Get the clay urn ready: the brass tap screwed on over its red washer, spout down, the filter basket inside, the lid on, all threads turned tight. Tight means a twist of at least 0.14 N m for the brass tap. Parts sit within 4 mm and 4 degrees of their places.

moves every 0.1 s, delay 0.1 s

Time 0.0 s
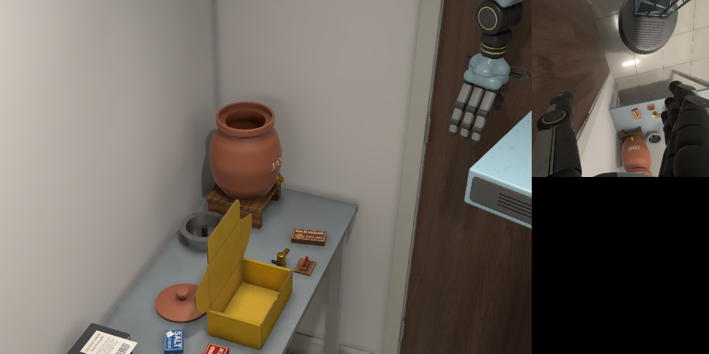C534 R635765705500600499438499421153t500408676i530590678m500590678r470590678e654586673

hold
Ri500503499r500503499
Ri500513494r500513494
Ri500520490r500520490
Ri500527483r500527483
Ri500521485r500521485
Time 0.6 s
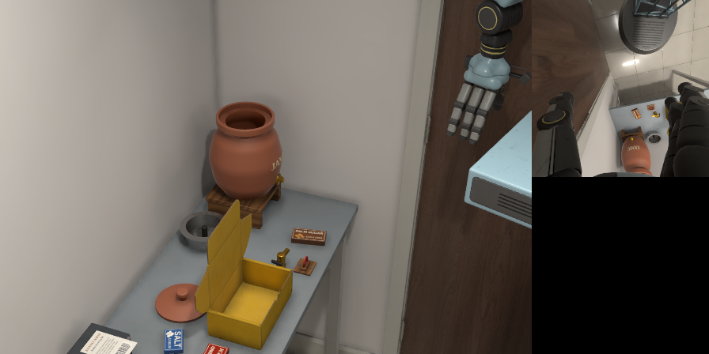C534 R635765705500600499438499421153t500408676i530606671m500590678r470606671e654586673

Ri500513490r500513490
Ri500507494r500507494
hold
Ri500501499r500501499
R496501501500504499500t500504500m500497500
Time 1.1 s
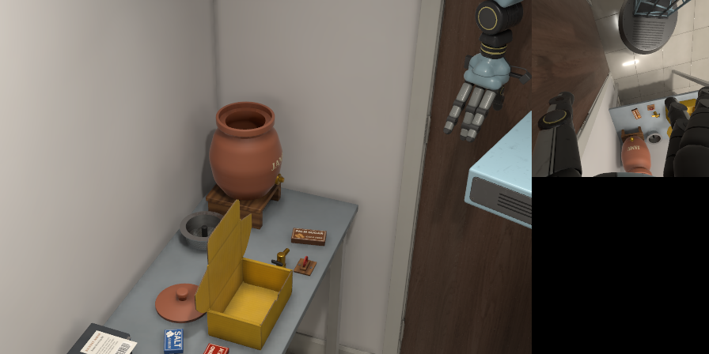C534 R635765705500600499438499421153t500407676i530624657m500590678r470624657e654586673

R489502502500509498500t500507500m500493500
R482504503500515497500t500510500m500490500
R478505503500519496500t500510499m500490499
R477505504500520495500t500509499m500490499e464507505
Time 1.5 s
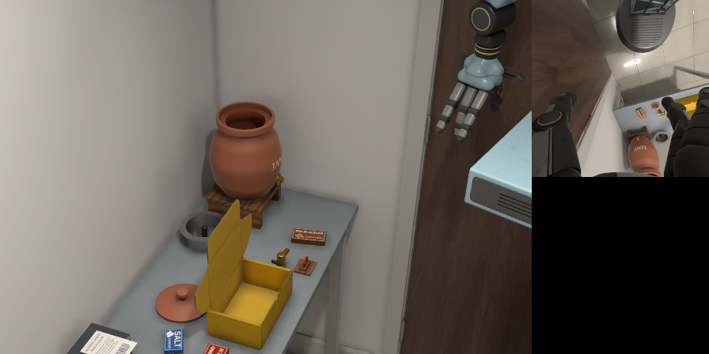C534 R631766706502600499429501429145t500415676i530625657m500582679r470625657e648587674

R476505504500521495500t500508500m500490500e463507503
R476506504501521495500t500507500m500490500e461508502
R476507504501521495500t500506500m500490500e460509500
R475508503502521495500t500507500m500489500e459510498
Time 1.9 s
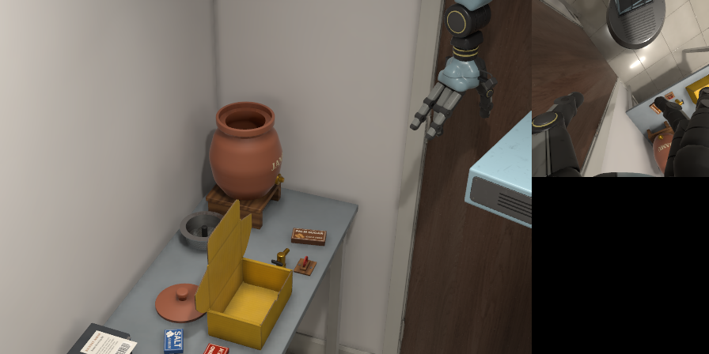C534 R622769707509600497412507454121t500425676i530625657m500569678r470625657e633590675

R475510502504522495500t500507500m500489500e457511496
R475511501505522495500t500508499m500489500e455512495
R474513500506522496500t500509499m500489500e453513492
R474515500507521497500t500509500m500489500
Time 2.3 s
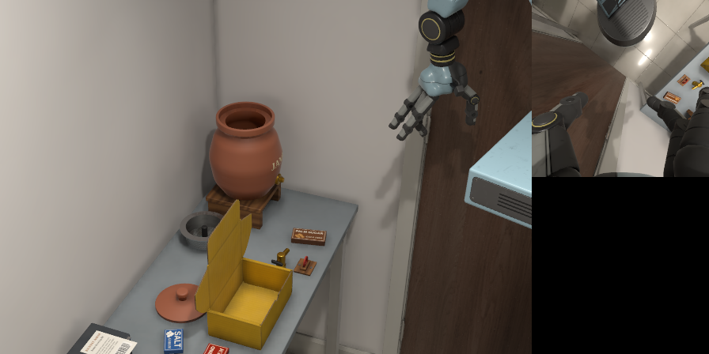C534 R612773708516599498402515484100t500433676i530625657m500556678r470625657e615594674

R474517499508521498500t500509500m500489500
R474518497509521498500t500509500m500489500
R475520496510521499500t500509500m500488500
R474521496511521500500t500509500m500490500
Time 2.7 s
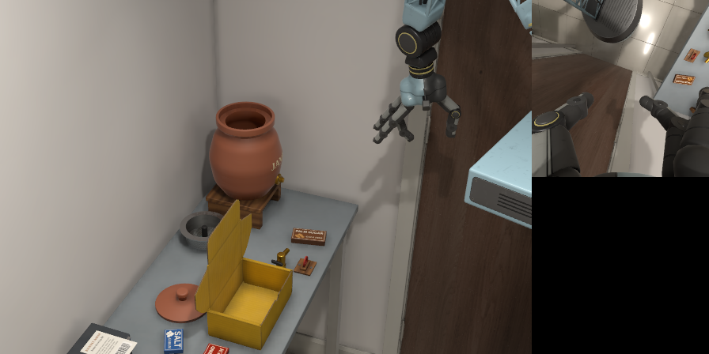C534 R602780708520598503403519516077t500443676i530625657m500542678r470625657e596601670

R474523495512521500500t500510500m500495500
R472525495514522501500t500511500m500497500
R469529494516523504500t500512500m500498500
R468532493517523507500t500512500
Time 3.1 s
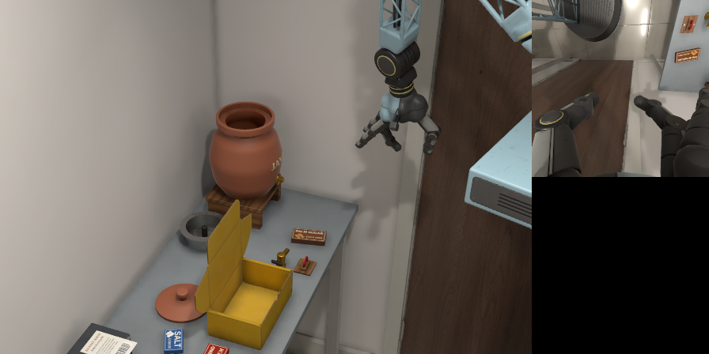C534 R591789707523597513414514548057t500454676i530625657m500534678r470625657e573612660

R470534492518522509500t500503499i500498501m500492498r500498501
R471535492519521512500t500501500i500499500m500499500r500499500
R471537492520519515500t500502500i500501499m500501500r500501499
R472539491521517517500t500505499i500501500m500496499r500501500
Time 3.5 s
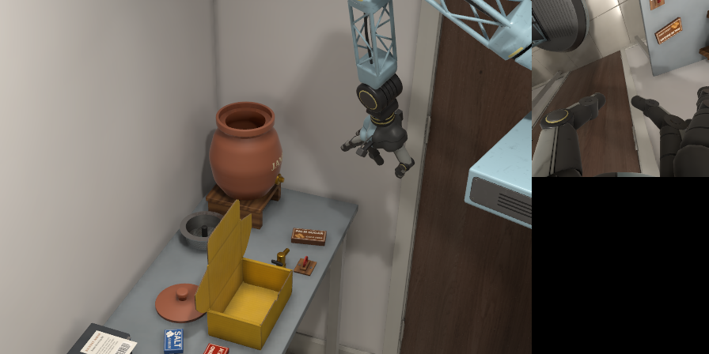C534 R578803704518594530434489574044t500462676i530623658m500529677r470623658e553629645

R474540491521515520500t500511498i500497503m500485496r500497503
R475541491520513522500t500501500i500500501m500502501r500500501
R477541492518511524500t500499501
R478542493514510525500m500510502
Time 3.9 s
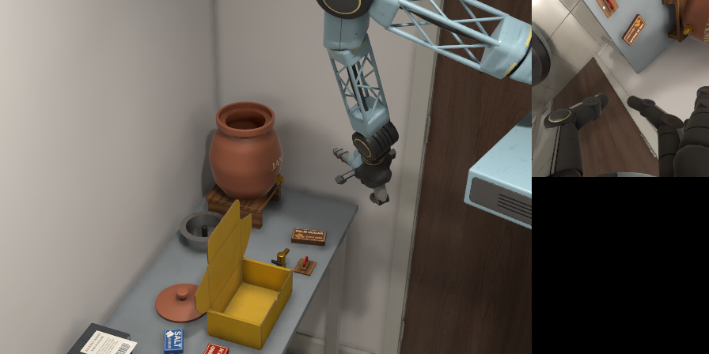C534 R567819701504585553460452579031t500469675i530623658m500522676r470623658e539651634

R479542493509509527500
R479541494503509528500
R480540495498508528500
R481539496492506529500
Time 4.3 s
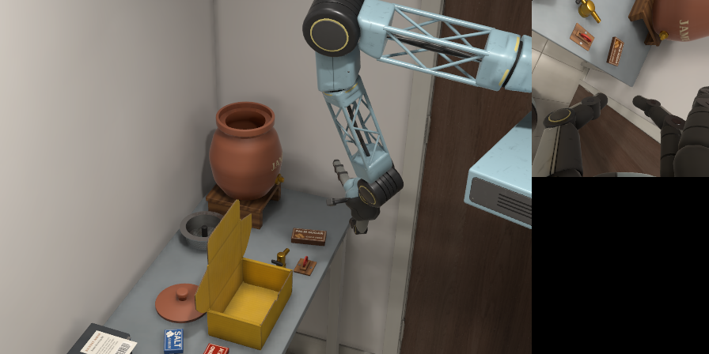C534 R557835699485574566493433574043t500466676i530624658m500532678r470624658e535673643

R483538496487505529500
R484537498483504528500e529536563
R484537499479504528500
R485536497477503527500e522538536
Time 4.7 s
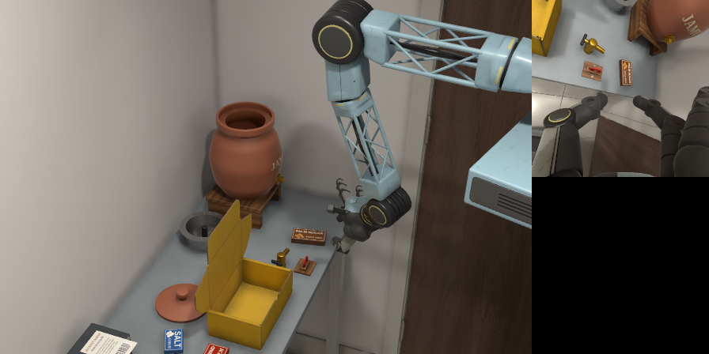C534 R550851698463573558525448582043t500466676i530624658m500532678r470624658e544689666

R488533498478503524500e522538530
R489527497481501519500e526533532
R493517500487501514500
R496509501492500509500
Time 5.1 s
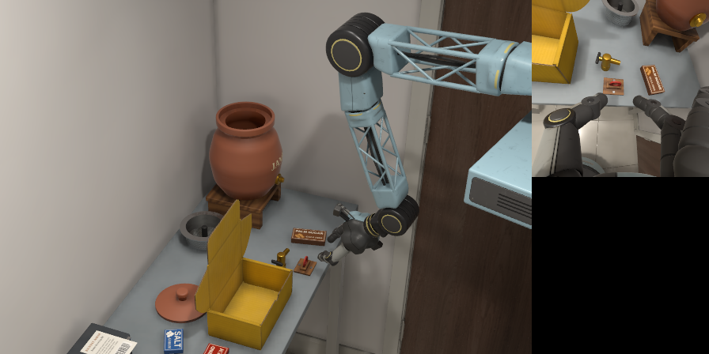C534 R543865696442571540541484590043t500466676i530624658m500532678r470624658e553703680

R498504499
hold
hold
hold
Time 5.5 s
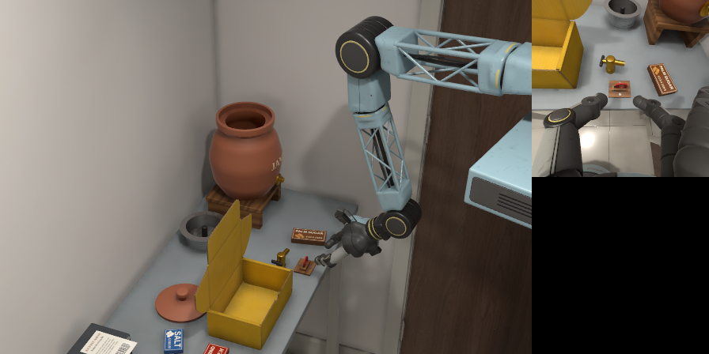C534 R542867695437569535542493590043t500466676i530624658m500532678r470624658e558707685

hold
R496504503
R491510506
R485518510499499500500
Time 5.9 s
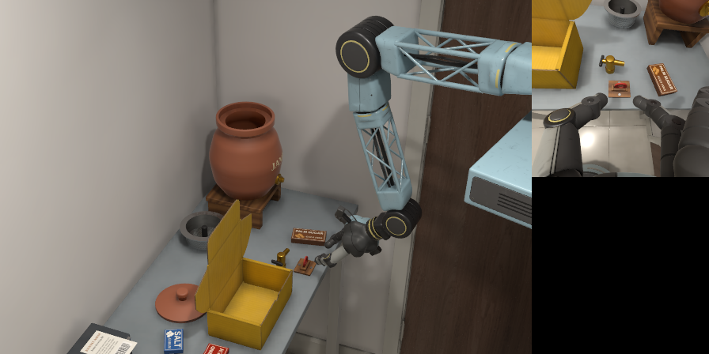C534 R542868696437569535542493590043t500466676i530624658m500532678r470624658e558707686

R481522511499498500500
R480522511500498500500
R483518510
R488514507
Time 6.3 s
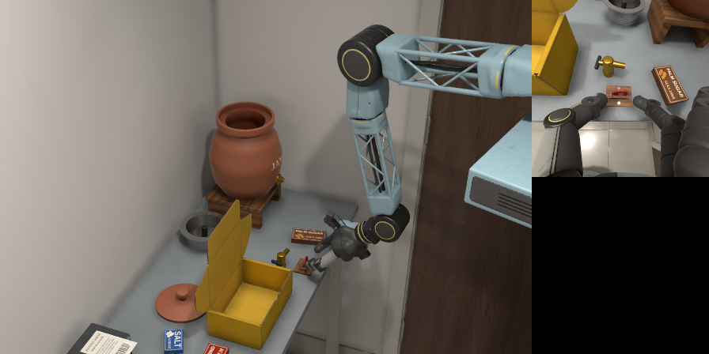C534 R534876700436569533540494591043t500466676i530624658m500532678r470624658e559713686

R491509505e498506496
R495505502
R497503501
hold
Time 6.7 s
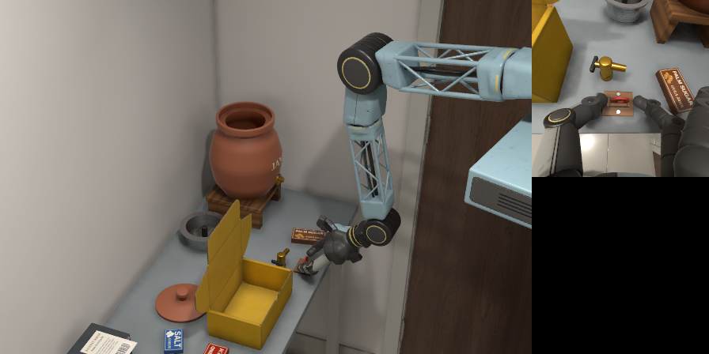C534 R530880703436569533540494591043t500466676i530624658m500532678r470624658e559717684

hold
hold
hold
R500500500t500503500m500497500
Rt500505500m500493500
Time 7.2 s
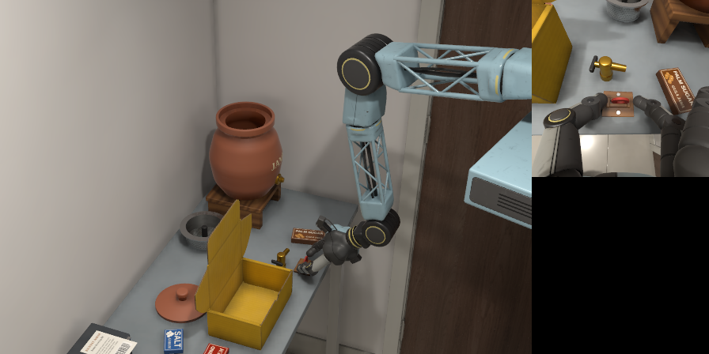C534 R530881703436569533540494591043t500466676i530624658m500532678r470624658e559717684

R499500500t500505500m500496500
Rt500505500m500496500
Rt500500501m500496500
Rt500499500m500496500
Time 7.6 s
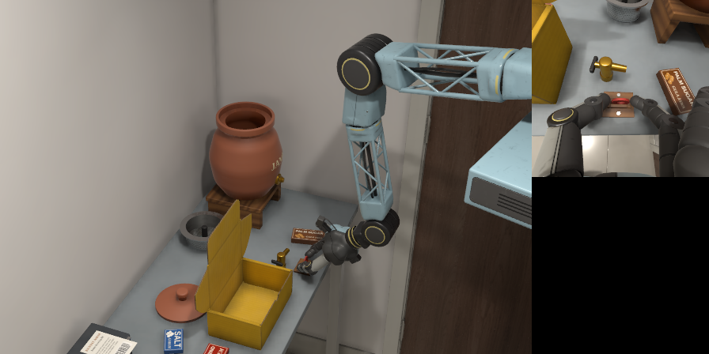C534 R530881703436569533540494591033t500471676i530624658m500527678r470624658e559717684

Rt500503499i500500499m500497499r500500499
Rt500505499i500497503m500496499r500497503
Ri500496504m500497499r500496504
Ri500497502r500497502
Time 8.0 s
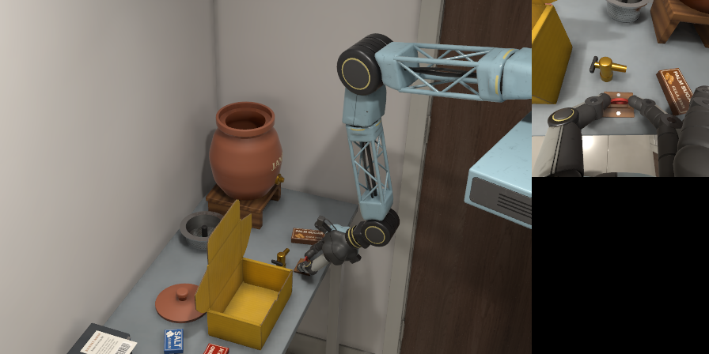C534 R530881703436569533540494591028t500472676i530620661m500523677r470620661e559717684

Ri500497502r500497502
hold
Ri500502498r500502498
hold
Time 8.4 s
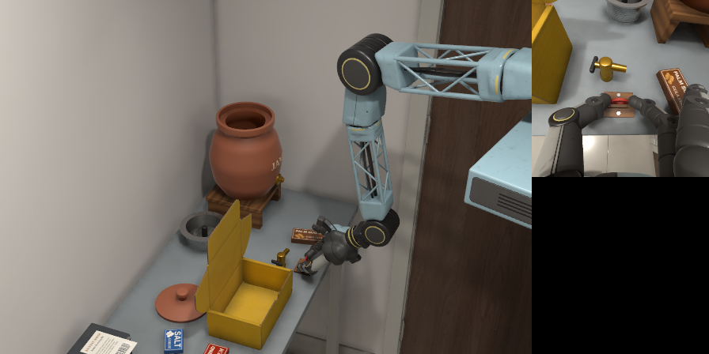C534 R530881703436569533540494591028t500472676i530612667m500523677r470612667e559717684

R501499500
R501496500
R500492501
R499487501
R499483508
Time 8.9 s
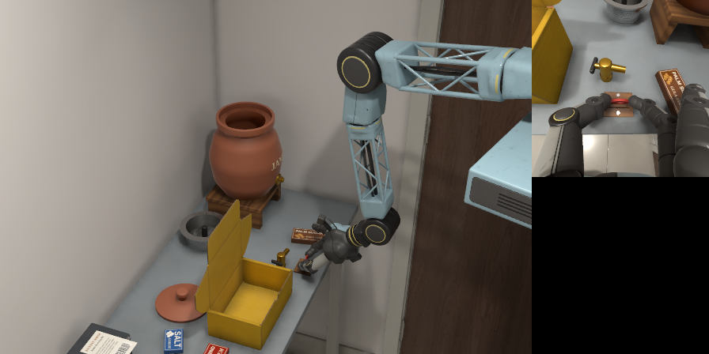C534 R530879703436569533540494591028t500473676i530611668m500524677r470611668e559716685

R496480526499499500500
R494479544e511475518
R492477555498500501500e515475521
R493477557e518477522
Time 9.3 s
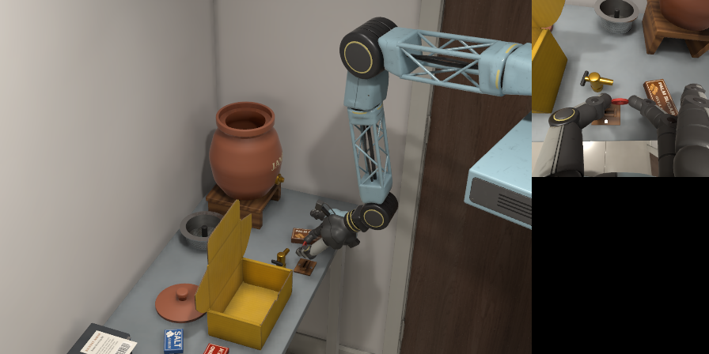C534 R528872712435569532540494592028t500473676i530611668m500524677r470611668e561708689

R492476558498500501500e521477523
R493476558e521481522
R493477558498500501500e522482521
R493478555
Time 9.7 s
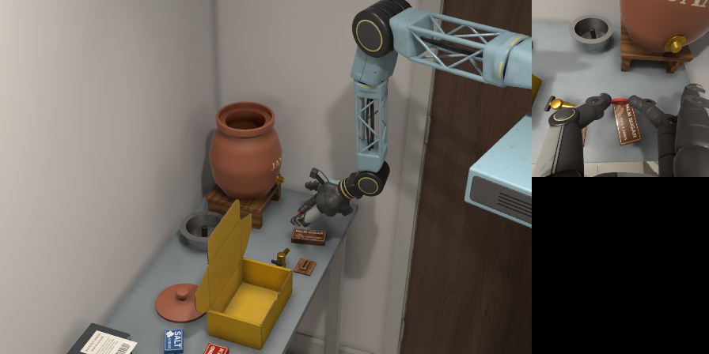C534 R525862736435569531540497592028t500473676i530611668m500524677r470611668e569699698

R494479549499500500500
R496484539499500500500
R496488528
R498493516499500500500
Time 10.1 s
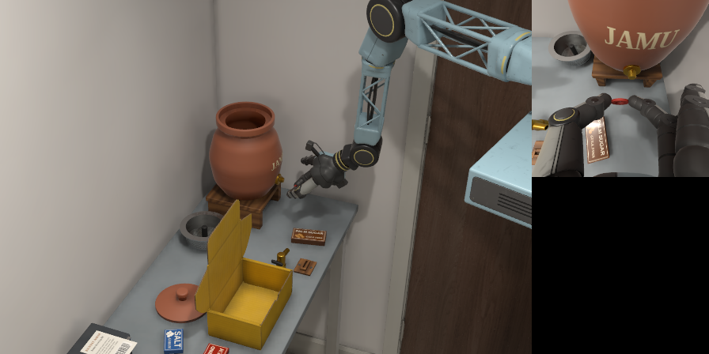C534 R523854756434569529540499592028t500473676i530611668m500524677r470611668e578694705

R499497506
hold
hold
R496500501
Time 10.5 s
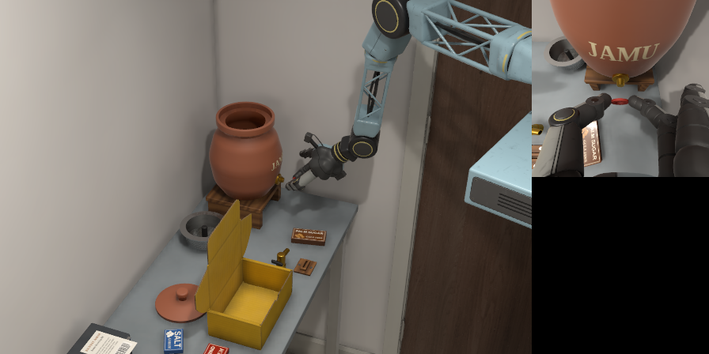C534 R522852760434570528540500592028t500473676i530611668m500524677r470611668e580693707

R492500503
R488500505
R487500506
R489500505
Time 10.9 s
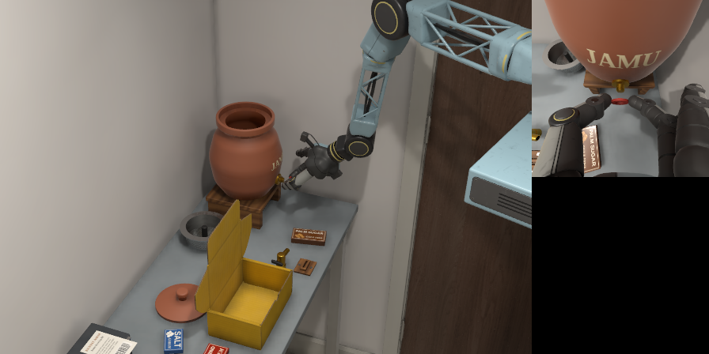C534 R519853762434570528540500592028t500473676i530611668m500524677r470611668e580694707

R493500503
R497500501
R499499501
hold
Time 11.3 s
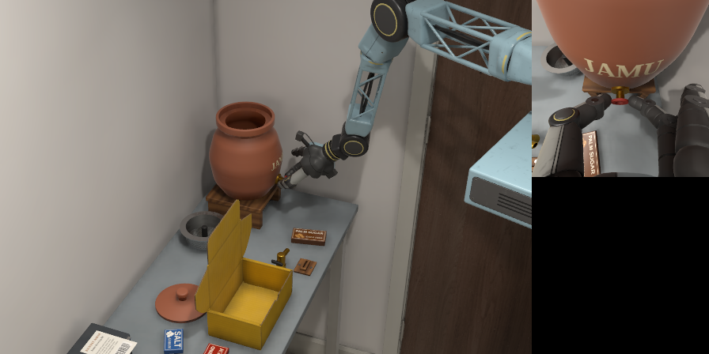C534 R516853763434570529540500592028t500473676i530611668m500524677r470611668e579695707

hold
R500500500
R499500500
R498500501
R497499501
R498499501e496500497
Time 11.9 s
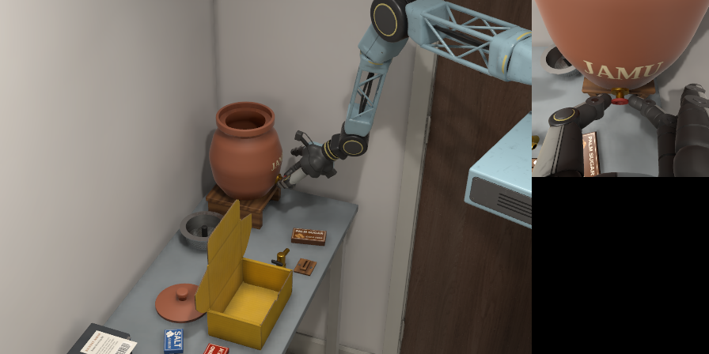C534 R515853763434570529540500592028t500473676i530611668m500524677r470611668e579695707

R498500501e497502498
hold
hold
R500500500
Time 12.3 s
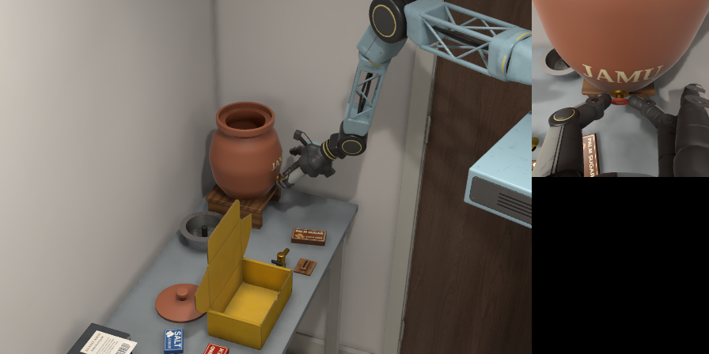C534 R515853764434570529540500592028t500473676i530611668m500524677r470611668e579696706

hold
hold
hold
R499500500
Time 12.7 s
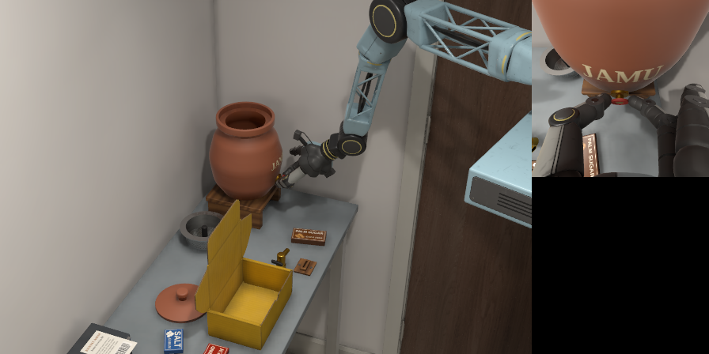C534 R514852764434570529540500592028t500473676i530611668m500524677r470611668e579696706

R497500500
R496500501
R495500501
R496500501
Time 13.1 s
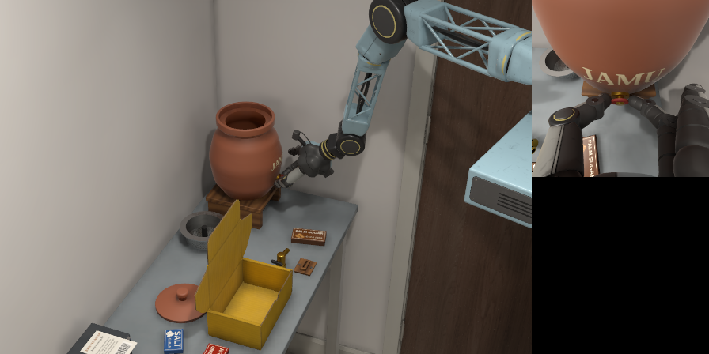C534 R513853764434570529540500592028t500473676i530611668m500524677r470611668e578696706

hold
hold
R499500500500500501500
hold
hold
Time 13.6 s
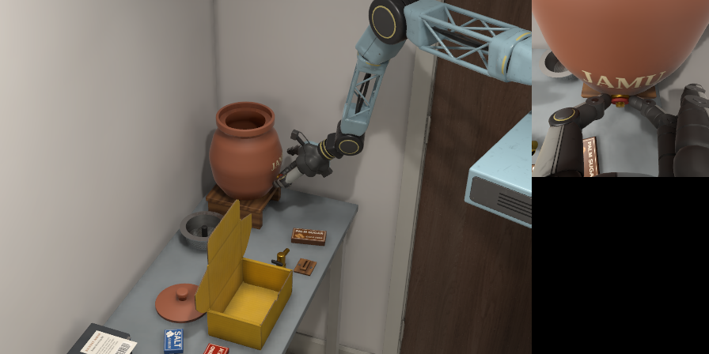C534 R512853764434569529540500592028t500473676i530611668m500524677r470611668e578696706

R500500500500500499500i500505497r500505497
Rt500501500i500502499m500499500r500502499
R499500499500500499500t500499500i500499500m500501500r500499500
R499500499500500499500
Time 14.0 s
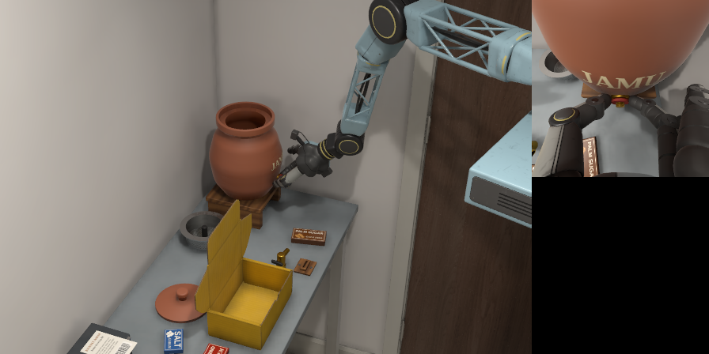C534 R512853764434570529540500592028t500473676i530613667m500524678r470613667e578696706

R499500500499500498500t500498500i500497502m500501500r500497502
R500499500i500497502r500497502
R504499498t500496500m500503500
R509499496501500501500t500494500i500503498m500507500r500503498
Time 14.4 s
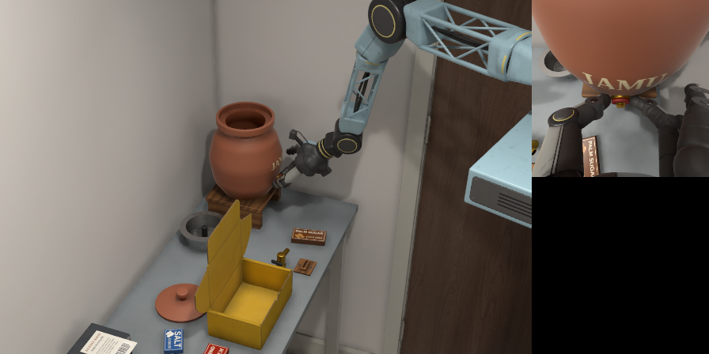C534 R512852764436571528540500592032t500471676i530610669m500526678r470610669e578695706

R516499491501499501500i500510493r500511493
R520501484501496498500t500496500i500513490m500504500r500513490
R520508471501489492500i500511491r500510492e491491494
R517514458500482486500
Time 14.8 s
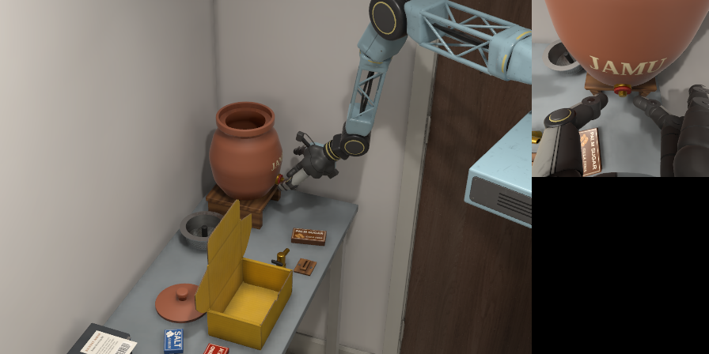C534 R518852761435571528538499592044t500466676i530617663m500533678r470618663e578693706

R516518451500477483500r500505496
R515517451499476482500i500502498r500503497e482493485
R514515453499475483500
R510509455499475483500r500503497
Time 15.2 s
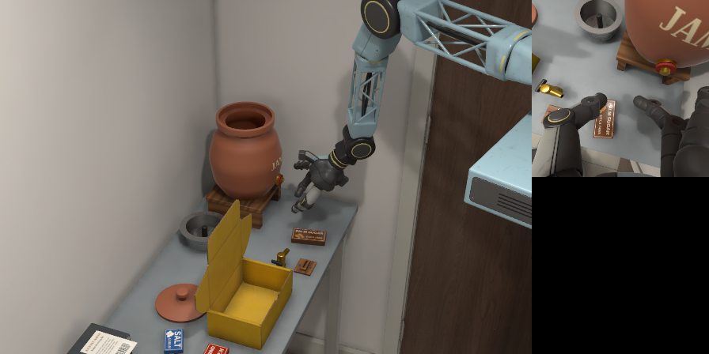C534 R525859742446583511509493599045t500465676i530624658m500533678r470622659e572690701

R502498462501476484500
R492485470503477484500r500505496
R484480474505478484500
R479481474506479485500r500502498e458484447
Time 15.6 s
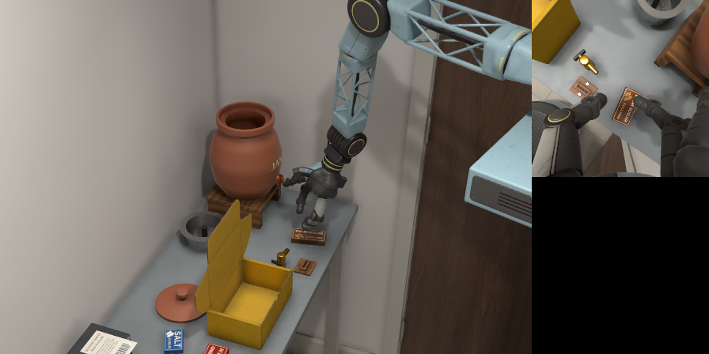C534 R527859726464593497475493596045t500465676i530624657m500533678r470623659e563684692

R477490472507481486500e458494442
R477500469507482487500e459507439
R477508467506483488500e463514438
R478511467506484489500e467521439
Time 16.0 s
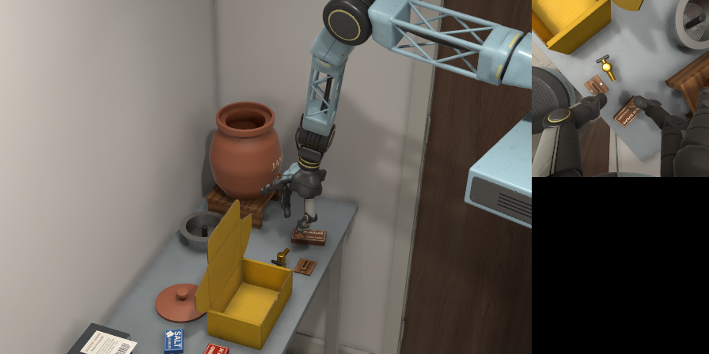C534 R519854715483599498448492585045t500465676i530625657m500533678r470625657e547681670

R482510472505487491500e473521443
R488507479503491494500e481518455
R493504488502495496500e489512471
R498503496501498498500e495506484
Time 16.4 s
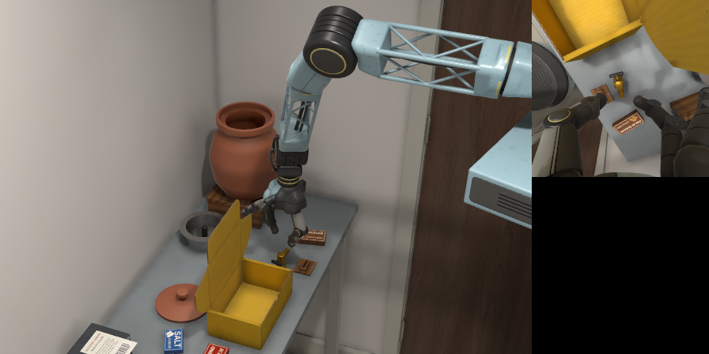C534 R512858704495600502432495573045t500465676i530625657m500533678r470625657e536688648

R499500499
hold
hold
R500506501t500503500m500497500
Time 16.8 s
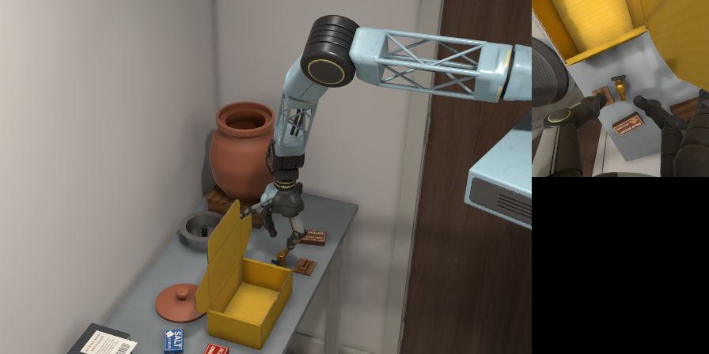C534 R511859702497600503431496572045t500465676i530625657m500533678r470625657e534690644

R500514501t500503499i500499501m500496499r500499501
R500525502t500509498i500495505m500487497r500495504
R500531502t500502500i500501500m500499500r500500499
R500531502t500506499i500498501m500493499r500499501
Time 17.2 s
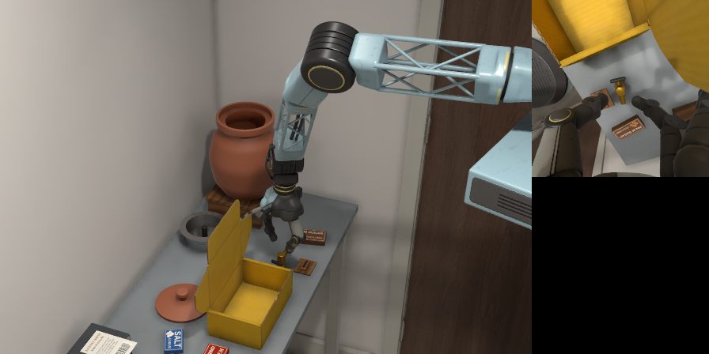C534 R511864703497600503431496572036t500468675i530623658m500527677r470623658e535695645

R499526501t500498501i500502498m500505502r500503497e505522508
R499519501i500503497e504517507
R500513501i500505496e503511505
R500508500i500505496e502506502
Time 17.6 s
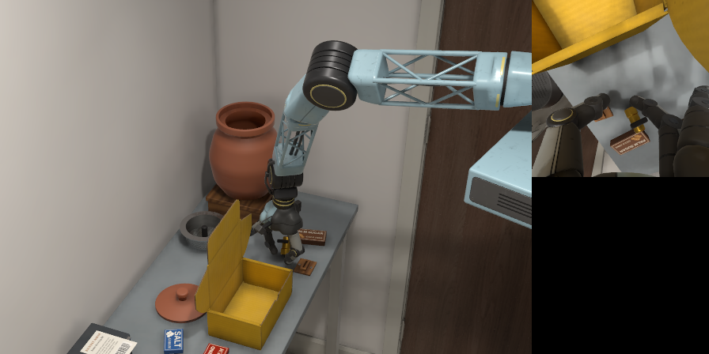C534 R511875703497600503431496572035t500470675i530621660m500528678r470623657e536706647

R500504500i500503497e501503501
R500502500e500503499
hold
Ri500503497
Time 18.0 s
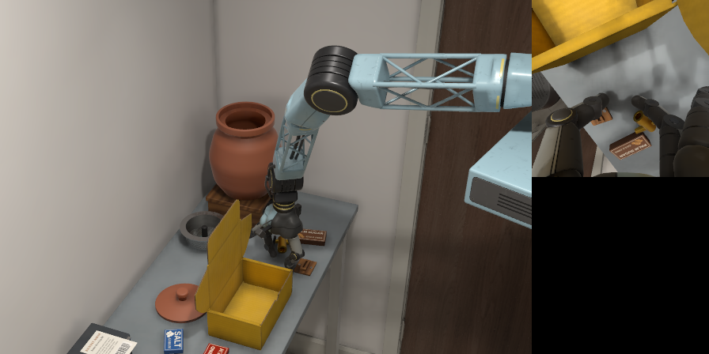C534 R511878703497600503431496572038t500469676i530623659m500529678r470624657e536709647

hold
R500499500t500498500m500501500
R500494500t500496500m500503500
R500488500500499501500m500503500
R501485504498495501500
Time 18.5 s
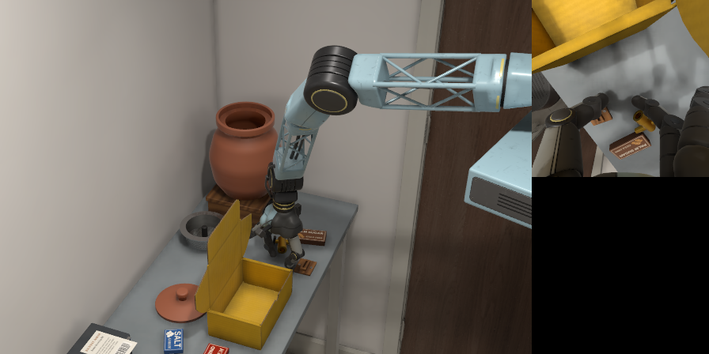C534 R511877703497600503431496572040t500467676i530622659m500531678r470624657e536708647

R502485510495490501500
R501491518492483502500
R501498523489478503500
R502503525488475504500
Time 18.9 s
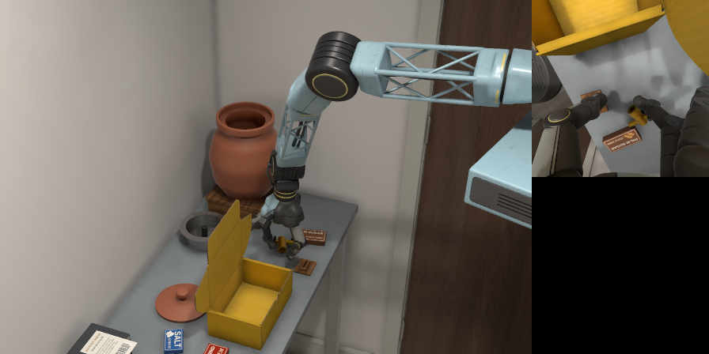C534 R511872707495600497421498562044t500465676i530622659m500532678r470624657e538703654

R502503525488475506500e528519547
R502503525489476507500e530523546
R503503525489476508500
R502503523490479508500
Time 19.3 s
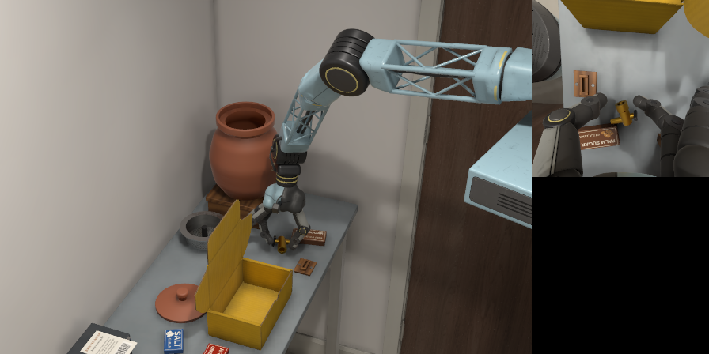C534 R511873716493597478405500531045t500465676i530622659m500533678r470624657e549711672

R502502519492483508500
R501501513494488506500
R501500508496493504500
R500500503498497502500
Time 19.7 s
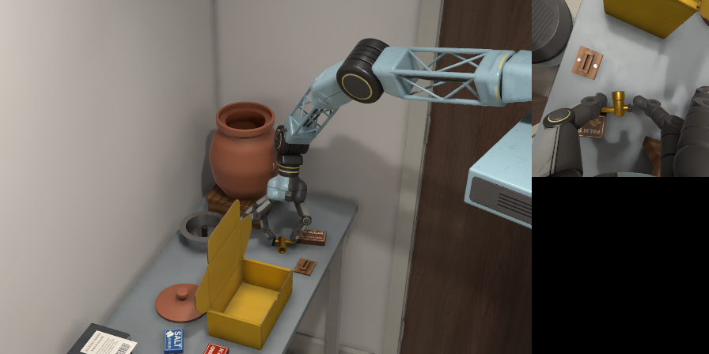C534 R512873724490593465400492506045t500465676i530622659m500533678r470624657e559722683

hold
hold
hold
R500505500
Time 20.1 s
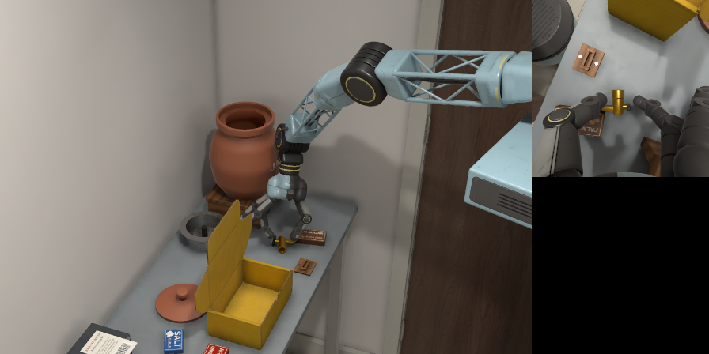C534 R512873724490592463401490503045t500465676i530622659m500533678r470624657e561724684

R500510501500499500500
R501516501501498500500
R500517502501498500500
R500516500
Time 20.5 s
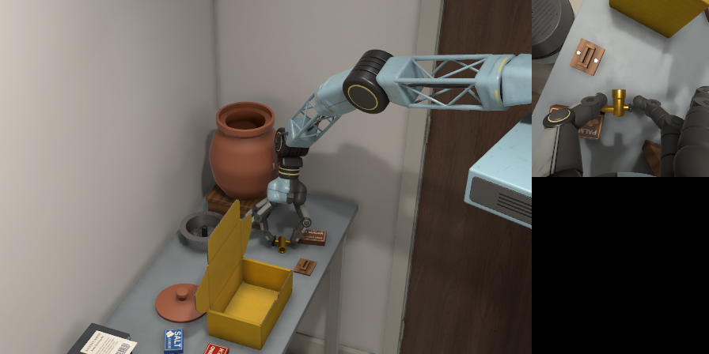C534 R512878725491593463400490501045t500465676i530622659m500533678r470624657e563728684

R500512501
R499507501
R500505501
hold
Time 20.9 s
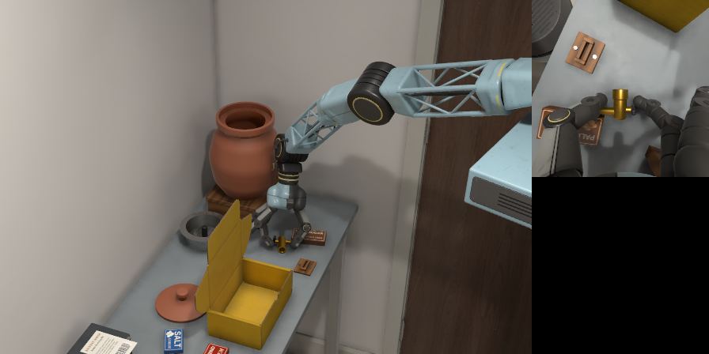C534 R512882725491593463400491501045t500465676i530622659m500533678r470624657e566736683

hold
hold
R500503500t500503501i500502498m500496500
R501503499t500504501m500495500
Rt500504500m500495500
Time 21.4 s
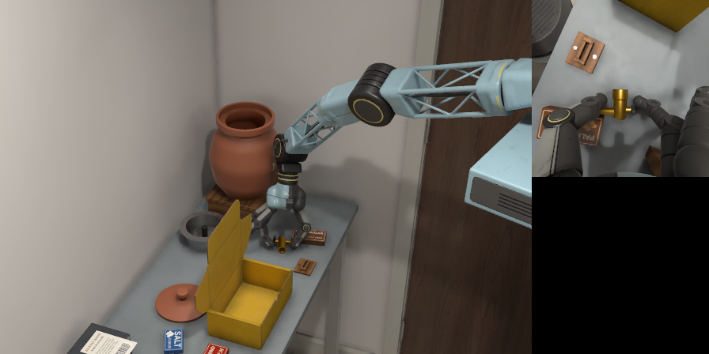C534 R512882725492593463400491501043t500466676i530622659m500532678r470624657e566737683

R500502499t500505500i500503497m500495500
Rt500505500m500494500
Rt500505500m500495500
R499502499t500505500m500494500
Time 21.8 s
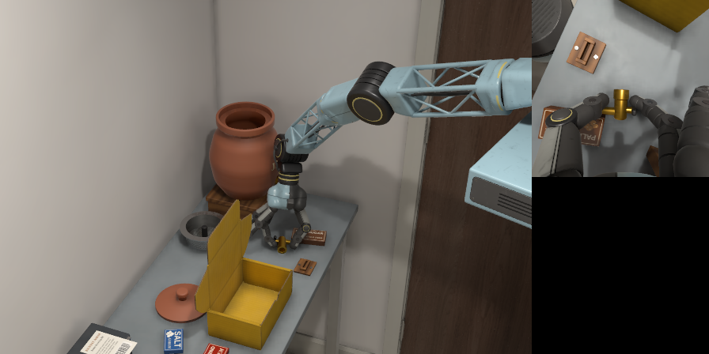C534 R512882725492593463400491501033t500469676i530621660m500525678r470624657e565736683

Rt500505500m500494500
Rt500505500m500494500
Rt500505500m500500499
Rt500504498m500493497r500500501
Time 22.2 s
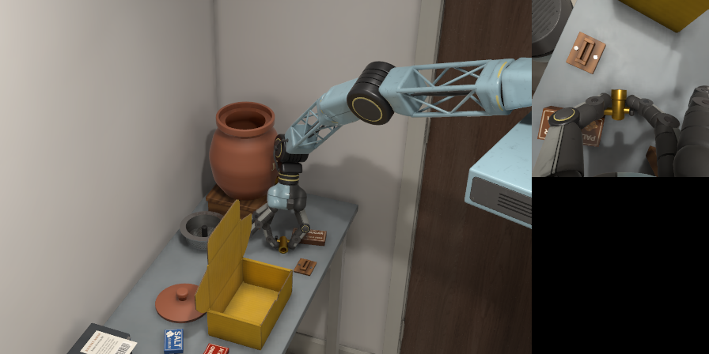C534 R512882725491593463400491501024t500473676i530621661m500520679r470624657e565736683

Rt500512496i500500499m500481492r500498503
Rt500519492i500496503m500470486r500493506
R500497500t500520492i500494505m500469485r500493506
R500491499499501501500t500520492i500495504m500471486r500492506
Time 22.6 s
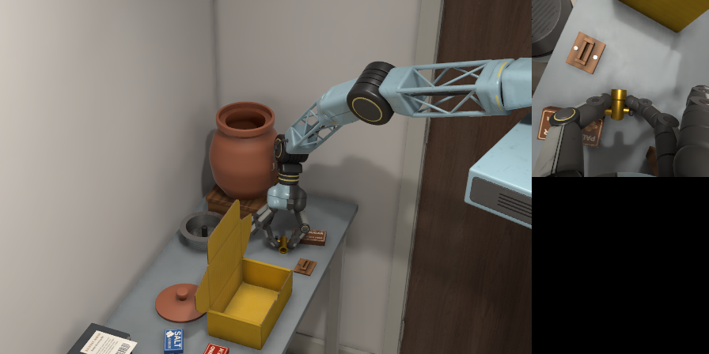C534 R512882725491593463400491501020t500474675i530616664m500517677r470622659e565736683

R500482498497505502500t500518493i500496503m500476489r500492506
R501476495495510502500t500516494i500496503m500479491r500492506e496466512
R502472492490518503500t500513496i500496502m500484494r500492505
R504473488486524504500t500515495m500480492r500492505
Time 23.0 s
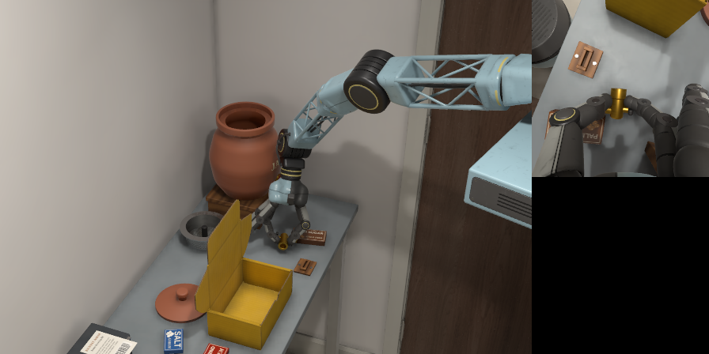C534 R512876724487591461401489508018t500475675i530610669m500516677r470612667e563727685

R504475487484527505500t500517494i500499501m500477490r500492505
R504477488485528505500t500519493i500494503m500474488r500492505
R504481491489528506500i500494503m500472487r500493504e521469527
R505484493492528507500t500520492i500497502r500496502e525468528
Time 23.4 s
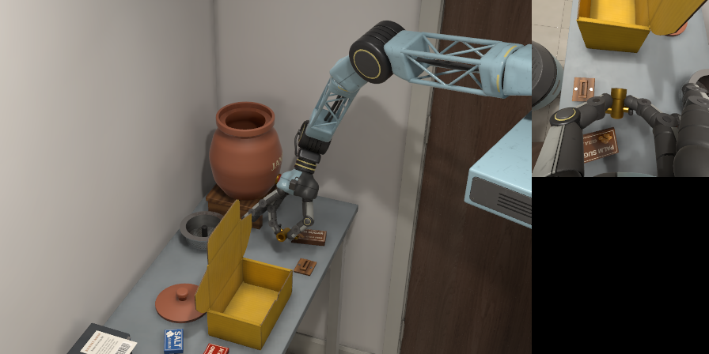C534 R513866719465581453412488545018t500475675i530606671m500516677r470603673e568713695

R506488495495528508500i500496502e530472529
R506492497498528508500e538478532
R505494500498528507500i500498501r500498500e541487531
R505495503497528506500i500498501
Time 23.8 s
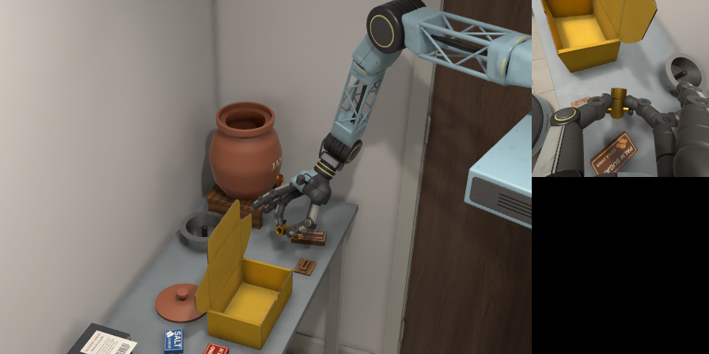C534 R514861717441573467438484577017t500475675i530599675m500516677r470598675e580701707

R504496506497528506500r500497501
R503497508496528505500
R503498510494527504500
R502499512494527504500
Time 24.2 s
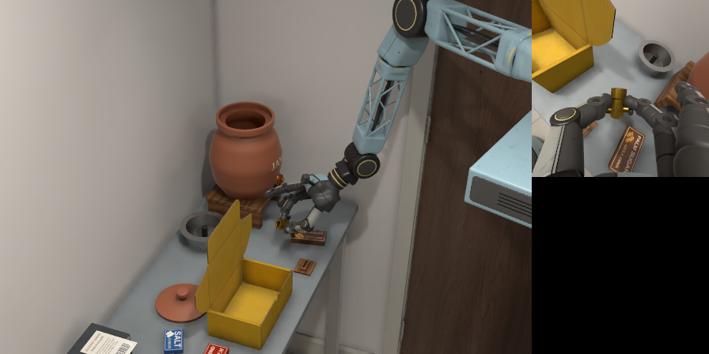C534 R515859719427567491474485595017t500475675i530598675m500516677r470595676e595700716

R501500512495527506500
R502500513496526507500
R503500514501524506500e496509497
R502499516506522505500e486509492
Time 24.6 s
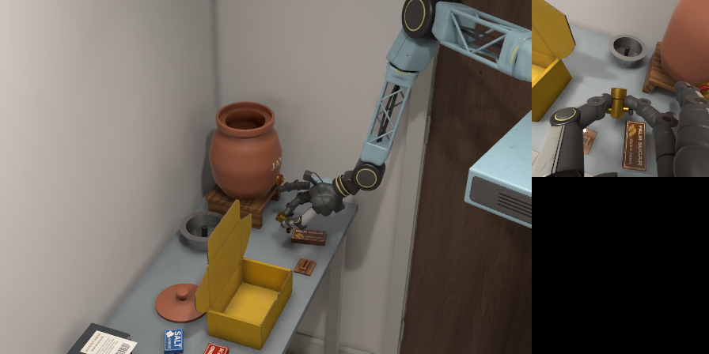C534 R516858725423562514512493599017t500475675i530598676m500516677r470595676e600703719

R502500515513519503500e475512486
R503500517519517501500
R504500518524516497500
R504499519527516493500
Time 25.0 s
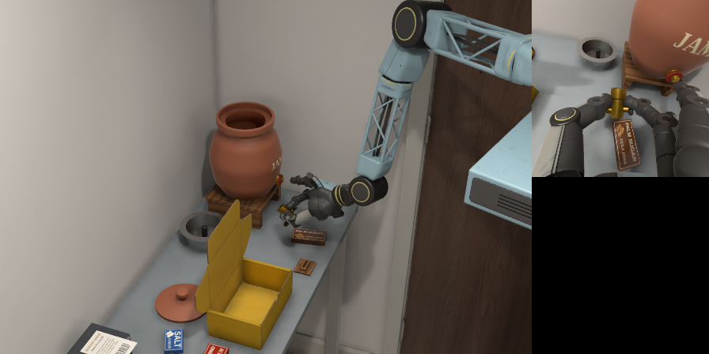C534 R517858732428554543539480590017t500475675i530598676m500516677r470595676e592708714

R502499517527515489500
R501498518525514486500
R501497518523513482500
R501495518521513479500
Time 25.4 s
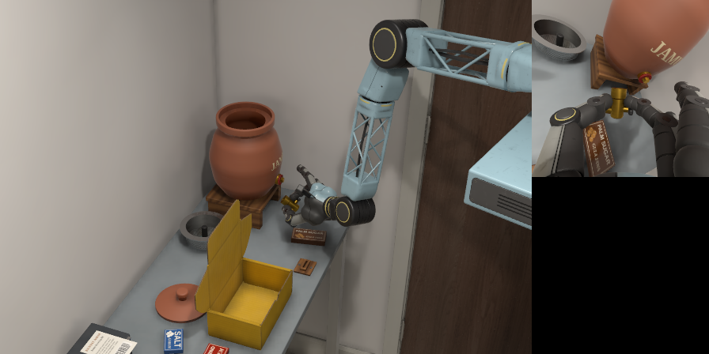C534 R519858740446542573549445567017t500475675i530598676m500516677r470595676e578715703

R499495517519514477500
R499495517519514476500
R499495517519514476500
R500495517518514476500
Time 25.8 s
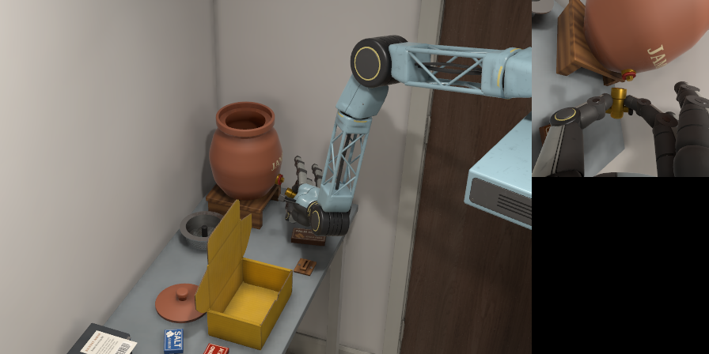C534 R521856748473532591536416540017t500475675i530598676m500516677r470595676e567721692

R499495516517513479500
R499496513515510483500
R499497509511507488500
R499497506507504492500
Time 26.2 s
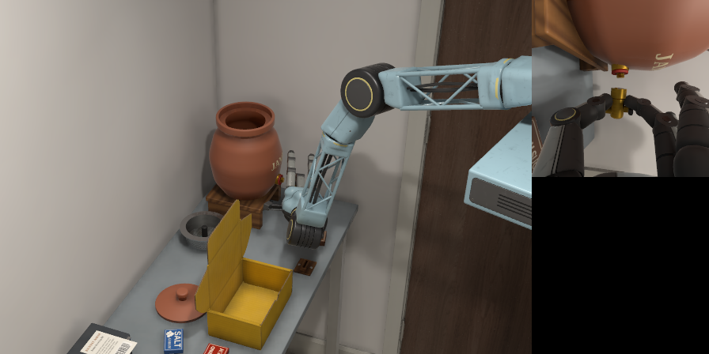C534 R522855755497515599514402515017t500475675i530598676m500516677r470595676e562734680

R499498503504502496500
hold
hold
hold
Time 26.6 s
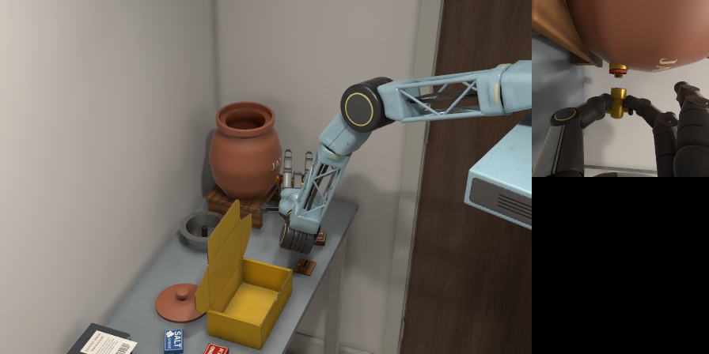C534 R522854757502508600507401508017t500475675i530598676m500516677r470595676e562740677

hold
Ri500511494m500473488
Ri500512493
Ri500512493
Ri500512492m500473487
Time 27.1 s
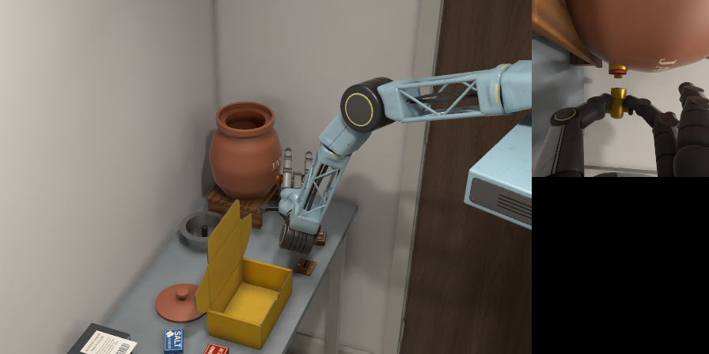C534 R522854757501508600507401508017t500475675i530606671m500516677r470595676e562740677

Ri500511492
hold
Ri500504496
Ri500504496
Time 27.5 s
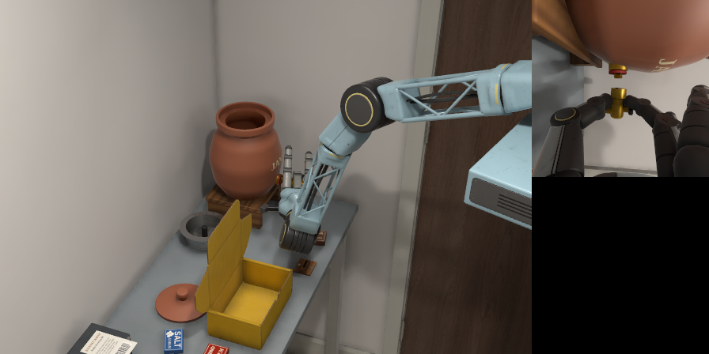C534 R522854757501508600507401508017t500475675i530618663m500516677r470595676e562740677

hold
hold
R498500501500500499500
R496500502501500498500
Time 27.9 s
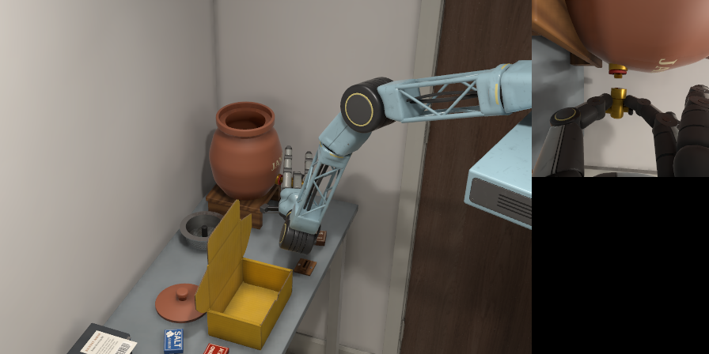C534 R522854757501508600507401508017t500475675i530617664m500516677r470595676e562740677

R494500503501500496500
R493500503502500495500
R492500504502500496500
R494501502501500497500
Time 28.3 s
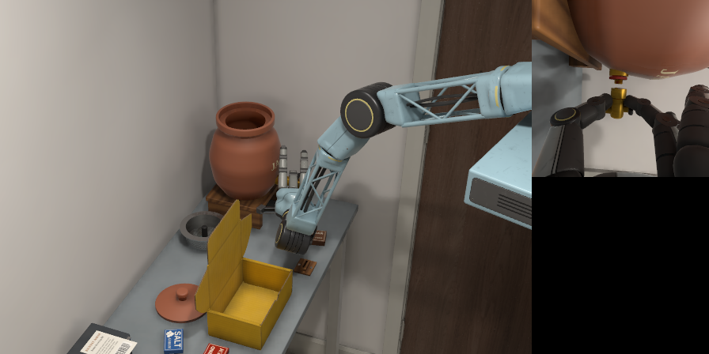C534 R519854758502506600501400506017t500475675i530617664m500516677r470595676e562742675

R495500502
R497499502
R498500501
hold
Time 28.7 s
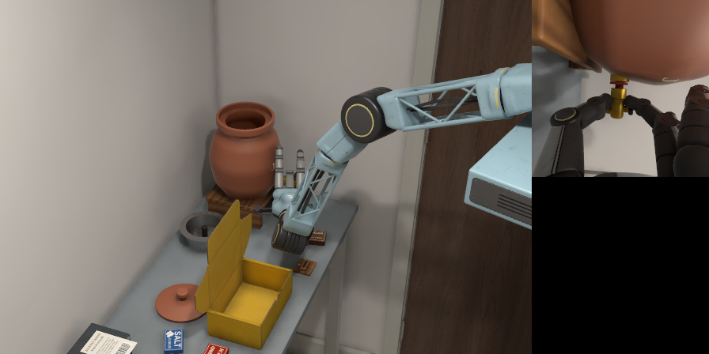C534 R518854759502506600499400506017t500475675i530617664m500516677r470595676e562745674

R499500500
hold
hold
R500499501496500502500
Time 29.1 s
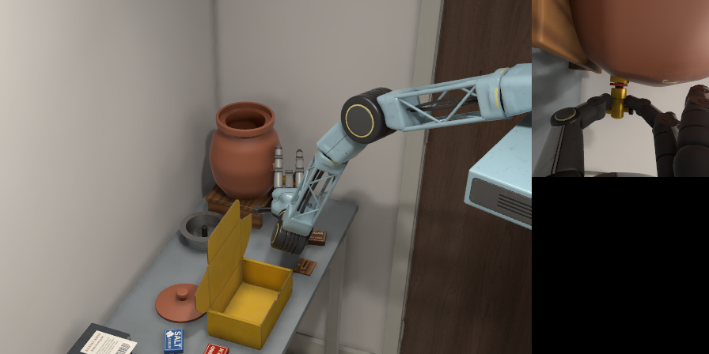C534 R517854759502506600499400506017t500476675i530617664m500516677r470595676e562745673

R499499502492500504500
R499497502487500506500
R500497503485500506500
R500497503486500506500
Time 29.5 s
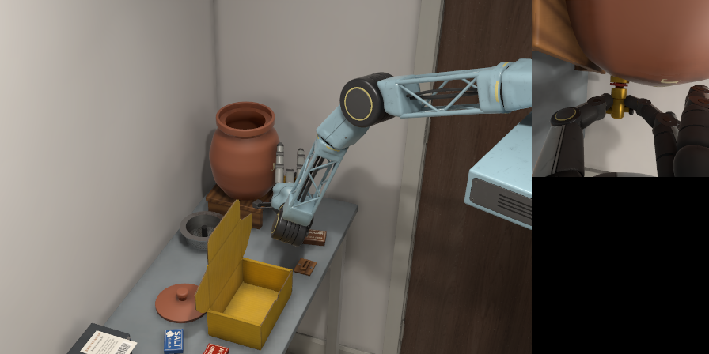C534 R517854759502519598504402518017t500476675i530617664m500516677r470595676e561737678

R500498503489500505500
R502499502493500503500
R503500501
R503500500
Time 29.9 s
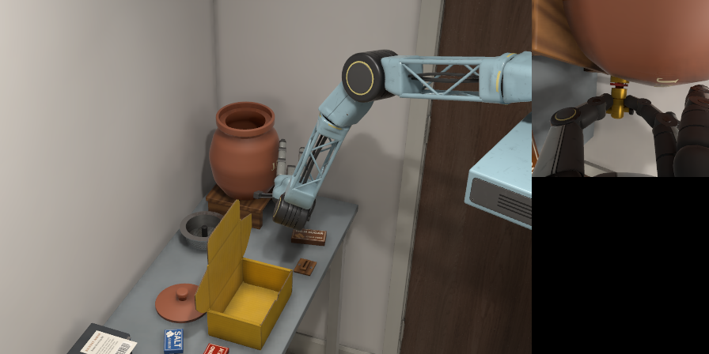C534 R517854759500531595509405531017t500476675i530617664m500516677r470595676e563725685

hold
hold
R501500500t500510497i500503498m500486495
R500500500t500501500i500501500m500499500
R500500501t500499500m500501500
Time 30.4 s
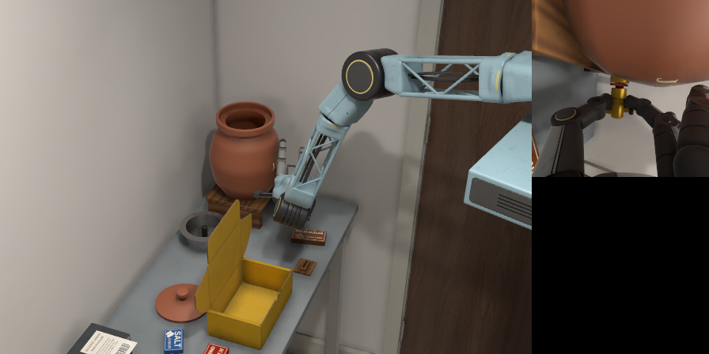C534 R517853759500532595509406531018t500476675i530618663m500516678r470595676e563725686

R500500501
R500500501t500499500
Rm500501500
R500500500t500495500m500505500r500502499
R499500499t500490500i500505496m500514500r500515492
R498499496t500484500i500506495m500519500r500520489
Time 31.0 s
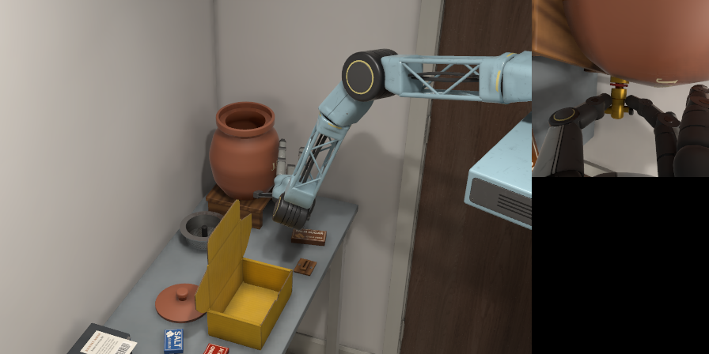C534 R517853759500532595509405531024t500473675i530616664m500519678r470595676e563725686

R498498493t500486500i500506495m500517500r500520488
R497496490t500488500i500504496m500512500r500515489
R496496487501500501500t500492500i500503497m500507500r500509492
R497495484502498504500t500496500r500505496
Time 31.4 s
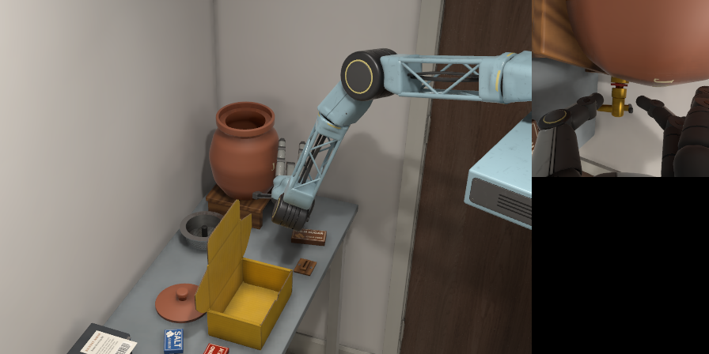C534 R516853757500531595509405531059t500457675i530622659m500539678r470619662e562724685

R501496482504495509500t500499500i500505496r500503497e499498499
R509497487507491516500t500501500e504503503
R517501494509487522500i500503497r500505496
R520504499507483526500r500505496
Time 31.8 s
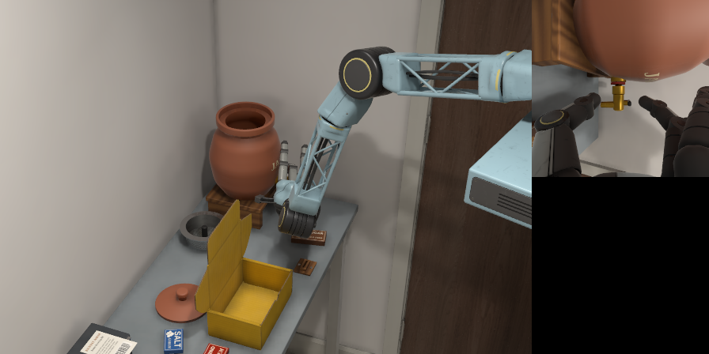C534 R516851750491526596519406527066t500454675i530624658m500543678r470619662e561723684

R520505500503481527500
R519505502497480526500r500503497
R518506503491479525500r500502498
R515507505486479524500
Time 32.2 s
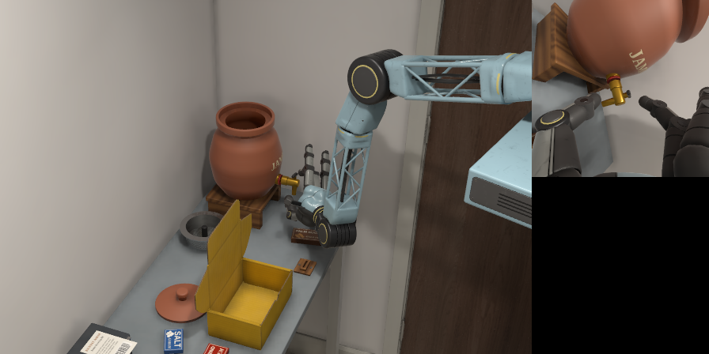C534 R523852750461513591546417531065t500454675i530625657m500543678r470623658e567728689

R514509505482480522500
R512509506478481520500
R511509507476481518500
R509509508474481516500
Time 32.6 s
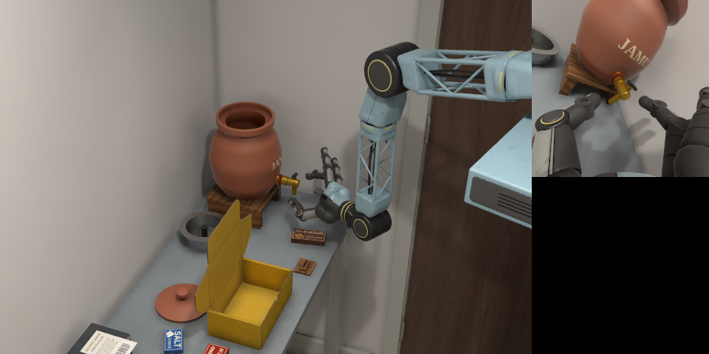C534 R528855751434516574556445562065t500455676i530625657m500543678r470625657e579728700

R508509508473481514500
R507507507475483511500
R506507506479486508500
R504505505485490505500
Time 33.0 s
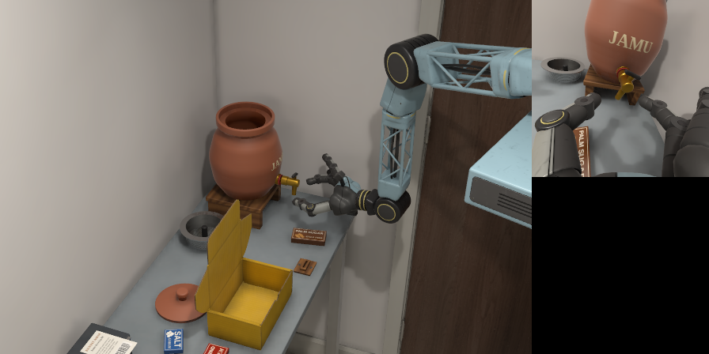C534 R530859754415522548545484588065t500455676i530625657m500543678r470625657e591727709

R502503503491494503500
R501501501496497501500
hold
hold
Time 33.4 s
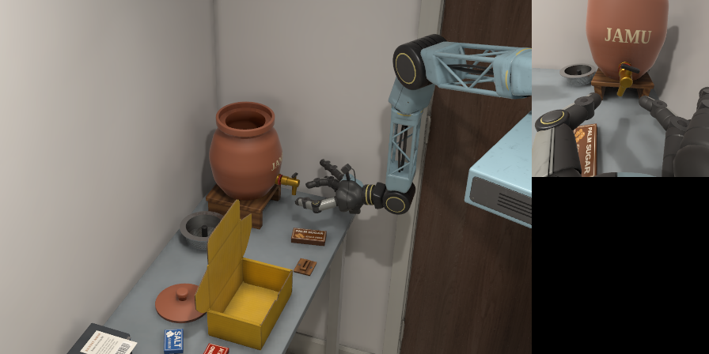C534 R531860754410524536537500593065t500455676i530625657m500543678r470625657e596729711

hold
R495498502
R489496504
R484497505
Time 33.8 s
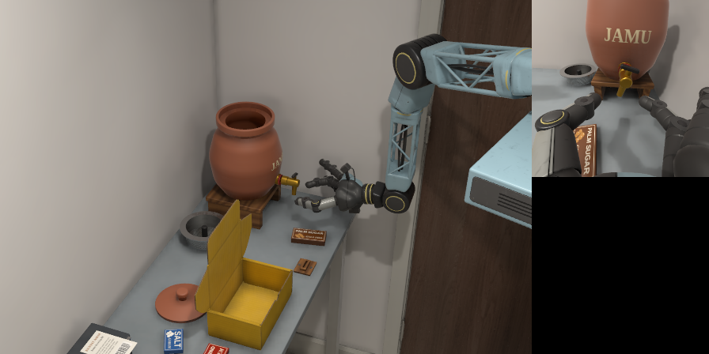C534 R530860755410524536537500593065t500455676i530625657m500543678r470625657e596729711

R482500505
R483503502499500500500
R486505497
R487508486
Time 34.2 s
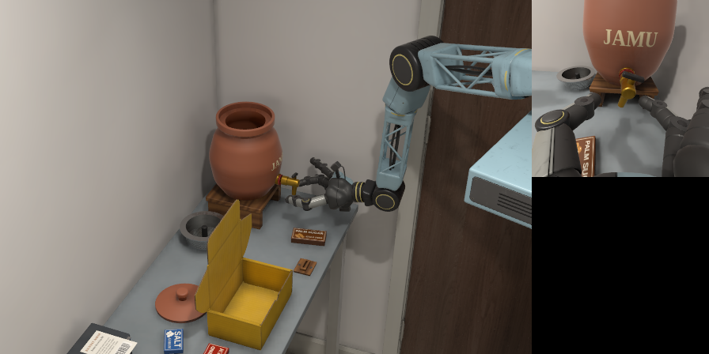C534 R523860757410524535537501593065t500455676i530625657m500543678r470625657e593729709

R488508476
R488501471e485497492
R489489473
R491478479m500498500
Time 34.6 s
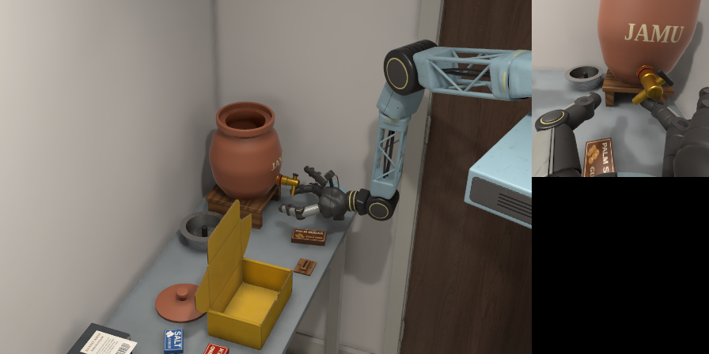C534 R518862747410524536537501593067t500455676i530625657m500545678r470625657e590731707

R495471489m500497500
R499465503
R502467516
R507480525
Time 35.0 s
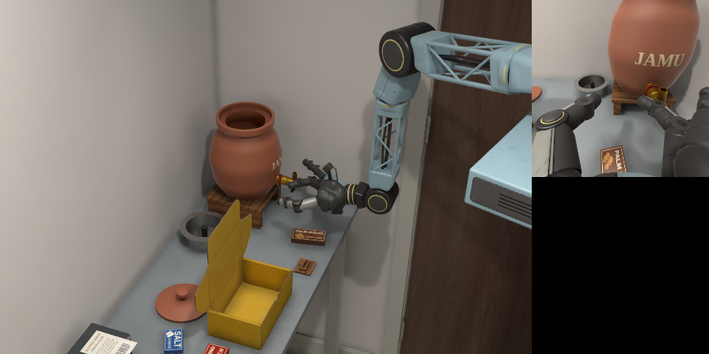C534 R517850744410524537538501593063t500455676i530625657m500541678r470625657e586719708

R511491529m500502500
R512504530501499500500
R510516526m500503500
R506527516
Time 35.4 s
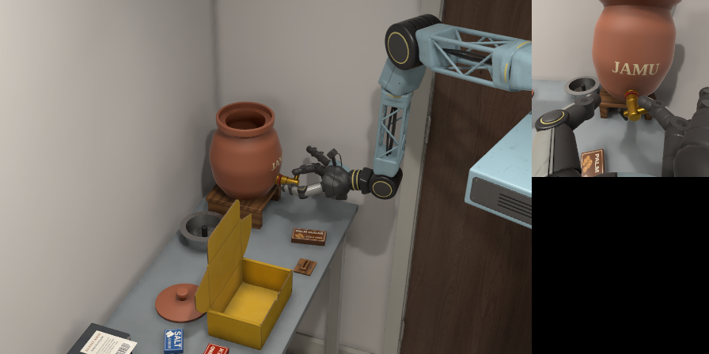C534 R521848755410524535537500593063t500455676i530625657m500541678r470625657e590716711

R502531504m500503501e505532493
R497529491e499531490
R493524481e495523489
R490514474e491510491
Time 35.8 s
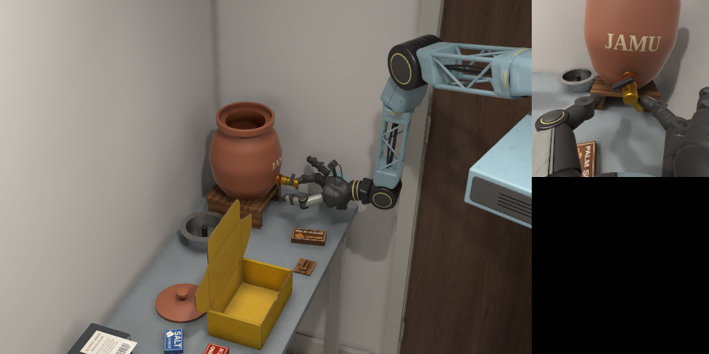C534 R521860756409524535536500593067t500455676i530625657m500545679r470625657e592728709

R488502471
R489489473m500498499
R492478479m500497499
R496470491m500496499
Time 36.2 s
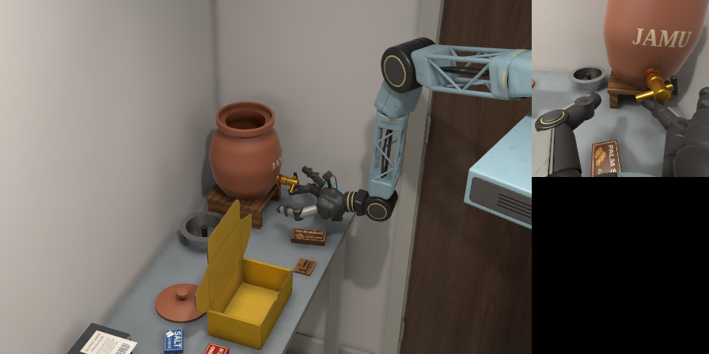C534 R517860745410525536537501593068t500455675i530625657m500545678r470625657e588729706

R498463503m500498500
R502468517
R507480524
R511493529m500502500
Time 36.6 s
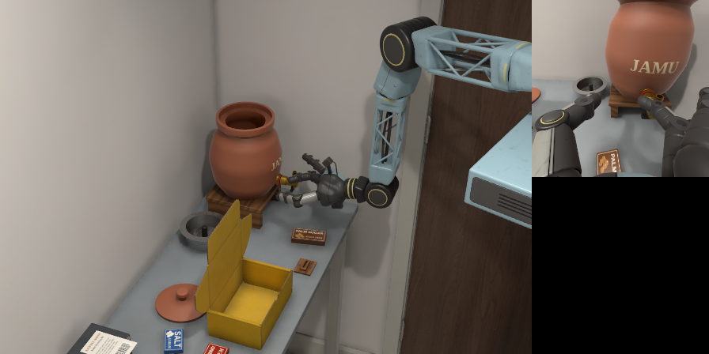C534 R518848747410525536537501593063t500455675i530625657m500541678r470625657e587716709

R511504530
R509517524m500503500e509522500
R506526516
R502531503m500503500
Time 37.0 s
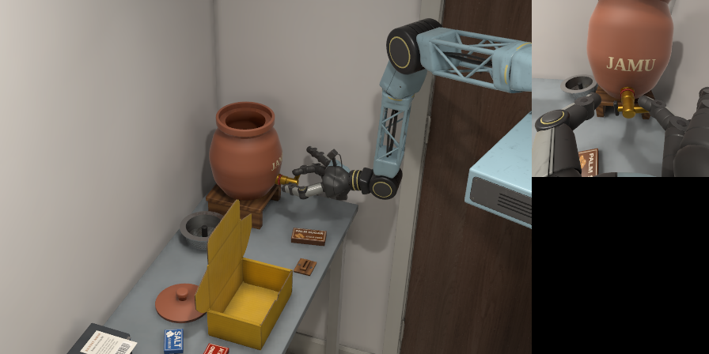C534 R521851757410524535536500593064t500455675i530625657m500542678r470625657e591719711

R498531492
R493524481
R489514473
R488500470m500498500
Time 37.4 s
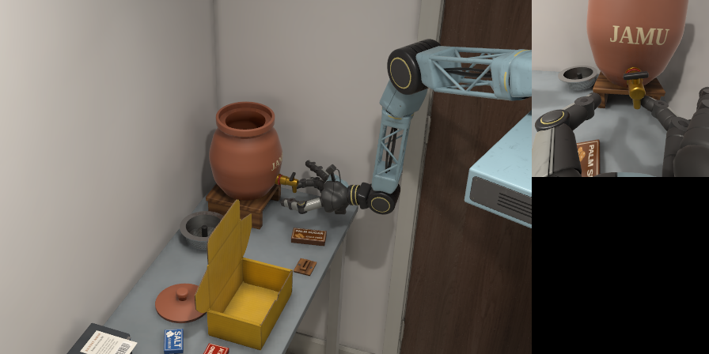C534 R520862754409524535536500593068t500455675i530625657m500545678r470625657e592731708

R489489472
R492477480m500496500
R496470490
R499465505m500498500e494466506
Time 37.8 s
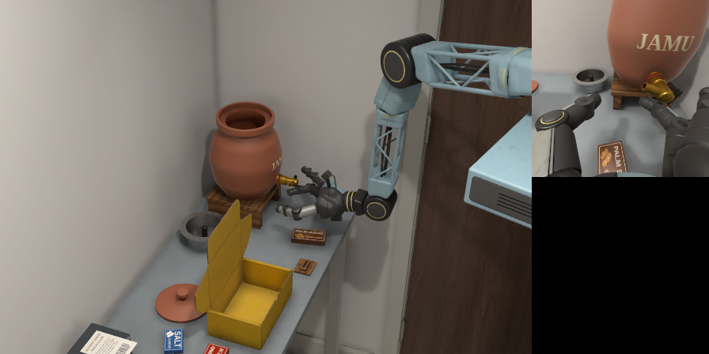C534 R517858743410525536537501593064t500455675i530625657m500542678r470625657e588726707

R502468517m500501501e497472506
R507481525
R511492529m500502500
R512505529m500503500
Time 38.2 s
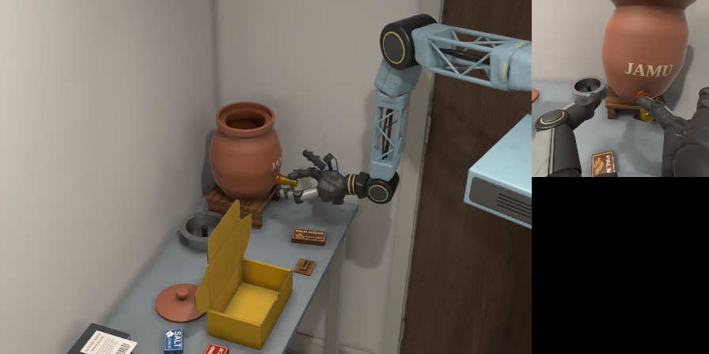C534 R518847750410524536537500593062t500455675i530625657m500540678r470625657e587715709

R510517525
R506527515m500504500
R502530505
R499527494
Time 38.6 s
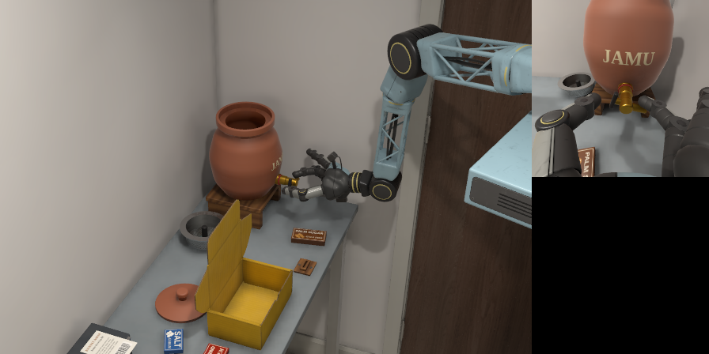C534 R521855758409524535536500593065t500455675i530625657m500543678r470625657e592722711

R496520489
R495513488
R496507490m500498500
R498504492m500495500
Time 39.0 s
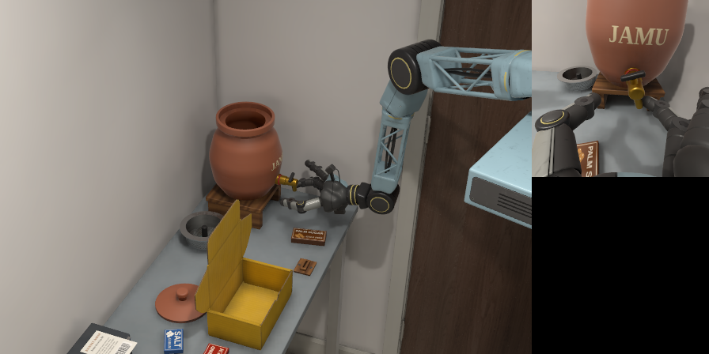C534 R520862755410524536537500593071t500455675i530625657m500548678r470625657e592731708

R498503493m500493500
Rm500491499
Rm500489499
Rm500488499
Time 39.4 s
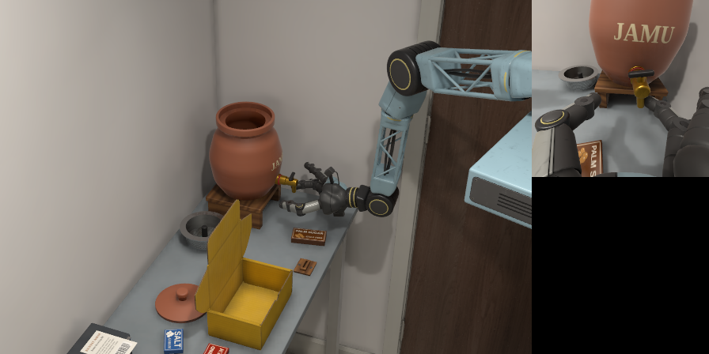C534 R519862754410524536537500593072t500455675i530625657m500550679r470625657e592732707

Rm500486499
Rm500485498
Rm500484498
Rm500484498
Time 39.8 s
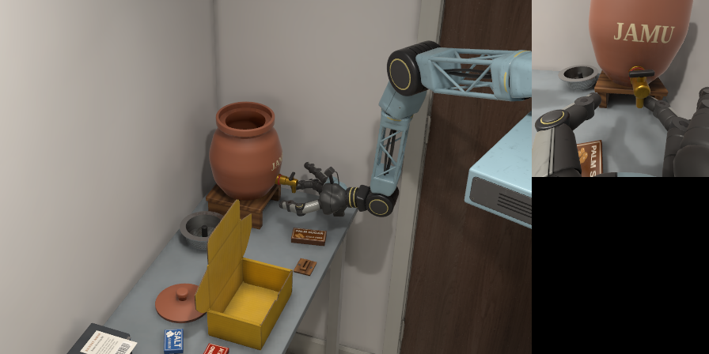C534 R519862754410524536537500593070t500455675i530625657m500548678r470625657e592732707

Rm500483498
Rm500483498
Rm500483497
Rm500483497
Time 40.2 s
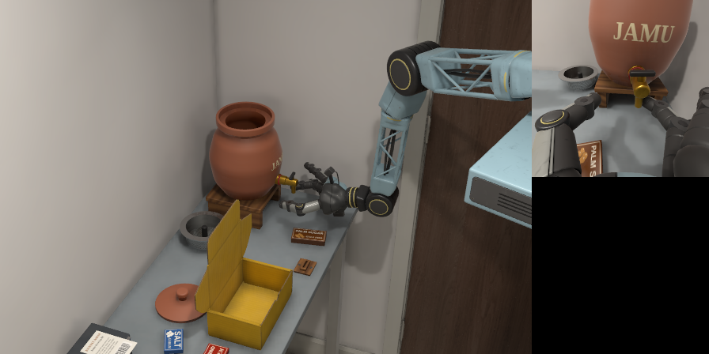C534 R519863754410524536537500593068t500455675i530625657m500545679r470625657e592732707

Rm500483497
Rm500483497
hold
Rm500483497
hold
R499500495
R499501494m500483497
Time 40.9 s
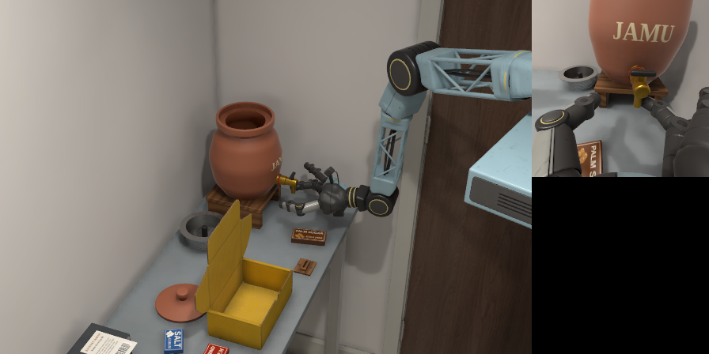C534 R519863754410524536537500593066t500455675i530625657m500544678r470625657e592732707

hold
hold
R501500497m500487497
R504498499t500504500m500496499
R510496500t500507501m500499500
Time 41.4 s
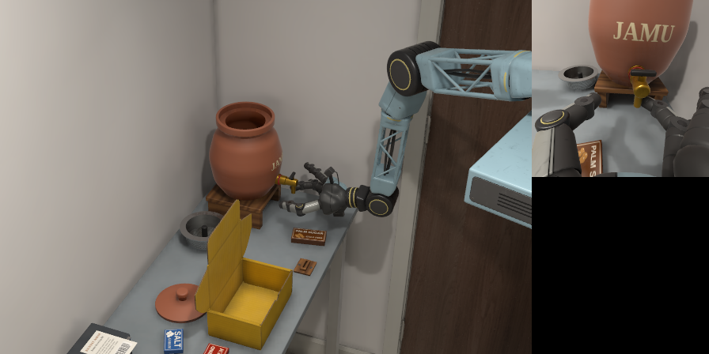C534 R519863754410524536537500593066t500455675i530625657m500544678r470625657e592732707

R518494500t500510501
R525493495499500499500t500511500m500499500
R528491490499500498500m500499500e502482507
R522490483501500499500t500504499i500498502m500490499r500498502
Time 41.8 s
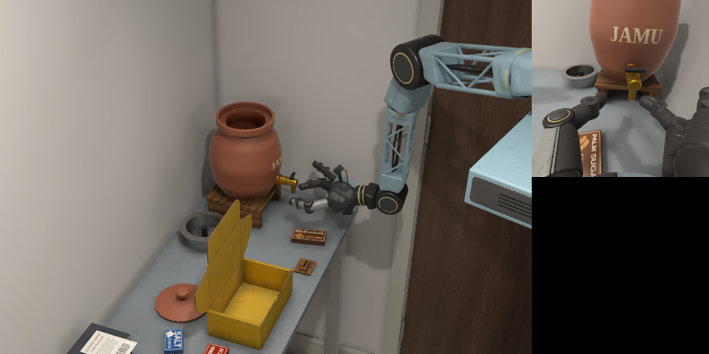C534 R527860752410525535537501593055t500465676i530625657m500543678r470625657e594729710

R513489480504500501500t500501500i500500501m500498500r500500499
R504490481504500503500t500504500m500497500r500500499
R498492484502500504500t500505500m500497500r500501499
R497495486498500502500t500504500m500492500
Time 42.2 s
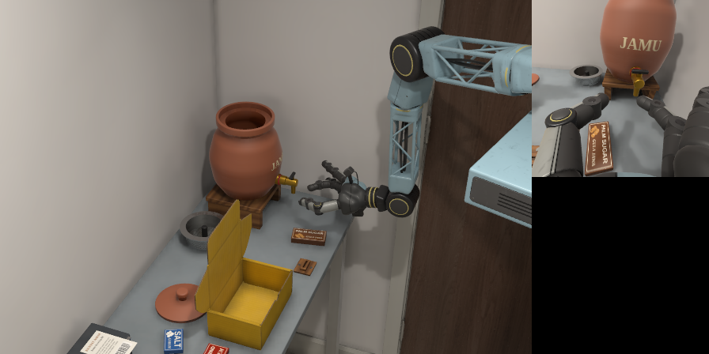C534 R532856745410523537537497593047t500469676i530624658m500539678r470624657e593724711

R499496489496499499500i500501499m500490500
R500497494t500502500m500497500
Rt500510497i500499501m500488496r500495504
Rt500500501i500502498m500499500r500500501
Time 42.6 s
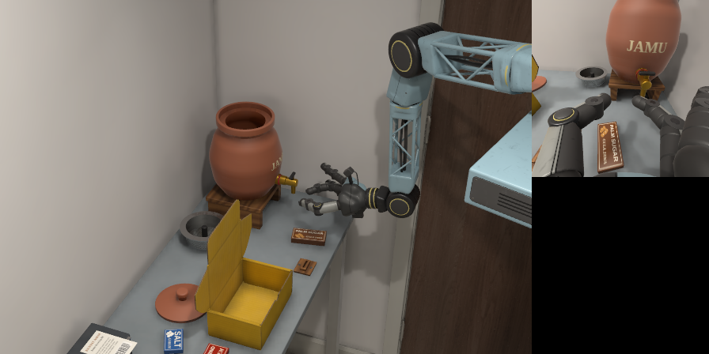C534 R532855741410524535537500593035t500473676i530623659m500530678r470624657e592721711

Rt500498501i500502498m500497501r500501499
Rt500502500i500501499m500495500r500501500
R501500500t500498500i500502498m500499500r500501499 B501500500
R502500499i500503497 B503500500
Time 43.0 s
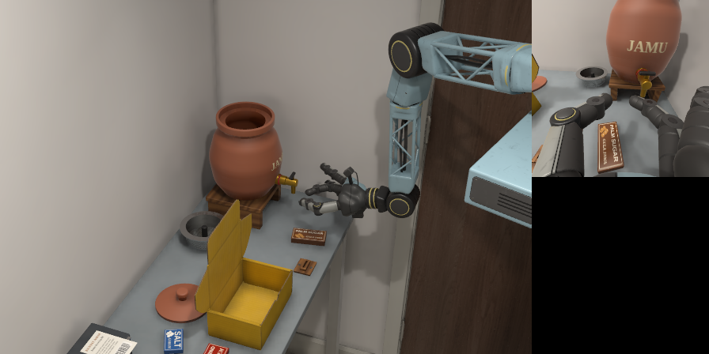C534 R532855741410524535536500593026t500475676i530622659m500524677r470624657e592721711

R504500497m500502501r500501499 B505500500
R505500496 B506500500
R507500495 B508500500
R508500493t500499500 B510500500
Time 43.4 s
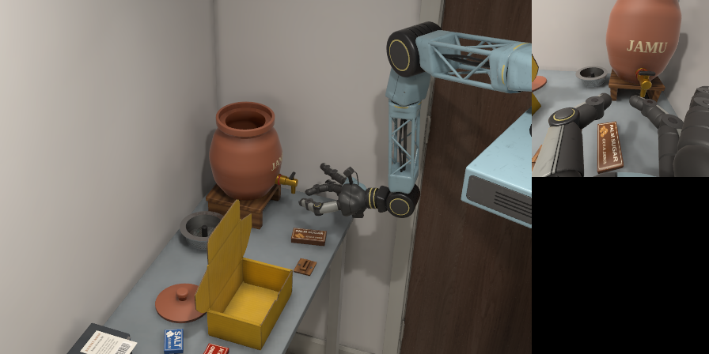C534 R532855742410524535536500593030t500473676i530622659m500526678r470625657e591721712

R509501493 B512500500
R509501492 B513500500
R511500491 B514500500
R512500490 B515500500
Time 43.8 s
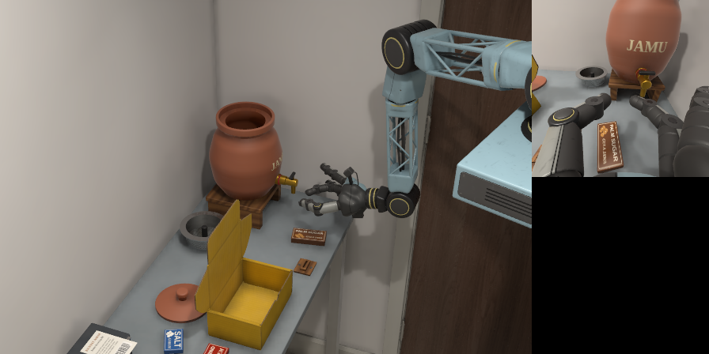C534 R532855741410524535536500593031t500472676i530622659m500526678r470625657e589722716

R512500491 B516500500
R513500490e499502499 B517500500
R513500490e501503500 B517500500
R513500489e503502501 B517500500
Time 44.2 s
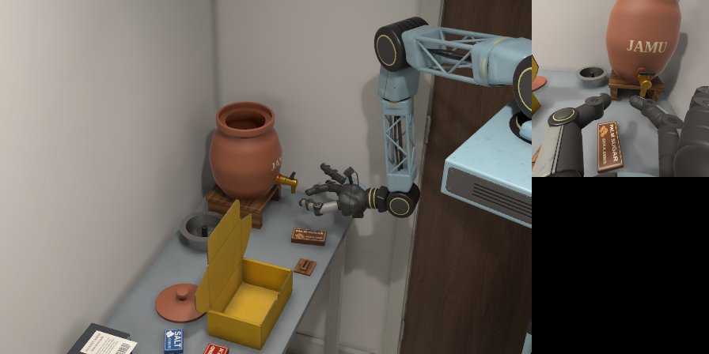C534 R532855741410524535536500593031t500472676i530622659m500526678r470625657e585722720

R514500490e504501502 B517500500
R514500490 B517500500
R512500490 B517500500
R511500491 B516500500
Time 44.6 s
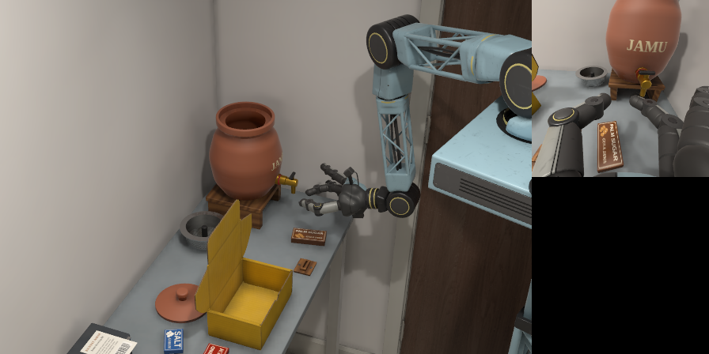C534 R532855741410524535536500593031t500472676i530622659m500526678r470625657e580722725

R511500492 B515500500
R510500492 B513500500
R509500492 B512500500
R508500493 B510500500
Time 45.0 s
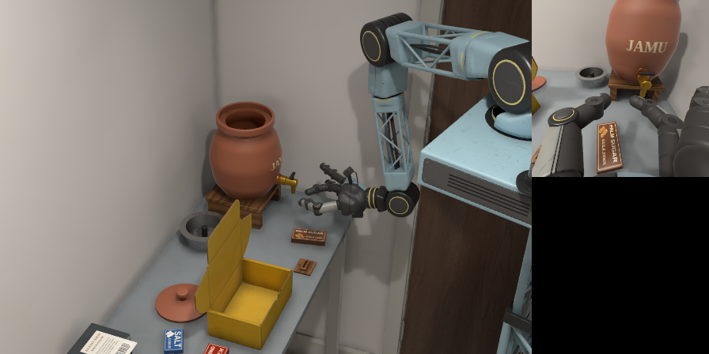C534 R531855742410524535536500593031t500472676i530622659m500526678r470625657e577723729

R507500495 B508500500
R505500496 B507500500
R504500497 B505500499
R502500498 B503500499
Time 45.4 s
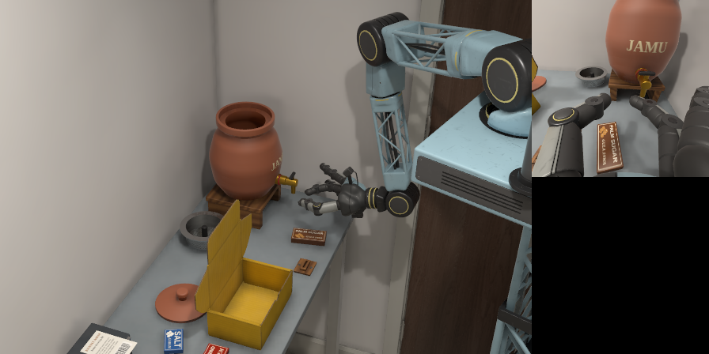C534 R531855742410524535536500593031t500472676i530622659m500526678r470625657e575724732

hold
hold
hold
R491494499497504497500
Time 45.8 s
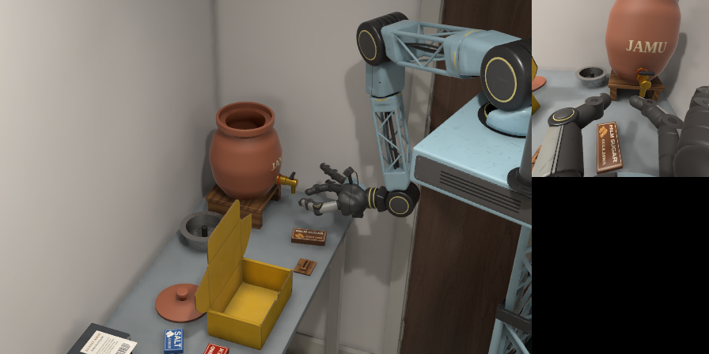C534 R532855742410524535536500593031t500472676i530622659m500526678r470625657e575724733

R481486498495508494500
R468476496492513490500
R461472494489517487500e481438500
R456470494488519487500e480436496
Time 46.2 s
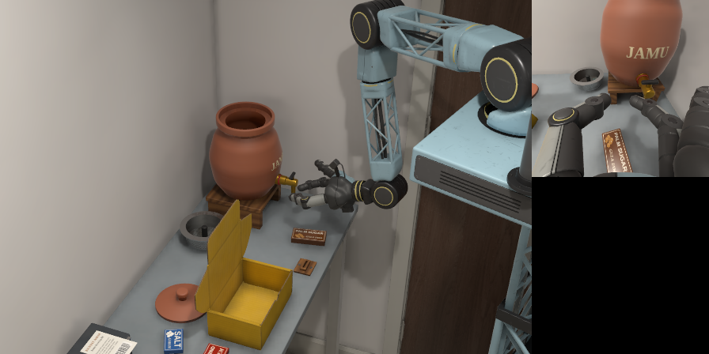C534 R523849741418536544549504587031t500472676i530622659m500526678r470625657e570713733

R457473494488518487500
R457478493488518488500i500504496
R456483493487518490500
R455489492487518492500
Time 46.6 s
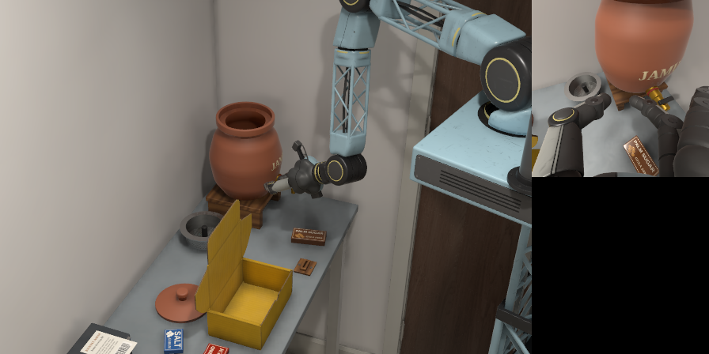C534 R506839739439557555571507570031t500472676i530622659m500526678r470625657e561689729

R455494493487518493500
R455500491487518494500
R456505491487518495500
R459509490489518495500
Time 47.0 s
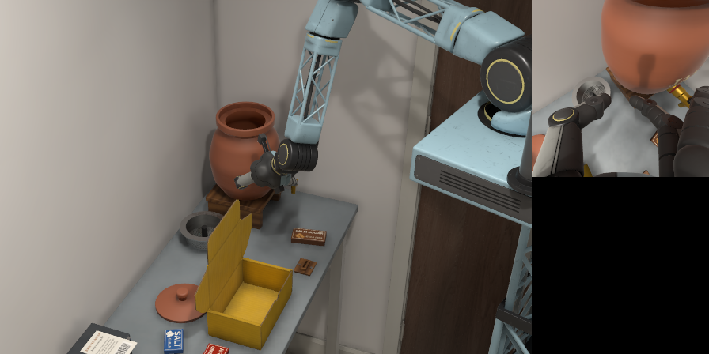C534 R488838735459572556587512548031t500472676i530622659m500526678r470625657e550679721

R461512490492517495500
R463517488495516495500
R464521487497516495500
R466525486500516495500
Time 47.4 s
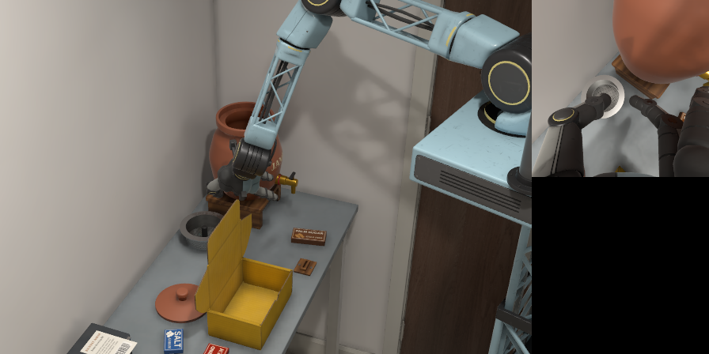C534 R472844731478580556596510525031t500472676i530622659m500526678r470625657e538682709

R467529484503516494500
R470532484504515494500
R472530485504513494500
R479525488504511495500
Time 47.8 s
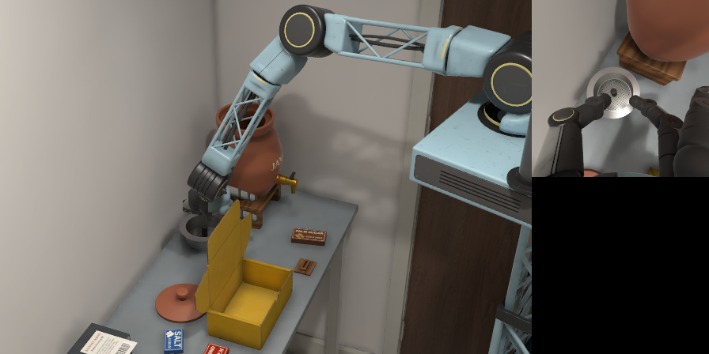C534 R459856725497579561600501503031t500472676i530622659m500526678r470625657e526701694

R486517491503507497500
R492510495502504499500
R497504499
R500501500501500500500
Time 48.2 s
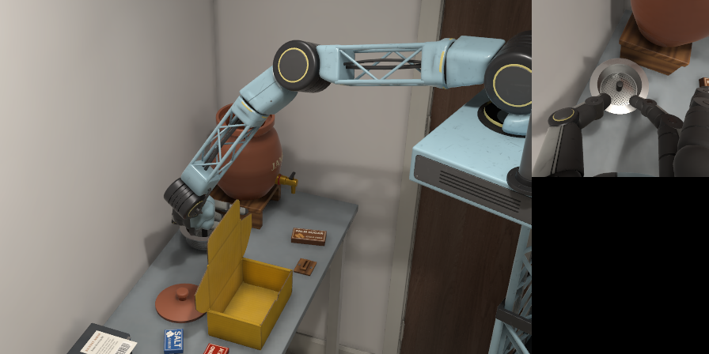C534 R454863722507577563600496493031t500472676i530622659m500526678r470625657e522718683

hold
hold
R501504505
R501510510
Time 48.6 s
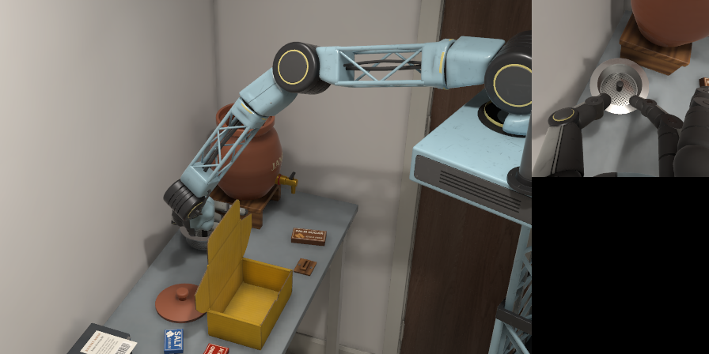C534 R454863722507577564600496494031t500472676i530622659m500526678r470625657e522719682

R502518517
R501523521
R502524521
R501520517
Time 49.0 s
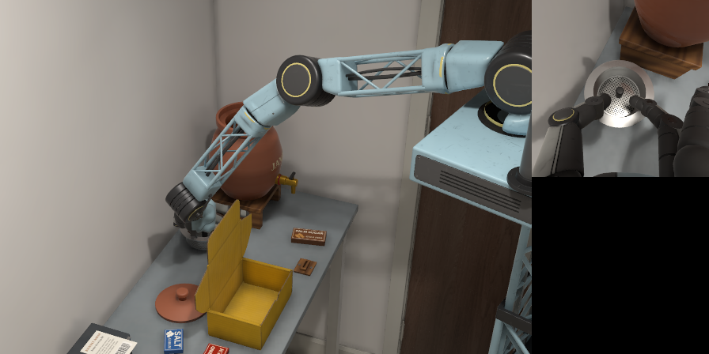C534 R454871729507577564600496493031t500472676i530622659m500526678r470625657e524727682

R501513512
R501509508
R500506505
R500504503
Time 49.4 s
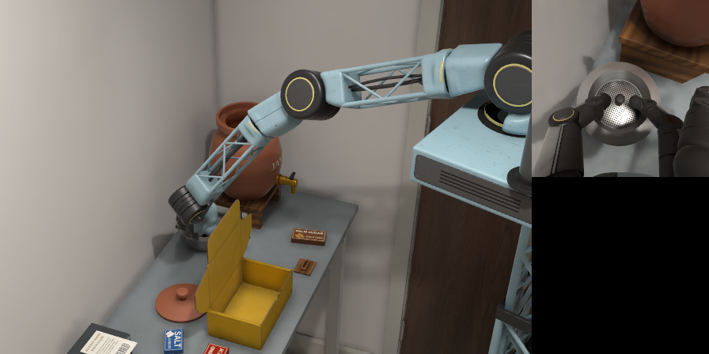C534 R455876734507577564600496493030t500472676i530622659m500525678r470625657e527736681

hold
hold
R501503501t500502500i500503498m500497500
R501504501t500506500m500496500
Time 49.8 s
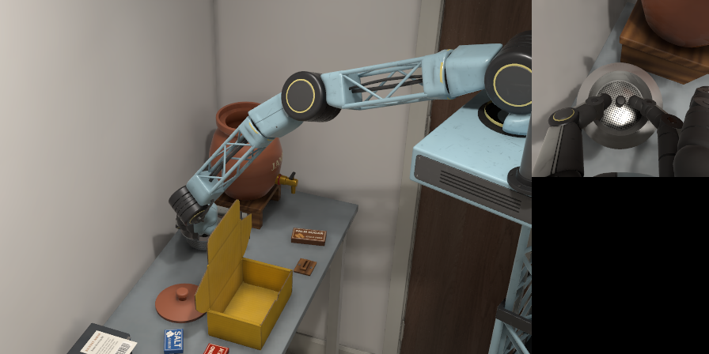C534 R455876734507577564600497494029t500473675i530622659m500525678r470625657e527737681

R501505501t500504500m500496500
Rt500504500m500496500
Rt500503501m500496501
Rt500503501
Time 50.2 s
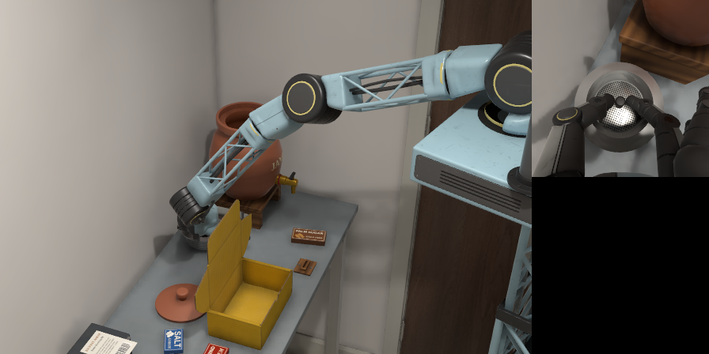C534 R455877735507577564600497494018t500478675i530624657m500519678r470625657e528738680

Rt500501500m500498499r500499501
Rt500504498i500495504m500492496r500495505
Rt500507496i500493506m500487494r500493506
Rt500506497i500492506m500489496r500493506
R500500500t500505498i500492506m500492497r500492506
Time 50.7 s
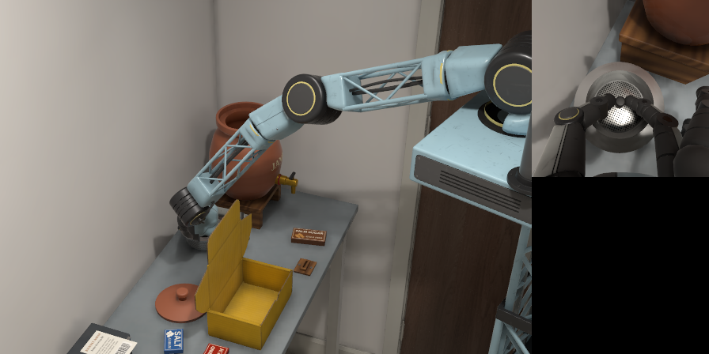C534 R455878735507577564600497494013t500480675i530621660m500517677r470621660e528738680

Rt500502499i500492506m500496498r500492506
R500499500i500492505r500492506
R500494500t500504499i500492505m500494498r500492505
R501488500t500503499i500492505m500496499r500493505
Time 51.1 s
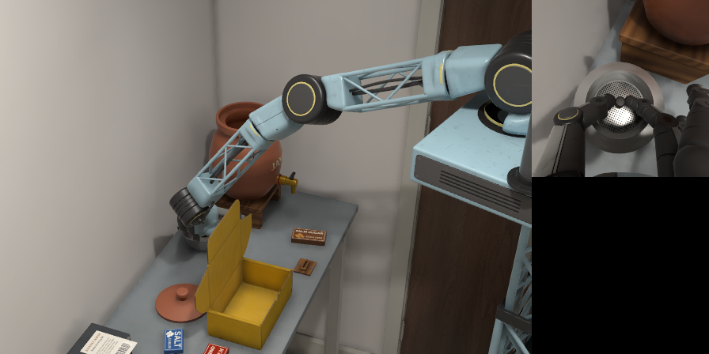C534 R455878734507577564600497494014t500480675i530611667m500517677r470612668e528738680

R501479500i500492505m500495498r500495503
R503472499499499501500i500492504
R507465497498498501500t500504499i500493503m500494498r500501499
R512461495497497502500t500505499i500495502m500492498r500499500e507448537
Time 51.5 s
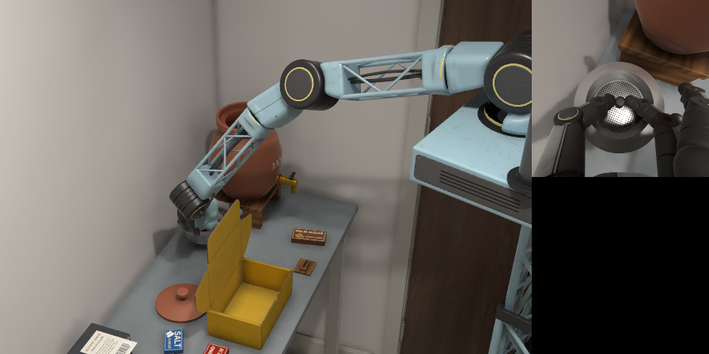C534 R455870734506577564600497495014t500480675i530601673m500517677r470604672e526728685

R514458492496496502500t500507498i500497502m500490497r500497501e517447543
R516454492495495503500t500508497m500488496r500496502
R517450490494494503500t500509497m500486495r500495503
R519447489494493503500t500510496i500499501m500486494r500495502
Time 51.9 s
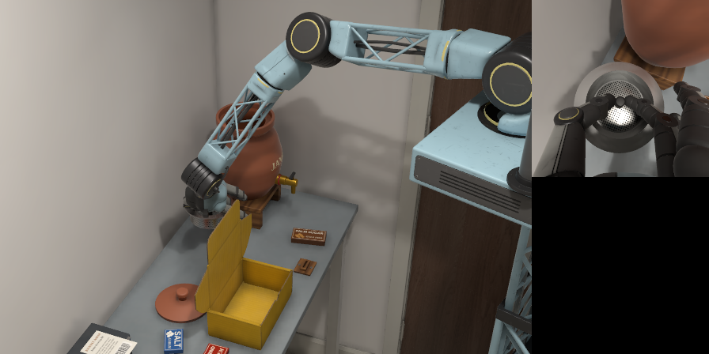C534 R460854731499580560600501501013t500480675i530596676m500516677r470602673e531706700

R521445490495492503500t500511496i500499500m500485494
R524445494496491503500r500498501
R526446496497489502500r500498501
R528447500499486502500e534441519
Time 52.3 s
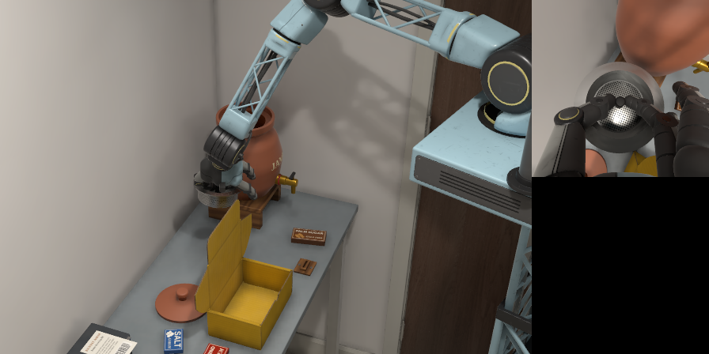C534 R468832727488583554599507512012t500481675i530594676m500516677r470597675e539678710

R530448504501483502500e538444518
R533450510504481502500e540447515
R534452513506480501500e541450512
R536456516507481500500
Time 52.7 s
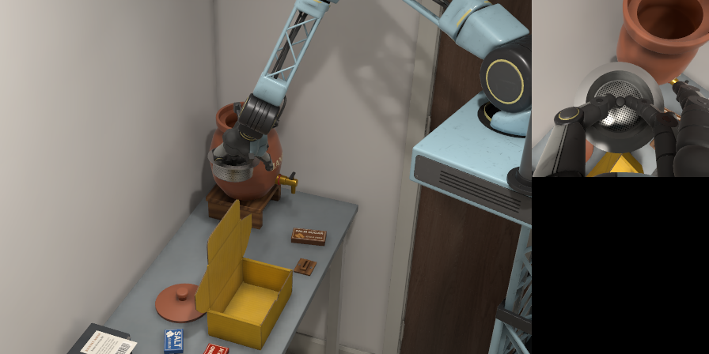C534 R480810729473581551593509535012t500481675i530595676m500516677r470595676e554654717

R536460521507483500500
R537468528506486499500
R537476534505489497500
R534484535504493496500
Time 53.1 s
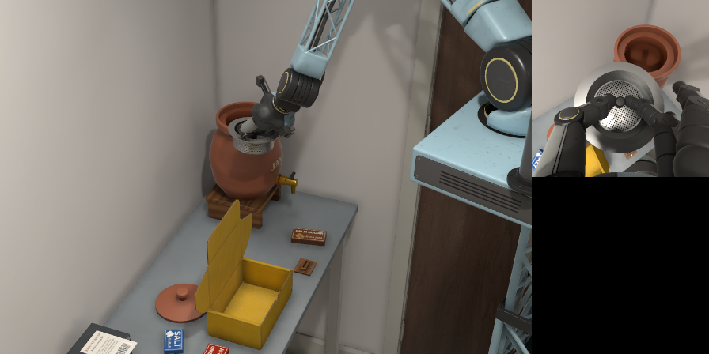C534 R494794737460576551582505557012t500481675i530595676m500516677r470595676e572637721

R528489531503496496500
R520493523502498497500
R512496513501498498500
R505498506
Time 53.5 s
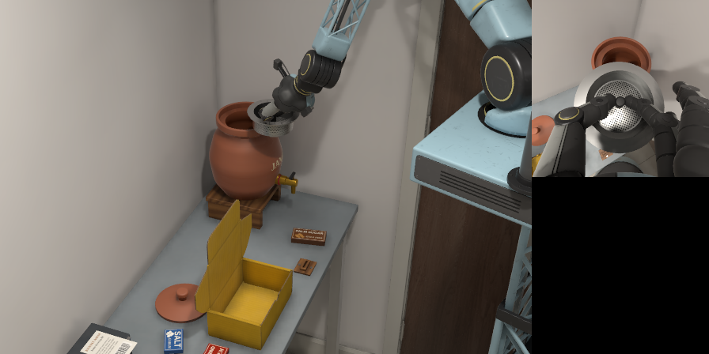C534 R506789749460576551577498564012t500481675i530595676m500516677r470595676e582630723

hold
hold
R499499501
R494500506
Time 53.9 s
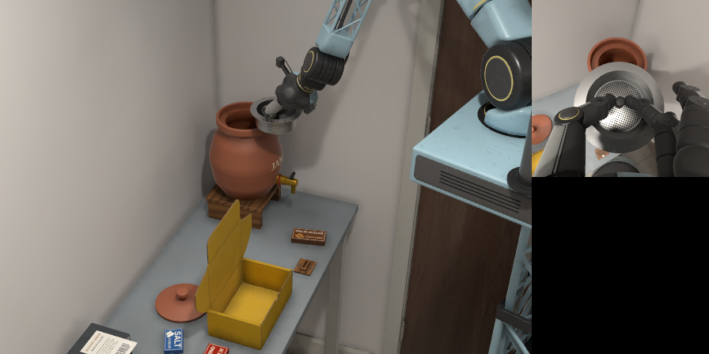C534 R507788751460576551576497564012t500481675i530595676m500516677r470595676e584630723

R487500513
R478501523500499499500
R471501530
R467501534500499499500
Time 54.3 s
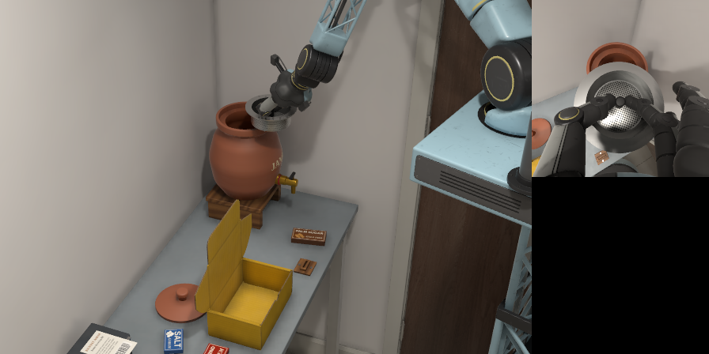C534 R502789756460576551576497565012t500481675i530595676m500516677r470595676e581631722

R467502534500499499500
R470503531
R476506526501499499500
R485513515
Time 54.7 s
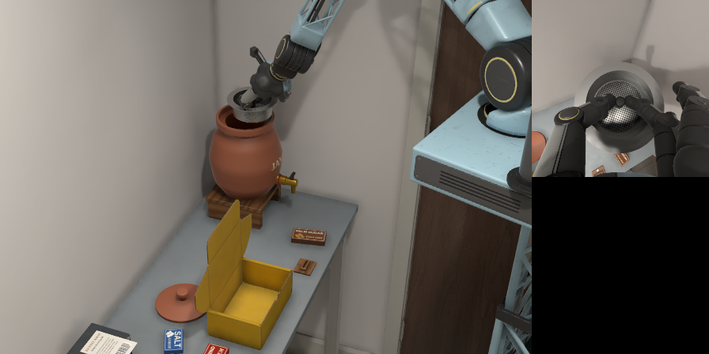C534 R489790770460577550575496566012t500481675i530595676m500516677r470595676e573635720

R494519506
R500523501
R501523501
R501524500
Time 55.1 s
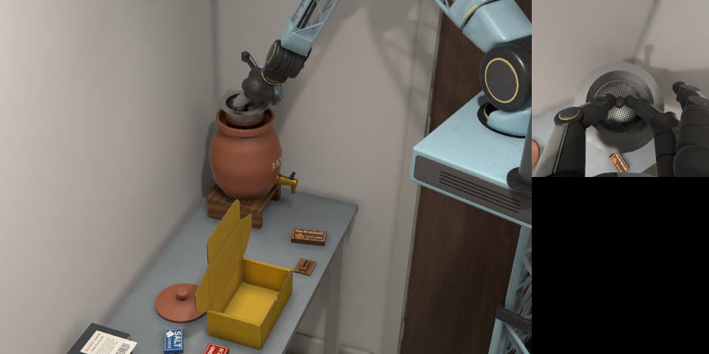C534 R485797774461577550575495566012t500481675i530595676m500516677r470595676e568643722

R500523499
R500522499
R500519499
R500514499
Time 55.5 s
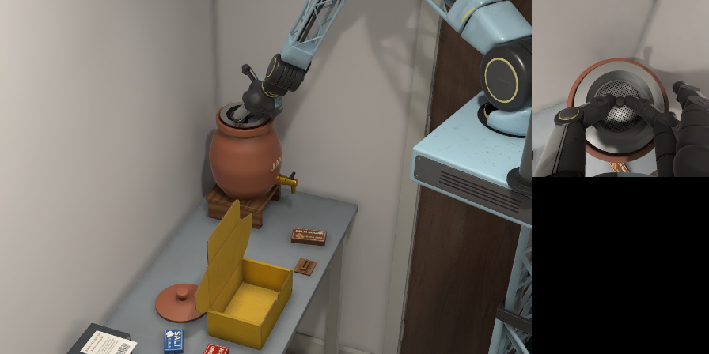C534 R485807774461577550575495566012t500481675i530595676m500516677r470595676e567652725

R499509500
R499505500
hold
R499504500
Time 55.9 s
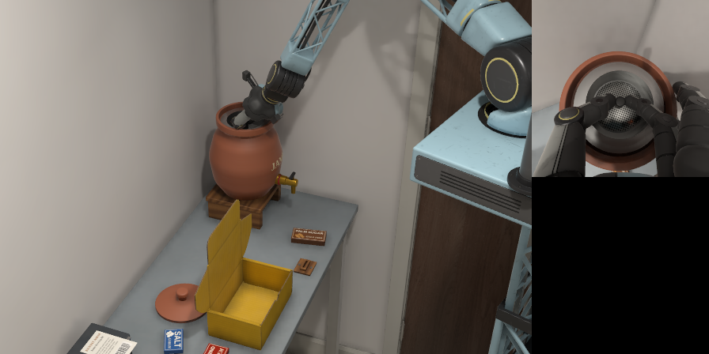C534 R485811774461577550575495566012t500481675i530595676m500516677r470597675e567655727

hold
hold
R500504500500499499500t500508497m500489496r500498501
Rt500503499m500496499r500499500
R499503500500500499500t500499500m500501500r500499500
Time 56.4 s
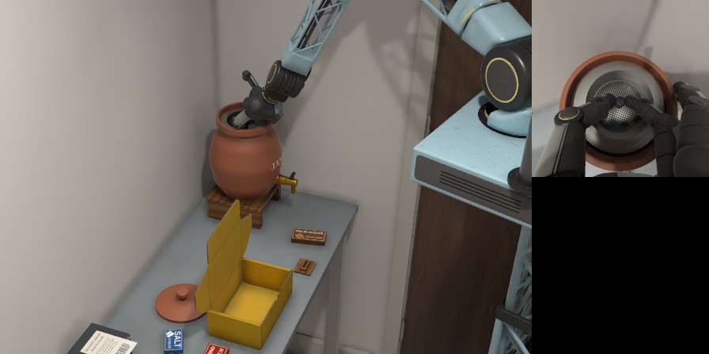C534 R485811774460577549575496566012t500481675i530595676m500516677r470597675e568655727

R499502500r500501500
R501496498500500499500t500499500m500501500
R504486495t500499500m500501500r500499501
R506473492502499500500t500497500m500503500r500498501
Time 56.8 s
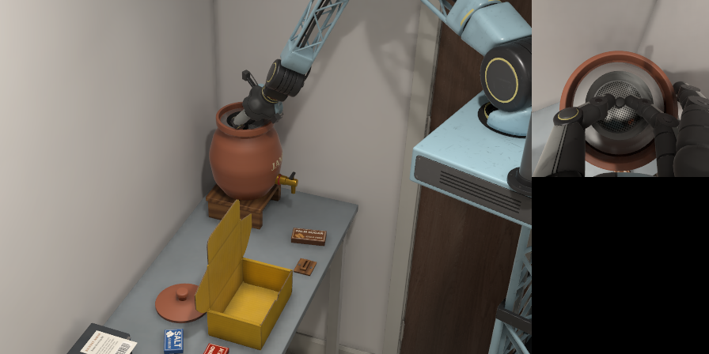C534 R485810774461578549575496567016t500479675i530595676m500518678r470599674e568654727

R507462487505497502500t500492500i500510495m500508500r500508496
R503455480513491503500t500489500i500516491m500511500r500517490
R498452473521484504500t500489500i500517490m500511500r500516490
R492457466525479505500i500515490r500515490
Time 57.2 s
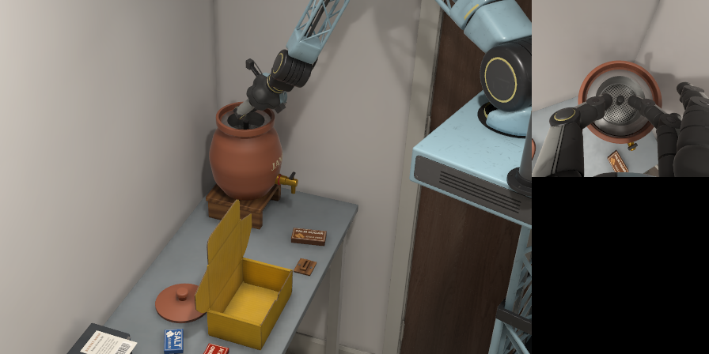C534 R487796769456573553571492570029t500473675i530604672m500525678r470606671e573643725

R489466463525477506500i500512492r500512491
R486483460523476506500i500509493r500509493
R484498458520474506500i500506495
R482511456517472505500i500504497r500502498
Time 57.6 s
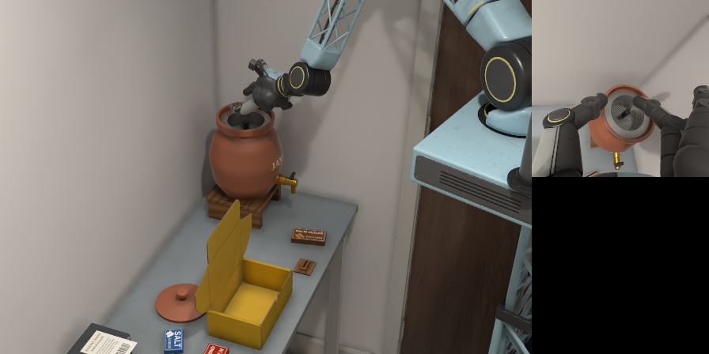C534 R483781755435550557548469582043t500466675i530621660m500532678r470623659e575640725

R482518457514472504500
R481524458511471503500i500501499
R480528459508470502500r500503497
R479532460505470501500
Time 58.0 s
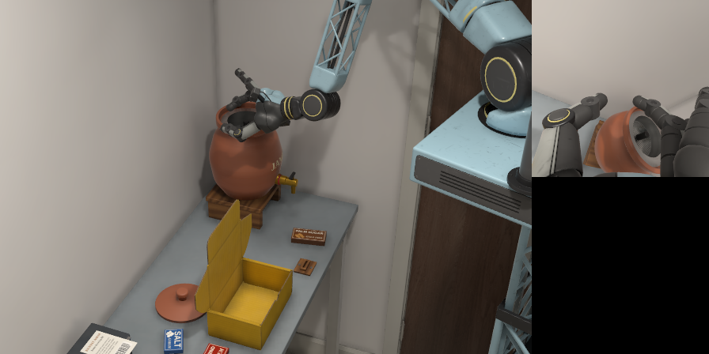C534 R475787737414537536517453587044t500465675i530624657m500532678r470622659e571652728

R480534462503470501500
R481537462502471499500
R483540464502472496500
R484543465502474494500
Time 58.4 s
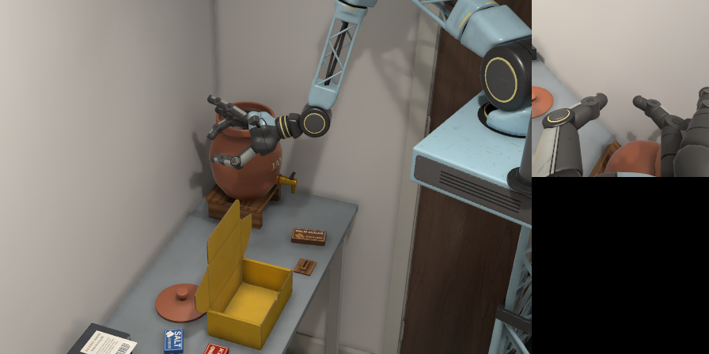C534 R466800720406535501482448584044t500465675i530625657m500532678r470622659e568666730

R484545467501475492500
R485548468500476489500
R485548470500477487500
R486548470500479486500
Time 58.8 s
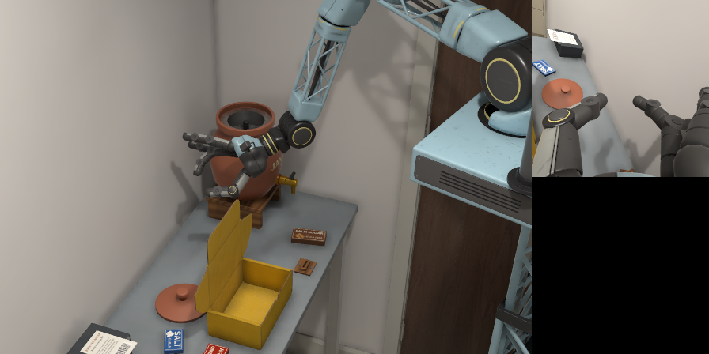C534 R460818706415544470449451570044t500465675i530625657m500532678r470622659e558678726

R486546471501480485500
R486544472503482483500
R485541474504484482500
R486540474504485481500
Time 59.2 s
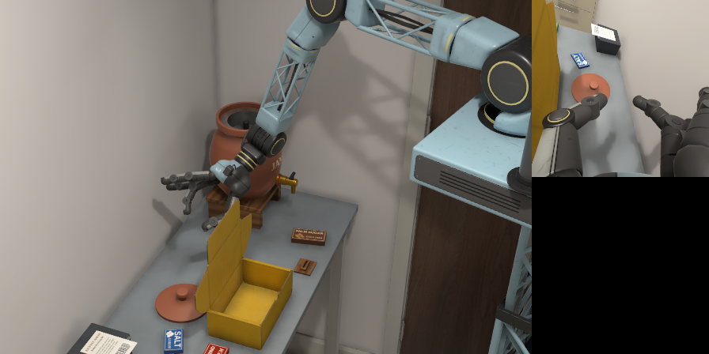C534 R454838693438559449422464551044t500465675i530625657m500532678r470622659e539689711

R486540475503485481500
R487537478502486483500
R488533481501488485500
R492525486500490489500
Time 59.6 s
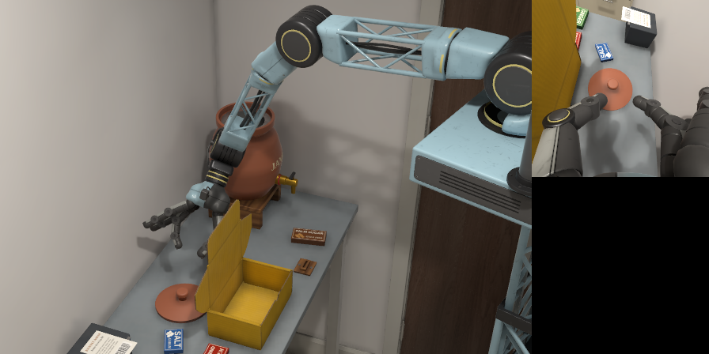C534 R449855683468573440406484531044t500465675i530625657m500532678r470622659e523705688

R495517490500493492500
R497509495500497496500
hold
hold
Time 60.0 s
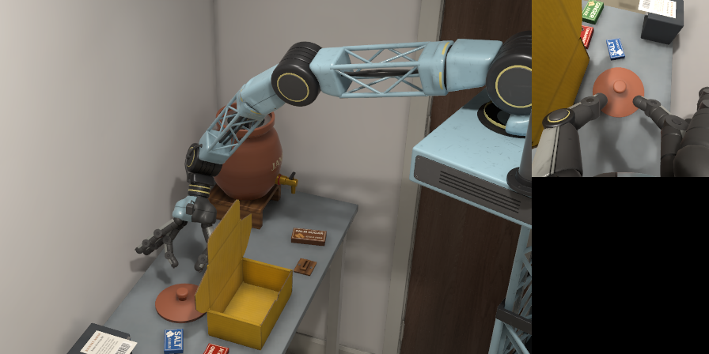C534 R447862678484576437402497521044t500465675i530625657m500532678r470622659e521721679

hold
R500500500
hold
R500501499
R500505497
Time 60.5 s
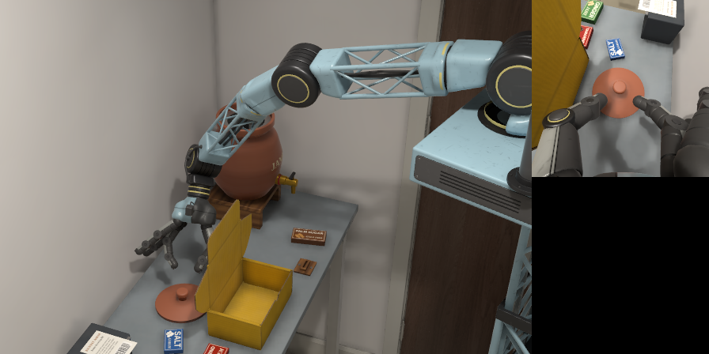C534 R447863678484576437402496521044t500465675i530625657m500532678r470622659e521722679

R498512492
R497520486500499500500
R496525482
R496525482
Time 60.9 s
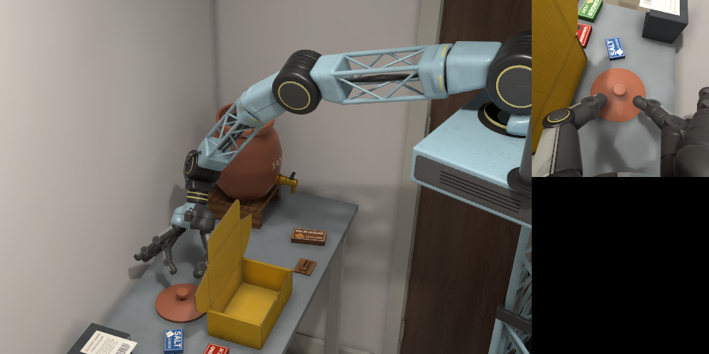C534 R446867675484576437402496520044t500465675i530625657m500532678r470622659e521727677

R496520485
R498514489
R498509493
R498505496
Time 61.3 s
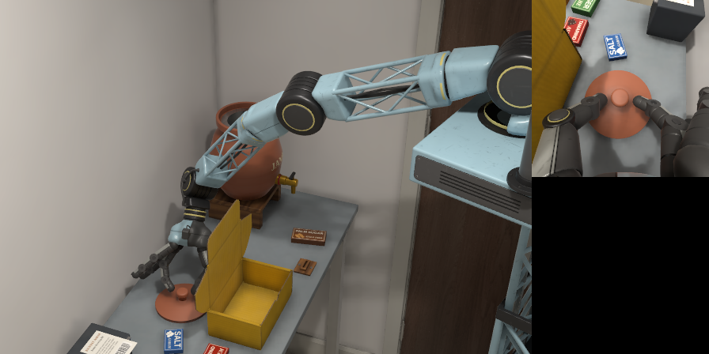C534 R445876669485576437402497520044t500465675i530625657m500532678r470622659e523737672

R499503498
R500502499
hold
hold
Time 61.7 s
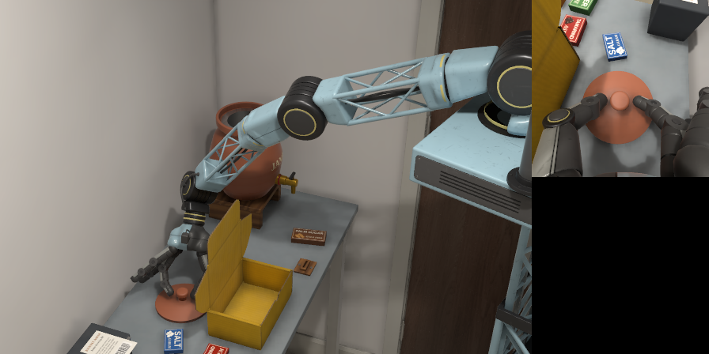C534 R445877668484576437402496520044t500465675i530625657m500532678r470622659e524739672

Rt500499500r500502498
Rt500503500m500497500
R501499500m500496500
Rt500504500m500496500r500503497
R501500499t500504500m500496500
Rt500504501m500496501
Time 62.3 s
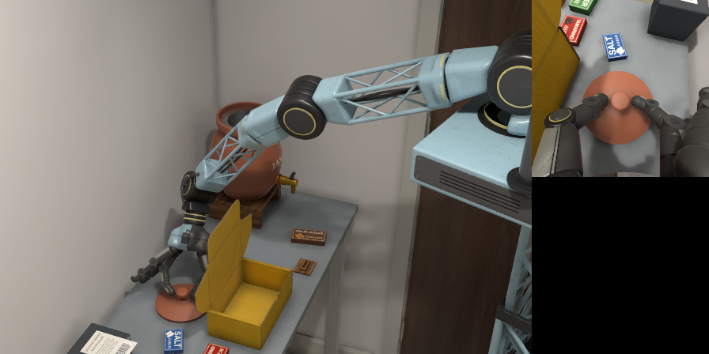C534 R445877668484576437402496520038t500468675i530625657m500529678r470621660e523739672

Rm500496501
Rt500504500m500499500
Rt500505500m500500499
Rt500506498i500498502m500488496r500503498
Rt500513496i500493506m500477492r500499501
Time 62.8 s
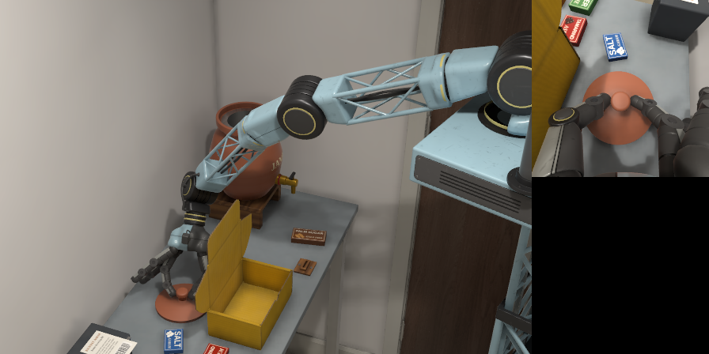C534 R445877667484576437402496520031t500472676i530625657m500527678r470621661e523739672

Rt500518493i500493506m500468487r500494504
Ri500492506m500470488r500492506
R500498501t500519493i500492506m500470488r500492506
R500494501i500492506r500492505
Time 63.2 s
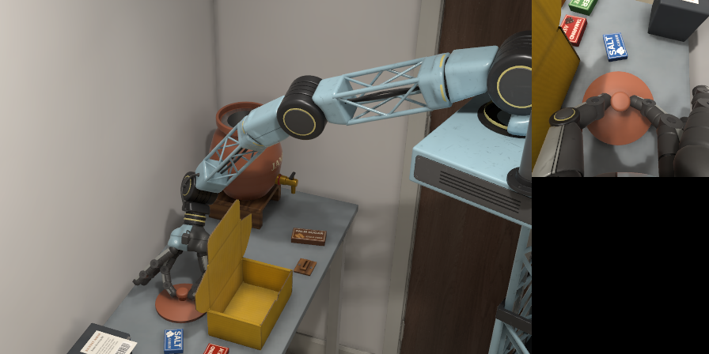C534 R445878667484576437402496520028t500474676i530617663m500524678r470616664e523739672

R500487501i500492505r500492505e495479505
R502476503500502500500i500492505r500492505
R504466509500504499500i500492505r500492505
R510457520499508498500i500492505r500492505
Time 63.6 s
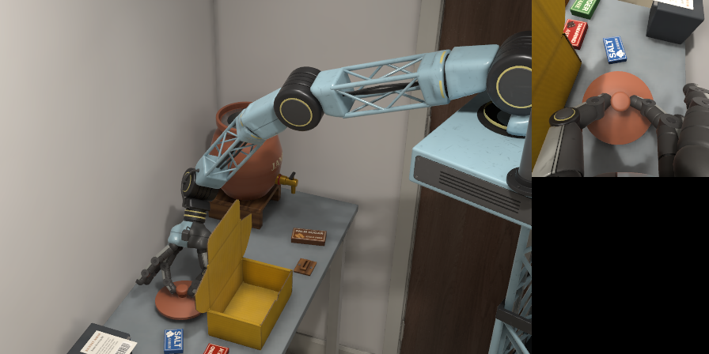C534 R445873668483576438402496521027t500474676i530607670m500524678r470606670e521731673

R514453528498512497500i500493504r500494503
R517450534498515497500
R519449536497516497500
R519448536498516497500i500498501r500497501
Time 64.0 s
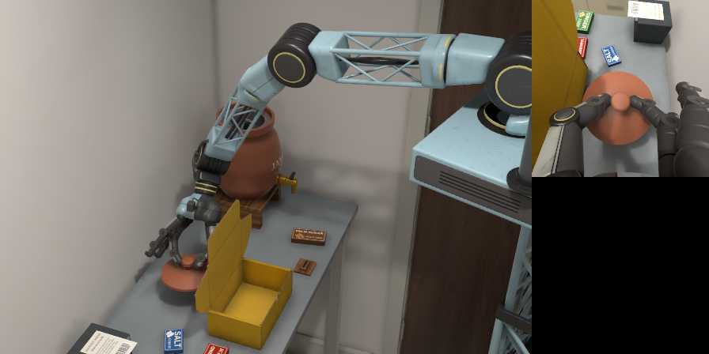C534 R450855678476576440407499537027t500474676i530599675m500524678r470598675e519706681

R520449535500516497500
R520450534502517498500
R521452533504518499500
R522452533505519500500
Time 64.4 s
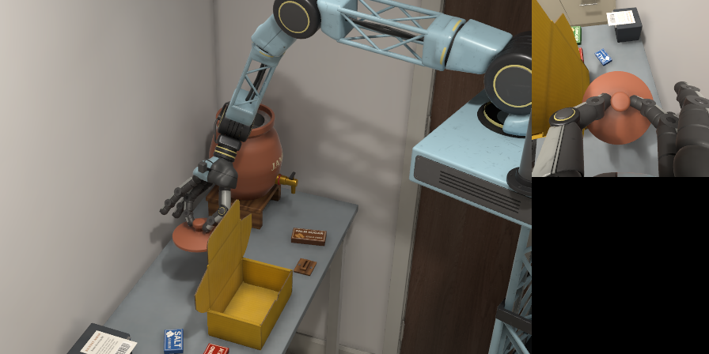C534 R457835692464577447419502558027t500474676i530597676m500524678r470595676e523680689

R523452534506520500500
R525452534506520501500
R526453533506520502500
R528455534506520503500
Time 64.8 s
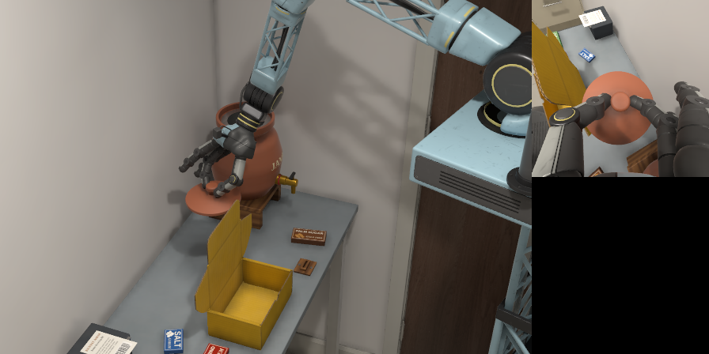C534 R466816707451580466439495579027t500474676i530597676m500524678r470595676e532654693

R529457534505521504500
R531462535503522504500
R532467535501524503500
R534474536500525502500
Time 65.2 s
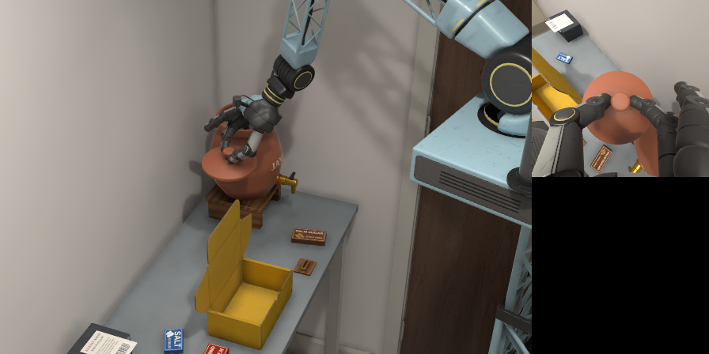C534 R478798721440579489466487593027t500474676i530597676m500524678r470595676e544635696

R535480537499526502500
R536486537498527502500e511486499
R536489537497527502500e508490499
R535493537496526502500e507494502
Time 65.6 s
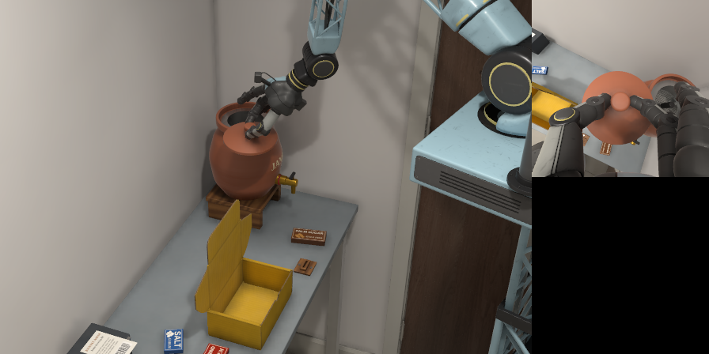C534 R492790737437577511502488599027t500474676i530597676m500524678r470595676e551626696

R534496536496526502500e506497504
R531498533497524502500
R527499528498520502500
R519499520499514502500
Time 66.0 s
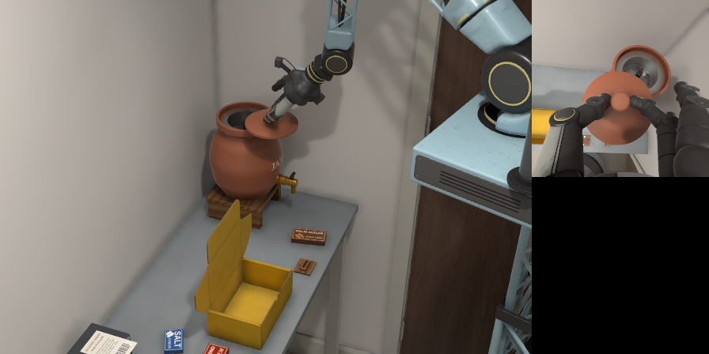C534 R506788752443577529538494592027t500474676i530597676m500524678r470595676e554624698

R513499513499509501500
R506499506500505501500
hold
hold
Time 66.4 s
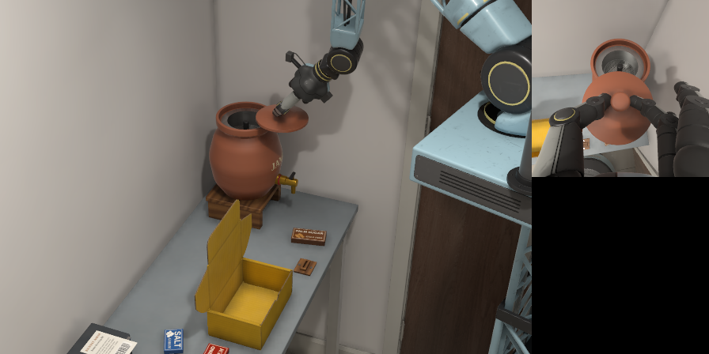C534 R513788759446576536552496585027t500474676i530597676m500524678r470595676e556624699

hold
hold
R493499504
R484500509500500499500
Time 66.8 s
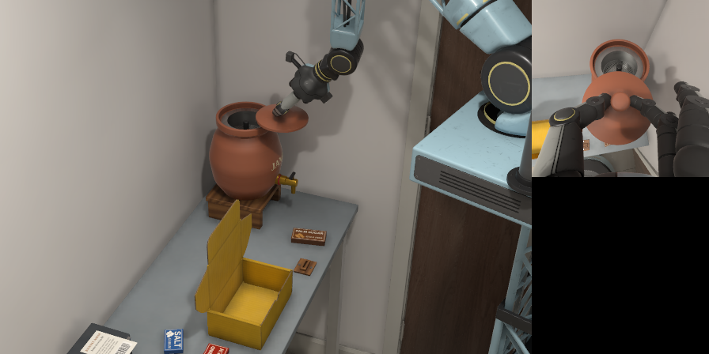C534 R512788759446576537552496585027t500474676i530597676m500524678r470595676e555624699

R472501517500499499500e495508502
R465501522e495511504
R461501524500499499500e496513507
R461500524e497515509
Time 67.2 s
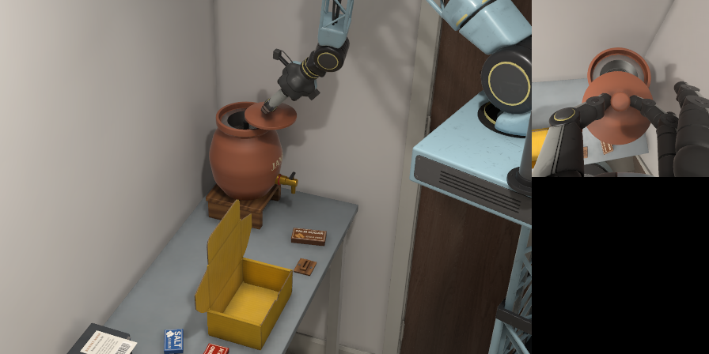C534 R502789765446576536551496586027t500474676i530597676m500524678r470595676e554628700

R465503522500499499500e497516509
R472506517e496518509
R484511510
R494514503
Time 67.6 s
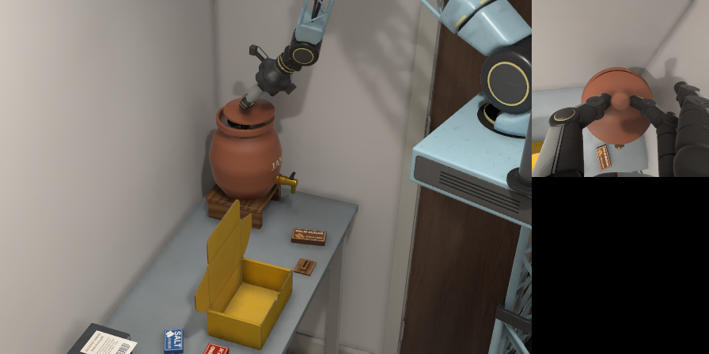C534 R488791774447577535550495586027t500474676i530597676m500524678r470595676e553634704

R500514500
R501511499
R501507500
R501505500
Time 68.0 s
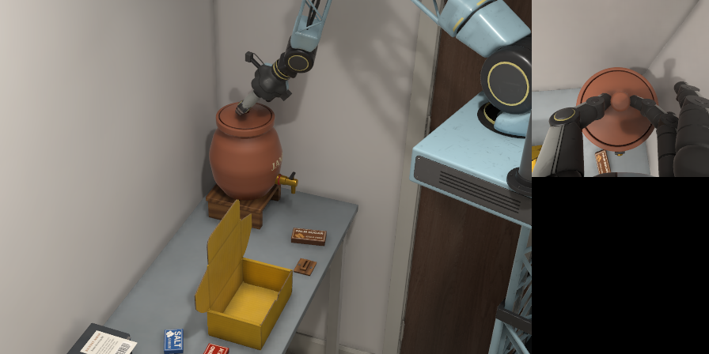C534 R486797775447577535550495586027t500474676i530597676m500524678r470595676e550639706

R501503500
R501503499
hold
hold
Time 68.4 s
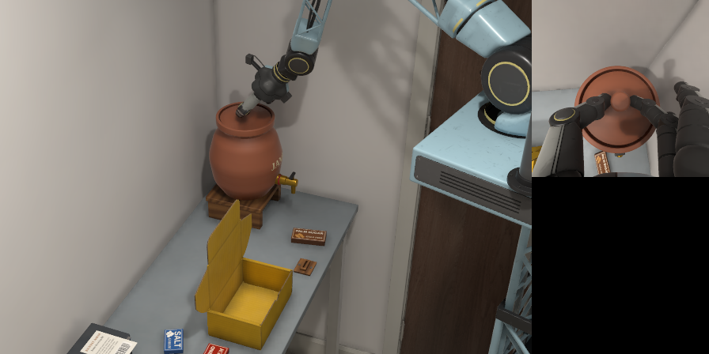C534 R486798775447577535550495586027t500474675i530597676m500524678r470595676e550641706

R500503500t500509497m500485495
R500503500499500499500t500499500m500499500
R500503500499500498500m500501500
R501502500
R504497497t500499500
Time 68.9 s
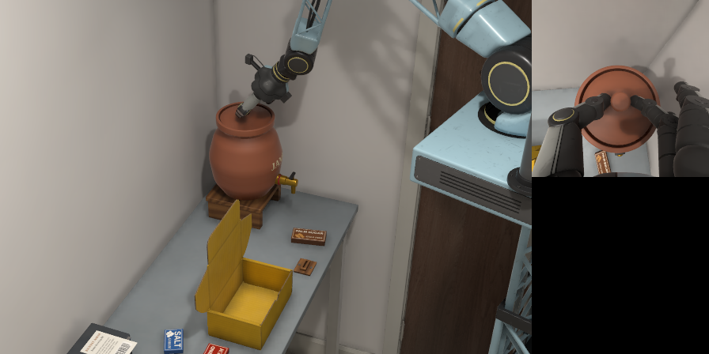C534 R486798775448578535550495586031t500472675i530597676m500526678r470595676e550641706

R509491494500500500500m500500499
R516481489t500495500i500502499m500504500r500502499
R522474483501500501500t500491500i500514492m500509500r500515492
R529470474t500489500i500520487m500511500r500520489e506465479
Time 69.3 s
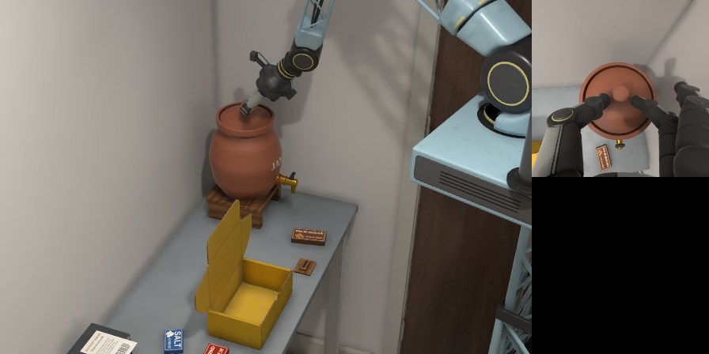C534 R490793772448578535550495586036t500469676i530599675m500528678r470597675e552636705

R534471466t500488500i500519487m500511500r500519488e507463476
R534473465t500488500i500514490m500511500r500514490e510465478
R531477469t500490500i500508493m500509500r500510492e511470482
R522484478i500504496e509479487
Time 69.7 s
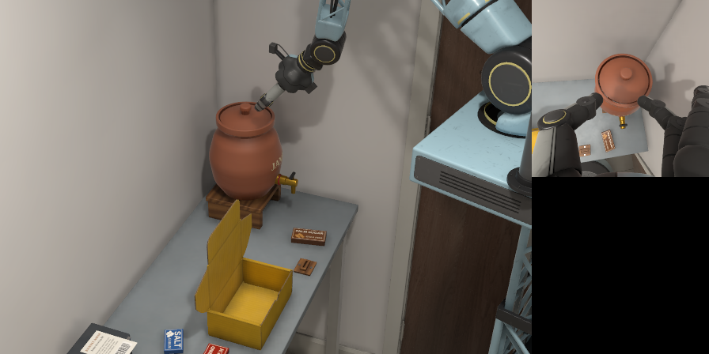C534 R504782759447577536550494586063t500456676i530622660m500542678r470620661e555621696

R513490486i500504497r500503497
R506496494i500505496
hold
Rr500504496
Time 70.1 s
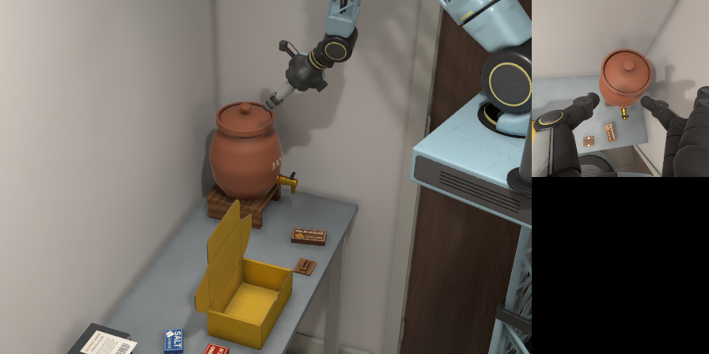C534 R509778754447577536550494586071t500452676i530624658m500546678r470621660e557615691

hold
hold
hold
R500500500
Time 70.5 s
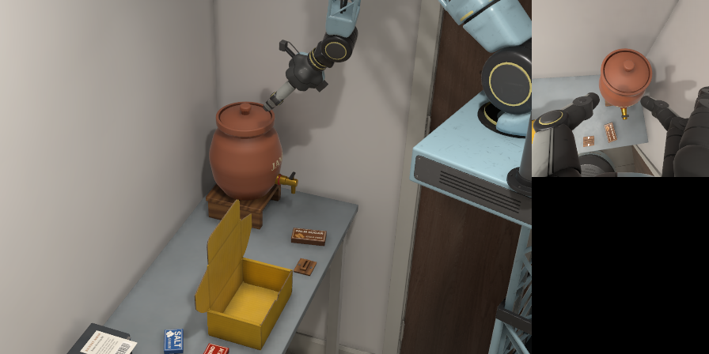C534 R509778754447577535550495586071t500452676i530624657m500546678r470622660e557615692

hold
hold
hold
hold
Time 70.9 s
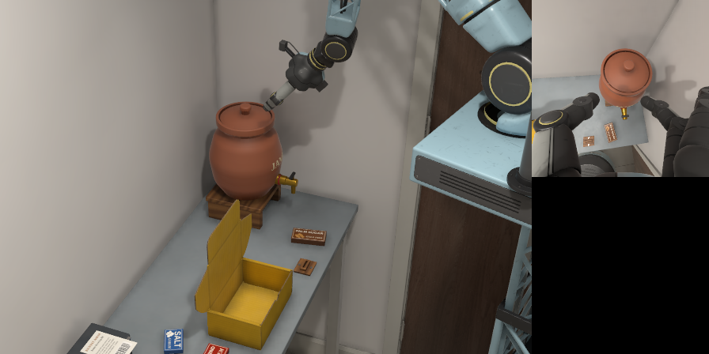C534 R509778754447577535550495586071t500452676i530624657m500546678r470622660e557615692

done
